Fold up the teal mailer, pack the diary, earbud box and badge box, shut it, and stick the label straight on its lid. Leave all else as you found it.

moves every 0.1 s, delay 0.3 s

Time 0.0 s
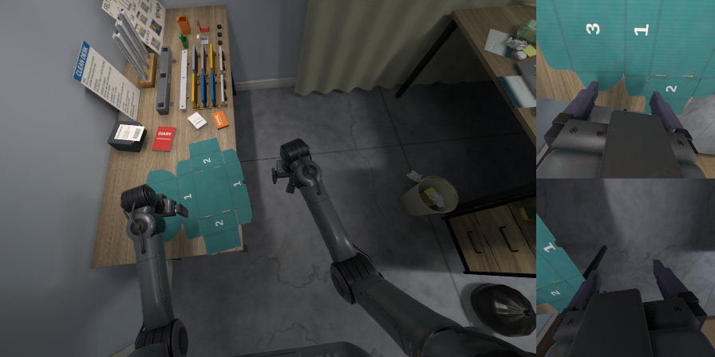C569 R519695323500600500599500511094e552644239 L412697288500600500599500510094e439650202 E493569

hold
R500497500 L500497500
R500490500e500491500 L500490500e500491500
R500482500e500482500 L500482500e500482500
R500477501e500478500 L500477501e500478500
R500476500e500479500 L500477500e500479500
R500478500e500479500 L500478500e500480500
R500484500e500480500 L500483500e500480500
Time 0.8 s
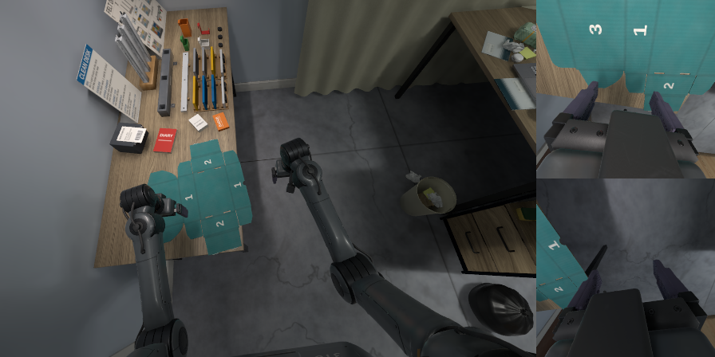C569 R519694323500600500599500511094e552644239 L412696288500600500599500510094e439650202 E493569

R500491500e500485500 L500491500e500485499
hold
hold
R500500500
hold
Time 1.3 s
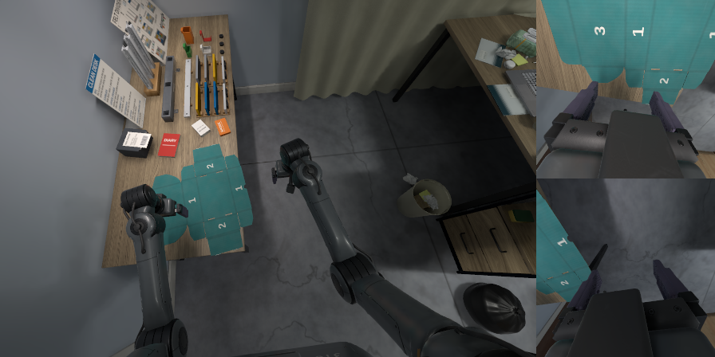C569 R519696323500600500599500511094e552644239 L412697288500600500599500510094e439650202 E493569

R500500500 L500500500
R503504483 L510503488
R507509460 L525508472
R511513444 L534513461500500499500
R511513443500500501500 L535513461
R510512446 L534510465
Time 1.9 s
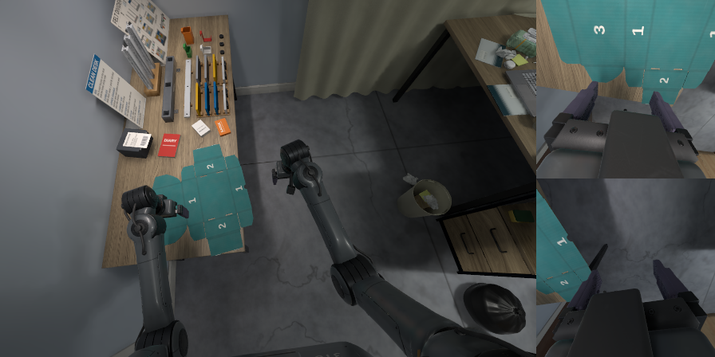C569 R520697315500600500599500511094e555647230 L417698282500600500599500510094e441650195 E493569

R509512446 L533510464500500499500
R510513445499500501500 L534512463
R510513446 L535512463500500499500
R509512446 L534511463
R510512446 L533511463500500499500
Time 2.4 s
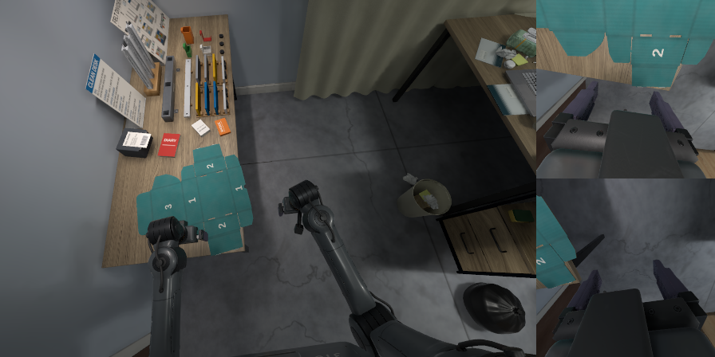C569 R526704283498600500599502511094e566649202 L436705261501600500599499510094e444646171 E493569

R510513446500500501500 L534511463
R510513446 L534512463500500499500
R509512445 L534511464
R510512446499500501500 L535511465501500498500
R507508463 L524508475
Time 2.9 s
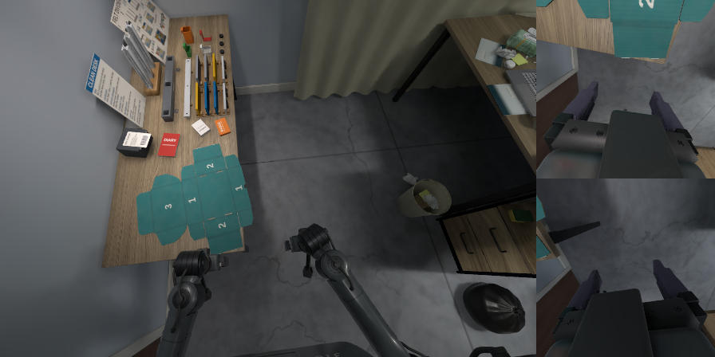C569 R531710256497600500599503510094e583642179 L453711242502600500599498510094e433638154 E493569

R502503485 L509503489
L500500501500500500500
hold
hold
B501499502
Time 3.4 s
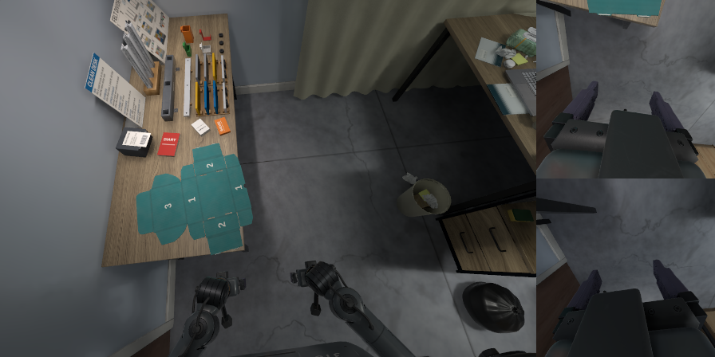C569 R534715237496600500599504510094e594635172 L465715229503600501599497511094e424635152 E493569

B502496507
R501500501 B505493513
B508490519
B510487525
B512483531
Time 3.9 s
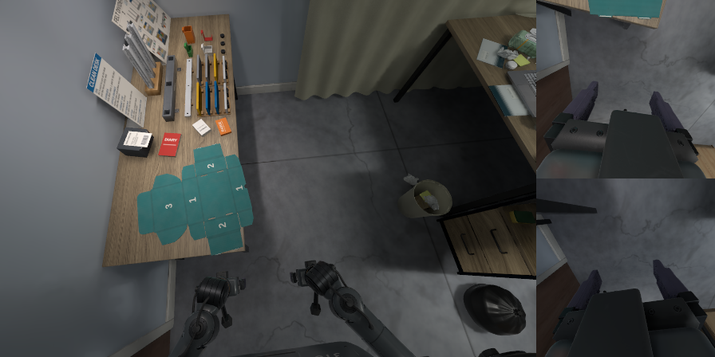C569 R534715237496600499599504510094e594635172 L465715229503600501599496511094e424635152 E493569

B514480536
B516478542
B519476547
B521473552
B523470557
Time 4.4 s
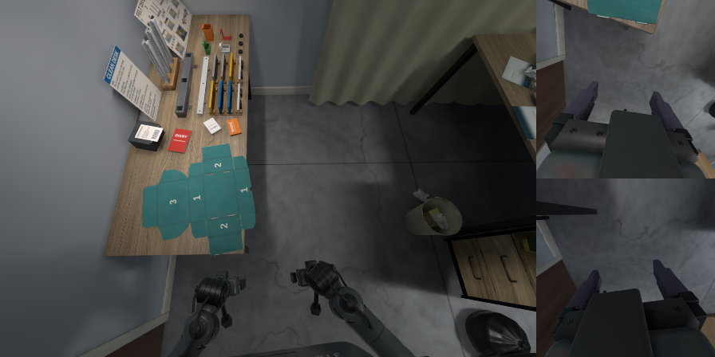C569 R534715237496600499599504510094e594635172 L465715229504600501599496511094e424635152 E493569

L501500501 B524468561
B526467565
B528465568
B529463571
B531462575
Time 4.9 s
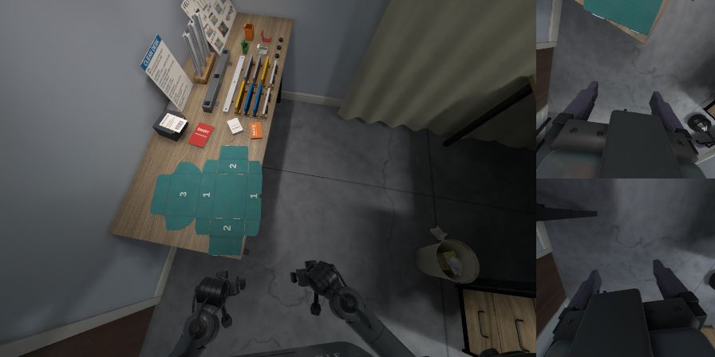C569 R534715237497600499599504510094e596635176 L465715229504600501599496511094e427635151 E493569

B532461578
B533459579
B533459580
B534458582
B534458583
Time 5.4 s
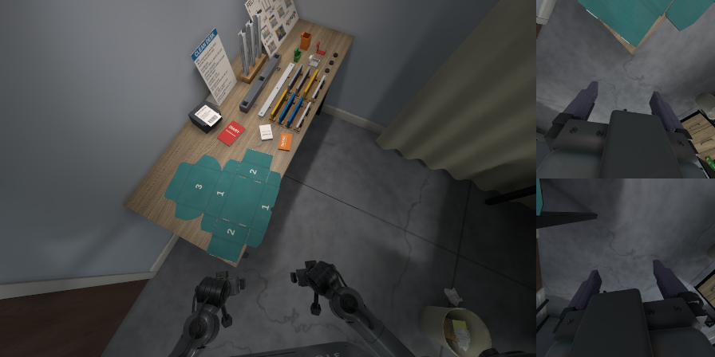C569 R534715237496600499599504510094e597635177 L465715230504600501599496511094e428635151 E493569

B534458583
B534458582
B534458582
B533459581
B532460579
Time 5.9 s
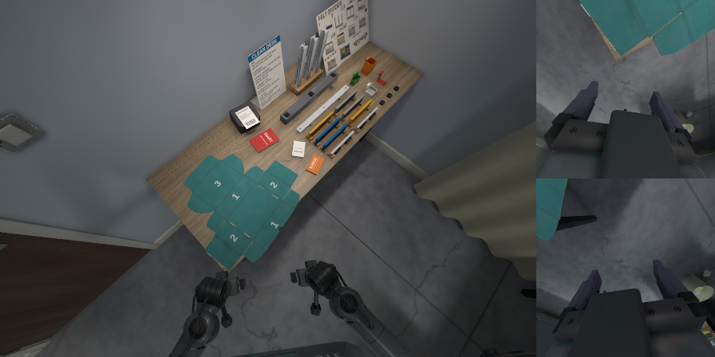C569 R534715237497600499599504510094e594635172 L465715229504600501599496511094e424635152 E493569

B532461577
B531462574
B529463572
R499500500 B528465569
B526467565
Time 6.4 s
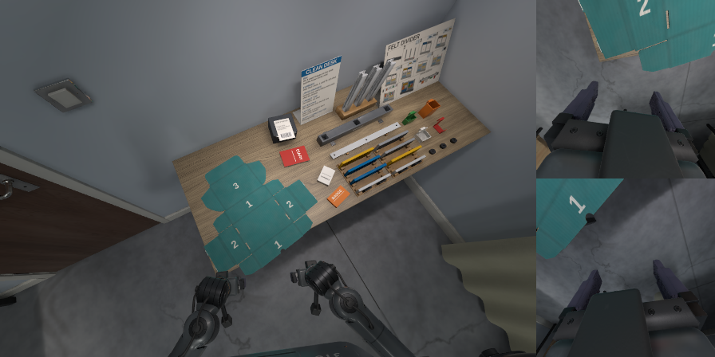C569 R534715237497600499599504510094e596635177 L465715229504600501599496511094e428635151 E493569

B524468561
B522471556
B521473551
B519475547
B517478542
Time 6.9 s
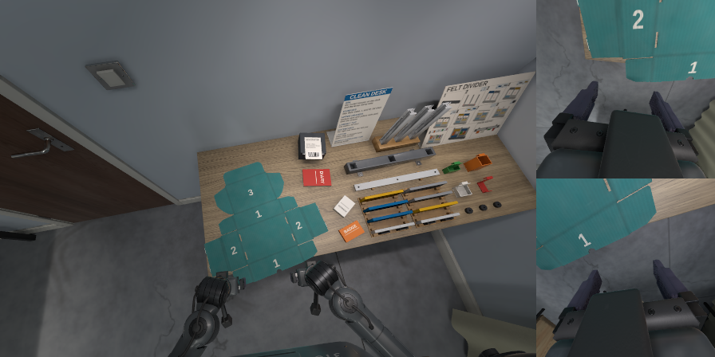C569 R534715237497600499599503510094e594635172 L465715230504600501599496511094e424635152 E493569

B514481537
B512484531
B510487525
B507490519
B505493513
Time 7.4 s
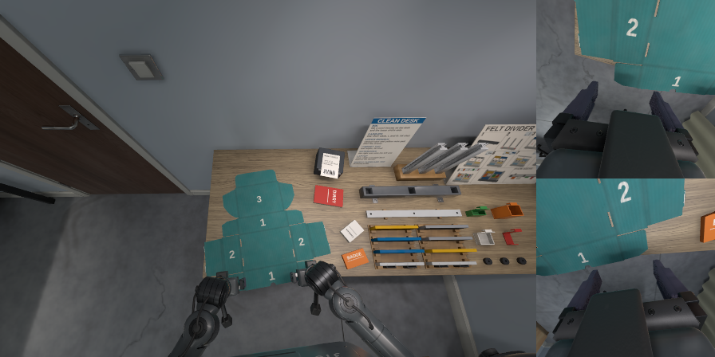C569 R534715237496600499599504510094e594635172 L465715230504600501599496511094e424635152 E493569

B503496507
hold
hold
hold
hold
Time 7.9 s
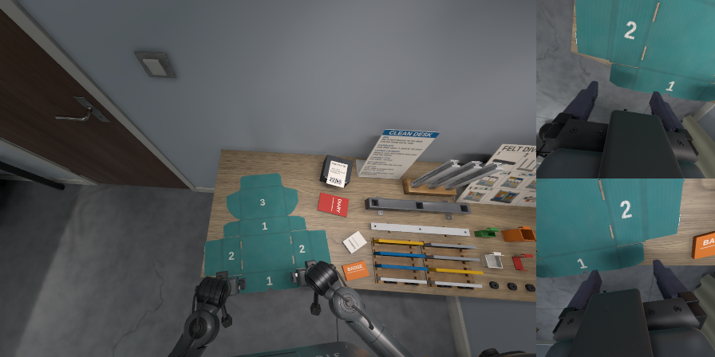C569 R534715237496600499599504510094e594635172 L465715230504600501599496511094e424635152 E493569

hold
E504500
E516500
E527500
E527500
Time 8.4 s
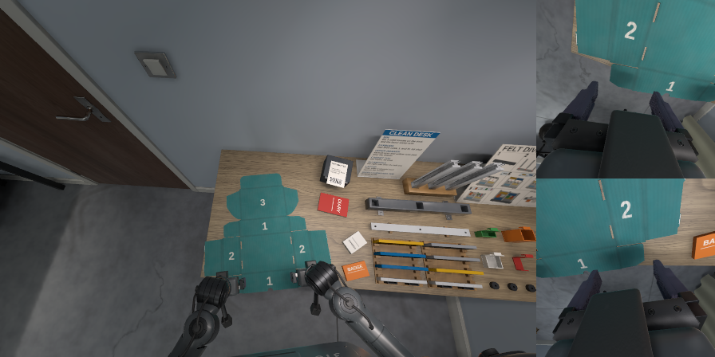C569 R534715237496600499599504510094e594635172 L465715230503600501599496510094e424635152 E494569

hold
hold
hold
hold
hold
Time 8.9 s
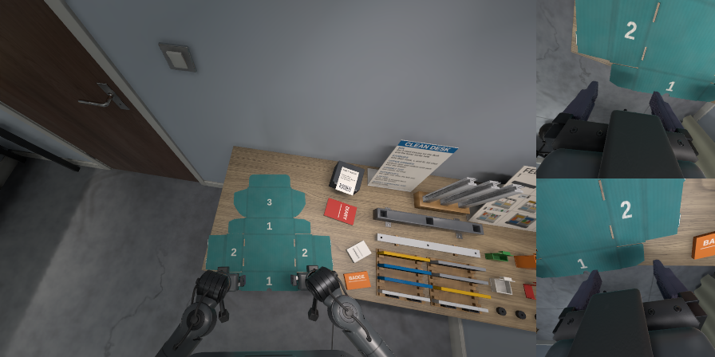C569 R534715233496600500600504499094e586635162 L464715233504600500600496500094e416635161 E500569

hold
R500503500 L500503500
R501520498 L501520500
R502537497500501500500 L503537500500501500500
R503544497 L504544500500502500500
R503543497500501500500 L503542500
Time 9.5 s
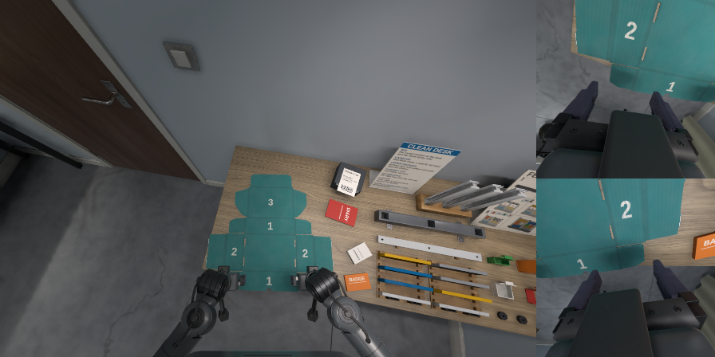C569 R534721232496600500600504499094e586635162 L465721234503600500600497499094e418635161 E500569

R501531498 L501530500
R500517499 L501517499
R500510500 L500510499
R500507500 L500507500
R500503500 L500504501
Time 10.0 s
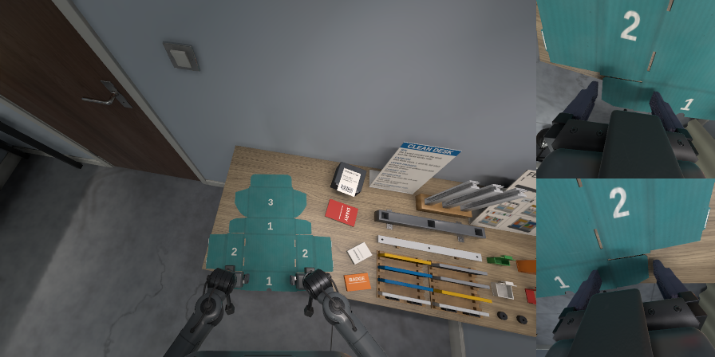C569 R535737231496600500600504497094e581639166 L466737233503600500600497497094e426639164 E500569

R500503500
hold
R500503500500500501500
hold
R499503500
R496502500 L504502501500501499500
R492502500 L508501501
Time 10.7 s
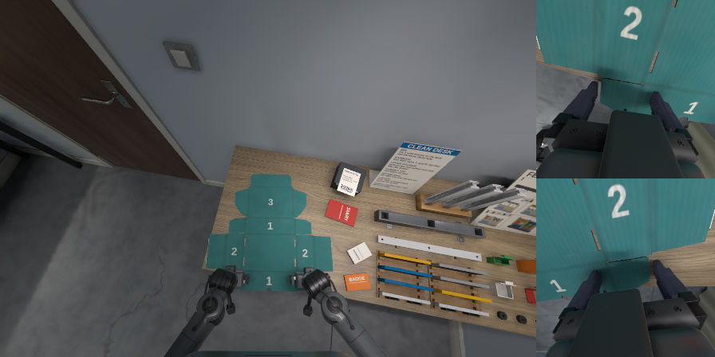C569 R535739231497600500600503497094e581639167 L466739233503600500600497498094e426639165 E500569

R491502500 L509501501
R494501500500500500500 L506501500500500500500
R496500500500500498500 L504499500500500502500
R496498500500500495500 L505498500500500505500
R495496500500500492500 L505496500500501507500
R494495500500500491500 L506495500500501508500
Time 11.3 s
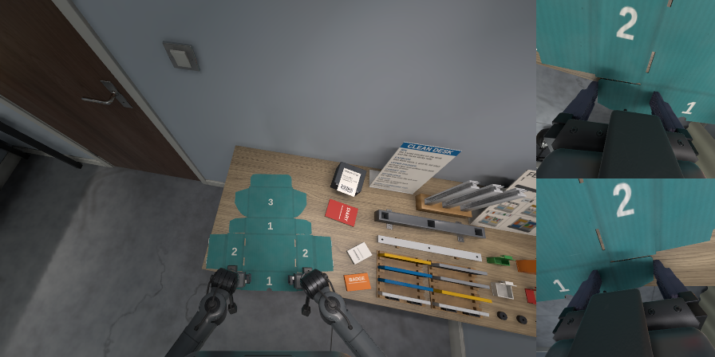C569 R534739232498600500600502497094e582640168 L467739234502600500600498497094e425640167 E500569

R493493500500499492500 L508493500500501508500
R492491500500499494500 L508490500501500507500
R491490500500500496500 L510489500501500504500
R491491500 L510491499
R496498500500499507500 L504498500499501493500
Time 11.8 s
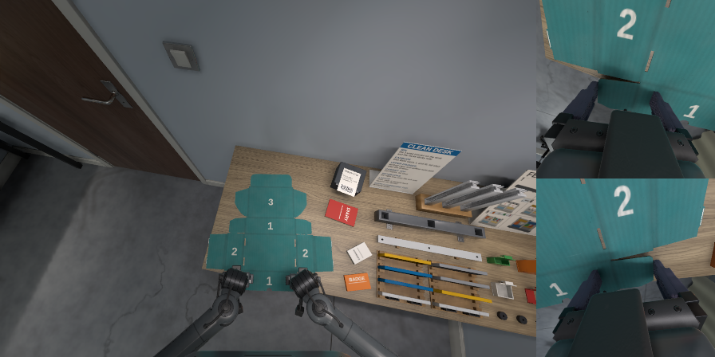C569 R533736232515599500599485497094e589643184 L468736234485599500599515497094e416645183 E500569

R503507500500499514500e488490449 L497507501499501486500e518487442
R507511497500500516500e481488445 L493511497500500484500e527484438
R507511498500500515500 L493511497500500485500e535485452
R504507500501500513500 L496507499500500487500e535489468
R497501500501500511500 L503501499500500489500
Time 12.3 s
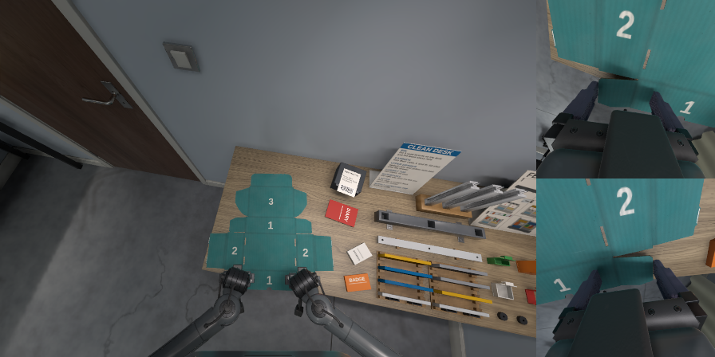C569 R534736232503600500600497497094e585640171 L467736234497600500600503497094e422641170 E500569

R493492499500500508500 L507492499500500492500
R492483500500500506500 L506483500500500494500
R491478501500500505500 L508478500500500495500
R488478500500500503500 L512478499500500497500
R485481500 L515481500
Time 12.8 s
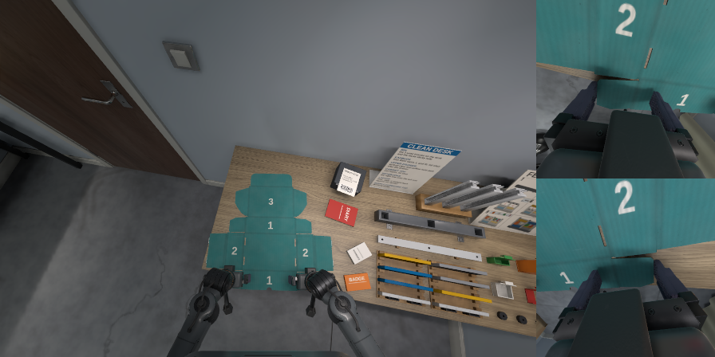C569 R533734232484599500599516497094e574637159 L468734234516599499599484497094e436636158 E500569

R482485501500500500500 L518484501500500500500
R479488501500500499460 L521488501500500501460
R477491502500500498460 L523491500500500502460
R480497501500500500460 L520496500500500500460
R486503500500500504500 L514503500500500496500
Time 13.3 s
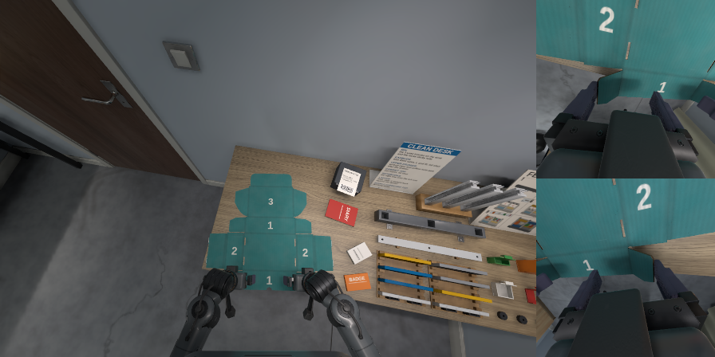C569 R524724232483598500598517497094e574636158 L477724233517599499598483497094e433636157 E500569

R488507499500500507460 L513508499500500492460
R485511499500500510464 L516511498500500490460
R483514500500500510500 L517514499500500490472
R484516500501500508500 L515517499500500492500
R488518501501500506500 L512518499500500495500
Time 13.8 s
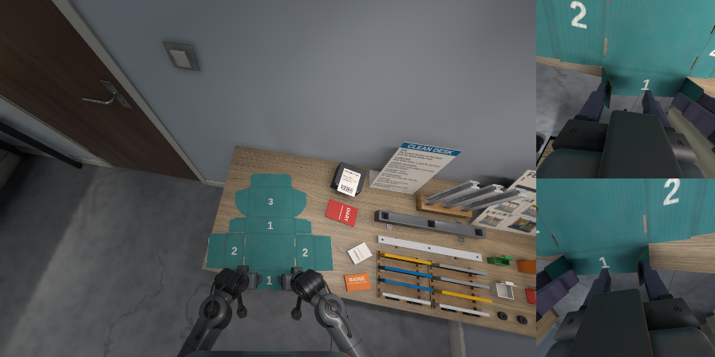C569 R516725232477597500597523497044e567637158 L485725233524597499597476497051e442635157 E500569

R492519500 L508518499
R498508500500500500500 L502507500
R505488500500500498500 L495488501500500501500
R513476499500500497500 L487477500500500503500
R521476499499500495500 L479476500500500505500
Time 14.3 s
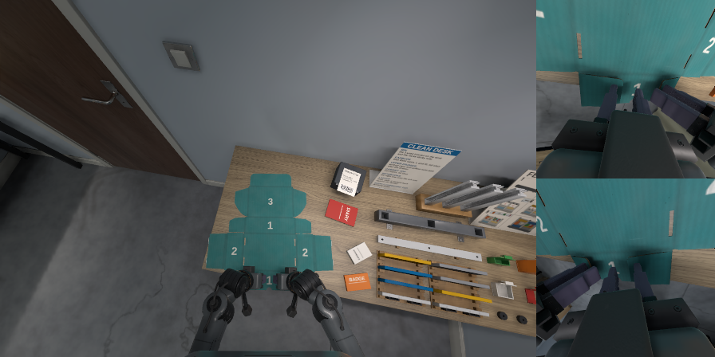C569 R509734232466594501594534497030e561639160 L491734233534594499594466497030e450636159 E500569

R528481499499500493500 L472481500500500506500
R533488500500500493500 L467488502500500507500
R531489500500500493500 L469489501500500507500
R521485499500500493500 L479485501500500507500
R519484506500500493540 L481484507500500507540
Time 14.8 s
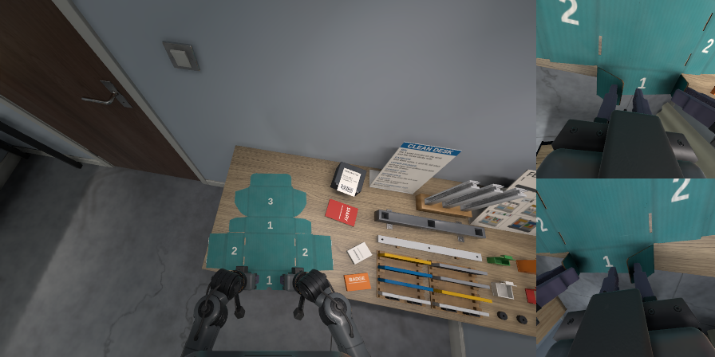C569 R522723232476597501597524497030e567635155 L479723233524597499597475497030e443633154 E500569

R529488518500500492500 L472488519500500508500
R535495528500500492540 L466495529500500508540
R535504531500500494540 L466504533500500506540
R533510531499500496540 L468511532500500504540
R533513530499500497532 L469513532500500503539
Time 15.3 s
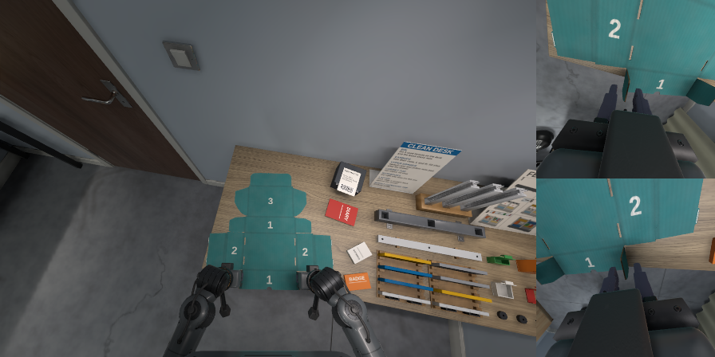C569 R536717237488599501599512497041e572636157 L466717239512599500599488497033e432636158 E500569

R529512528500500497500 L472511530500500503500
R524509524501500497500 L477509524501500503500
R517505515 L485506515
R507502505500500499500 L493502506
R501501500
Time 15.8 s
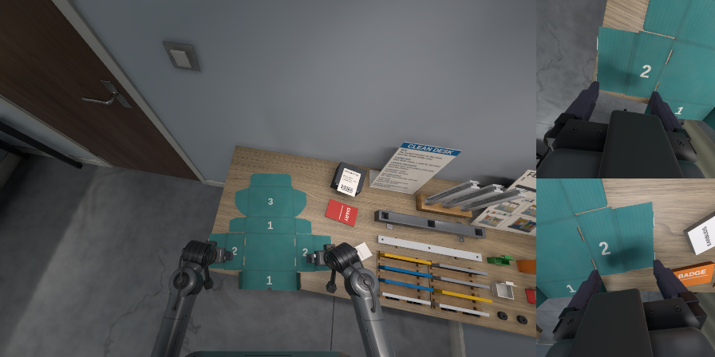C569 R553722253495600500600505497094e565643169 L449722256505600500600495497093e437643170 E500569

hold
L501500500
hold
R500502500 L500502500
R500512500 L501513499
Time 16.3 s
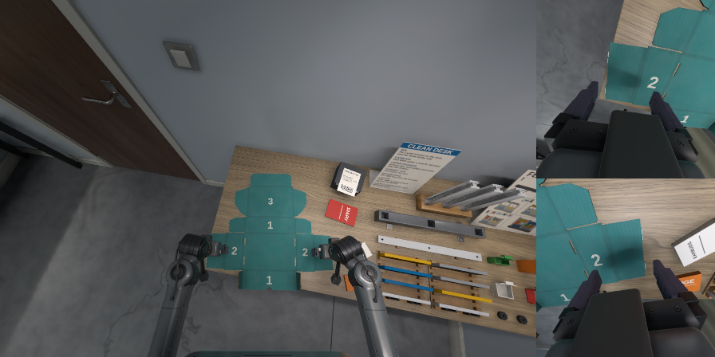C569 R556723256497600500600503497094e565643170 L446723259504600500600496497093e437644172 E500569

R500523501 L502524499499499500500
R501528501 L501528500
R500527501 L501527500
R499520500 L500520500
R499512499 L500512500
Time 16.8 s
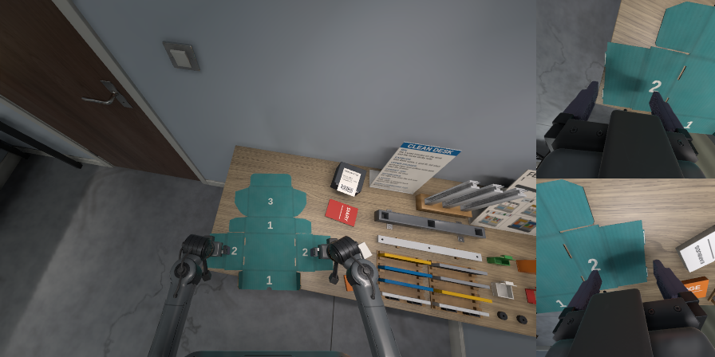C569 R556732256497600500600503497094e570644173 L447732259504600499600496498093e436645175 E500569

R500507499 L501506500
R499504501500500501500 L501503500
R496502501 L503502500
R492502501 L506502500
R492502500500499500500
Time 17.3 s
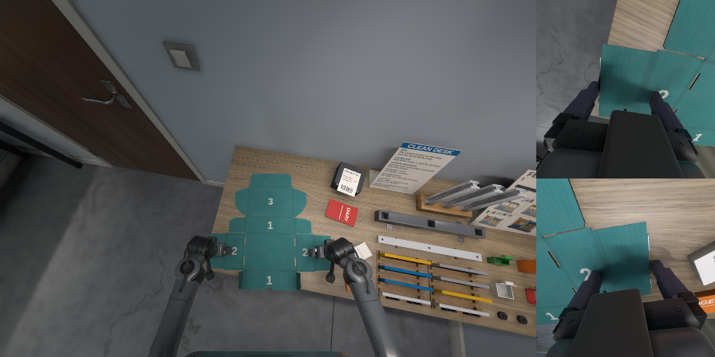C569 R556738256496600500600504497094e571645176 L447739259504600499600496498094e435646177 E500569

R494501500500499500500 L504501500500501500500
R497500500500499498500 L503499500501500502500
R497498500500499495500 L504498500501500505500
R497496500500500492500 L504496500500500507500
R496495500500500491500 L505495500500501509500
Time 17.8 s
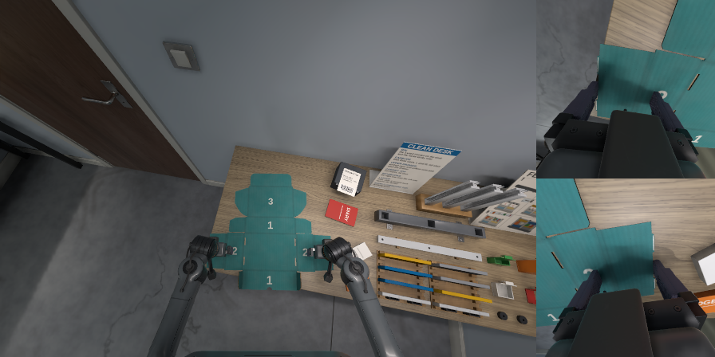C569 R555738256500600500600500498094e574645177 L448738259499600500600501498094e432646178 E500569

R495493500500500492500 L506493500500501508500
R493490500500499494500 L507490499500501505500
R491486499500499501500 L510487499500500498500
R488484499500500509500 L512484500500500491500
R485481499500500515500 L514481499500501486500
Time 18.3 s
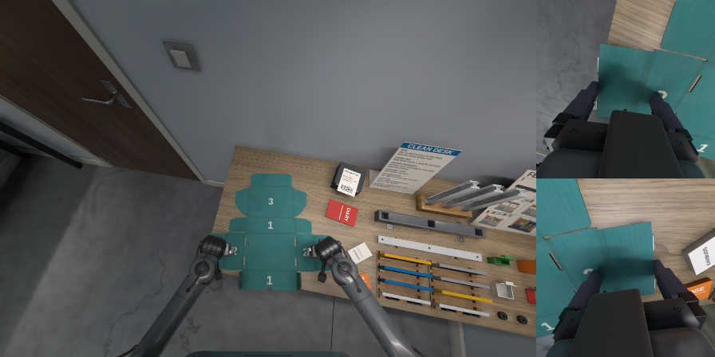C569 R554734256515599500599485498094e585644183 L449734259485599500599515498094e419646185 E500569

R483481499500499517500 L516480498500501484500
R481483499500499514500 L518482498500500486500
R478486499500500511500 L520486498500500489500
R476491499500500505500 L522490499500500496500
R477496499500500499500 L520495499499500502500
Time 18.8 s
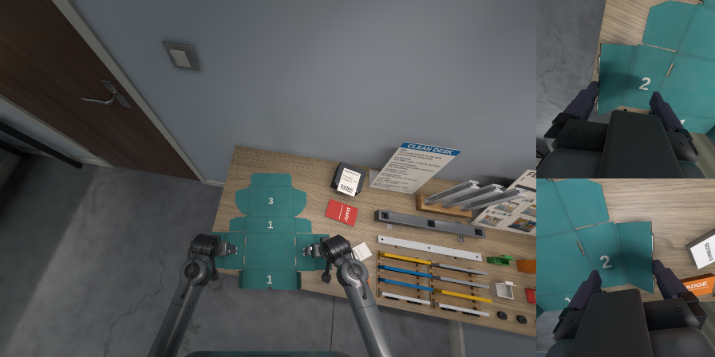C569 R548724257494600500600506498094e564644171 L455725259506600500600494497094e437644173 E500569

R496504501 L501502501
R516510502 L482509503500500499500
R525515500500500501500 L474515501500500500500
R526515499500500498500 L474515500500500503500
R517498503500500497500 L482498504
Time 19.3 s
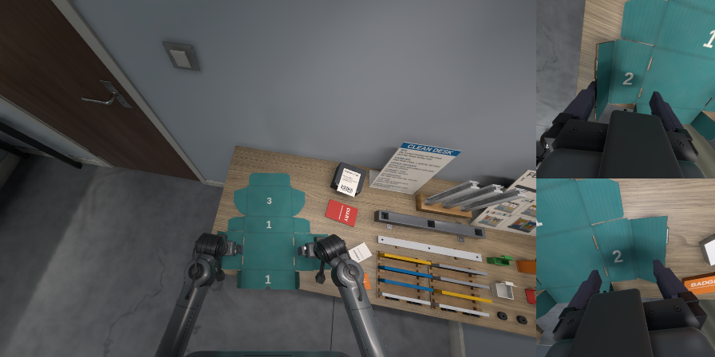C569 R545724257493600500600507498094e563644172 L458724259508600499600492497093e439644174 E500569

R506482510500500497500 L494482511501500502500
R491485524 L510485523
R478496537 L523495535500500501500
R473500543 L529500543
R474500541 L528501541
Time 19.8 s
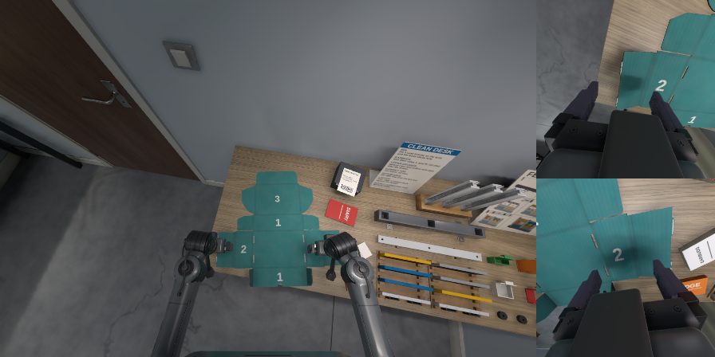C569 R549722264496600500600504498094e564645176 L454722266504600500600496497093e437646178 E500569

R477500533 L524501532
R482501525 L519500524
R490501514 L511500513
hold
hold
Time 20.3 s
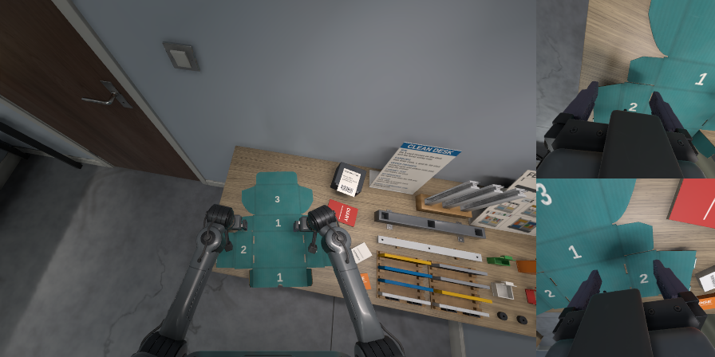C569 R537723283497600500600503498094e562650196 L467723285503600500600497497093e439650198 E500569

hold
R515507508500498500500 L517507503500498500500
R528517513500497500500 L531517505500496500500
R524528510500498500500 L526529505
R509536504 L510536501
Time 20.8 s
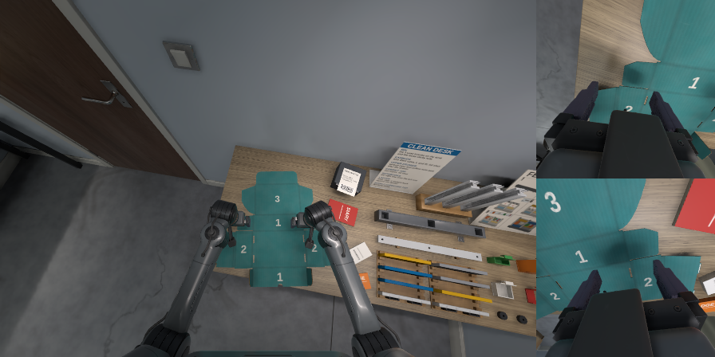C569 R539724284497600500600503499094e562650199 L469724285503600500600497499093e441650201 E500569

R499529500 L500528499
R498516500 L500516500
R498506501 L504506500
R494501500 L504501500
R485501501 L494501502
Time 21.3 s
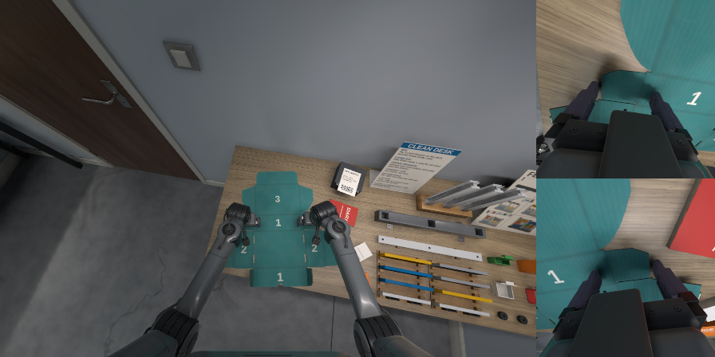C569 R545739287497600500600503500094e564650205 L477739286503600500600497501094e444650208 E500569

R478501502 L483501503
R473501502 L476501503
R472501502 L475501502
R478501501 L481501501
R484501501 L487501501
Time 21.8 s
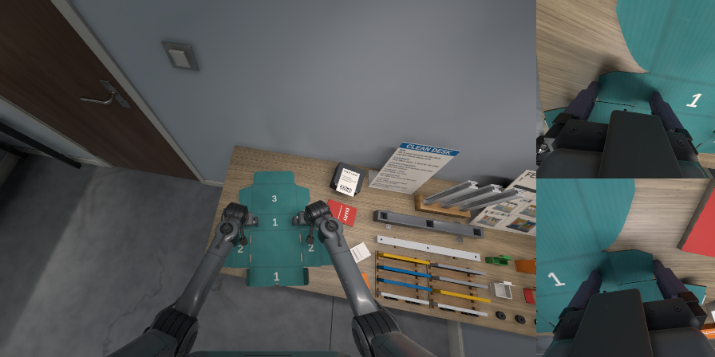C569 R538739288497600500600503501094e562650207 L471739287503600500600497501094e443650207 E500569

R489501500 L492501501
hold
hold
hold
L502501500500500499500
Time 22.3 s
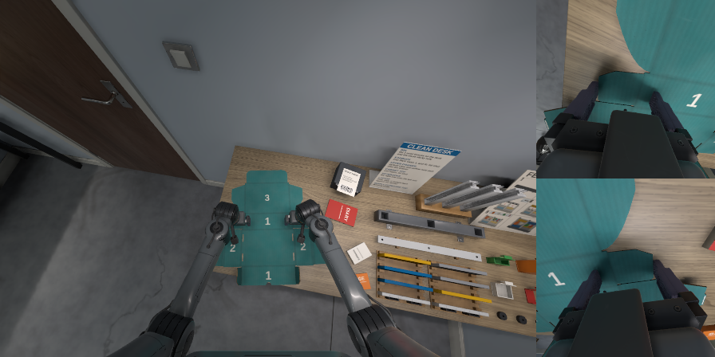C569 R532739289497600500600503501094e560650209 L466739288503600500600497501093e441650207 E500569

R497502500500499502500 L504502500
R497501500500499501500 L505501500
R497501500500500500500 L505501500500500500500
R497499500500500498500 L505499500500500502500
R497498500500500495500 L505498500500500504500
R496496500500500493500 L506496500500501507500
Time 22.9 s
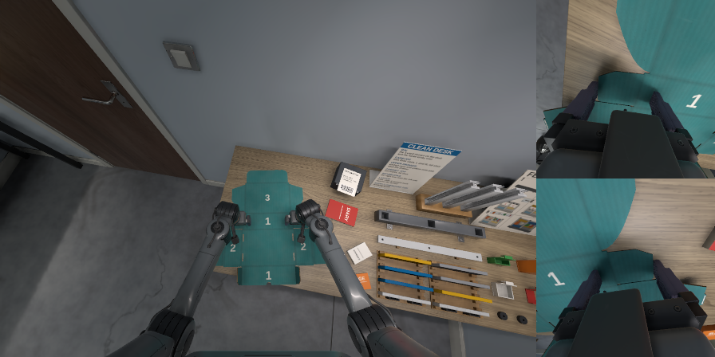C569 R532738289498600500600502501094e561650209 L466739288501600500600499502094e441650207 E500569

R496495500500500491500 L506495500500501509500
R494493500500499491500 L507493500500500508500
R493491500500499493500 L508491500500500506500
R492489500500500496500 L509489500500500504500
R492491499500500500500 L509491500
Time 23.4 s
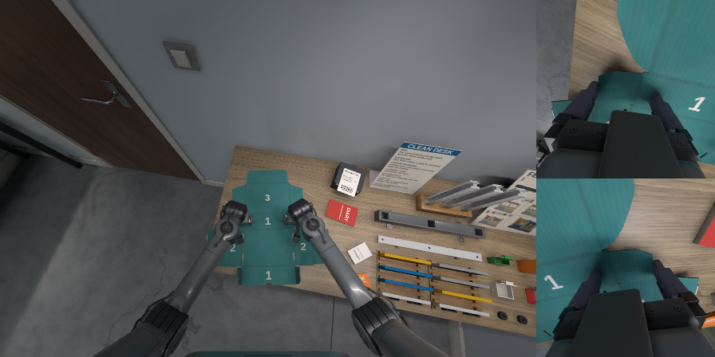C569 R532736289515599500599485501094e565649214 L466736288486599499599514502094e436650212 E500569

R499500500500499508500 L502500500500501492500
R507509500500499516500 L494509500501501484500
R509513498500500517500 L492513498501500483500
R506512498500500514500 L493511499500500486500
R499504501500500512500 L500504501500500488500
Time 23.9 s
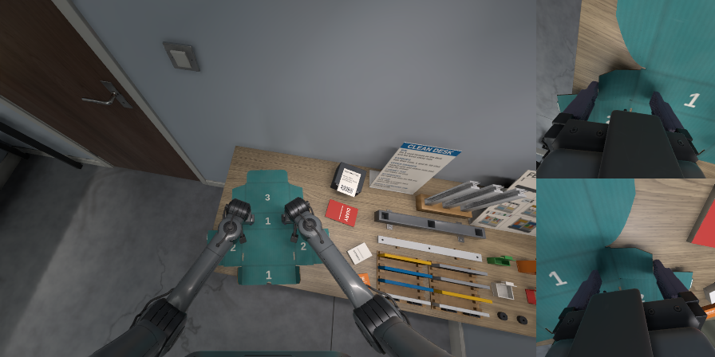C569 R533735289503600500600497501094e563650211 L466736288497600500600503501093e438650209 E500569

R494496501500500510500 L506497501501500490500
R492487500500500507500 L508488500500500493500
R493480499500500505500 L507480499500500495500
R489478500500500504500 L511477500500500496500
R486479500 L514479500
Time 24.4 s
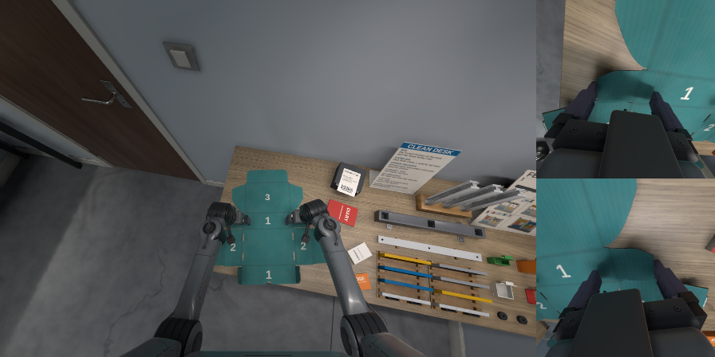C569 R532735289485599500599515501094e554650205 L467735288515599500599485501094e448649204 E500569

R482483500 L517483501
R482487499500500499500 L519487500500500501500
R488492499 L513492500
Le493501502
hold
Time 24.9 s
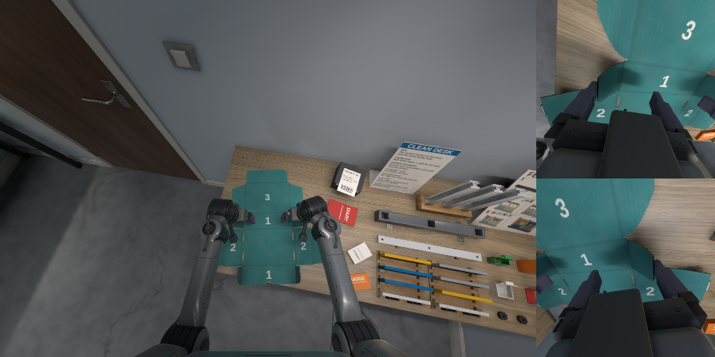C569 R525725288482598500598518501094e550649202 L474725288518598500598482501094e451649201 E500569

Le492501503
Re503500503
hold
R501500500500500500460e506500504 L501500500500500500460
R493499500500500499460e506501505 L506498500500500500460
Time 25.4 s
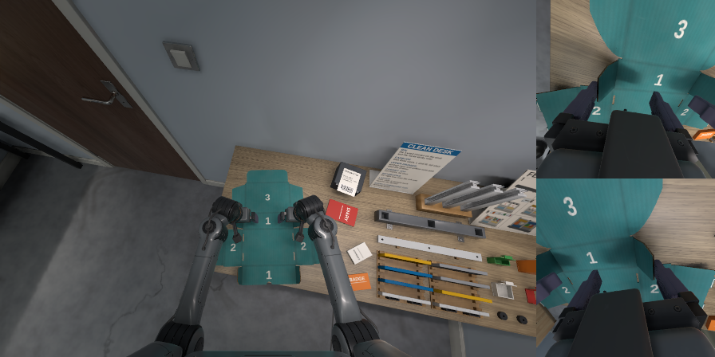C569 R524724288482598500598518501094e551649203 L475724288517599500599483501094e448649202 E500569

R484496500500500499460e502501504 L516496501500500501460
R482497500500500501500 L518497501500500500500
R488502500500500504500 L512502500500500496460e505499502
R487508500500500507460 L512508500500500492466
R482512499500500510461 L516512500500500490500
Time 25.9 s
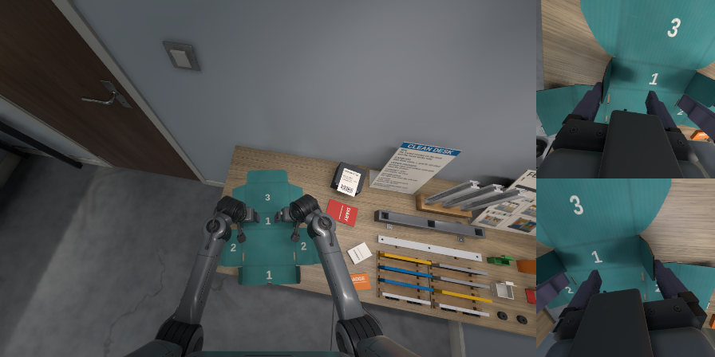C569 R518723288482598500598518501076e552650205 L481723288518598500598482501057e448649203 E500569

R482514499500500510500 L519514500501500490500
R485516499500500509500 L517516500501500492500e506499508
R489518500500500506500 L511518500500500495500e498500510
R493519500 L506518500e495500510
R499506500500500499500 L501506500e497500503
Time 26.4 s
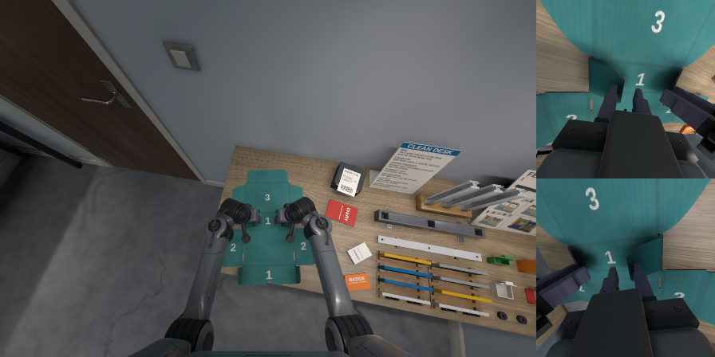C569 R510730288467595500595533501030e545648206 L489730288532595500595468501030e454648205 E500569

R506486500500500498500 L494486500500500501500
R514476500500500497500 L486476499500500503500
R521476500500500495500 L479477499500500505500
R528482500500500493500 L472482500500500507500
R534489501500500493500 L466488499499500507500
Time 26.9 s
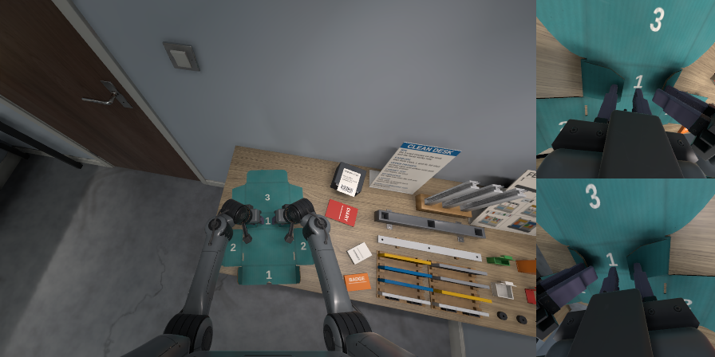C569 R511728288468595500595532501029e545649206 L487728288532595501595468501030e453649205 E500569

R530489501500500493500 L470489499499500507500
R520484500500500493514 L480484500500500507514
R510481493504501494500 L490483501498500507500
R503481482511501495500 L498486502495500507500
R500486473515501496500 L503491502492501505500
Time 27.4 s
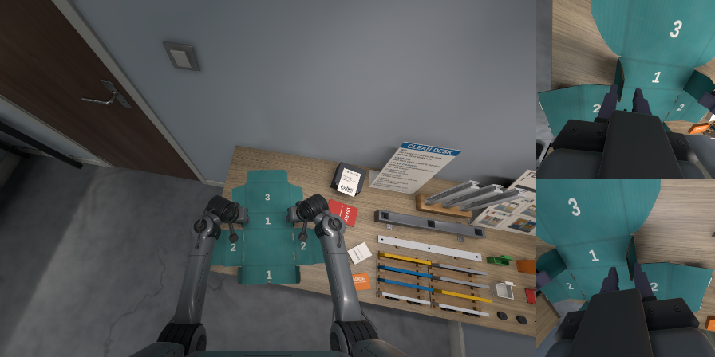C569 R526720288481598500598519501029e550649202 L472720288519598500598481501030e449649202 E500569

R499492471516500498500 L503496502491501504500
R498497473517500499500 L501499503491500503500
R498501474517501499500 L500500502490500503500
R500503472516502499500 L500501501490501502500
R501503473515502499500 L500501501491501502500
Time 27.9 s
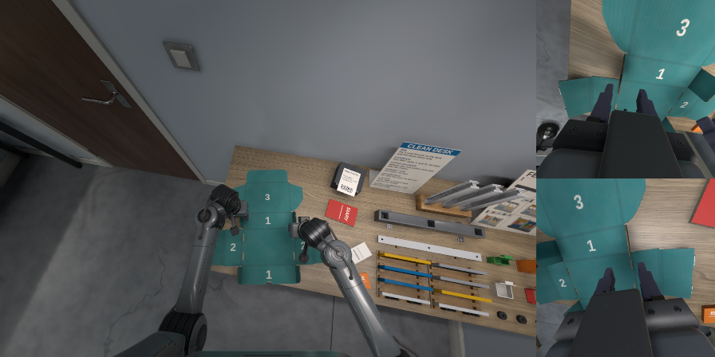C569 R526713274488595530599511504043e581646186 L472715289509598485600491503044e450649210 E500569

R501504472515501498500 L498501500491501502500
R501503472516501498500 L498502500491501502500
R502502472517502498500 L499502501491501502500
R502501472517503498500 L500502501490500502500
R501501472517502497500 L500501501490500501500
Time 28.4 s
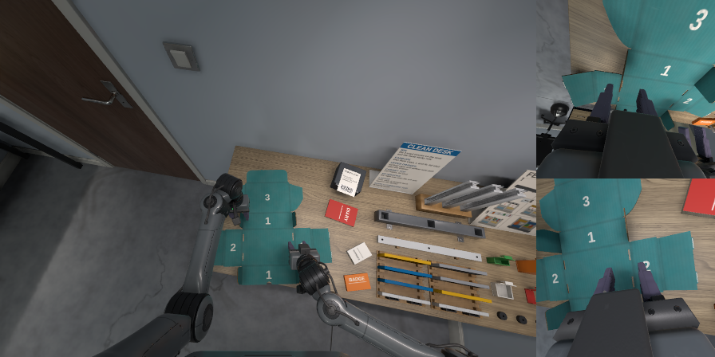C569 R527714260491584554600507504043e601638188 L472716289506595469600495502044e453647221 E500569

R501501473517502497500 L500501501491501501500
R501501472516502498500 L500501500491501502500
R501501471516502498500 L499502500490501502500
R500500478513501499500 L499501501493501501500
L499500501497500501500
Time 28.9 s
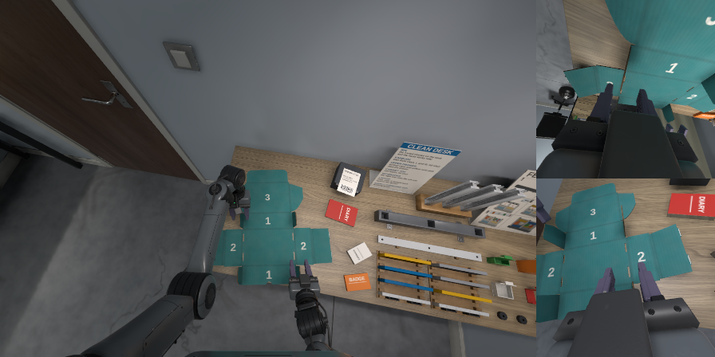C569 R528715243498560580600501502043e593638176 L472717290502586450600499501044e454643232 E500569

hold
R501500501
R500500500
R500508500 L501509500
R501523503 L502525502
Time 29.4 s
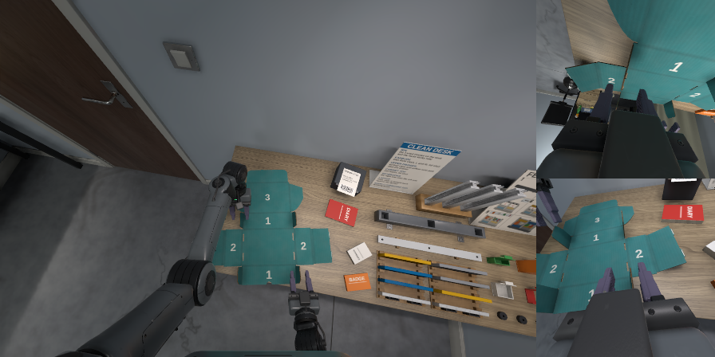C569 R528715239498553585600500501043e589639172 L471717290501584445600500501044e454642237 E500569

R502530503501500499490 L501533503500500500490
R500527502e485508507 L500529502
R499520500499500500483 L500522501501500500482
R499514499 L501515500
R500508499 L501509500
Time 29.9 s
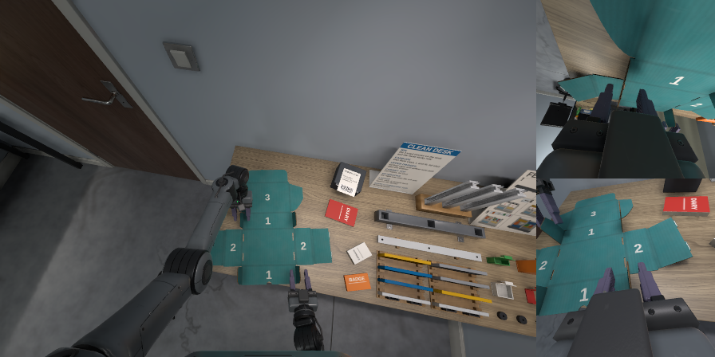C569 R528727240499552585600500502038e584641174 L472730290500584445600500501035e452637246 E500569

hold
hold
R500500500500500500473 L501500500500500500474
hold
hold
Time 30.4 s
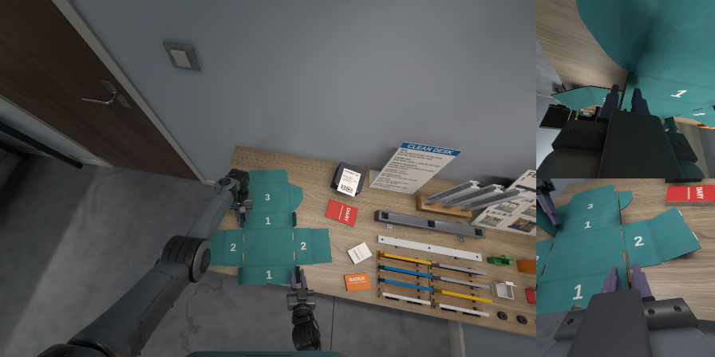C569 R528730239499553585600500501020e581642174 L472734291500584446600500501019e451635250 E500569

hold
hold
hold
R500499503492500500500
R500498506485500500500
R500498507483500500500
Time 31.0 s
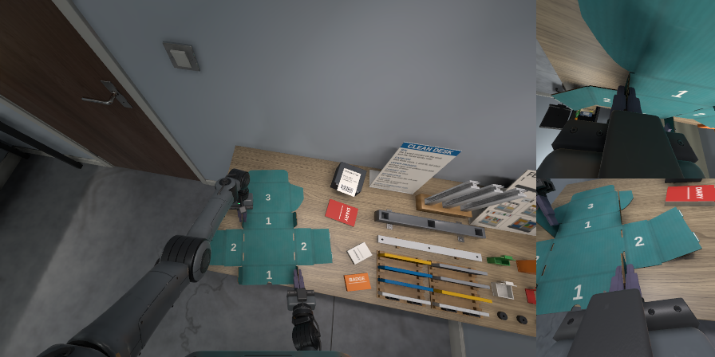C569 R528730239499553585600500501006e581642174 L472734291500584446600500501006e451635250 E500569

R499498506482500500500
R499499506482500500500
R500499507482500500500e513499513 L500499500501499499500
R499500507483500500500 L500498499506499499500
R499500506484500500500 L499497497511499500500
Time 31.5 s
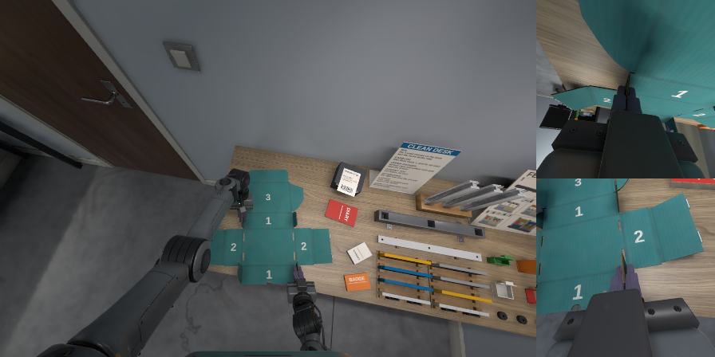C569 R528728242500577564600500501006e591640177 L472734291500584446600501501006e451635250 E500569

R499501504484500501500 L499496494515500500500
R499502506483500501500 L500495494517500500500
R500501507482500500500 L500495495518500500500
R499501508482501500500 L500495495518500500500
R499502507482501500500 L500496494518500500500
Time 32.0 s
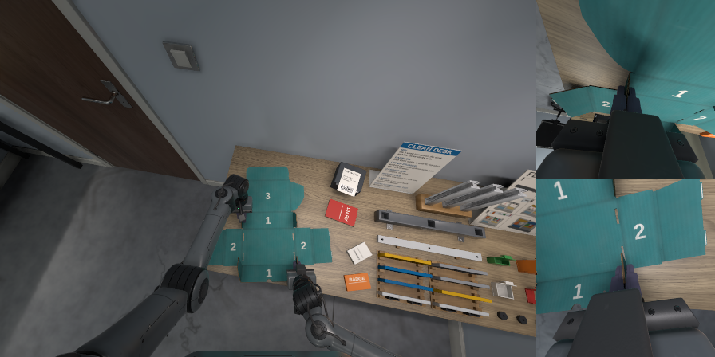C569 R528728246499593536600500502006e594640183 L472732289500594466600501501006e448646228 E500569

R499503507482501500500 L501497494518500500500
R500504507483501500500 L501497494518501499500
R500504506483501500500 L501497494518501499500
R500504506482501500500 L501497493518501500500
R499505506482501499500 L501497494518501500500
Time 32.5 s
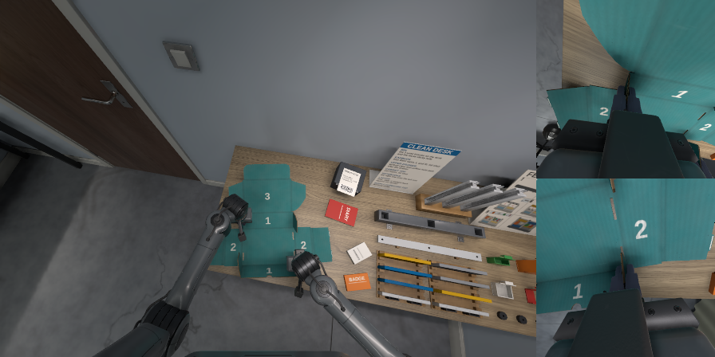C569 R528729250500600502600500502006e578645179 L472729287499600501600501502006e434650209 E500569

R498506507487501500500 L501498494518501499500
R498509510495501500500 L502499493518501499500e460488509
R498511511 L502500491517501500500
R498513511 L502501491517501500500
R499511507 L502501491517501499500
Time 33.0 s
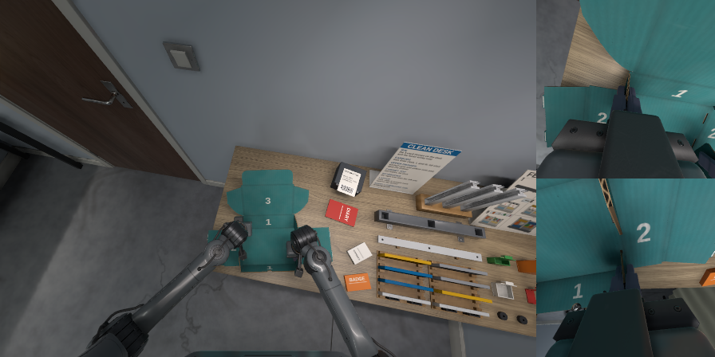C569 R528732254501597474600500503007e559649188 L472728283499592538600501502006e410645207 E500569

L502501491517501500500
L502501491518501500500
L502502492518501500500
L501502492518501500500e513505494
L502503492518501500500
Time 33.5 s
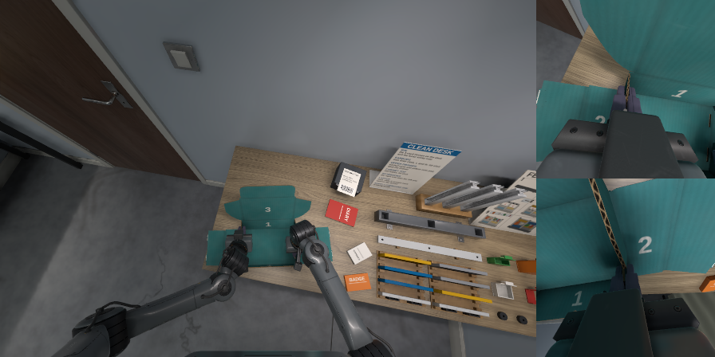C569 R528733256501597474600500503006e558649191 L472729279498574567600500503006e407644209 E500569

L502502494513502500500
hold
hold
L502500499501501500500
L502500498502501500500
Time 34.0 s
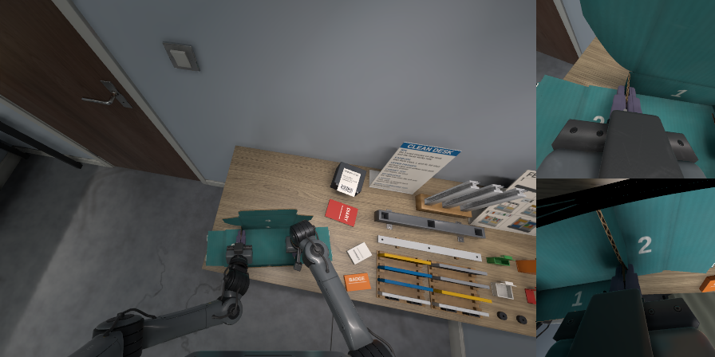C569 R528733256501597475600500503006e558649191 L472729277498558582600500502006e414647206 E500569

R499505500501501500522 L502501497504501500500
hold
hold
hold
hold
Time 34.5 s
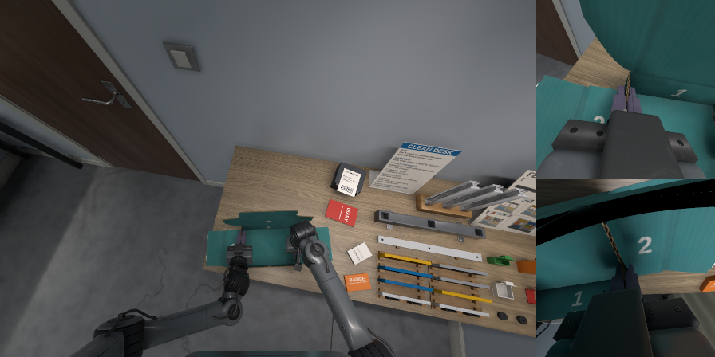C569 R528734256501597474600500503006e558649191 L472729276499556583600500502006e415647205 E500569

hold
R500497500501501500512
R500479504
R501462509502500500500
R509461510508500501500
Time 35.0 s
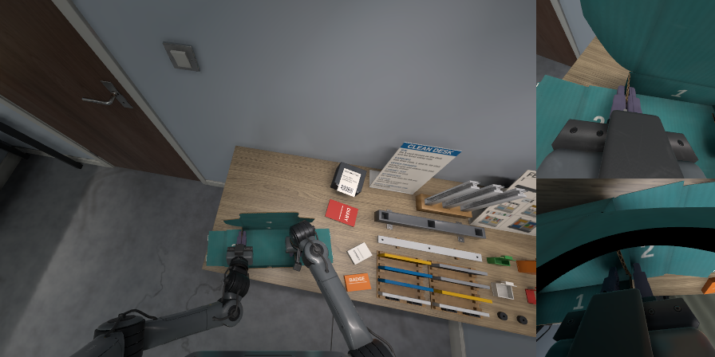C569 R528734256500597476600500502040e558649191 L473729276499556583600500501006e415647205 E500569

R518469507514500501500
R525480503519500501500
R527490502523500501500
R528495500525500501500
R528495500525500502500
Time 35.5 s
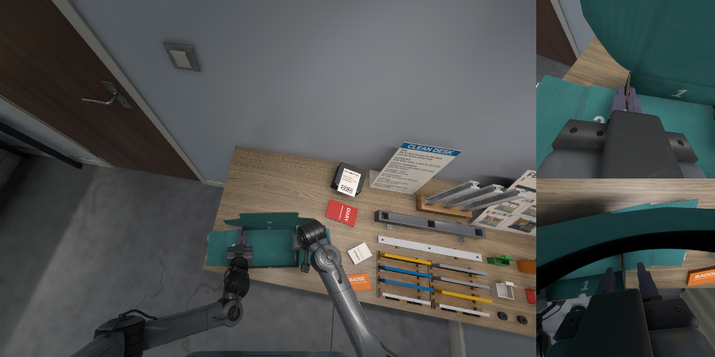C569 R534716261499600496600501501040e567647180 L473729276499556583600500501006e415647205 E500569

R529495501524500502500e563470486
R532496501523499503474e552469488
R538502503516498505500e540471489
R542511505508497508500e532476497
R541519507498495510500e528486514
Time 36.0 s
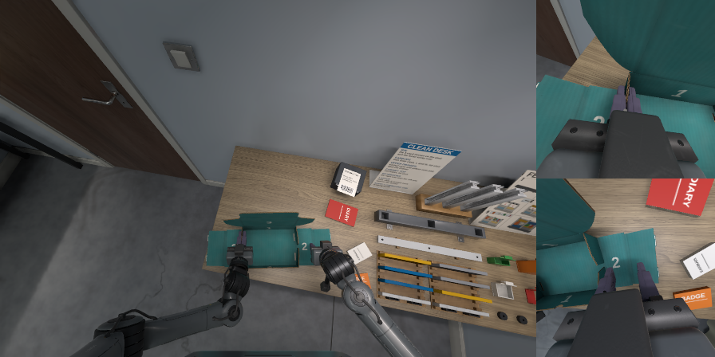C569 R553714262495590543600504503040e600632169 L473729276499556583600500501006e415647205 E500569

R537523506489494510500
R523514504490497507500
R508504501
hold
hold
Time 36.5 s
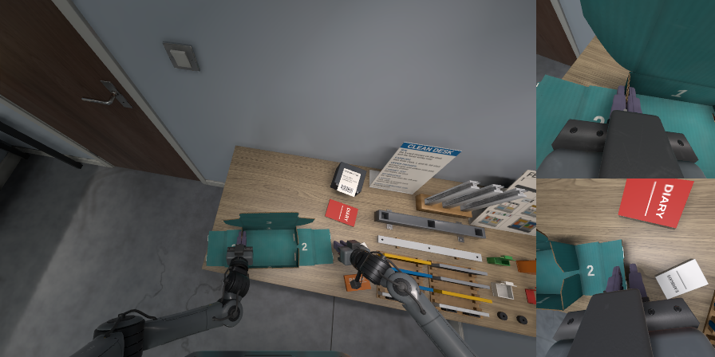C569 R570722265479590537598519509014e614625175 L473729276499557583600500501006e414647205 E500569

hold
hold
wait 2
R501519498497497506500
R502536497494495513500
R501533499494496513500
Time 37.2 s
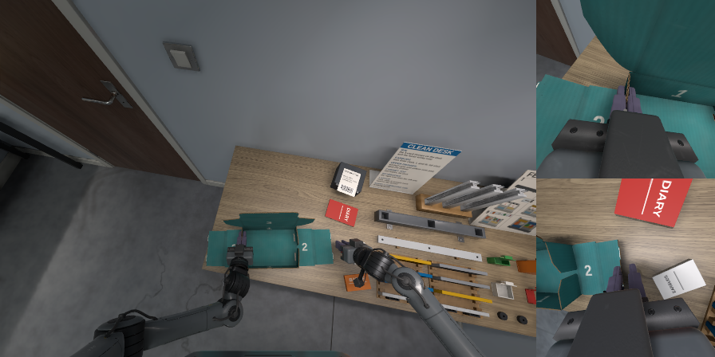C569 R570722264478591536598520509014e614625175 L473729276499556583600500501006e415647205 E500569

R497522499495497511500
R490511500497497509500
R485501501498497507500
R482492501497498506500
R480486501494498506540
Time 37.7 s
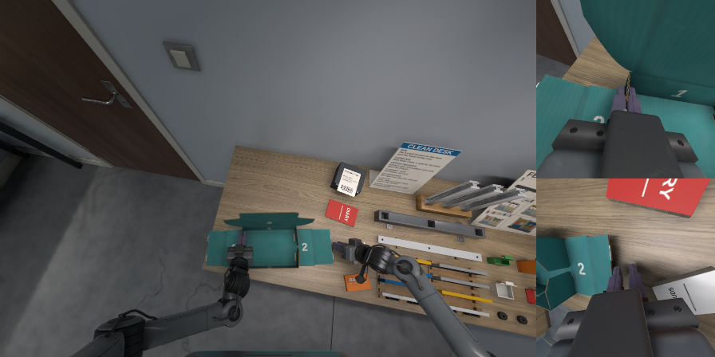C569 R568736264457586526590541513014e611631186 L473729276499556583600500501006e415647205 E500569

R483485503490498508500
R487487504487498509500
R485487503486499510500
R479486502486499510500
R472487502490499508500
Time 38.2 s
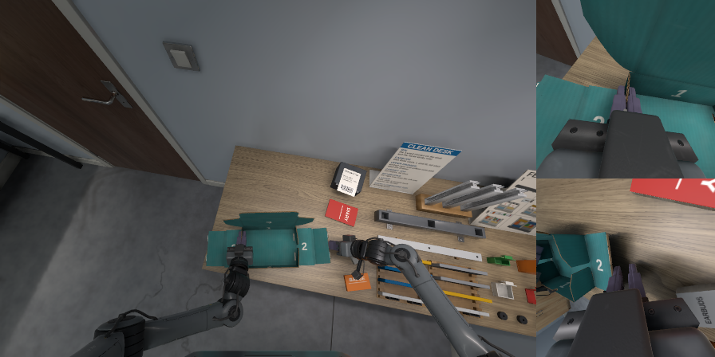C569 R560730265446583515584553511015e610633195 L472729276499556583600500502006e415647205 E500569

R468490504495499506500
R466495503498500504500
R466498503 L502501500
R466500504
R466501504
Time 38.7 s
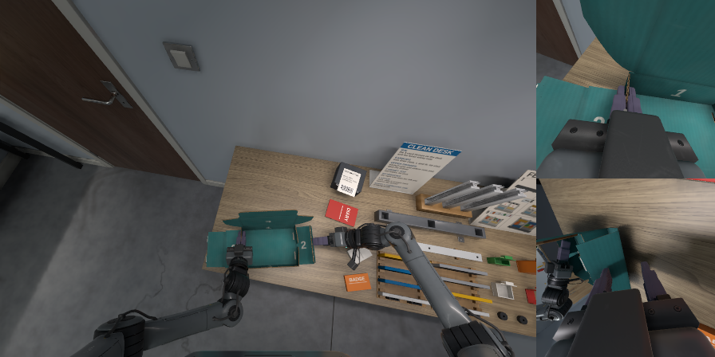C569 R546724267434575499575566502054e605637204 L472729276498556583600500502006e415647205 E500569

R466501503
R468501502
R480503500504501494500
R492505500508501489497
R498506499509501487496
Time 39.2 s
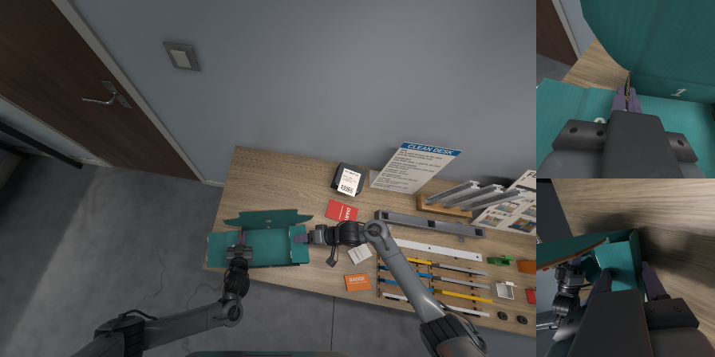C569 R528723269433574499574567501055e596642206 L472729276499556583600500501006e415647205 E500569

R499506499509502487500
R499506499510502487500
R499507499510502487490
R497507499509503488503
R495507500510503489500
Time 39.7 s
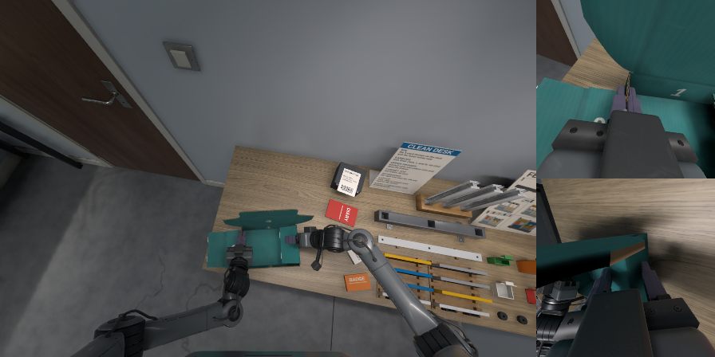C569 R524725269451586513587549508051e595642197 L472729276499556583600500501006e415647205 E500569

R495507500510503489500
R496508500510503489497
R502508500511504489500
R505508500512505489490
R506507499514506490480
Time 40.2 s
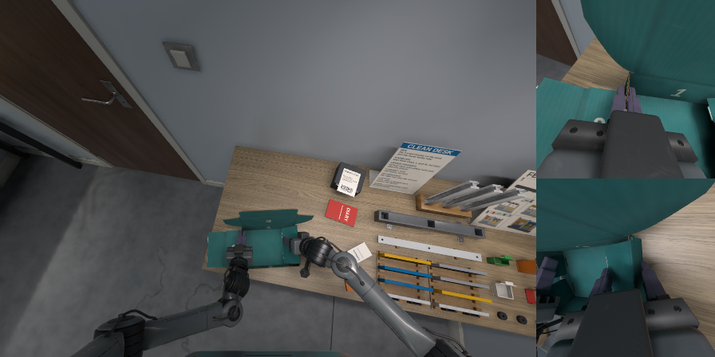C569 R523728270476591533597522509054e594642192 L472729276499556583600500501006e415647205 E500569

R506506500515506491490
R509505500513506491479
R509503501511505492500
R510503500507504493500
R509504500503504495500
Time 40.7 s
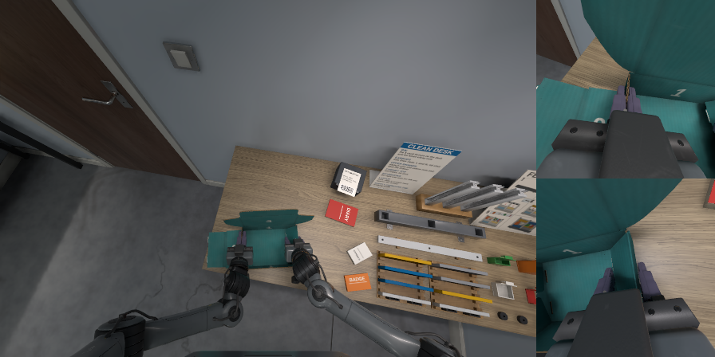C569 R526731270497582557600502502037e589644193 L473729276499556583600500501006e415647205 E500569

R505504500501502497490
R503503500500501498490
R501502501500501498490
hold
R500502501
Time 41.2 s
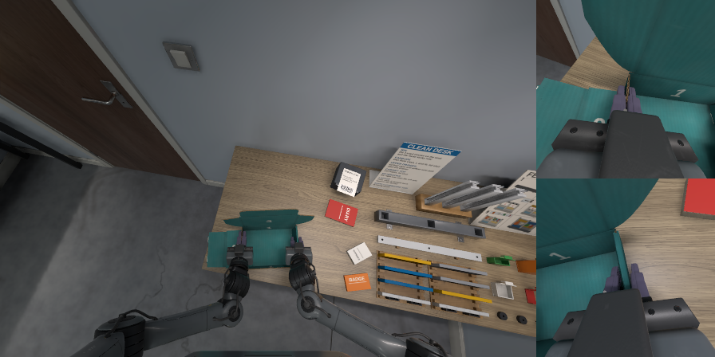C569 R529732270504579561600496498018e587645193 L473729276499555583600500501006e415647205 E500569

R500504501
R500506501
R500509501501503498506
R500512501
R500515501
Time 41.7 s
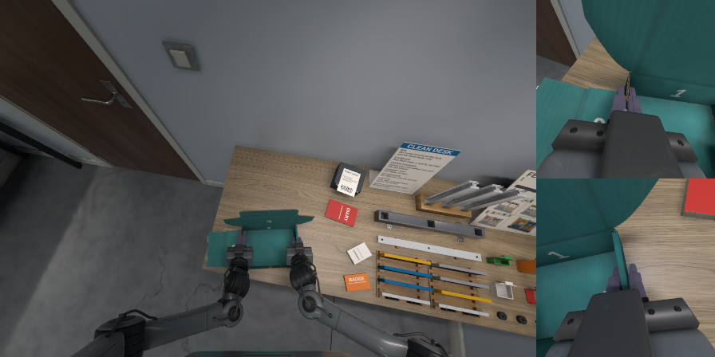C569 R529732269504579561600496499015e587645193 L473729276499555583600500501006e415647205 E500569

R500516501
R499517502
R499518502502502498522
hold
hold
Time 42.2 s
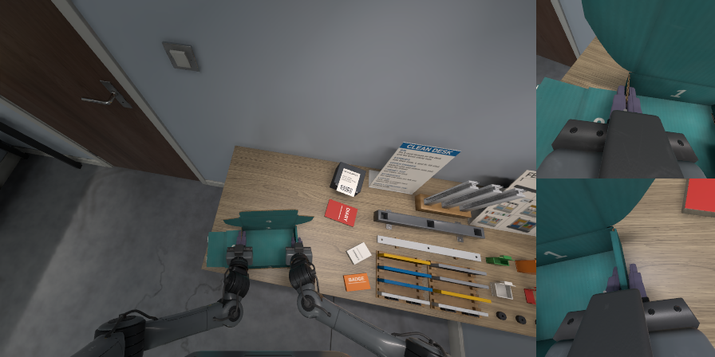C569 R529734269504580560600496498016e586645193 L473729276499555583600500501006e415647205 E500569

hold
R499513504506501499500
R498505504506499502500
R496498503506497504500
R498498503
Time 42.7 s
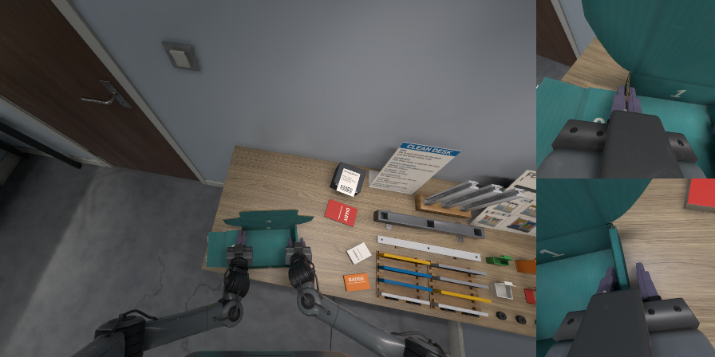C569 R529735269504582557600496498038e586646193 L473729276499555583600500501006e415647205 E500569

hold
R500501502503500500500
hold
hold
R502500501501503497500
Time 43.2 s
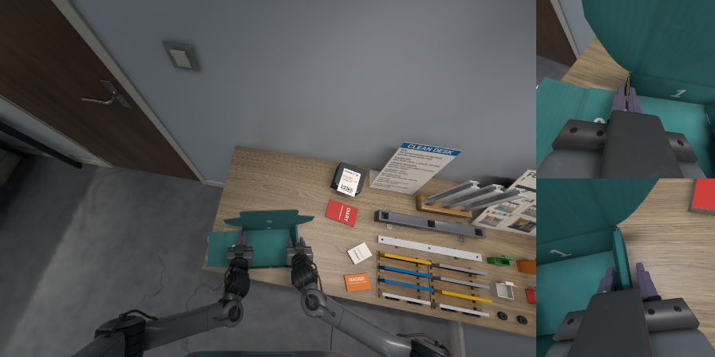C569 R528733269499580561600500501038e588645192 L473729276499555583600500501006e415647205 E500569

R504498501501505494500
R502498501
R502500501e498501504
hold
R502500500500500499473
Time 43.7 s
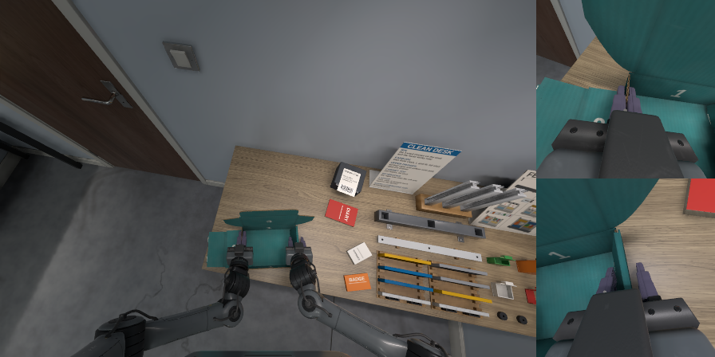C569 R529732270505579561600495497038e585646192 L473729276499555583600500501006e415647205 E500569

hold
hold
R500501500
hold
R500501500500501500500
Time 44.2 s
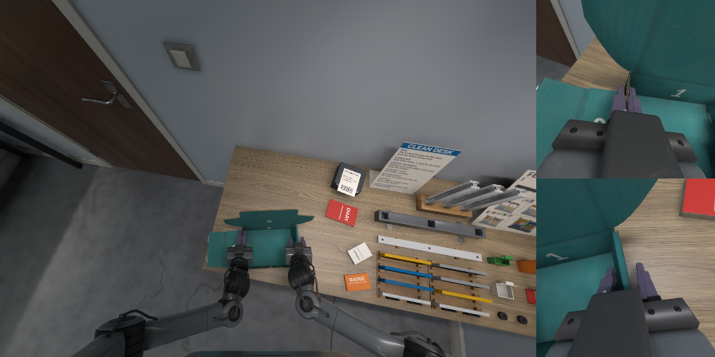C569 R529732270506579561600494497017e586646193 L473729276499556583600500501006e415647205 E500569

hold
R500503501
R500506501
R500508501
R500511501
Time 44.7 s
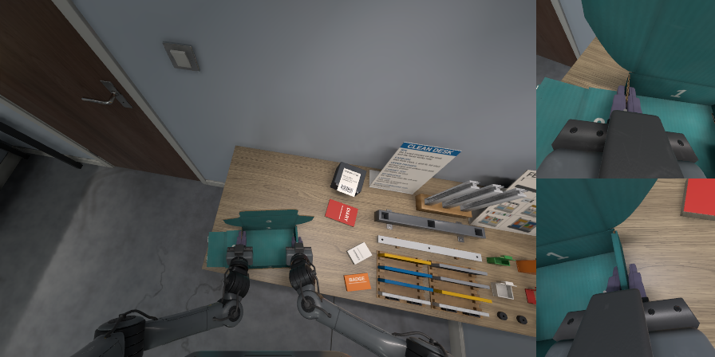C569 R529733270504579561600496499015e587645193 L473729276499555583600500501006e415647205 E500569

R500514501
R500515501
R500516501
R500517501
hold
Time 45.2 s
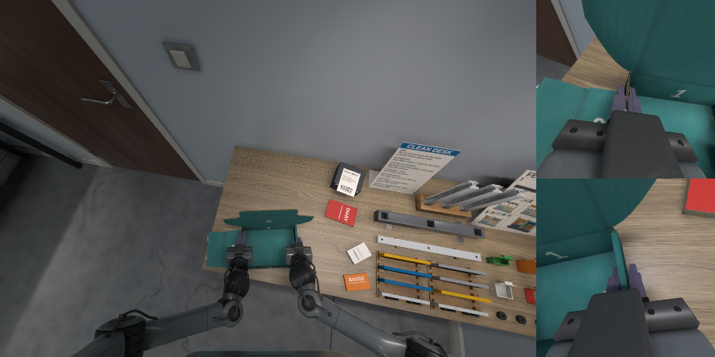C569 R529734270503580560600497499015e586645193 L472729276499555583600500501006e415647205 E500569

hold
hold
hold
hold
hold
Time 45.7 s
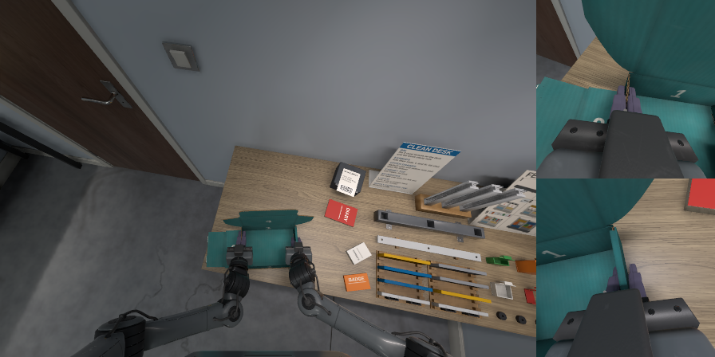C569 R529735269504581558600496499015e586645193 L472729276499555583600500502006e415647205 E500569

hold
hold
hold
R500514502
hold
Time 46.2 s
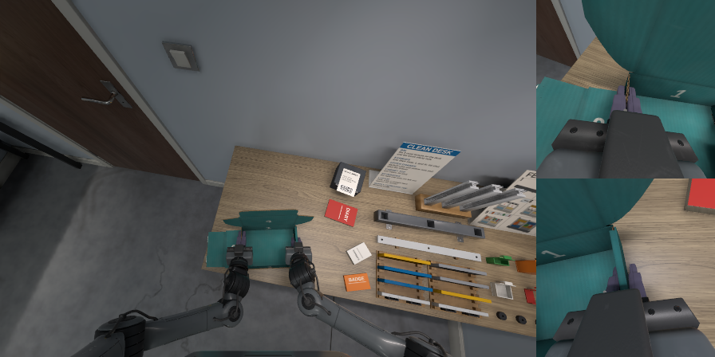C569 R529735269504581558600496499015e586645193 L472729276499555583600500502006e415647205 E500569

hold
hold
hold
hold
hold
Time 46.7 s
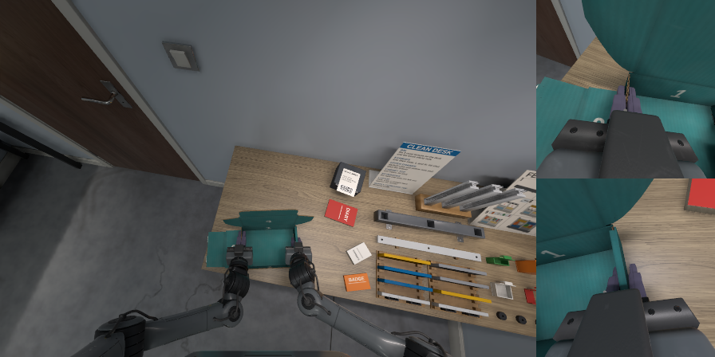C569 R529735269504581558600496499015e586646193 L472729276499555583600500502006e415647205 E500569

hold
hold
hold
hold
hold
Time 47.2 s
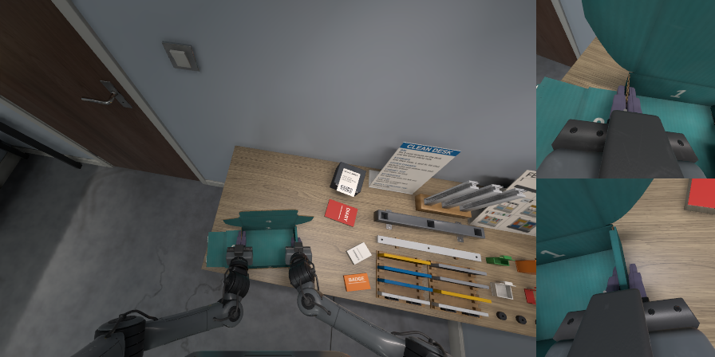C569 R529735269504581558600496499015e586646193 L472729276499555583600500501006e415647205 E500569

hold
R500513502505502498509
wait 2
R500514502
R500515502
R500515502
hold
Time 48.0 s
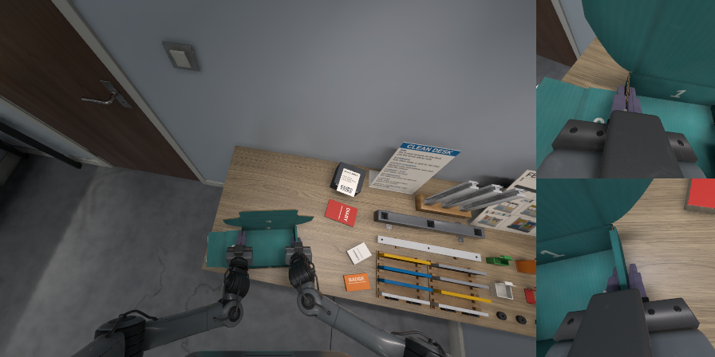C569 R529735269504581558600496499016e586646193 L472729276499555583600500501006e415647205 E500569

R500515503
hold
hold
hold
R500515503506502499522
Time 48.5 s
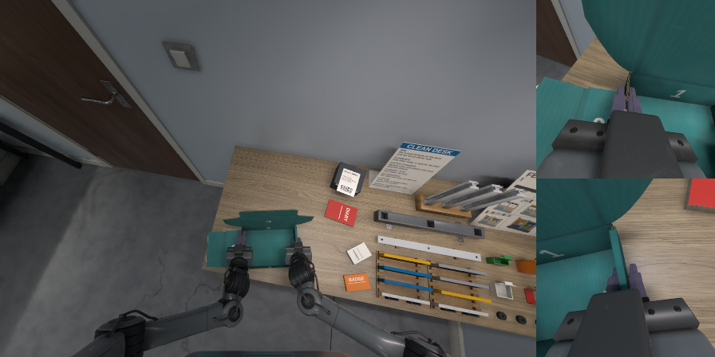C569 R529735269504582558600496498016e585646193 L472729276499555584600500501006e415647205 E500569

hold
hold
hold
hold
hold
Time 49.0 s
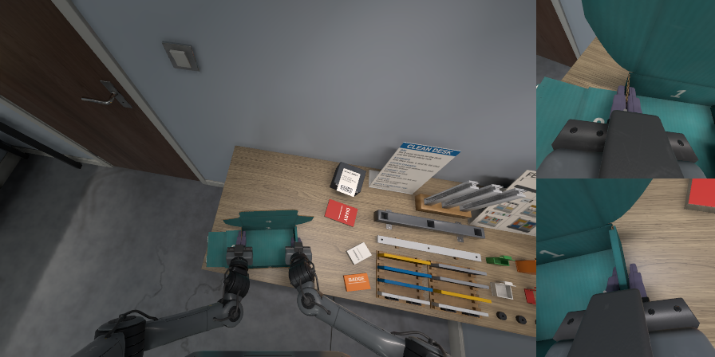C569 R529735269504582558600496498016e586646193 L472729276499555584600500501006e415647205 E500569

hold
hold
R500512503506501499500
R498504503506499502500
R497497503506497504500
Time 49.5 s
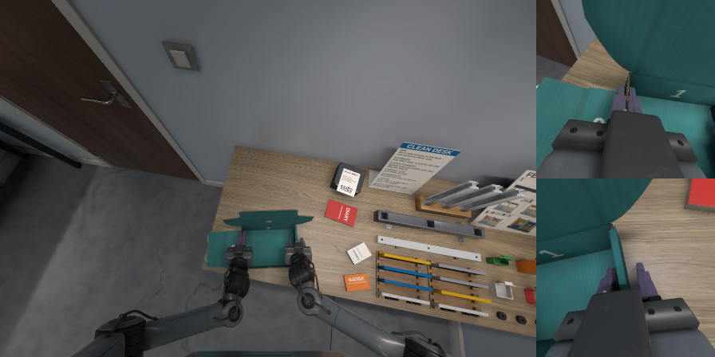C569 R529735269504582557600496498038e586646193 L472729276499555584600500501006e415647205 E500569

R498497503
R499500502504500501500
hold
hold
R500501500501500500471 L499502500501500500518
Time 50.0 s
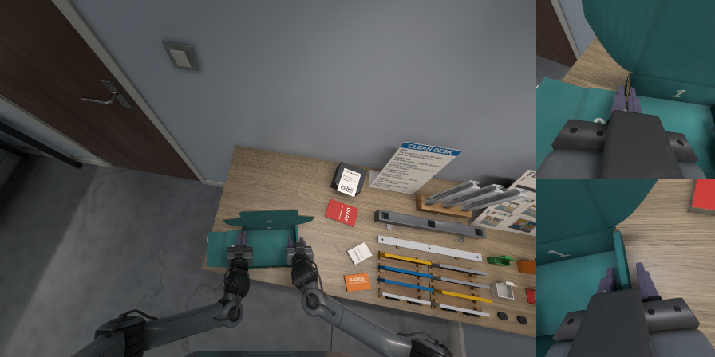C569 R528734270499580560600500501038e588645193 L473729276499555584600500501006e415647205 E500569

hold
hold
hold
R499502499
hold
hold
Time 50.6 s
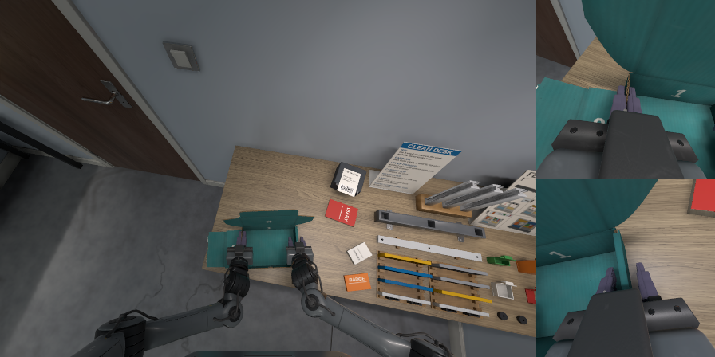C569 R528734270499579561600500501033e588645192 L473729276499555584600500501015e415647205 E500569

hold
L499501499500500500516
L499494487
L499483471
L493477465498500500500
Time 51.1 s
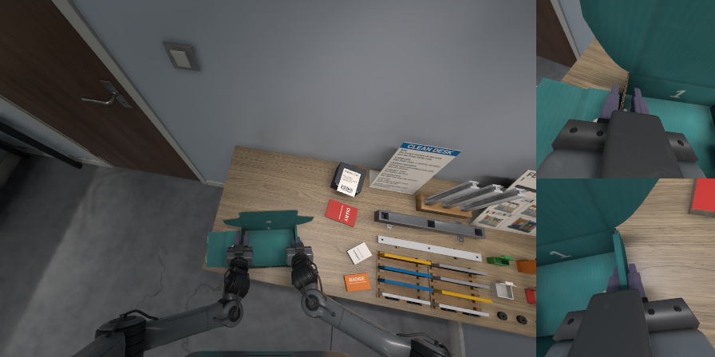C569 R528733270499579561600500502013e588645192 L472728275499555584600500501024e415647205 E500569

L485476469494500500500e469488490
L471480480489500500500e457481499
L461485492484501499500e446473506
L456488499482502498500e440464512
L455489500482502497474e440456515
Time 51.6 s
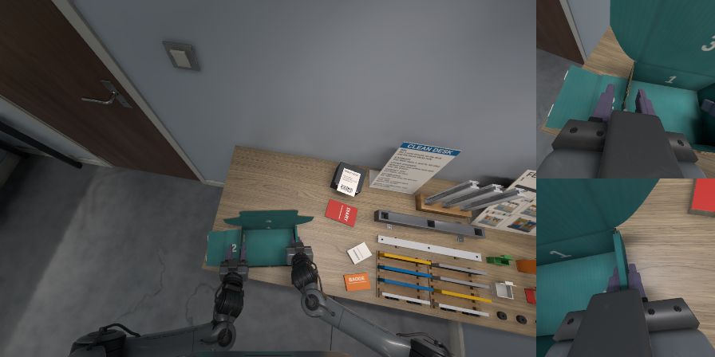C569 R528734270499579561600500501013e588645193 L466718260500563578600499501040e401641199 E500569

L458497500483503496500e446450519
L462507502484504494500e455450519
L463515504485505492500e466455516
L462521503485506490500
L468520502487504491500
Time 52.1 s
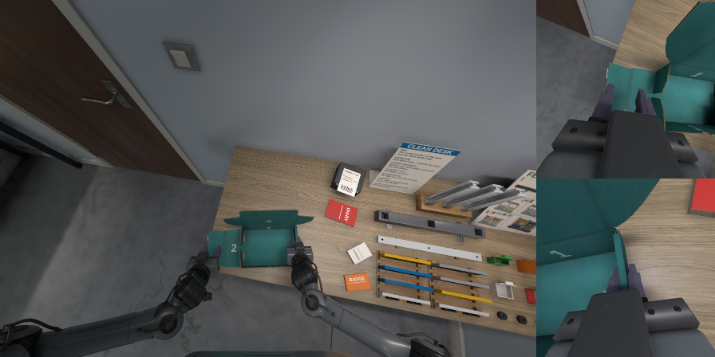C569 R528734270499579561600500501013e588645192 L443715261508584553600493497026e371618208 E500569

L483511501492502495500
hold
hold
hold
L502520498497502493500
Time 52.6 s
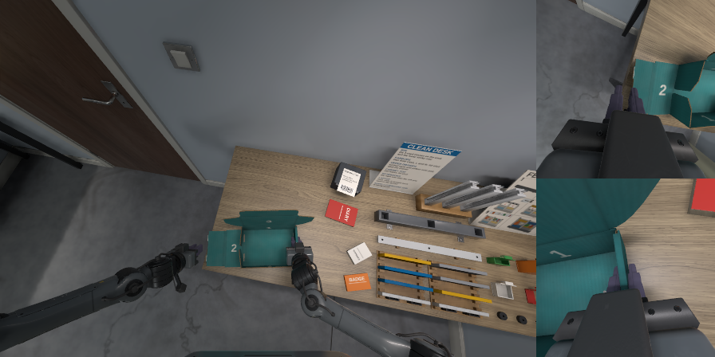C569 R528734270499579561600500501013e588645192 L430722262521591537598480493014e364607212 E500569

L503536496494504487500
L503533497495504487500
L503522499496503489500
L509511500497503492500
L515501502499503493500
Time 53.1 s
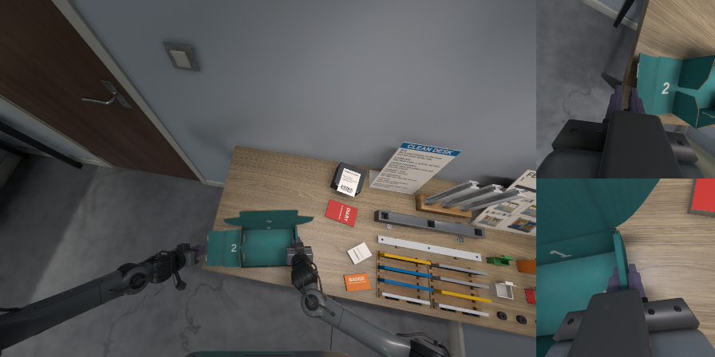C569 R528734270499579561600500501013e588645192 L432733261535589530594466491014e368612213 E500569

L518492503497502493500
L519486504494502493540
L516485504491502492500
L513487504487502491500
L515487503486501490500
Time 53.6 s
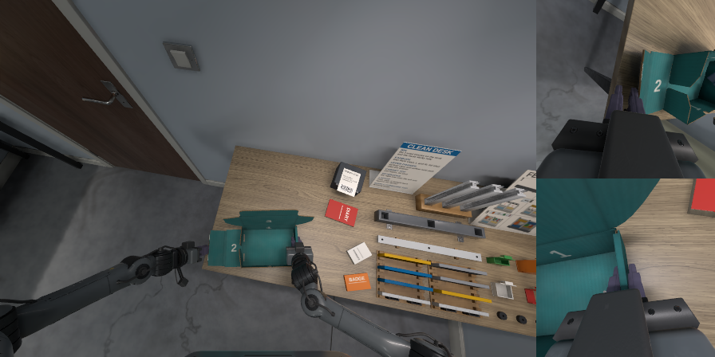C569 R528734270499579561600500501013e588645192 L440732262551584521586450490014e370615216 E500569

L521485504487501489500
L528487504490501491500
L533490505495500494500e509508513
L535494505498500496500
L534498506
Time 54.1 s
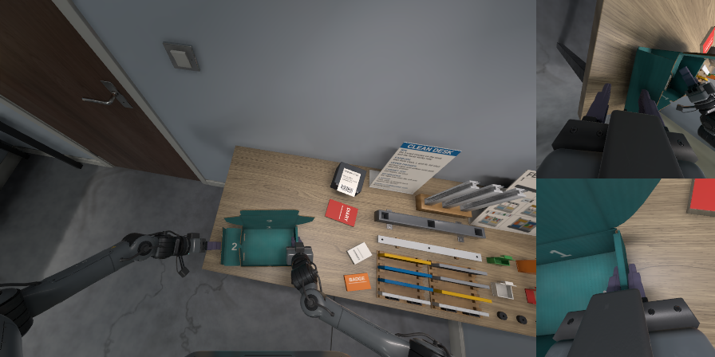C569 R528734270500579561600500500013e588645192 L452725264565576502576435501054e372616223 E500569

L535500506
L535501505
L534501504
L531501504501500501500
L520503502504499506500
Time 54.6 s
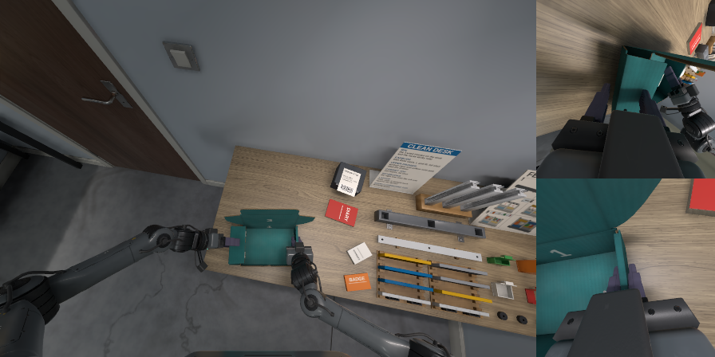C569 R528733270500579561600500500013e588645192 L471723266567574501574433502054e379622228 E500569

L509505501507499511500
L504506499509499513500
L504506499509498513497
L504507499509498513509
L503507499509498512500e508507498
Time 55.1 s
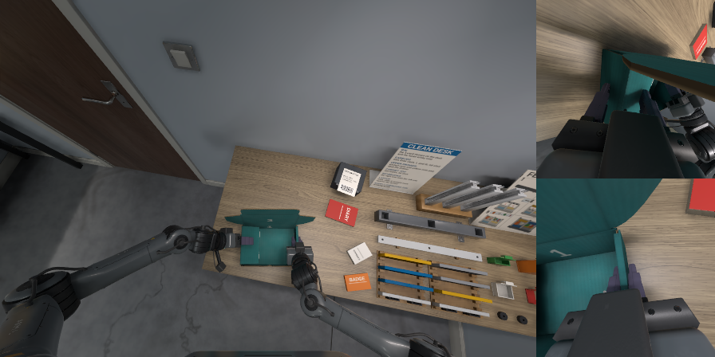C569 R529733270500579561600500500013e588645192 L477725268555583509583445497054e384626229 E500569

L503508499510497512500e509508498
L504508500510497512500
L504509500509497511500
L503509500510496510490
L501508500511496511500
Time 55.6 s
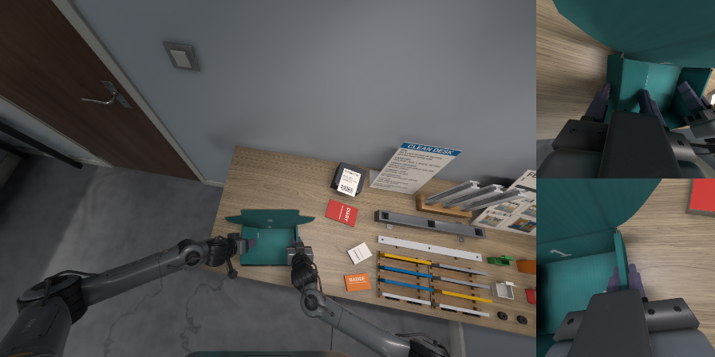C569 R528733270500579561600500500013e588645192 L478727268529591529596471493054e388630227 E500569

L498508500512495512500
L496507500513494511490
L495507499513494509477e526509513
L494506499513495508500
L496504499511495507500
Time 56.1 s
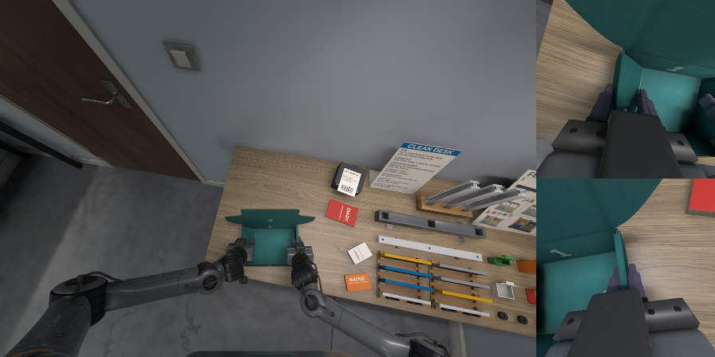C569 R529733270500579561600500500013e588645192 L476731268505586550600495499034e398636228 E500569

L496505498507496506500
L494506498503496505490
L495506499501497503490
L498504499500498502490
hold
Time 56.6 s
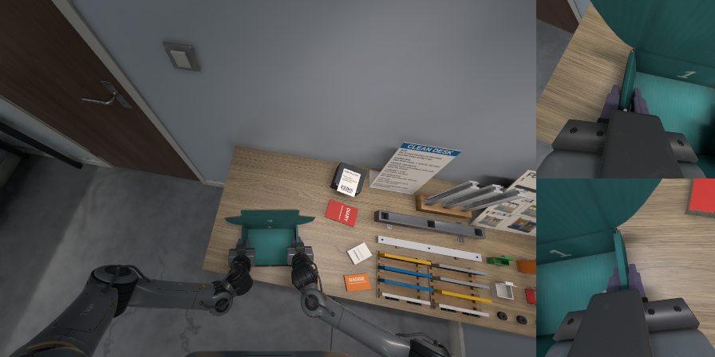C569 R529734270500579561600500501013e588645192 L473732268494579561600504504019e408639233 E500569

L499503500500498503495
L499505500
L499508500
L499511500
L499514500501498502510
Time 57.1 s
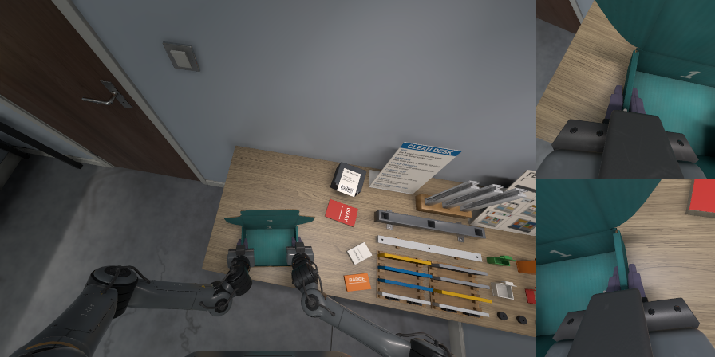C569 R529734270500579561600500501013e588645192 L473732268495579561600503504014e407639232 E500569

L500516500501498502497
L499514500501498502490
L498515500
L498517501
hold
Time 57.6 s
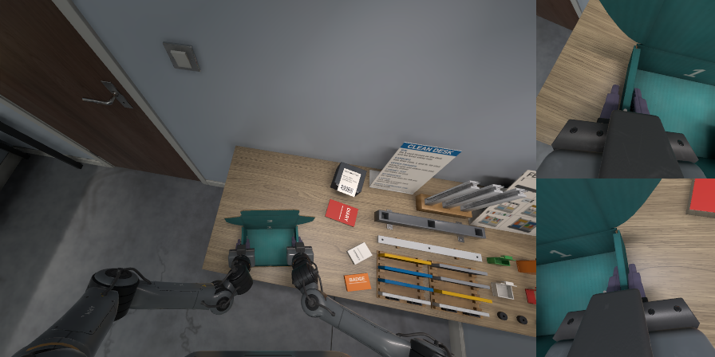C569 R529734270500579561600500501013e588645192 L473735268495581559600503505025e408640231 E500569

hold
hold
L496516502505498505494
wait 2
L497504504506498505510
L498493506506499505490e511501511
L499492506e511500512
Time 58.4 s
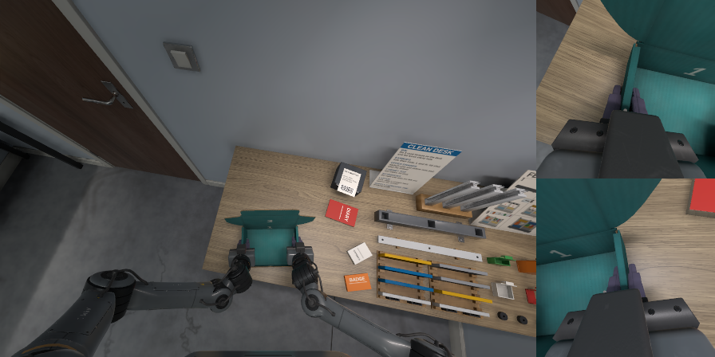C569 R529734270500579561600500501013e588645192 L474735268496582557600502504019e406640230 E500569

L500497504
hold
hold
hold
hold
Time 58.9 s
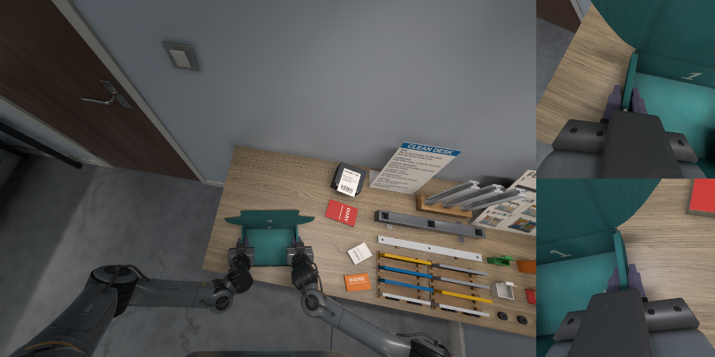C569 R529733270500579561600500501013e589645193 L473732269494579561600505504014e408639233 E500569

L501503501
L501505501
L501506501501498501500
hold
hold
L501509501
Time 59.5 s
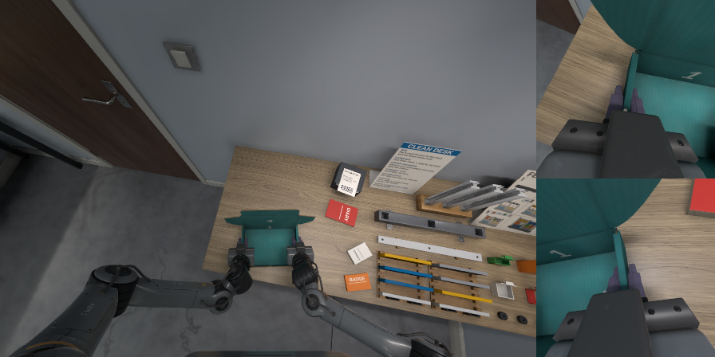C569 R529734270500579561600500501013e589645193 L473733269495579561600504503014e408639233 E500569

L501513501
L501515501
L501516501
L501516502
L501515502503498502508
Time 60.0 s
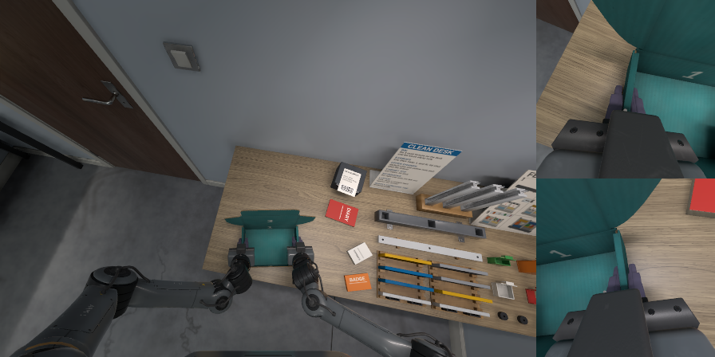C569 R529734270500579561600500501013e589645192 L473734269495580560600503503015e407639232 E500569

hold
hold
L501515502
L501515503
L501515503
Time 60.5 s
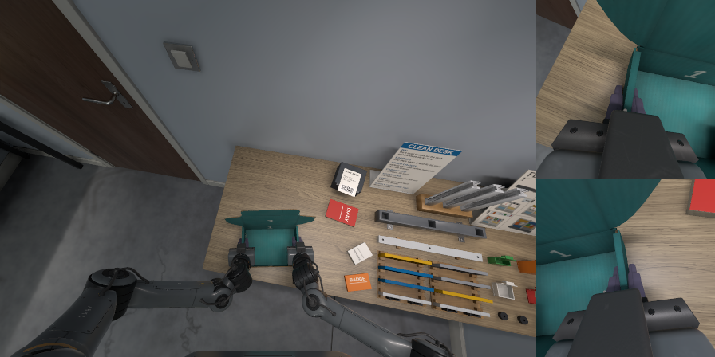C569 R529734270500579561600500501013e589645192 L473735269495581558600503504015e407639231 E500569

L501515503
hold
hold
R497502498500500500525 L501515503506498503523
hold
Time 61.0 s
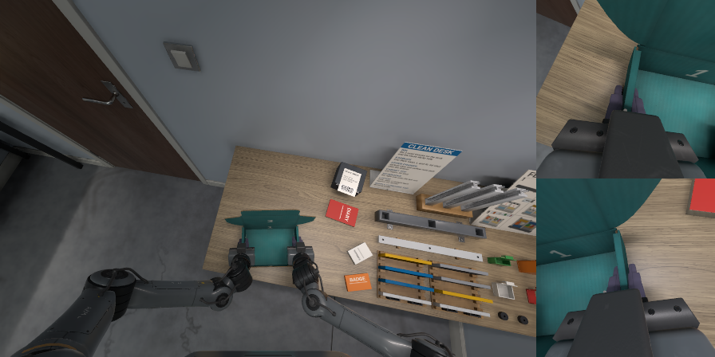C569 R529734270500579561600500501013e589644192 L473735268495582557600503504015e407639231 E500569

hold
hold
hold
R501502499501500500500
hold
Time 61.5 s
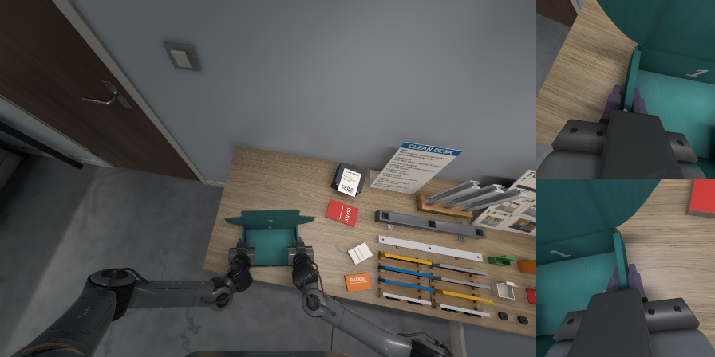C569 R528733270499579561600500501027e589645192 L473735268495582557600504503035e407640231 E500569

L501514503506498502500
L502511503506499501500
L503502503506501498500
L504497503506502497500
L502497503505501498500
hold
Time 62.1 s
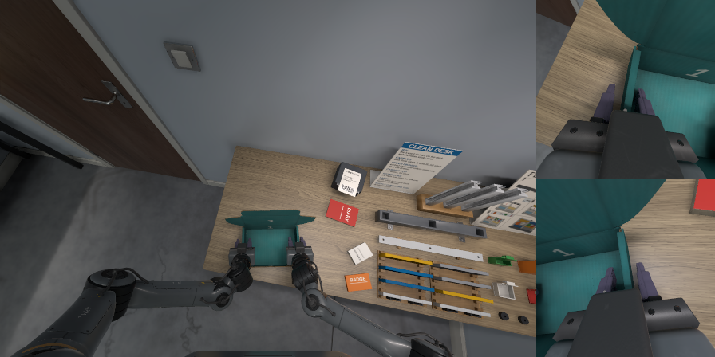C569 R528733270499579561600500502038e589645192 L473735268497582558600503502038e406639231 E500569

hold
hold
R502482491496500500500e513494497 L500482491496500500503e490493505
R504461482491500500500e524489493 L500463483492500500500e478486508
R507455480489499499500e527487492 L498457483491501500500e475484506
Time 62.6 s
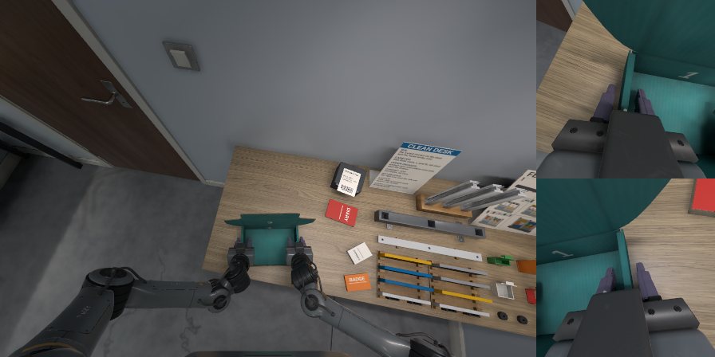C569 R528733270499579561600500501038e588645192 L474734270500579561600500501038e406639231 E500569

R513459482489496499540 L496457484492504500500e474483504
R528474489491489498540 L491460489499512497500e466475505
R544490496494482497540 L486465494505521494500e458466504
R550499500496479497540 L483470498509526493500
R550501502495477497540 L482473499511528493500
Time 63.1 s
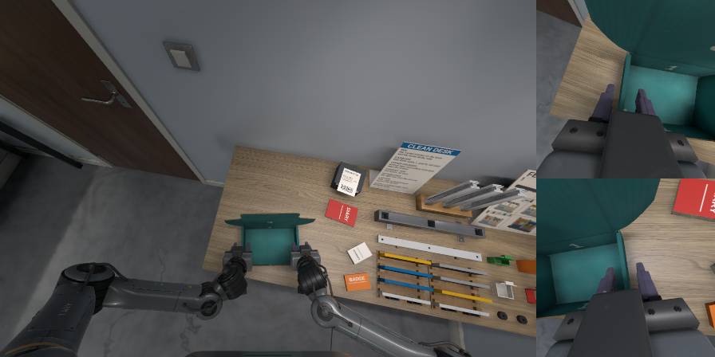C569 R535713261497589546600499509038e606636189 L472712261506586551600497492041e391629235 E500569

R549502508495477497540 L482473499511528492500
R548503516495477497527 L483472501510528492500
R546503525494476496500 L484471504510528492500e466450480
R545503533494475496500 L487469508509528492500
R544503538494475497500 L490466513508529493500
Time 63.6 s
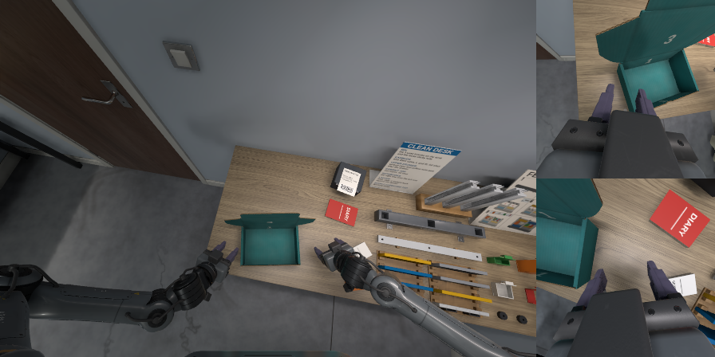C569 R560713263486592536589495546088e628616194 L464697260541574553584491447041e367604231 E500569

R545503541494475496500 L492464519508529493500
R545503542494474496500 L494462526507529493500
R542503539495475496500 L495460531506530494500
R530502528496483497500 L496458533505530495500
R515501513498492498500 L496461531504527495500
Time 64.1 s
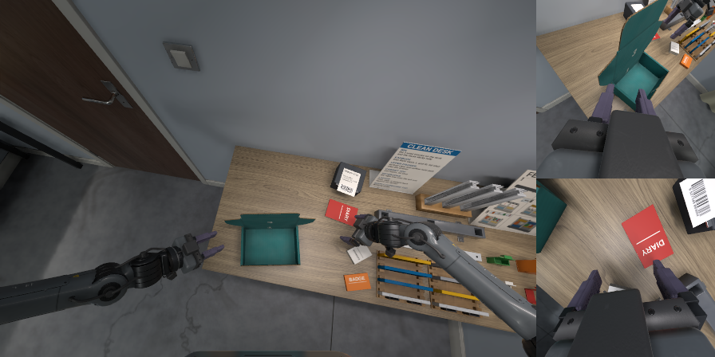C569 R588715285480597515552498585094e629614214 L458676269577557529538495408041e357582224 E500569

R505502503499497499500 L497476519503517497500
L499492506501506499500
hold
hold
R496519502
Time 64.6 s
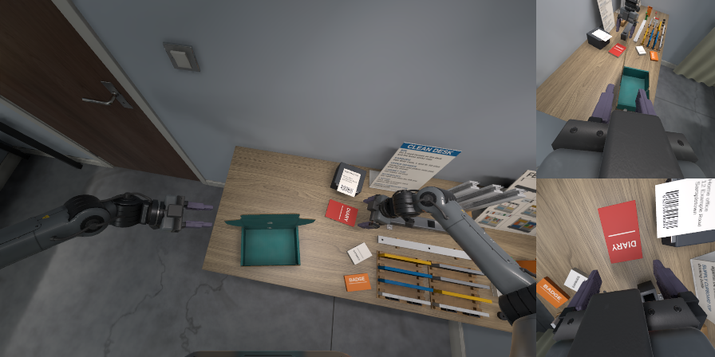C569 R596716293481598508536500593094e627614224 L456661281587550501501500400041e358578231 E500569

R492538503
R489545502
R491542503
R495530502
R497517502
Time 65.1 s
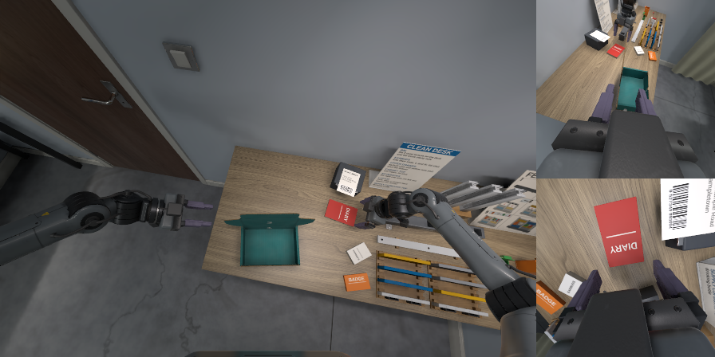C569 R593729294480598507537500593094e620621227 L456661281587550501501500400041e358578232 E500569

R499507501
hold
hold
R501500499500500500486
hold
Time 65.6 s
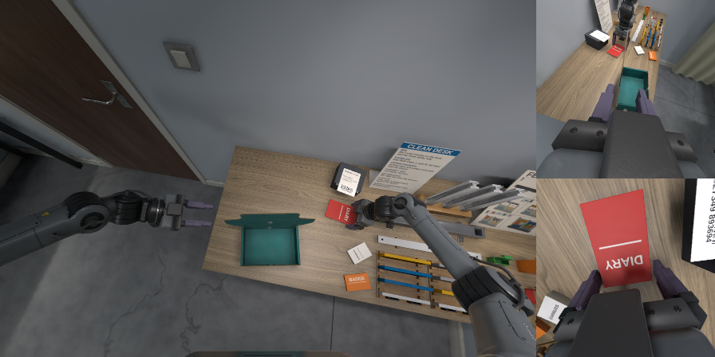C569 R591738295481598508537500593094e614625230 L456661281587550501501500400041e358578232 E500569

hold
hold
hold
hold
hold
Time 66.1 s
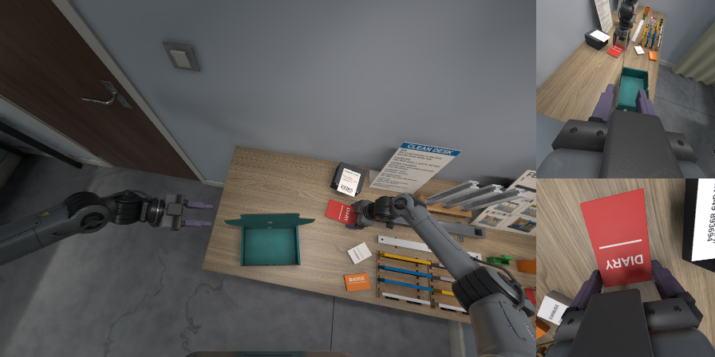C569 R592738294481598508537500593084e614625230 L456661281587550501501500400041e358578232 E500569

R500500500500500500495
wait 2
R500493500
R500484500
R500468501
R499455500
R494453493500498500500
R487459484500497501500
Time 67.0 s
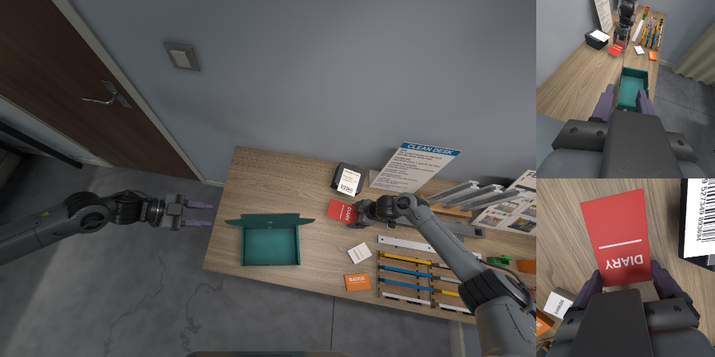C569 R592728295481598508537499593084e618622228 L456661281587550501501500400041e358578232 E500569

R476474474500496501500
R469489466499495500500 L500500500
R465498463499494501500
R465501463500494501500
R465502463500494500500
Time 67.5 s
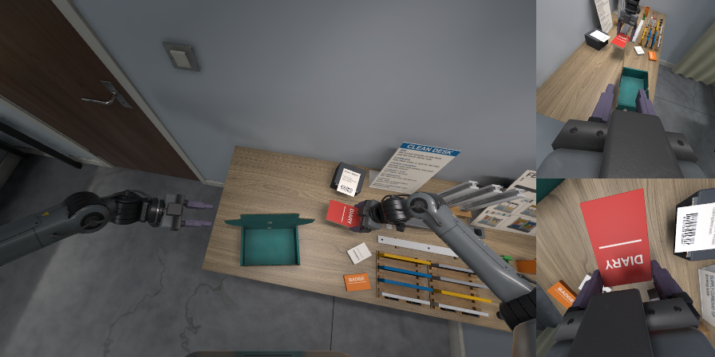C569 R582713284481598507531500595084e628615219 L456661281587550501501500400041e358578232 E500569

R462501465500494500500
R458501471500493501500
R455501478500493501500
R451501486500494501500
R447500494500494500500
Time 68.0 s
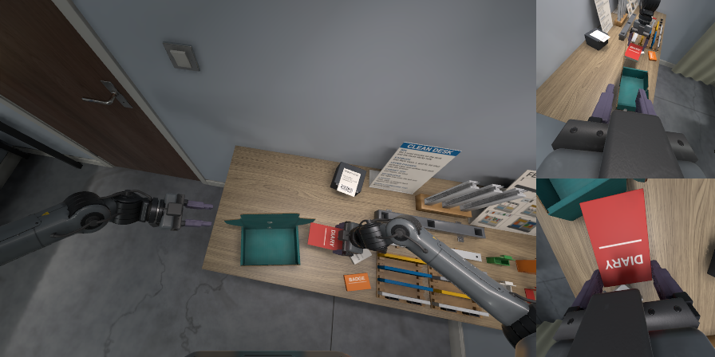C569 R561713265480598504519500598084e626618213 L456661281587550501501500400041e358578232 E500569

R444500498500493500500
R443500500500493500500
R443500500500493500500
R446500500500494500500e459520522
R460500500500496501500
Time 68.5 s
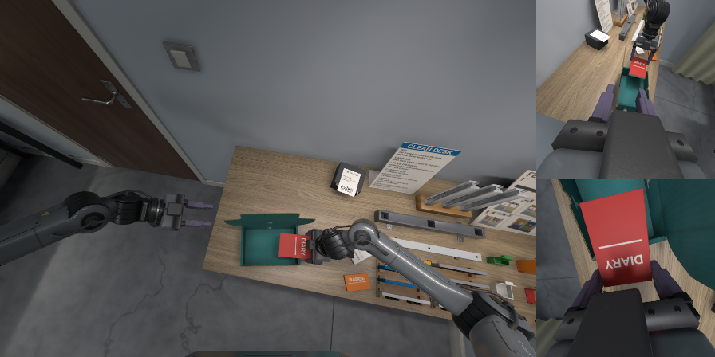C569 R531714261479598502507500600084e609633220 L456661281587550501501500400041e358578232 E500569

R478500501500497501500
R492500500
hold
hold
hold
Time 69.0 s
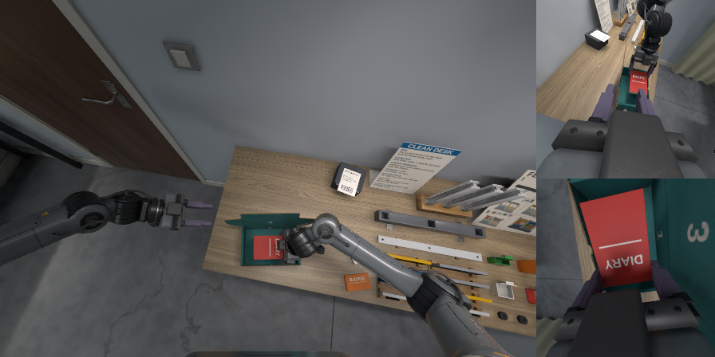C569 R513714261479598500499500600084e595639227 L456660281587550501501500400041e358578231 E500569

R500519500
R500539499
R500547498
R500544500
R500532501
R500518501500500500510
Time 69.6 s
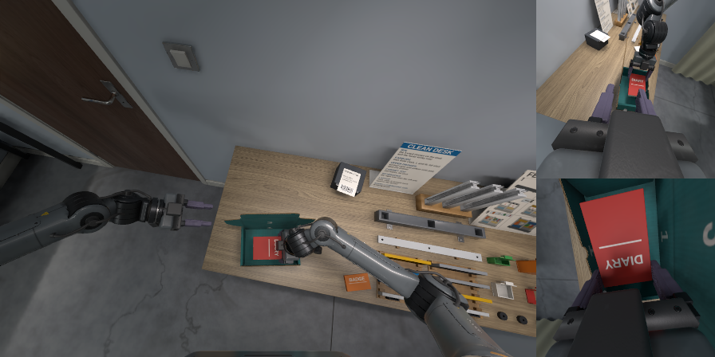C569 R513725261479598500499500600084e593640225 L456660281587550501501500400041e358578231 E500569

R501508501
hold
hold
hold
hold
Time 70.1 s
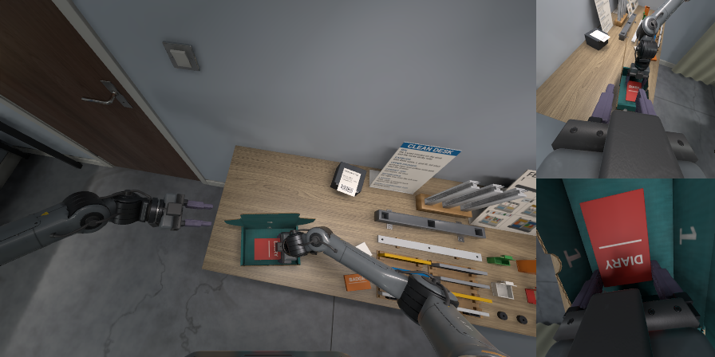C569 R513737261479598500499500600094e591641226 L456660281587550501501500400041e358578231 E500569

R500478499
R500455498
R503448499
R507453499500499500484
R527469499500496500500
R548486498500493499500
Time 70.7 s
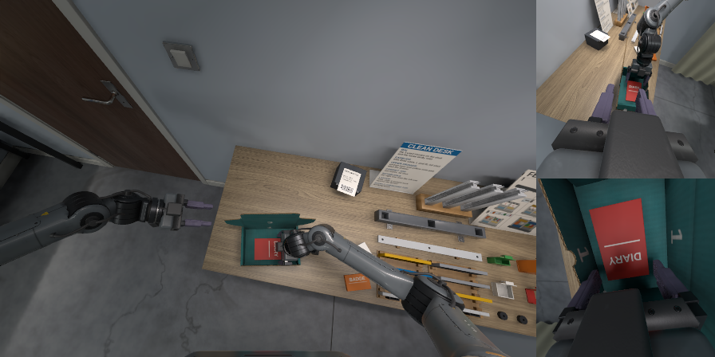C569 R513725260479598500499500600094e595640225 L456660281587550501501500400041e358578231 E500569

R561496498499492499500
R562501499499491500500
R562502499500491500500
R562502499500491500500
R562502498500491500500
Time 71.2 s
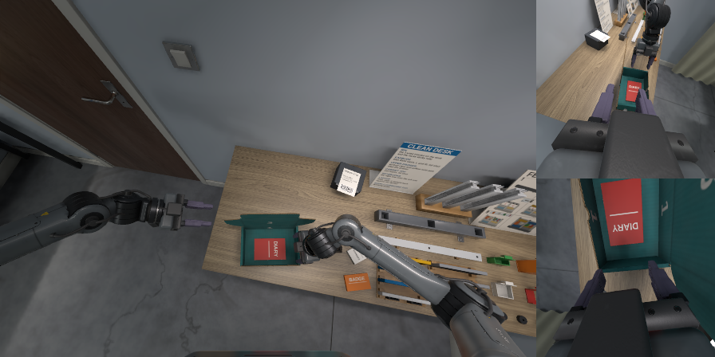C569 R535713259480598498489500599078e613629221 L457660281587550501501500400041e358578231 E500569

R562502499500492500500
R563503499500492500500
R562502499500491500500
R562502499500491500500
R558502499500492500500
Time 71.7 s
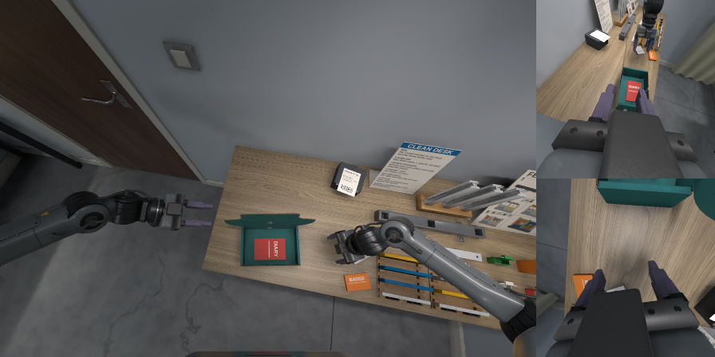C569 R573715258480598494470500595078e631611214 L456660281587550501501500400041e358578231 E500569

R540501499500494500500
R520501499
R507501500
hold
hold
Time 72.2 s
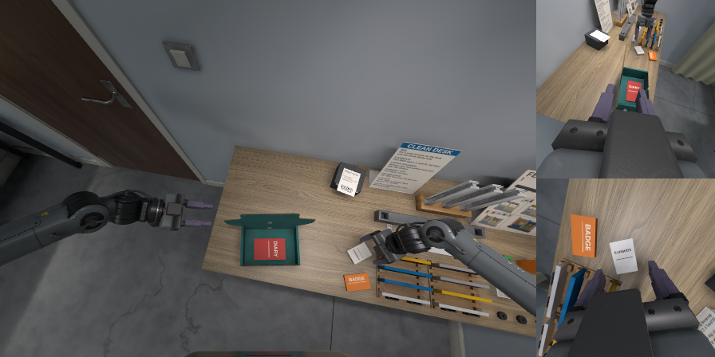C569 R598715258481598492458500591078e637601212 L457660281587550501501500400041e358578231 E500569

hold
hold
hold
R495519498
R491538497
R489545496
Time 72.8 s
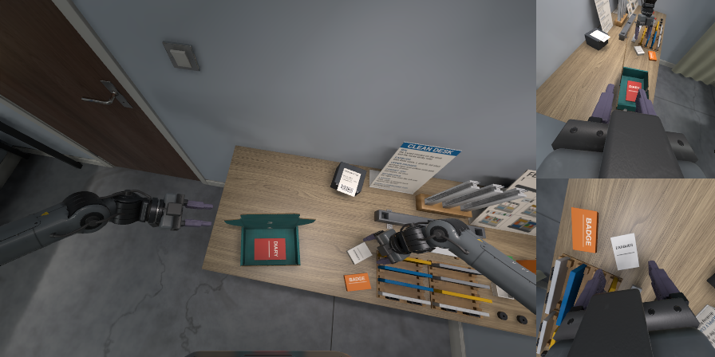C569 R599715258481598491458500591078e637601212 L456660281587550501501500400041e358578231 E500569

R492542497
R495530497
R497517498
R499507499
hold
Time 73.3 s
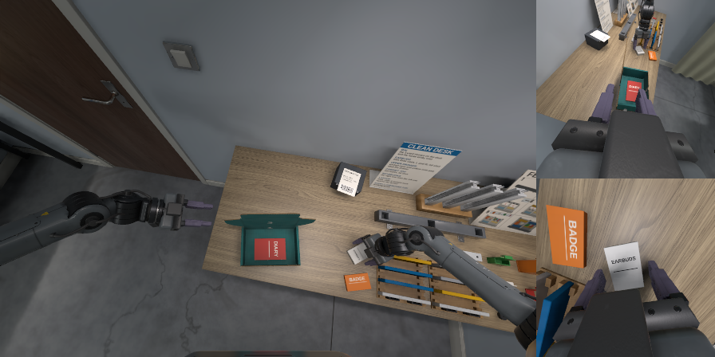C569 R594736256481598491458500591078e628615214 L456660281587550501501500400041e358578231 E500569

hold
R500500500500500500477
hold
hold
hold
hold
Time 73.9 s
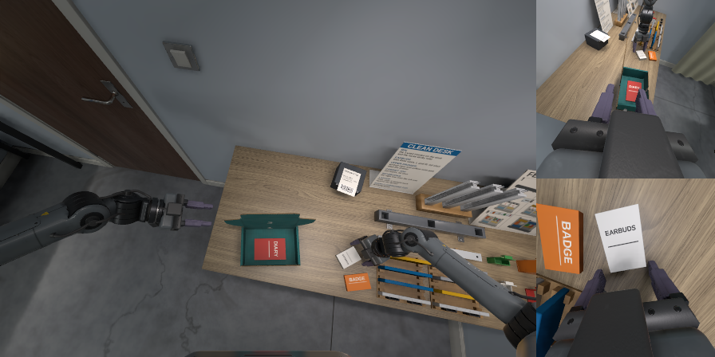C569 R594738256481598492458500591076e627616214 L456660281587550501501500400041e358578231 E500569

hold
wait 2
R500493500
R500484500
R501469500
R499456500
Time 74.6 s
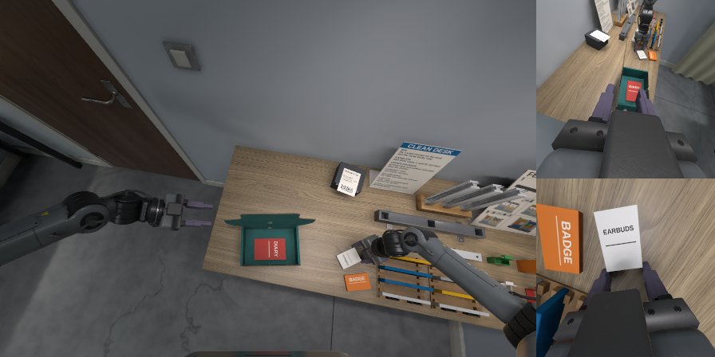C569 R594738256481598491458500591057e628616214 L456660281587550501501500400041e358578231 E500569

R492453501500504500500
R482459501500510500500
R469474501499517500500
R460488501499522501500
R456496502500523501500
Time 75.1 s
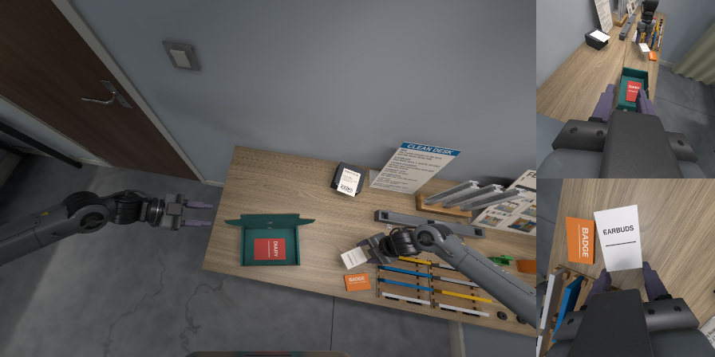C569 R591717256481598493463499593057e636603211 L457660281587550501501500400041e358578231 E500569

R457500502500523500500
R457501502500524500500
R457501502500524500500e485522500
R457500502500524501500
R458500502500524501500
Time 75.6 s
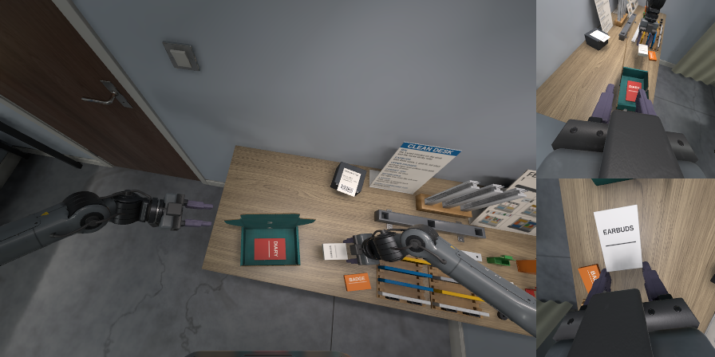C569 R567712257480598502509500600057e631612210 L456660281587550501501500400041e358578231 E500569

R458501501500523500500
R458501501500523500500
R458500502500524500500
R458500502500524500500
R458501501500523500500
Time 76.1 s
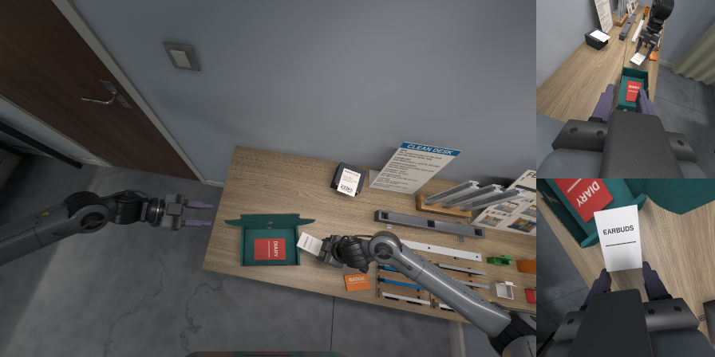C569 R543713258482598511552500585057e619627209 L456661281587550501501500400041e358578232 E500569

R458501501500523500500
R458500501501524500500
R459500501501524500500
R459500502500523500500
R459500502500523500500
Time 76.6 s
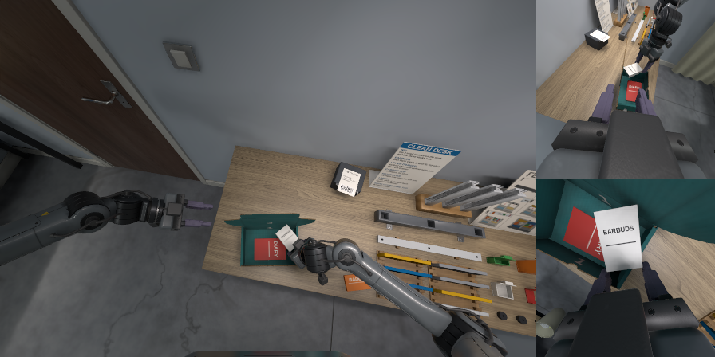C569 R522713259488598517582500557057e599641207 L456661281587550501501500400041e358578232 E500569

R458500501501523501500
R461500501501522501500
R472500501500517500500
R483499500500510500500
R493499500
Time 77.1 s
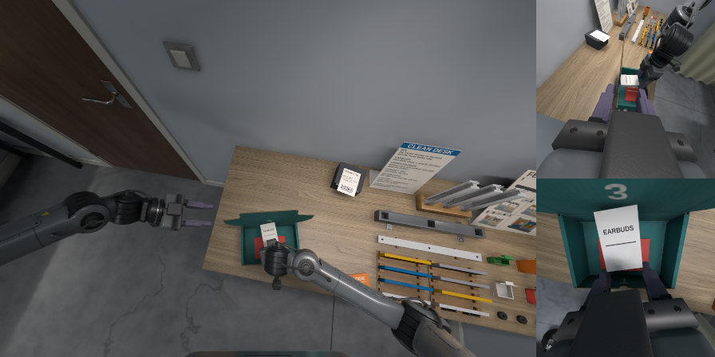C569 R497714260498598521599500510057e581647215 L457661281587550501501500400041e358578232 E500569

hold
R500500500500500500500
hold
R500503500
R501517500
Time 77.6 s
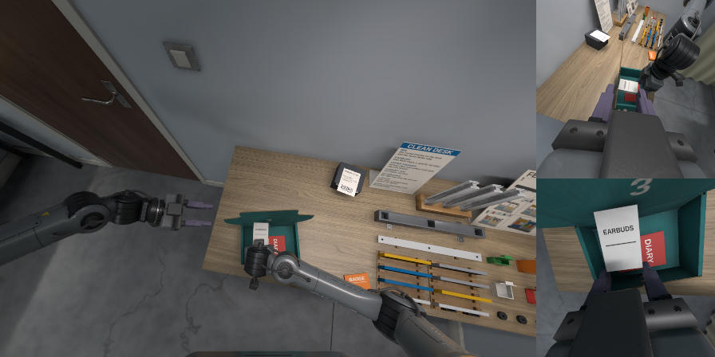C569 R492714260500598521600500501057e576647217 L456661281587550501501500400041e358578232 E500569

R501532500
R500538501e494499512
R500537501500500500497e492499511
R500527501e493500507
R500516499500500500511
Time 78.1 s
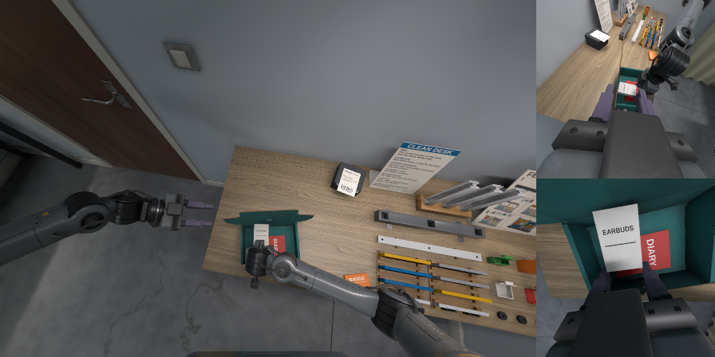C569 R492726260500598521600500501057e575647220 L456661281587550501501500400041e358578232 E500569

R500507499
R500502500
hold
hold
hold
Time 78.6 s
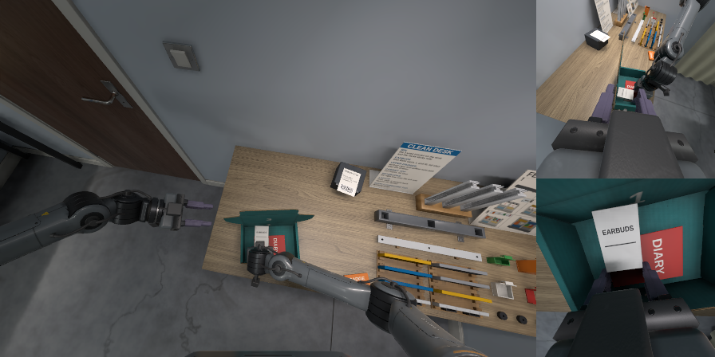C569 R492734260500598521600499501057e572647222 L457660281587550501501500400041e358578231 E500569

hold
hold
R499477499
R501454498500501500510
R510451495500504500500
R521460492500509500500
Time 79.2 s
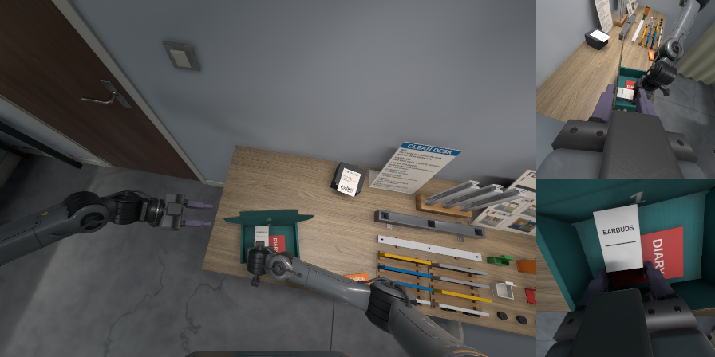C569 R492733260500598521600499501068e573647221 L456660281587550501501500400041e358578231 E500569

R540478487500518500500
R556494482500526500500
R565502479500529499500
R564503479500529499500
R563502479500529500500
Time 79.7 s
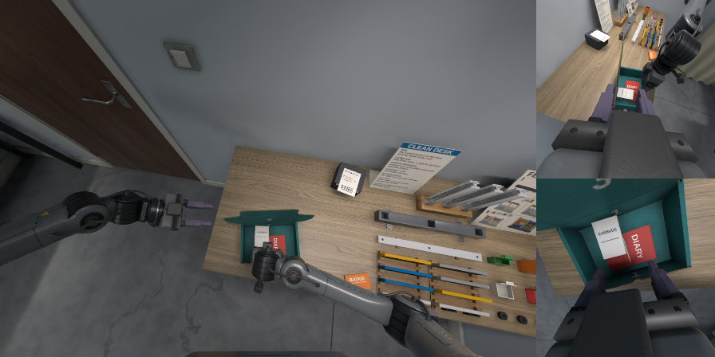C569 R505713255503598521598501480078e590644211 L456660281587550501501500400041e358578231 E500569

R563502479500530500500
R563502479500530500500
R561502479500529500500
R558502480500527499500e512476446
R556502481500526499500e499478441
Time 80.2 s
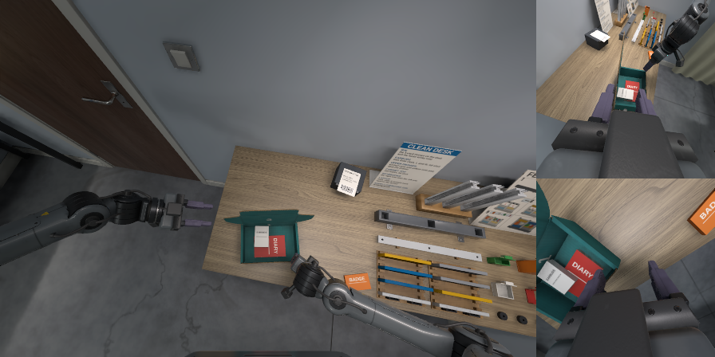C569 R541714243514598515571500430078e611633193 L457660281587550501501500400041e358578231 E500569

R556502483500526500500e481482434
R556503481500527500500e462487433
R545502484500521499500e461492451
R527501490500512499500
R512500498500505499500
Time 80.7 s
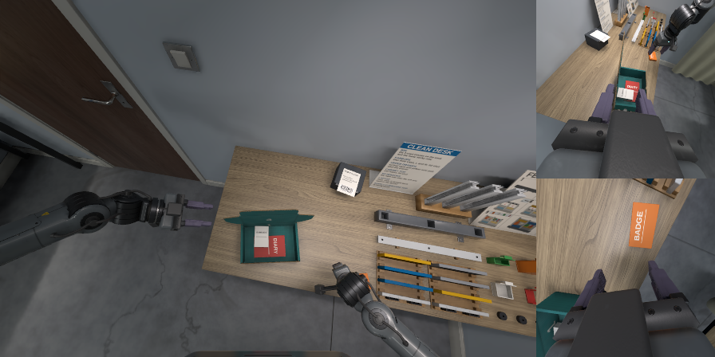C569 R573715232519598505526500403078e603622157 L456661281587550501501500400041e358578231 E500569

hold
hold
hold
hold
R500504500
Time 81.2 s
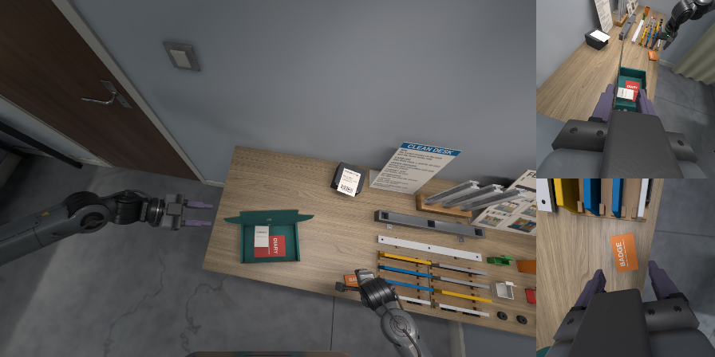C569 R584715228521598502509500400078e596621150 L456661281587550501501500400041e358578231 E500569

R504520500
R507536500500501500500
R508543501
R508542501e497514515
R506529500
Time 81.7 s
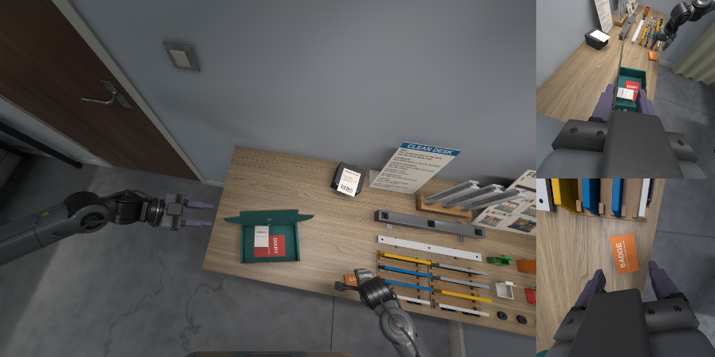C569 R585722228521598501509499400078e595624153 L457661281587550501501500400041e358578231 E500569

R504516500
hold
R500502500
R500500500500500500477
hold
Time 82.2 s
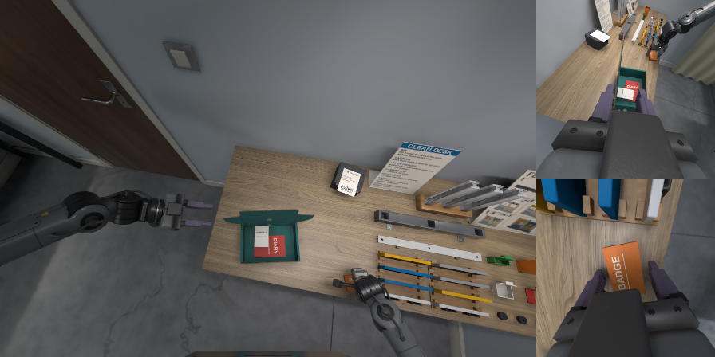C569 R588738228521598501509500400078e594629158 L456660281587550501501500400041e358578231 E500569

hold
hold
hold
hold
hold
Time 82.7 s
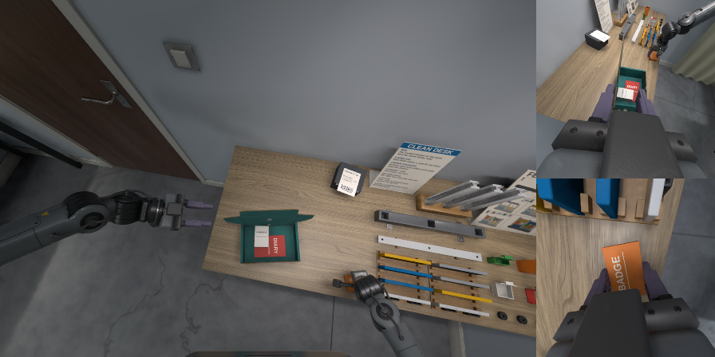C569 R588738228521598501509500400057e594629158 L456660281587550501501500400041e358578231 E500569

hold
R500493500
R500484500
R500469500
R499455501500499500500e503484482
R491453504500494500500e508484487
R481459509500489500500e515488498
R468474516500482500500e530496519
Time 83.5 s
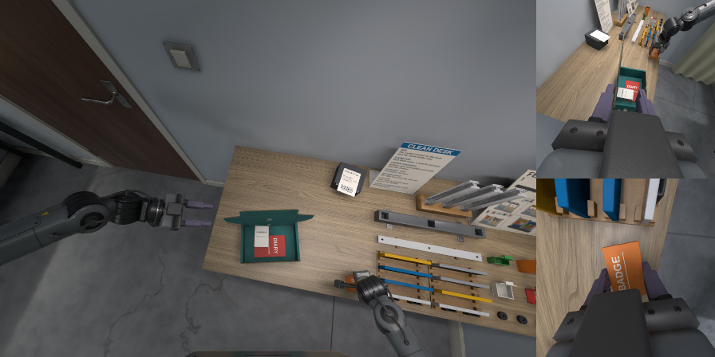C569 R588728229521598502509500400057e595624152 L456660281587550501501500400041e358578231 E500569

R460489520500477500500e539504540
R458498521500475500500e535509550
R457501520500475501500e522513551
R456501519500475501500e510515548
R456501520500475500500
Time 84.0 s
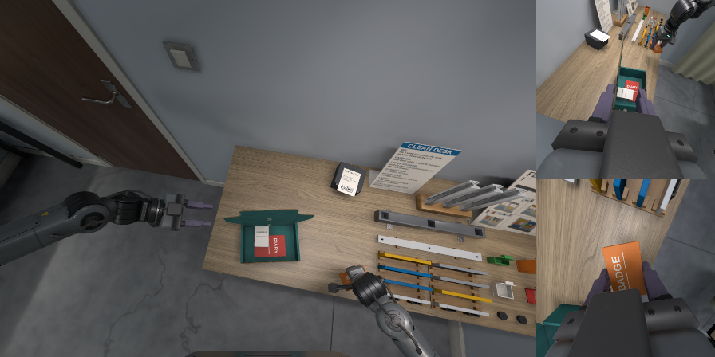C569 R570712237519598509543500410057e611623166 L457661281587550501501500400041e358578231 E500569

R456501520500475500500
R456501520500475501500
R456501519499475501500
R455501519499475500500
R455501520500476500500
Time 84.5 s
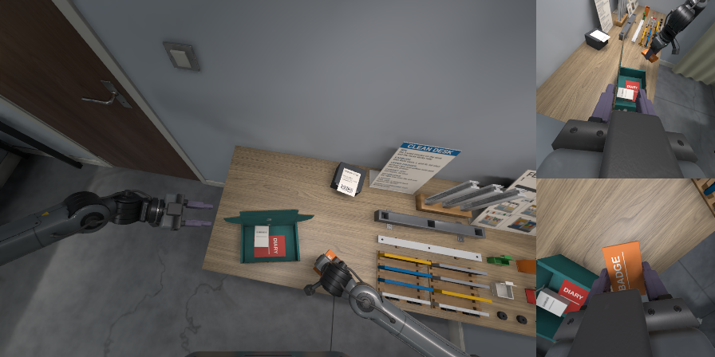C569 R549713247514598517577500437057e611632191 L456661281587550501501500400041e358578231 E500569

R456501520500476501500
R457501519500475501500
R459500517500476500500
R470500513500483500500
R482500508500490501500
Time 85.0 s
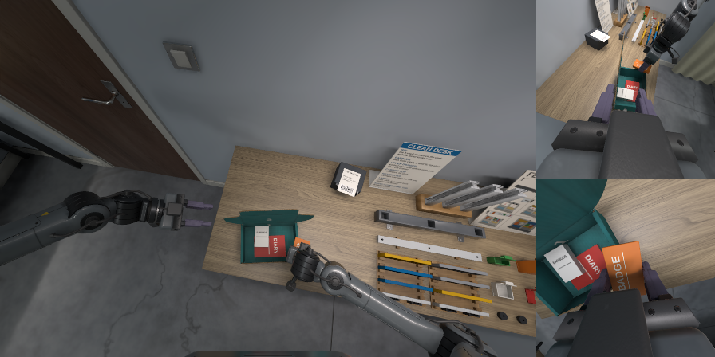C569 R522714259503598521599500485057e596642204 L457661281587550501501500400041e358578232 E500569

R493500503
R499500500500499500500
hold
hold
R500517501e501499511
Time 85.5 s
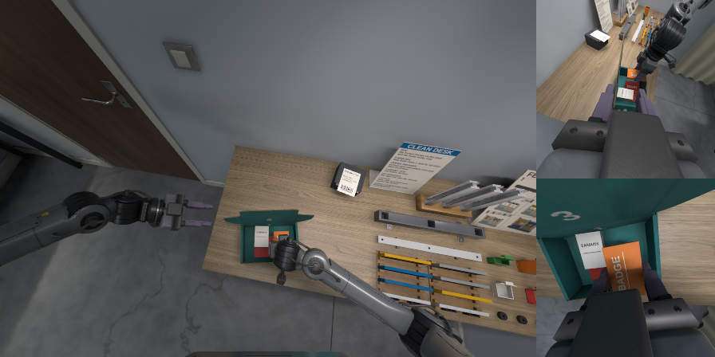C569 R512714263499598521600500503057e590645208 L456661281587550501501500400041e358578232 E500569

R500533501e501498519
R501538501e499498518
R501536499
R500527499
R500516500500500500511
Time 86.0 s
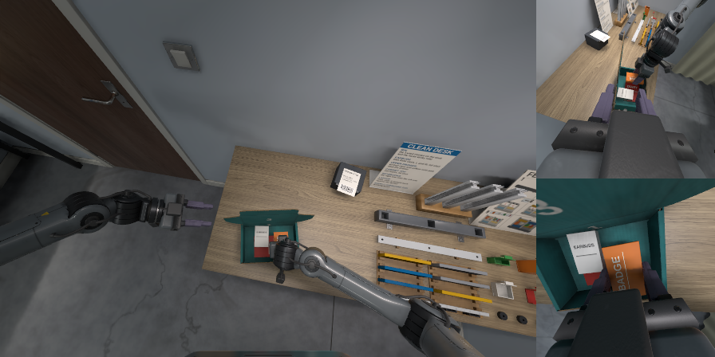C569 R513726264500598521600500503057e590644214 L457660281587550501501500400041e358578231 E500569

R500508500
hold
hold
hold
hold
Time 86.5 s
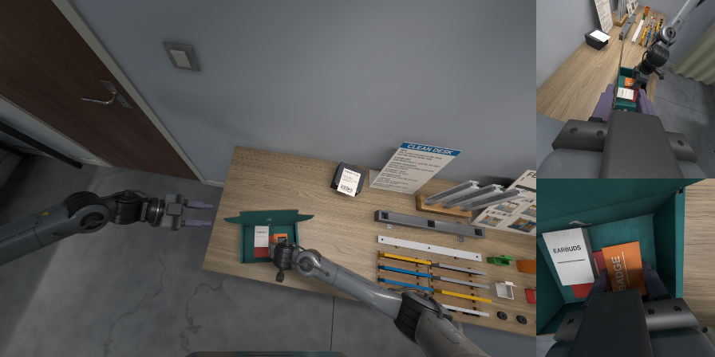C569 R513734264500598521600500503067e588644217 L456661281587550501501500400041e358578232 E500569

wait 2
R500479499
R500457498 L502501500
R506453496 L515509502
R514460493499500500468 L527516504e511512523
R529477488498500500500 L533519505500499500500e515516527
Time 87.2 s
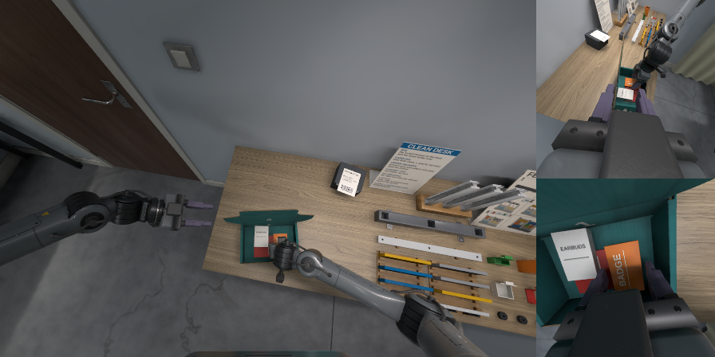C569 R512725263499598521600500503068e590644213 L457661281587550501501500400041e358578232 E500569

R539497484497500499500 L533520505e516516526
R533519489 L533520504500499500500
R520533497499500500500 L531519505500498500489
R509528503e506497513 L523514504
R502517502 L515509501
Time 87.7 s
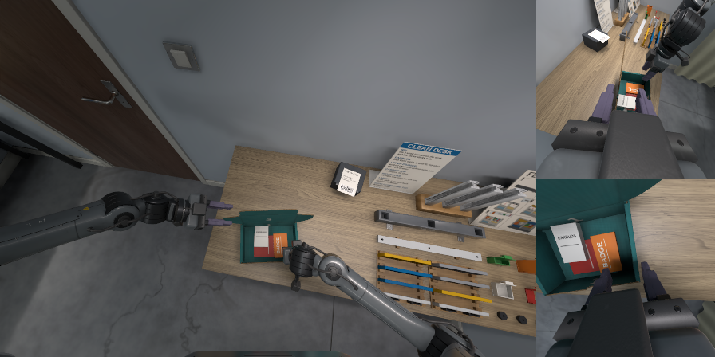C569 R527718257500598518600500503039e599641200 L474671283587550502502500400041e367587246 E500569

R500508501 L507505500
hold
hold
R499499500500500500474 L500499500500500500470
hold
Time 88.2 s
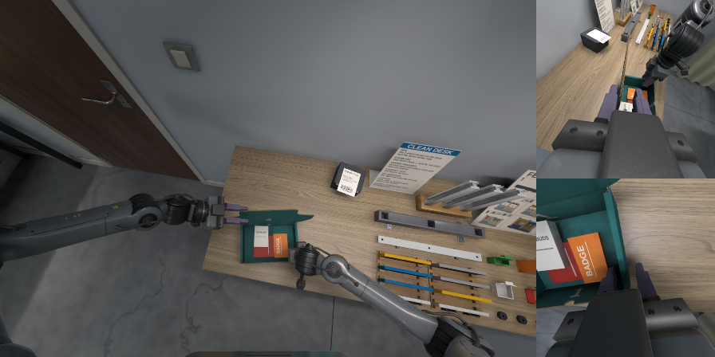C569 R529726258499598517600500503036e601640204 L482676284587550503503500400030e371592250 E500569

R500500500
hold
hold
hold
hold
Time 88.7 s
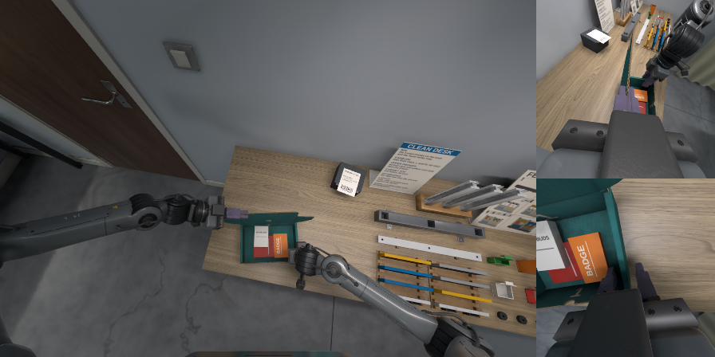C569 R529726258499598517600500503036e600640204 L482675284587550503503500400002e371592250 E500569

hold
hold
hold
hold
L499500500
hold
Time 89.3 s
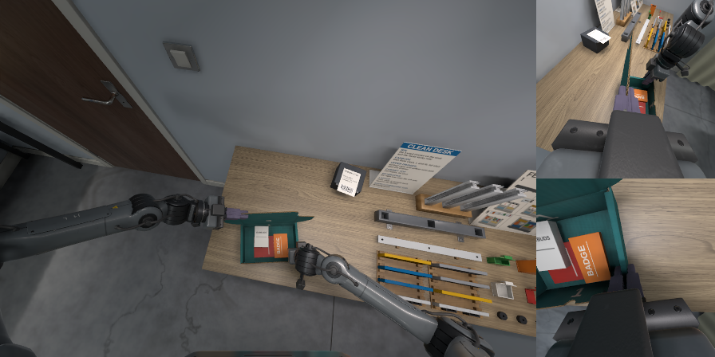C569 R529726258499598517600500503010e600640204 L482675284587550503504500400002e371592250 E500569

hold
L500500497510501501500
L500501494520500501500
L499502490526500501500
L499503490530500501500
L500505491532500501500e497512486
L500506492533500501500e501516489
L500507493533500500500e505521490
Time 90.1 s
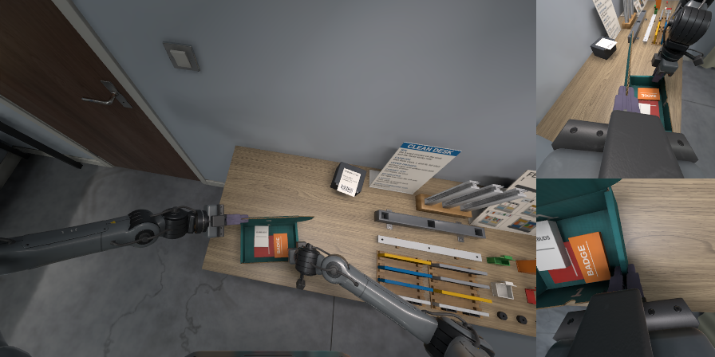C569 R529726258499598517600500503010e601640204 L482676280586546523503541409002e368594244 E500569

L501508494533500500500e508524492
L501509494533500501500
L501510495532500501500
L500510496532500501500
L500510498532500501500
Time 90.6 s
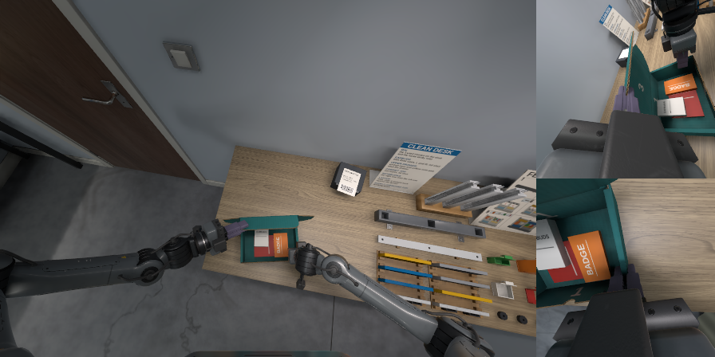C569 R529726258499598517600500503010e600640204 L482680276585525546502587450002e371606238 E500569

L501511499531500501500
L501511500531500501500e528531496
L500511501531500501500e531531495
L500511502531500501500e533532492
L500510504531500501500e534532485
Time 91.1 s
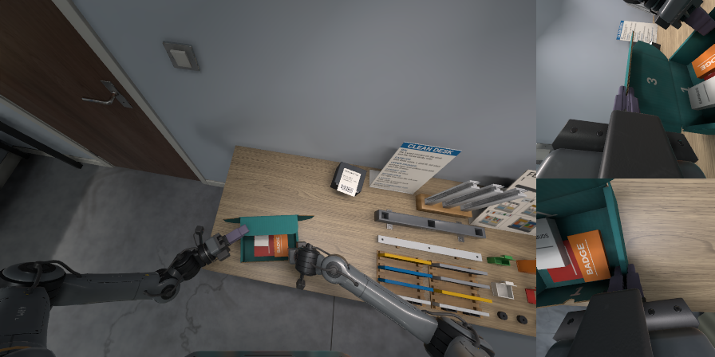C569 R529726258499598517600500503010e600640204 L482686275585495552500600509002e383622235 E500569

L501508505529500501500e534531478
L500507505526499500500e536528475
L499506504521499500520e532522478
R500500500500500500497 L499500501502499500500e499502489
L499494497482499499500e467482501
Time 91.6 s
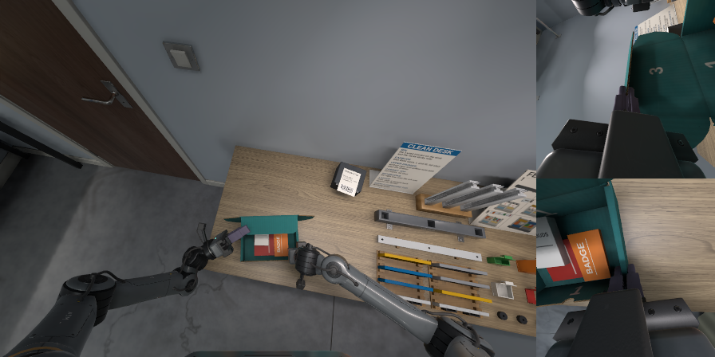C569 R529726258499598517600500503010e601640204 L482690277586472543499583556002e401639226 E500569

R498500500500500500503 L497491496472499499500e458474507
R499500500500500499530 L499491495469500499500e459471508
L501491495468500499500e463471506
R500499500500500500500 L501490496468500499500e468471505
L500490499468501499500
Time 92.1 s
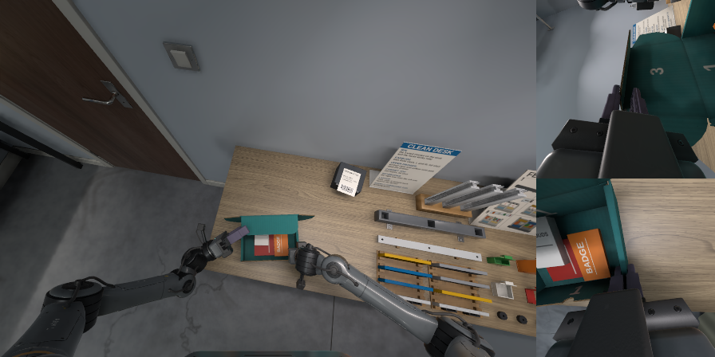C569 R529727258500598517600500503009e600640204 L482688276585485550499595530022e388631226 E500569

L500490501469501499500
L500490501472500499500
L500492501476500499500
L500496501486501499500
L500498501496501500500
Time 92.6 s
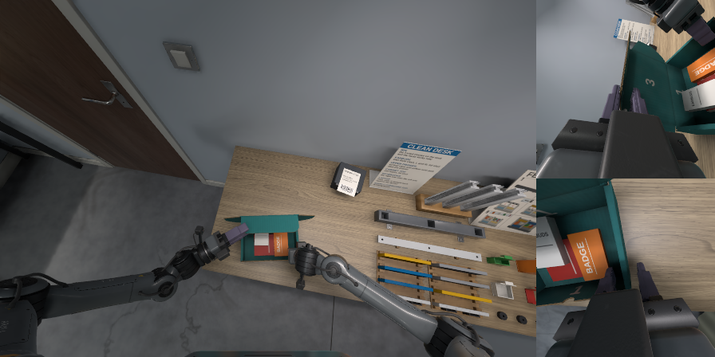C569 R529726258500598517600500503040e600640204 L482682275585517550501594467022e374616228 E500569

hold
hold
R502478497502497505500 L484496493496500500500
R506457496503493510500 L470492487492499501500
R513458499504483509500e530480485 L470495491485497504500
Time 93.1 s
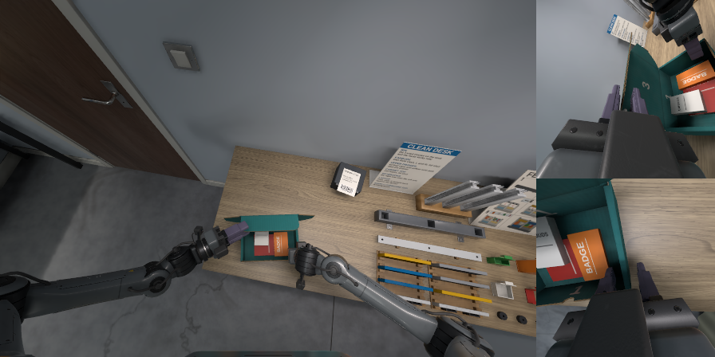C569 R529725258498598518600501503040e600640204 L481681275585521548501591459022e371612229 E500569

R519467506506473506500e535476504 L476499500479495507518
R523471513506469504500 L483501509478494509500
R522475513506468504500 L488504510477494510500
R519477513506467504500 L489505510477494510500
R517477516506467503500 L489504511477494510500
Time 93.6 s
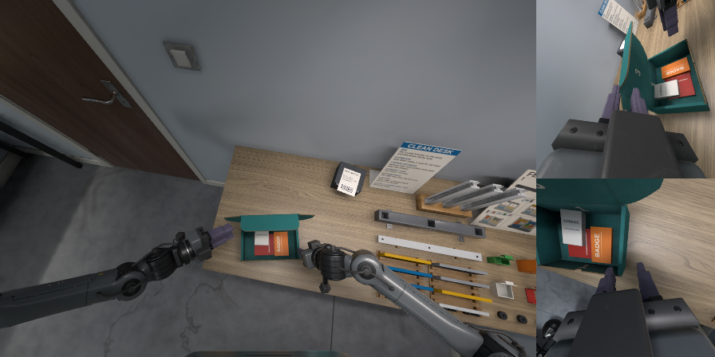C569 R537706260479595522591511540040e617629200 L468679274579543545497575433022e361597224 E500569

R513477520506468503500 L489504511477494510500e501487518
R509478524505468503500 L488504509477494511500
R504478529505468503500 L489504509477495511500
R500478533506468503500 L489503509476494510500
R498479535506468503500 L489503509476494510500
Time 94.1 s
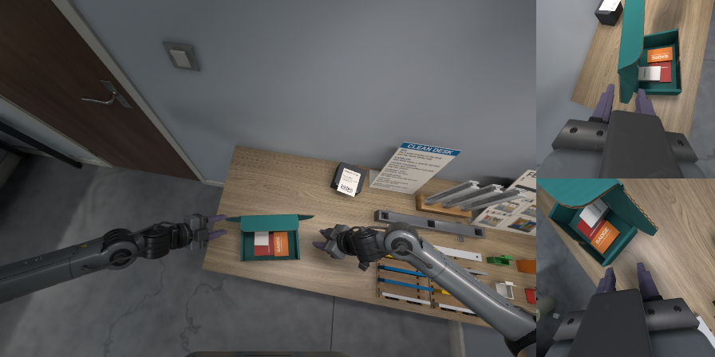C569 R545692271460591511543508590040e628617212 L461682279561575525496534406040e361590231 E500569

R498481534505470503500e489497541 L490502507478494510500
R499488521503482502500e494495527 L494501505486496506500
R500496506 L498501501495499502500
hold
hold
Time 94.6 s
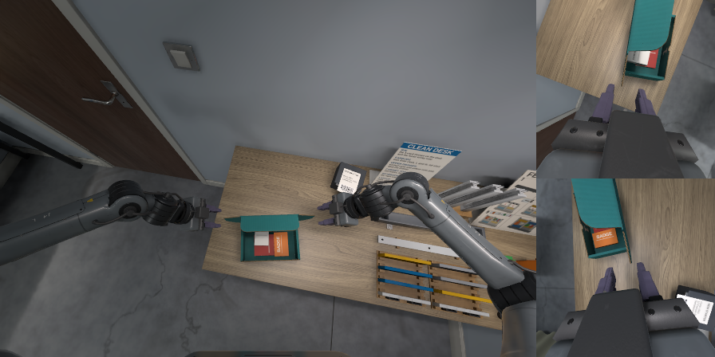C569 R545682286453588499497500600040e624615231 L456682284547588503504501400040e367589245 E500569

R494512503 L508512503
R489524503 L515524504
R486529502 L517528503500501500500
R487527502500500500490 L516526504500501500490
R489522501 L512521503
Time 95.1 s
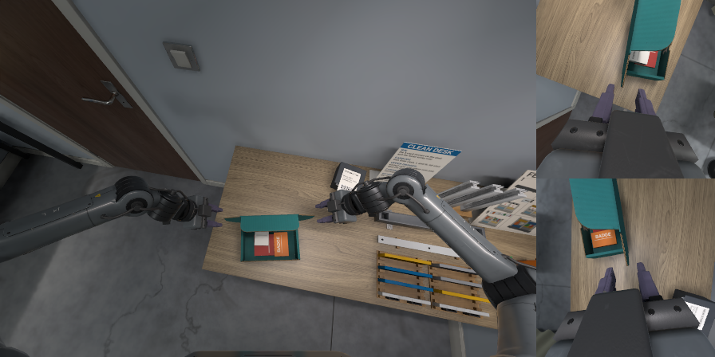C569 R541689287453588498497500600040e621618232 L460689284547588501503500400040e370593248 E500569

R492515500 L508515501
R496508500 L504508500
hold
hold
R500499500500501500470 L500499500500500500470
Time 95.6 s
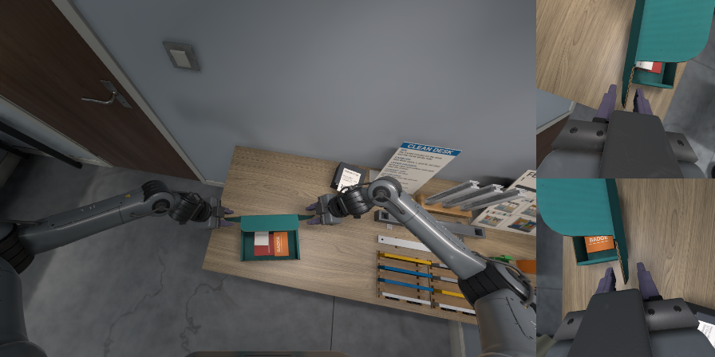C569 R537698287453588498497500600030e615623233 L465698285547588501502500400030e376600252 E500569

hold
L500500500
hold
hold
hold
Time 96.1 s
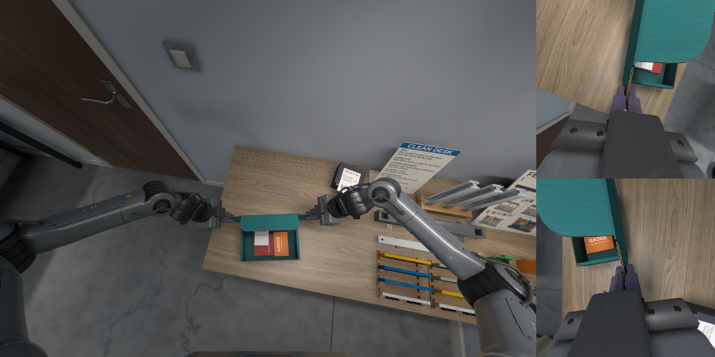C569 R537698287453588499498500600006e616623232 L465698285547588501502500400006e376600252 E500569

R500500496502507500500 L500500495502492500500
R500500491504516500500 L501501491504483500500
R499502485505523501500 L502502486504477499500e488504479
R497502486505527502500 L503502486504473499500e490506479
R495502486505530502500 L505502487505470498500e494512478
R493503485505531503500 L507503487505469497500
R491503485504531504500 L509503487504468497500
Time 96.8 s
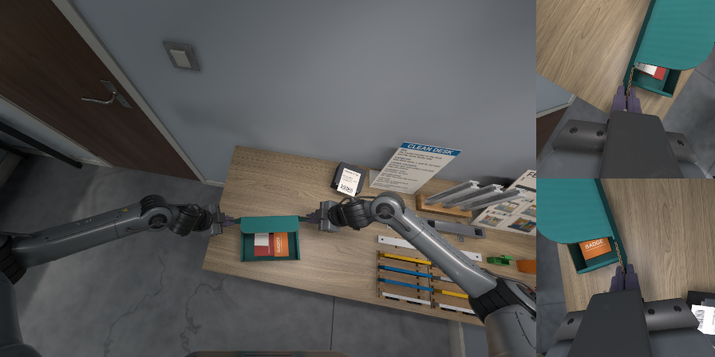C569 R537698283454587516525495597006e621623218 L466698281545587518529505404006e371602243 E500569

R490503488504531505500 L511503489504468496500
R489503490504532505500 L512503490504469496500
R489502491503532505500 L513502492503470496500e528537495
R489502493503530504500 L513502494502471496500e536538501
R489502495503529504500 L512502497502472496500e545541498
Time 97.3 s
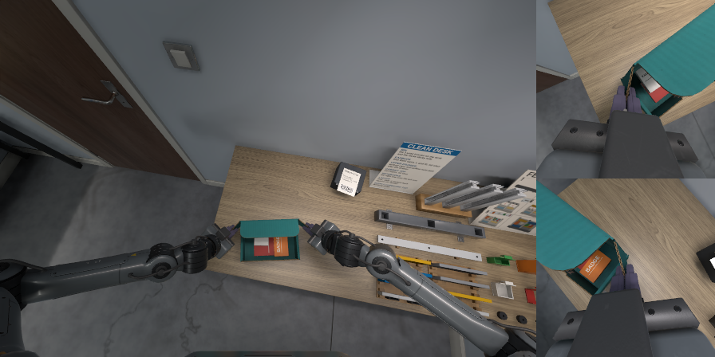C569 R533700276470582549579492561005e618628195 L469699274527581552583508444006e375615232 E500569

R489502495502528505500 L512502497502473496500e551543490
R490502495502527505500 L513502497503474495500e556543478
R492503495505521503500 L511503496505479496500e549539455
R493505494508514502500 L507505494507485498500e537529442
R496509490512508502500 L502509490512491499500e524516447
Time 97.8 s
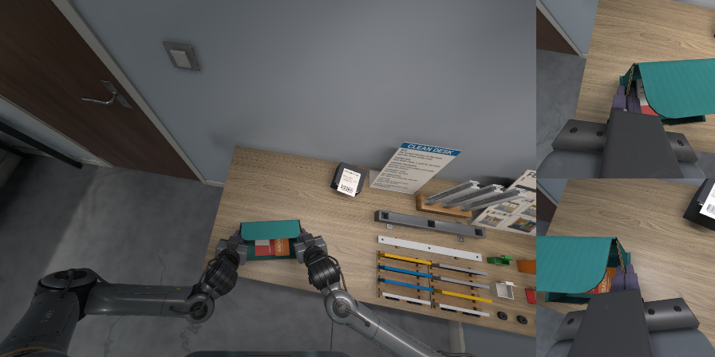C569 R528700273492578562599499515005e595640183 L474700271505578562599501490006e399637227 E500569

R498513489517503501500 L500512489518497500500e515508456
R499515488520500500500 L500514488520500501500e512504462
R500515489520498499500 L500514488520501501500e515503465
R500515491519499499500 L501515490520501501500e521503468
R500516492519500499500 L501516491521501501500e528503472
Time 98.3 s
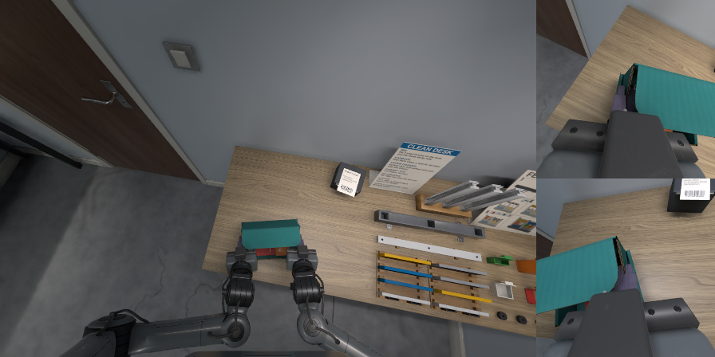C569 R527704268501561579600504496002e588641177 L477704267495562579600497509006e411646200 E500569

R500516493518501499500 L501516492520500501500e535503477
R500515494517501499500 L501515493518500500500e541503483
R500509497511501499500 L502510495512501500500e530502491
hold
R500500501
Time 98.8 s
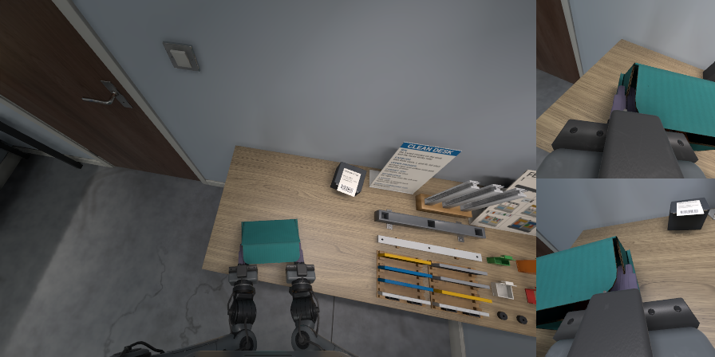C569 R527714263499524597600504499002e575645177 L476714262494525597600496507005e428648187 E500569

L502501499
hold
R500500501499500500524
hold
hold
R500500499500501499500
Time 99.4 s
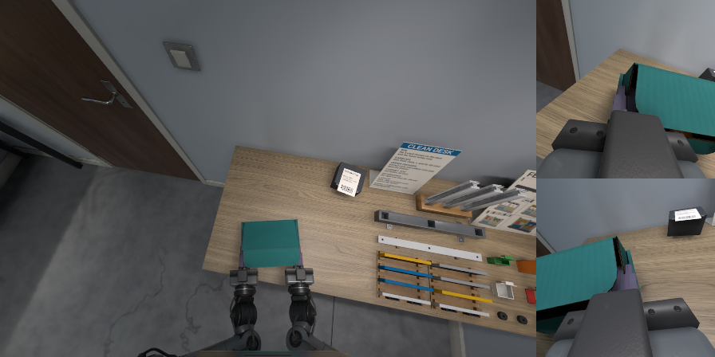C569 R527715262500520598600504500002e573645177 L476714261495521598600496506005e431648186 E500569

hold
hold
R501500499
R501496482
R502492461499500500474
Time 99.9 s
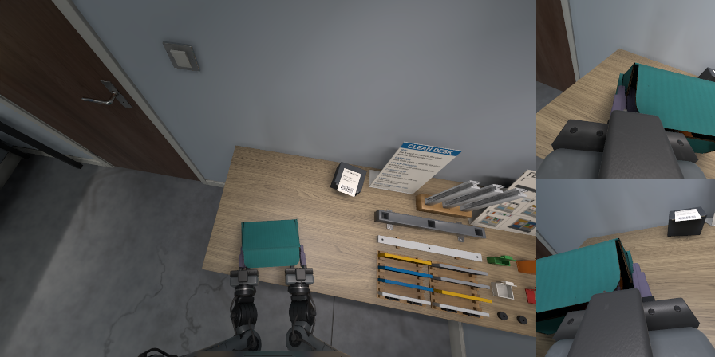C569 R526715262500520598600504499026e573645177 L477715261495521598600496506005e431648186 E500569

R517490462495499501500
R534487481490497502500
R533479502485495503500
R518470513481493504500
R502465520479493505500
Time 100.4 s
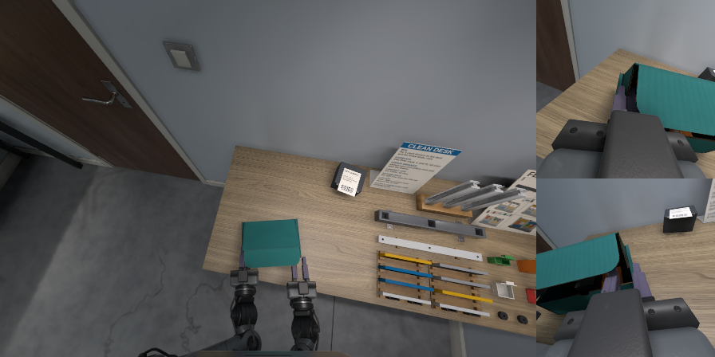C569 R531711249499526596600505500021e587638169 L477715261495521598600496506005e431648186 E500569

R490463523477492505500
R478470526475491506500
R467482527473491506500e515502542
R466492524476492505500e507507547
R474500519483494503500e502507538
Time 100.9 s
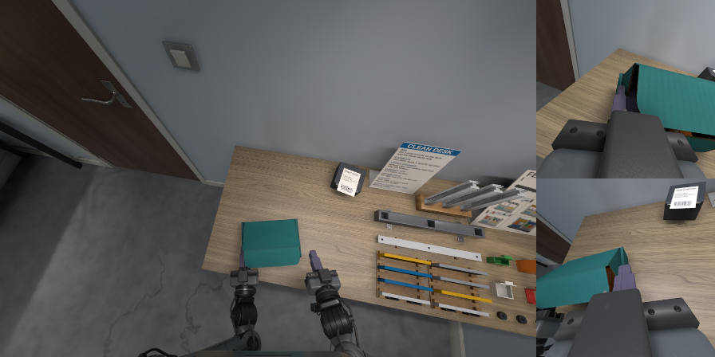C569 R534693260481564574598517510000e613627179 L477715261495521598600496506005e431648186 E500569

R480505514487496503500
R479506513488497503500
R478508514488497503500
R475515518487496503500
R472522521486496503500
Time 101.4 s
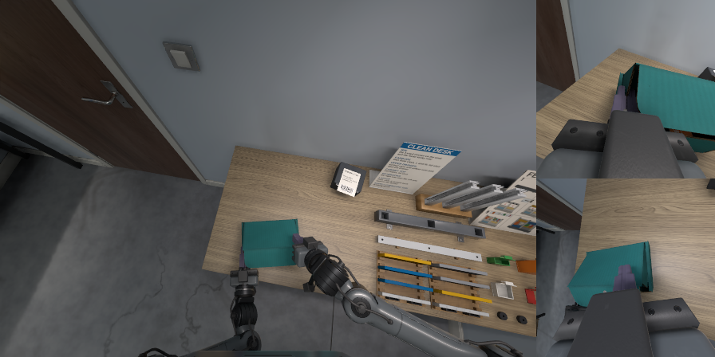C569 R521692269470582549595527514000e612632197 L477715261495521598600496506005e431648186 E500569

R468527522486496503500
R467531521488496502500
R477526510492497501500
R492518495
R501512489
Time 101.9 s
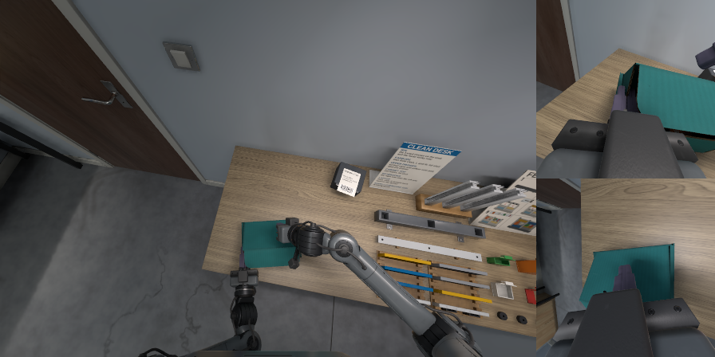C569 R504704282463590524593535513000e588645211 L477715261495521598600496506005e431648186 E500569

R501508492
R500504497
hold
hold
L500500500500500500521
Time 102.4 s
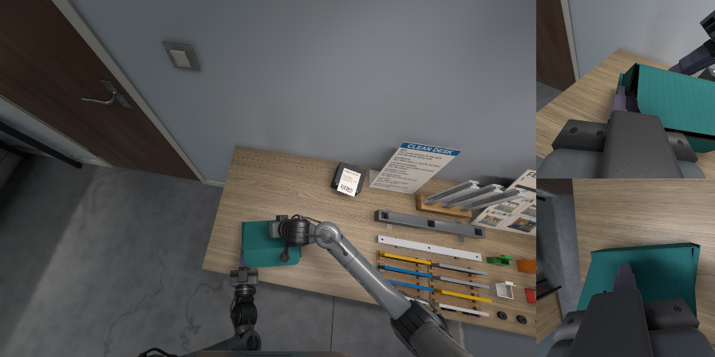C569 R502710279462590521592536513000e586646211 L477715261495521598600496506005e431648186 E500569

hold
hold
hold
hold
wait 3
L501498492
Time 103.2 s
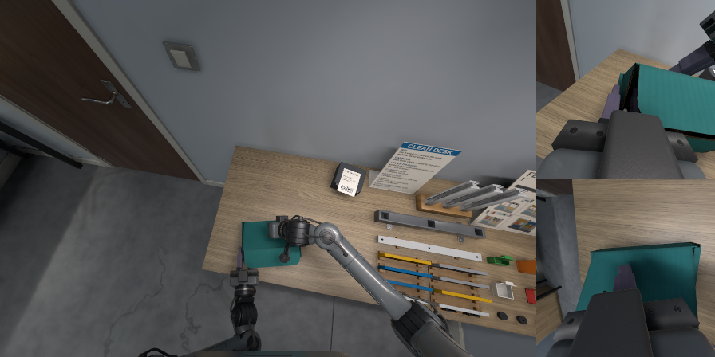C569 R502710279462590521592536513000e586646211 L477715261495521598600496506026e431648186 E500569

L502494472e501493474
L503490455500500501500e502487457
L503486450501502505500e502484455
L504482459503505512474e499483462
L505478474504508520500e493486472
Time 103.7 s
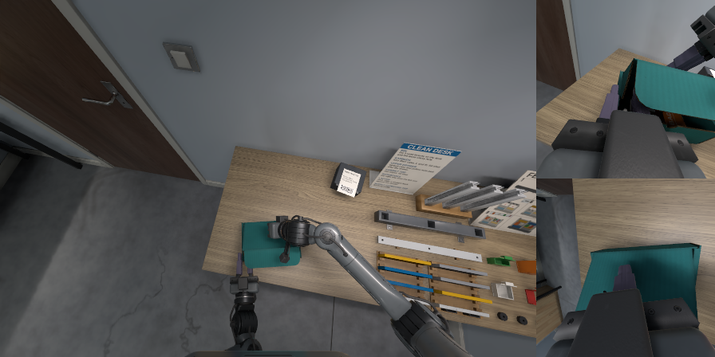C569 R502710280462590521592536513000e586646211 L478711247495521598600498505026e431645175 E500569

L506475487505511526500e487488480
L506476493506512529500e484489485
L508479495506512530500e483492490
L511482498506512529500
L515486500506512529500
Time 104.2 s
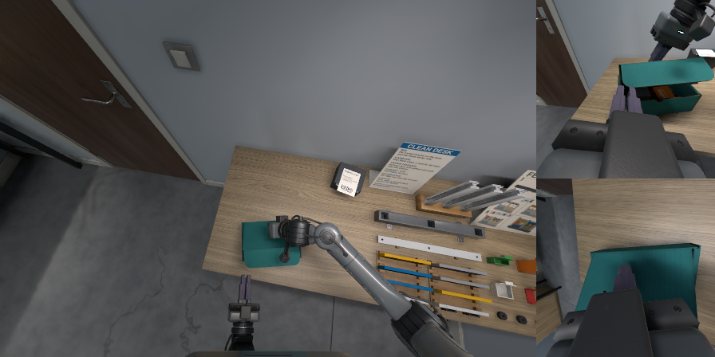C569 R502711279462590521592536513000e587645211 L481699236506513599590541489000e426637160 E500569

L517490502506512529500
L519493504505512529500
L521497506505512529500
L523499508506512530500
L523500509506512530500
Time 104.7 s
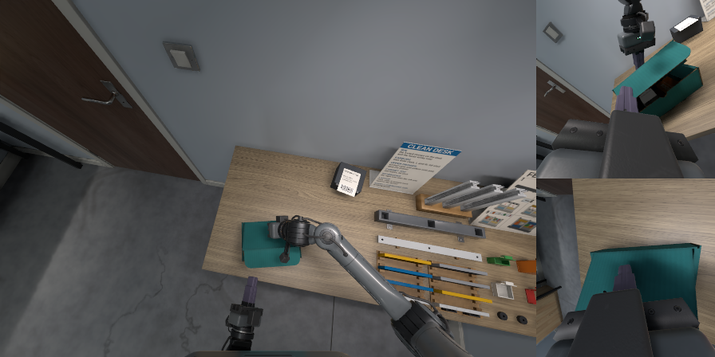C569 R502710279462590521592536513000e586646211 L489693237522510597555581479000e417638165 E500569

L525503511505512528500
L527508515504510524500
L524510515503507518500
L513506508502504509500
L502502502
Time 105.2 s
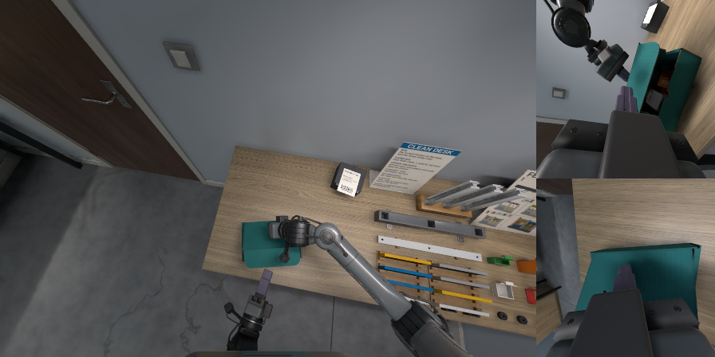C569 R502710279462590521592536513000e587646211 L503694243536516592502598482000e416642176 E500569

hold
hold
R501501498500499500500 L501511503
R502502497 L502522507
R502503497 L502521508500499499500
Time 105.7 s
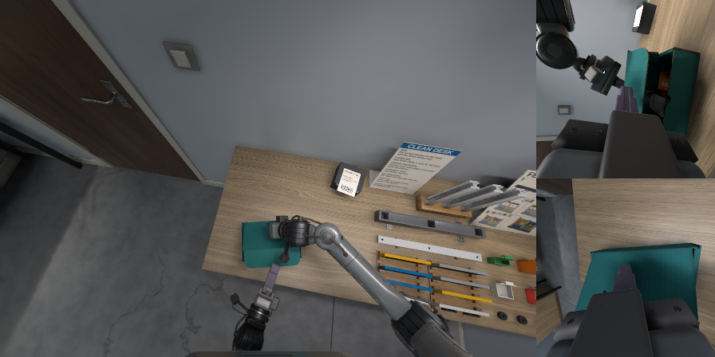C569 R502710279462590521592536513000e586646211 L506696246538517591493599484000e418644179 E500569

R500503498 L500517507
R499503497 L500514508499500500500
R500503497 L500512510
R500503497 L500511509
R500504497 L500509507
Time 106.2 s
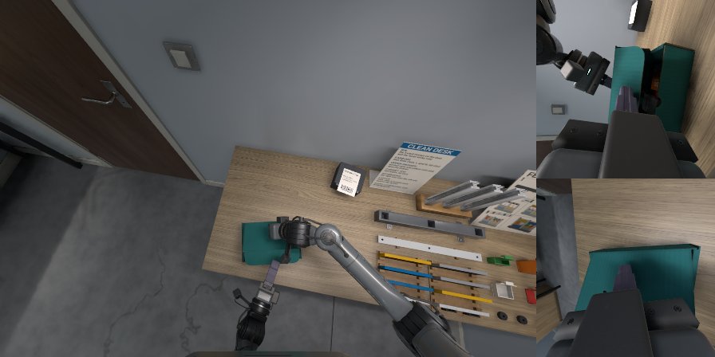C569 R502711279462590521592536514000e587645210 L506707250537517591494599484000e424646180 E500569

R500504497 L500508506
R500504497 L500507506
R500504497 L500508503
R500505497 L500510501
R501506497 L500510500
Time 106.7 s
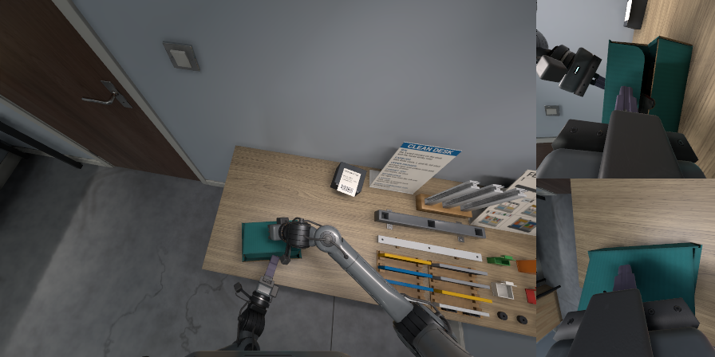C569 R502712278462590521592536514000e588645210 L506711253537517591494598484000e427647182 E500569

R501506497 L500510500
R501505497 L500509499
R501505498 L500508499
hold
hold
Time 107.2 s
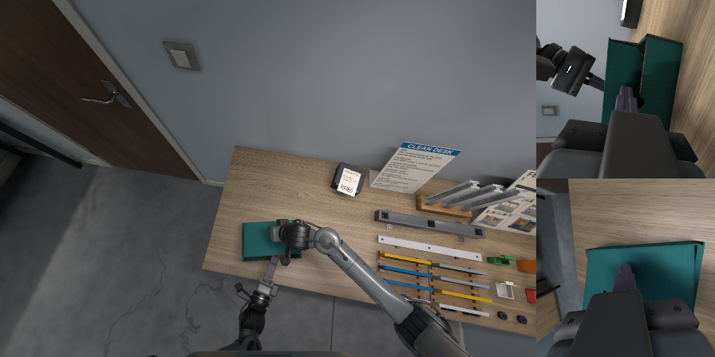C569 R502714277462590521592536514000e588645209 L506716252537517591494598484000e432647182 E500569

L500500502
hold
L499500501
R500503499 L496498493
R500505498 L492496484
R501507497 L487494473e489495488
R501509497 L484492464e485493484
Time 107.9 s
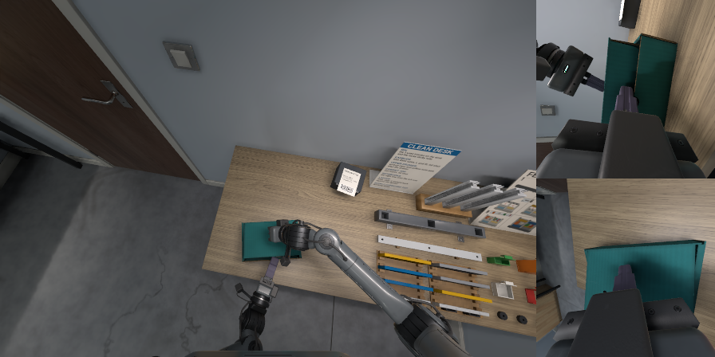C569 R502714277462590521592536514000e588645209 L506717251537517591494598484000e432647181 E500569

R501510497 L477483470
R501510498 L472475480
R500508499 L481483491
R500507499 L494494497
R501507500
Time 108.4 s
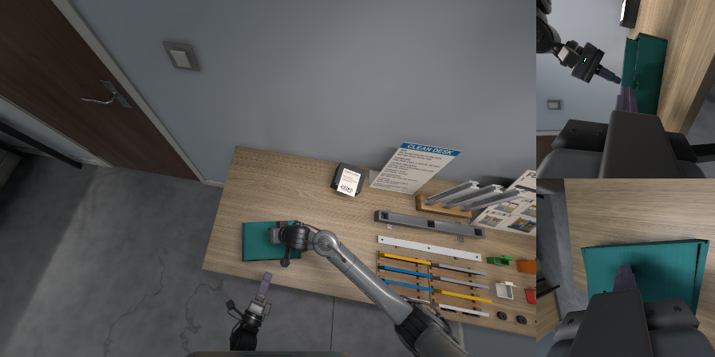C569 R502718276462590521592536514000e588645209 L496711237537518591494598483000e418642174 E500569

R501507500
hold
hold
R508485499511499500500 L494500508492499500518
R516467498522498500540e544483484 L488500516483498499500
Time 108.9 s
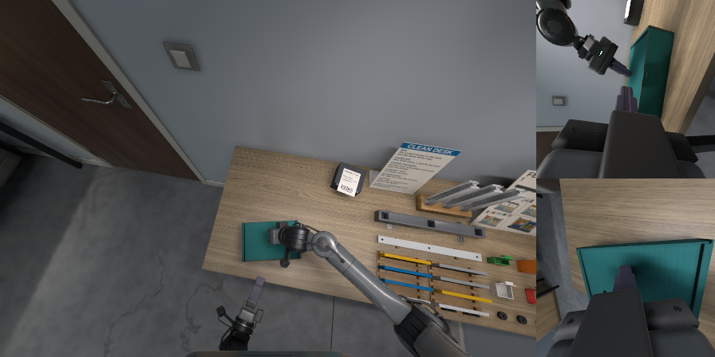C569 R502720276461590521592536514000e588645209 L493708235537518591494598484000e416642174 E500569

R525468503526496496540e546478490 L487500517480499499500
R534480512527493492540e537480496 L487500517481499499500
R539489518527491489540e528483497 L485499517481499499500
R542494520527491487540e521486498 L486499516480499499500
R541497520526491486529e516488499 L486499516480498499500
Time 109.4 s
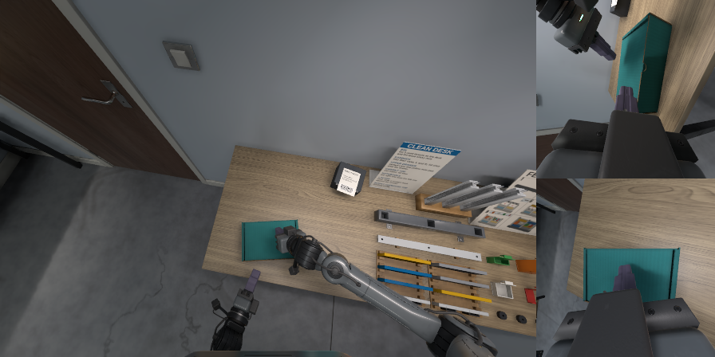C569 R513709277464580549592522531000e605637205 L487708242535542584496590457013e402638178 E500569

R542498521525491484500 L487499516480498499500
R543499520522492480500 L487499515480499499500
R544502520518495477500 L486499515480499499500
R543504519514498474500 L486498515480499499500
R541505518510500472500 L487498514481499499500
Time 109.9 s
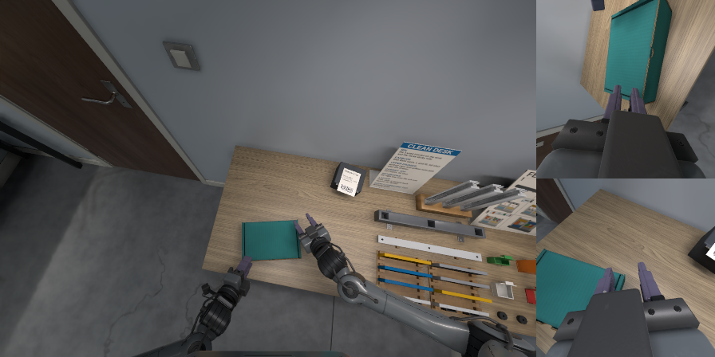C569 R536707288474559576584475548044e614631204 L480708251534570563499567426018e388632187 E500569

R537506515506502472500 L487498513481499499500e482488530
R534507514504504472500 L487498513481499499500e485488537
R532506513503505472500 L487498513482499499500e490490542
R533506513503505472500 L487498512481499499500e497493542
R534506513503505472500 L487498511480499499500e504499537
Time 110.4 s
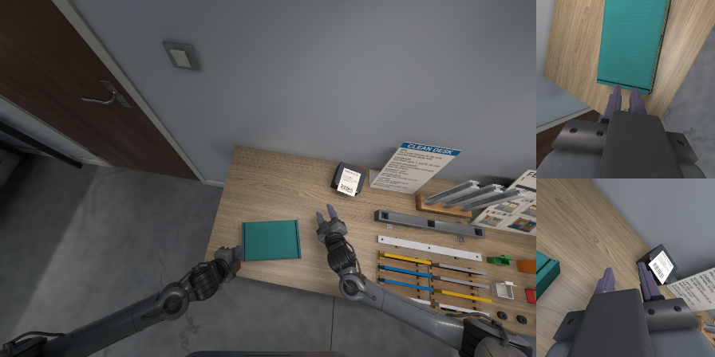C569 R561710298507550586554426539044e611634206 L472706260534588533502534406018e378626203 E500569

R535505513503505471500 L487498513480499499500
R527504510502505477500 L489498510483499500500
R515502506501503487500 L494498505489499500500
R506501502500501494500
L501501498
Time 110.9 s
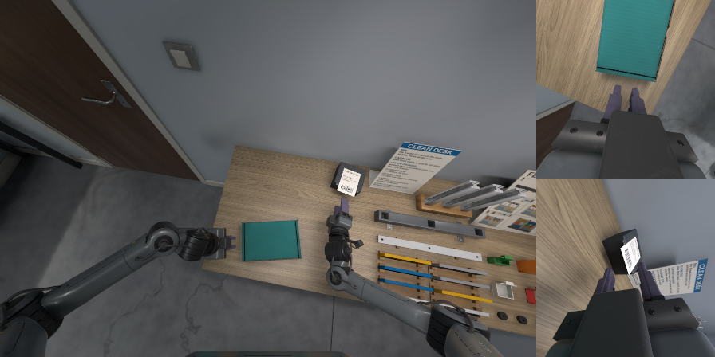C569 R577712305535536586516407532044e599640211 L465704267534594505505503400018e380624222 E500569

L501500499499501500500
hold
R500500500
hold
hold
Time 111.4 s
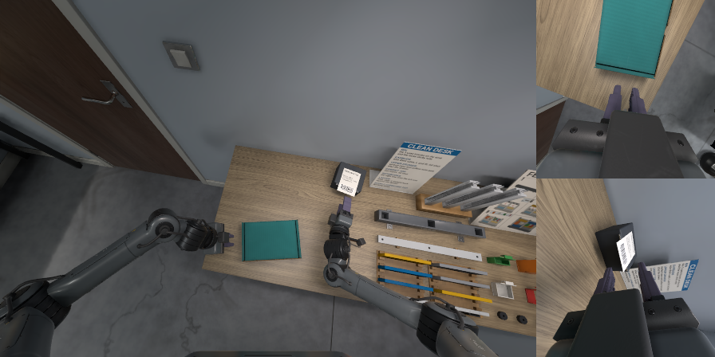C569 R578712305537534586513406532044e598641211 L465704266534594502505500400018e380625224 E500569

R505505512
R510510524e494500516
R512510529e492500518
R511510526e492501515 L500500501
R508509519e493502512
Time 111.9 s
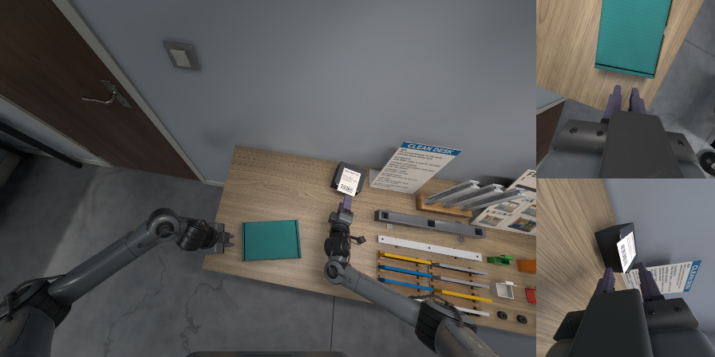C569 R580715310537534586513406532044e596641215 L465704266534594502505500400018e381625224 E500569

R505505513e495501508
R503502506e498500504
Re500500501
R500501499500500500500
R500500499500500500460
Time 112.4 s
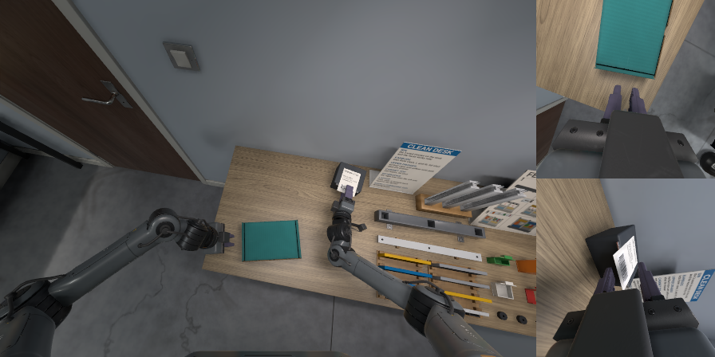C569 R585719320537534586513406532044e593642220 L465704267534594502505500400018e381625224 E500569

R500500500500500500460
R500500500500500500460
R500500500500500500463
hold
R500500500
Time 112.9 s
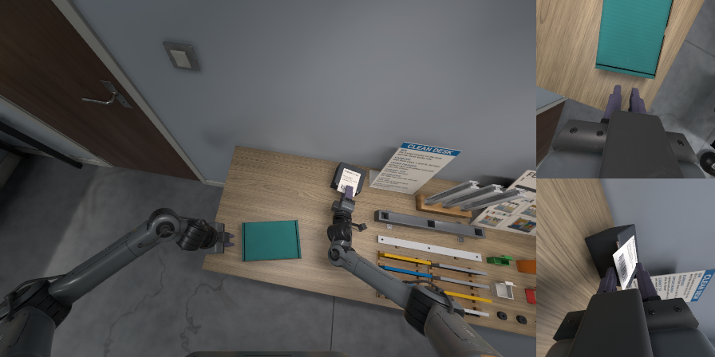C569 R585719319537534586513406532015e593642220 L465704266534594502505500400018e381625224 E500569

hold
hold
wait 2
R499495499
R498486497
R494471490
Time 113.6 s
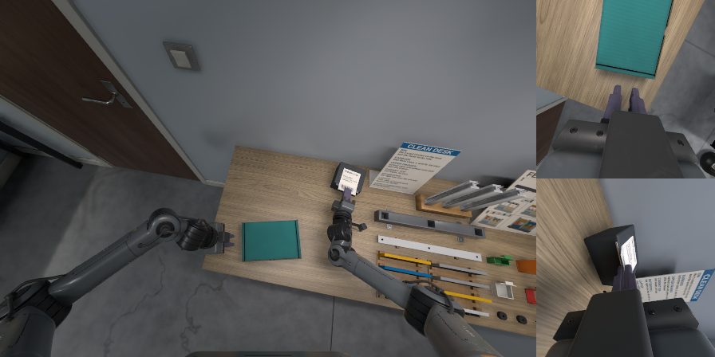C569 R585718319537534587513406531000e593642220 L465704266534594502505500400018e381625224 E500569

R490461483
R479467476500497500500
R465480472501494500500e506499490
R455491469501493500500e493507487
R451497469500493500500e481513473
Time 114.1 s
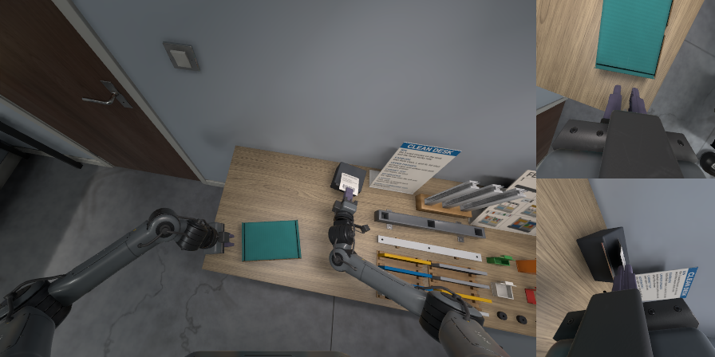C569 R579704312535535587513406532000e603638215 L465704267534594502505500400018e381625224 E500569

R450500468500492500500e474515461
R450501467501492500500e475512464
R450500467501492500500e475509469
R450500469501492500500e477506474
R450501468500491500500e476505473
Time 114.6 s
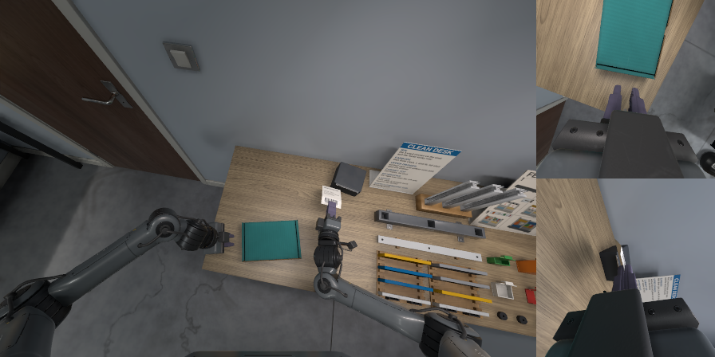C569 R555701297524535591509406534000e594643200 L465704266534594502505500400018e381625224 E500569

R451500468500492500500
R451500467500492500500
R450500468500491500500
R451500468500492500500
R453500469500492500500
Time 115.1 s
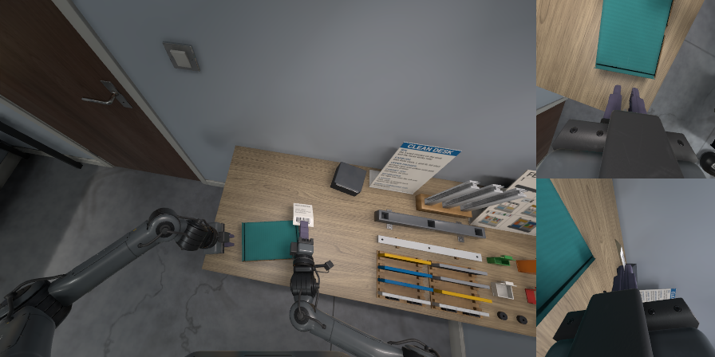C569 R527701279509534593503406534000e580646187 L465704266534594502505500400018e381625224 E500569

R465501477500494500500
R481500487500497500500
R492500495500498500500
hold
hold
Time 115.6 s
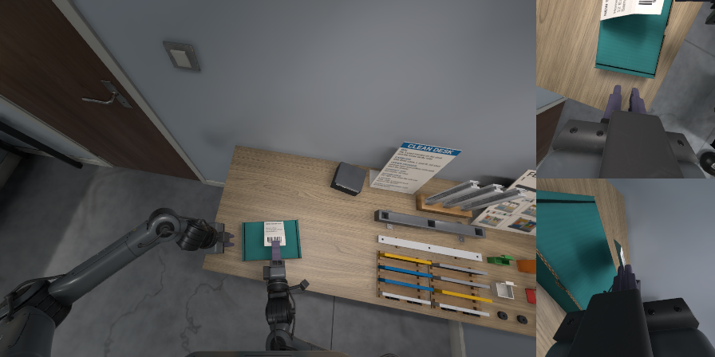C569 R504701263497534594499406534000e570647181 L465704266534594502505500400018e381625224 E500569

R500512501500501500500 L513504505500500505500
R500523500 L526507509499500510500
R502523497495501500500 L533507512499500511500
R501520493490501500500 L532507511499500512500e547514537
R499518492489500500500 L530508510499501512500e547504543
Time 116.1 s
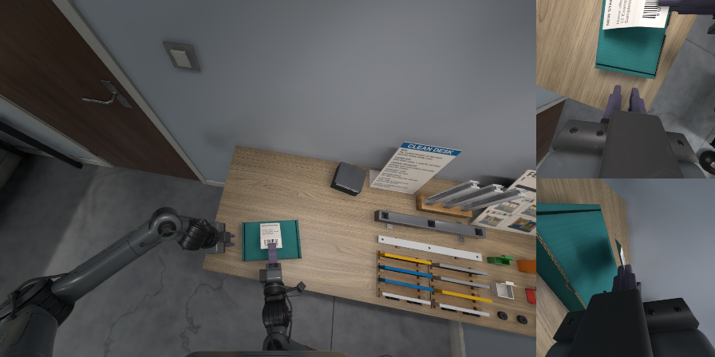C569 R502705263496534594499406534000e567647182 L469705268529596501505500400018e388629230 E500569

R500516495489500499500 L530507511500501512500e548497546
R501514499488500499500 L530509510500500511500e548493542
R500512500489500500500 L529513508500500509500e546491535
R500507500494499500500 L526519505500501506500e538493523
L522523503e529499509
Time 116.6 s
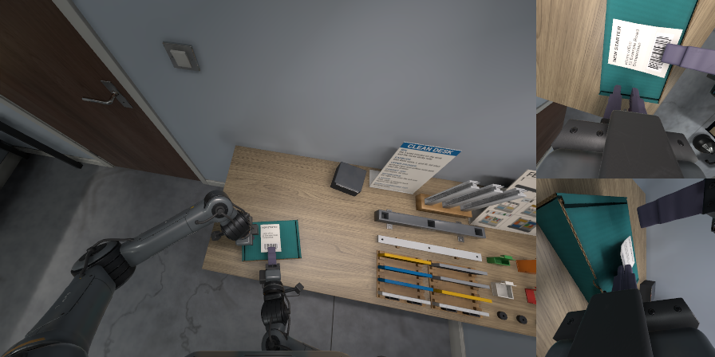C569 R503716260498553585498415553000e567647181 L488710274506600500505500400018e415631252 E500569

L513521500
L504516499
L499509500
hold
hold
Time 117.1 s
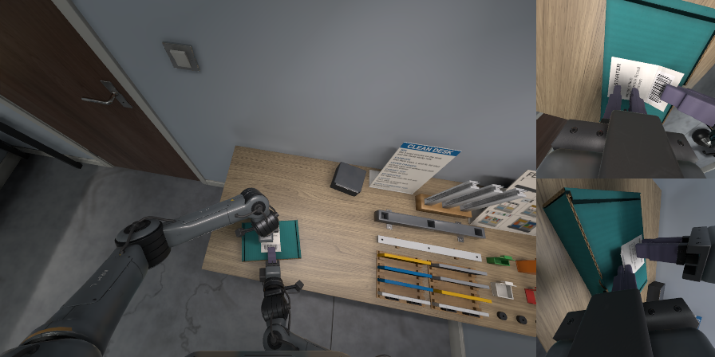C569 R503718260497557582498418557000e568647181 L497720276500600500504500400018e428630257 E500569

R499500499499500500512
hold
hold
hold
hold
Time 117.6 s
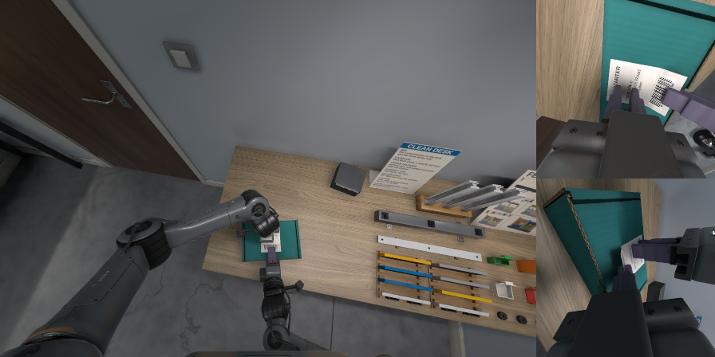C569 R503718260497557582498418557012e568647181 L497721276500600501504501400017e428630257 E500569

hold
R501498498
R501495494
R501492488e504498496 L501500500
R501489484 L504495500
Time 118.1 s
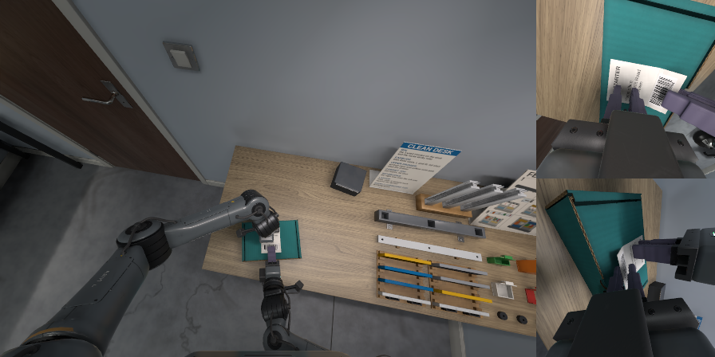C569 R503718259497558582498418558012e568647181 L497721276500600501504501400017e428630257 E500569

R507484481499501502540 L513492500
R517478475497502506540 L525495501
R533476478494504510540 L527502501
R548477487490505516540 L517509500
R554477494488506519540e578469504 L505510501
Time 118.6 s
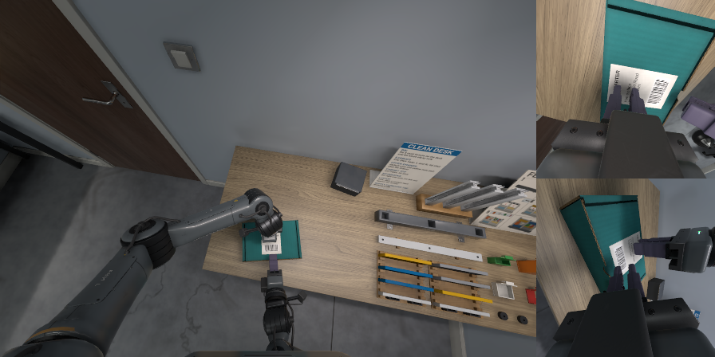C569 R508708248495560579504421561012e576644175 L505719276500600500504500400018e434630258 E500569

R555477495488506520540 L501504501
R555477496488506520534 L501501498
R556477495487506519500e574435519 L501495494
R543482496490505515500e554441514 L501492483
R520491497495503508500e524469507 L501495466
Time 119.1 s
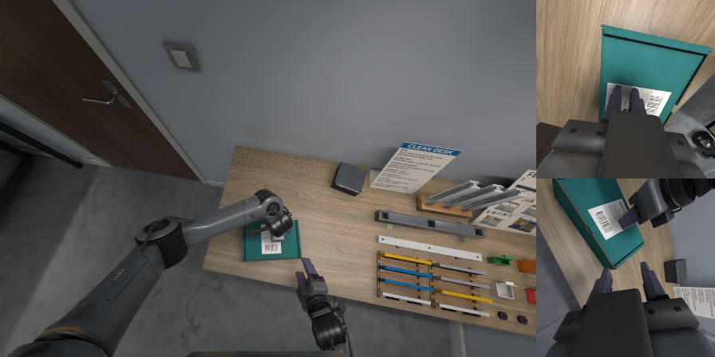C569 R538695244479573566538444574062e617624177 L507721276500600501504501400018e438631258 E500569

L499503462
L498510477
L501510493
L501504499
L500499499
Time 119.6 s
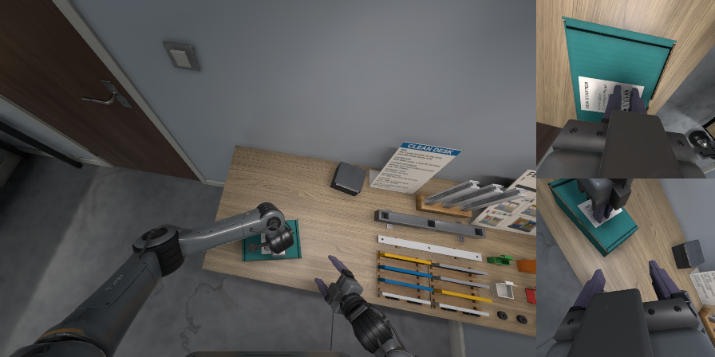C569 R546692243473575561546454576080e631608181 L508721262500600500504500400018e435634253 E500569

L497493499499500500500
L489491500
L476495500
L473502499
L483509499
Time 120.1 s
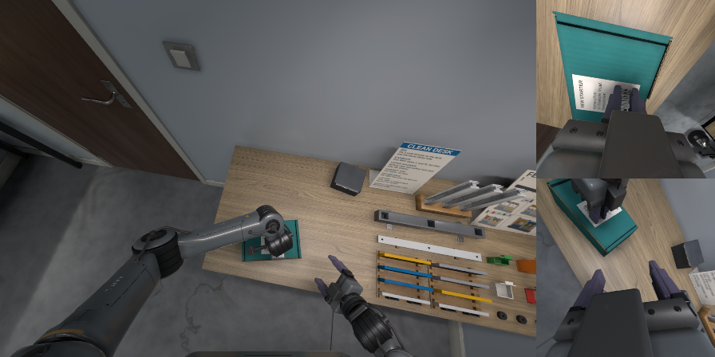C569 R546692243473574561546454576080e631608181 L504719262500600500504500400018e433634253 E500569

L495510500
hold
hold
hold
L495483498500500499540e492495505
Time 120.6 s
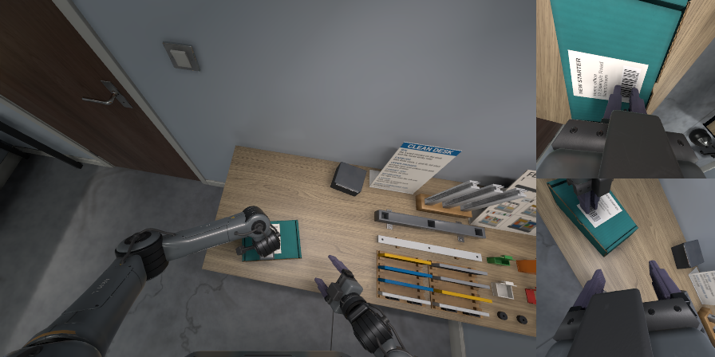C569 R546692243473574561546454576080e631608181 L498721262500600500504500400018e426634252 E500569

L487466496500500498540e481485515
L474465496500500494540e458476515
L463473493500500489540e435476499
L456477489500500486540e422478477
L455478488500500485540e419475460
L455477490500500484532
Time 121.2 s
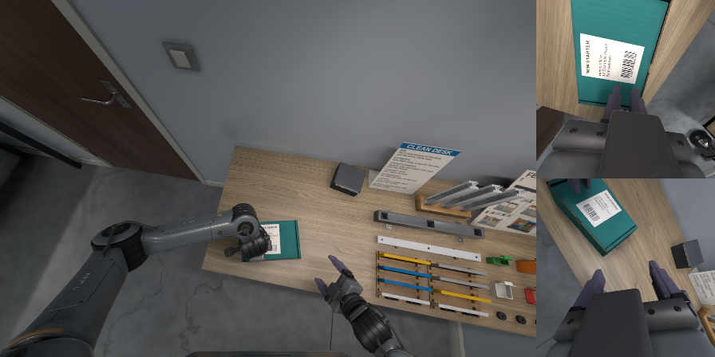C569 R546692243473574561546454576080e631608181 L485706259512599500504500400041e408626255 E500569

L457478492501500485500
L473486496501500491500
hold
hold
L501501500
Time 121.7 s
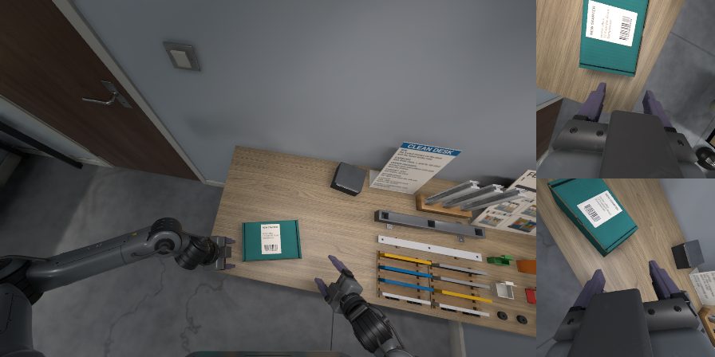C569 R546692243473574561546454576080e631608181 L465697255533594501504500400080e372610235 E500569

hold
hold
hold
hold
hold
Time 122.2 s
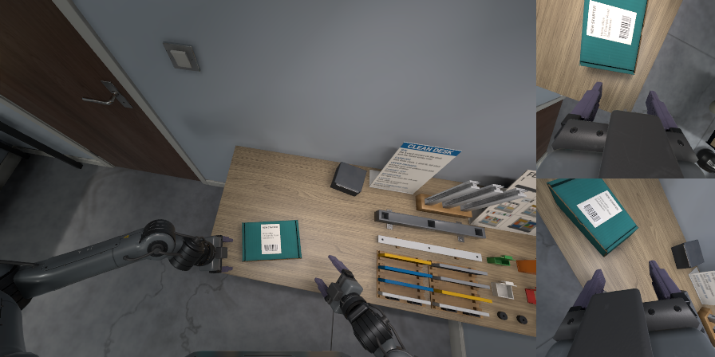C569 R546692243473574561546454576080e631608181 L466697255534594501504500400080e372610234 E500569

hold
hold
hold
hold
hold
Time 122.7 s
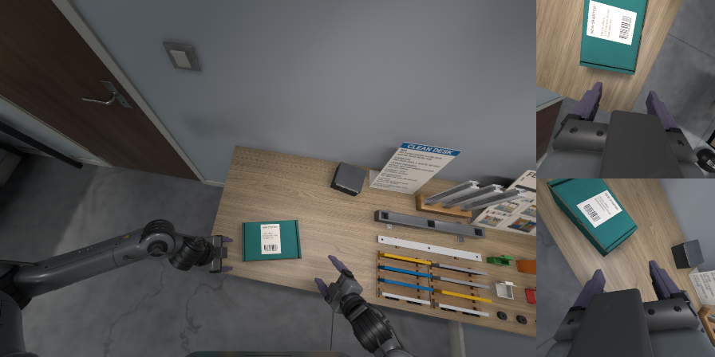C569 R546692243473574561546454576080e631608181 L466697255534594501504500400080e372610234 E500569

hold
hold
hold
hold
hold
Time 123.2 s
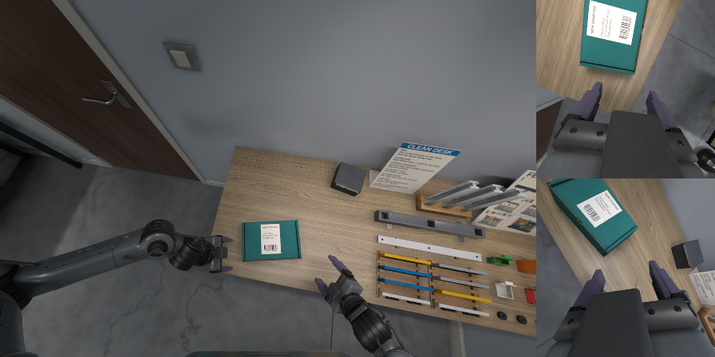C569 R546692243473574561546454576080e631608181 L466697255534594501504500400080e372610234 E500569

done
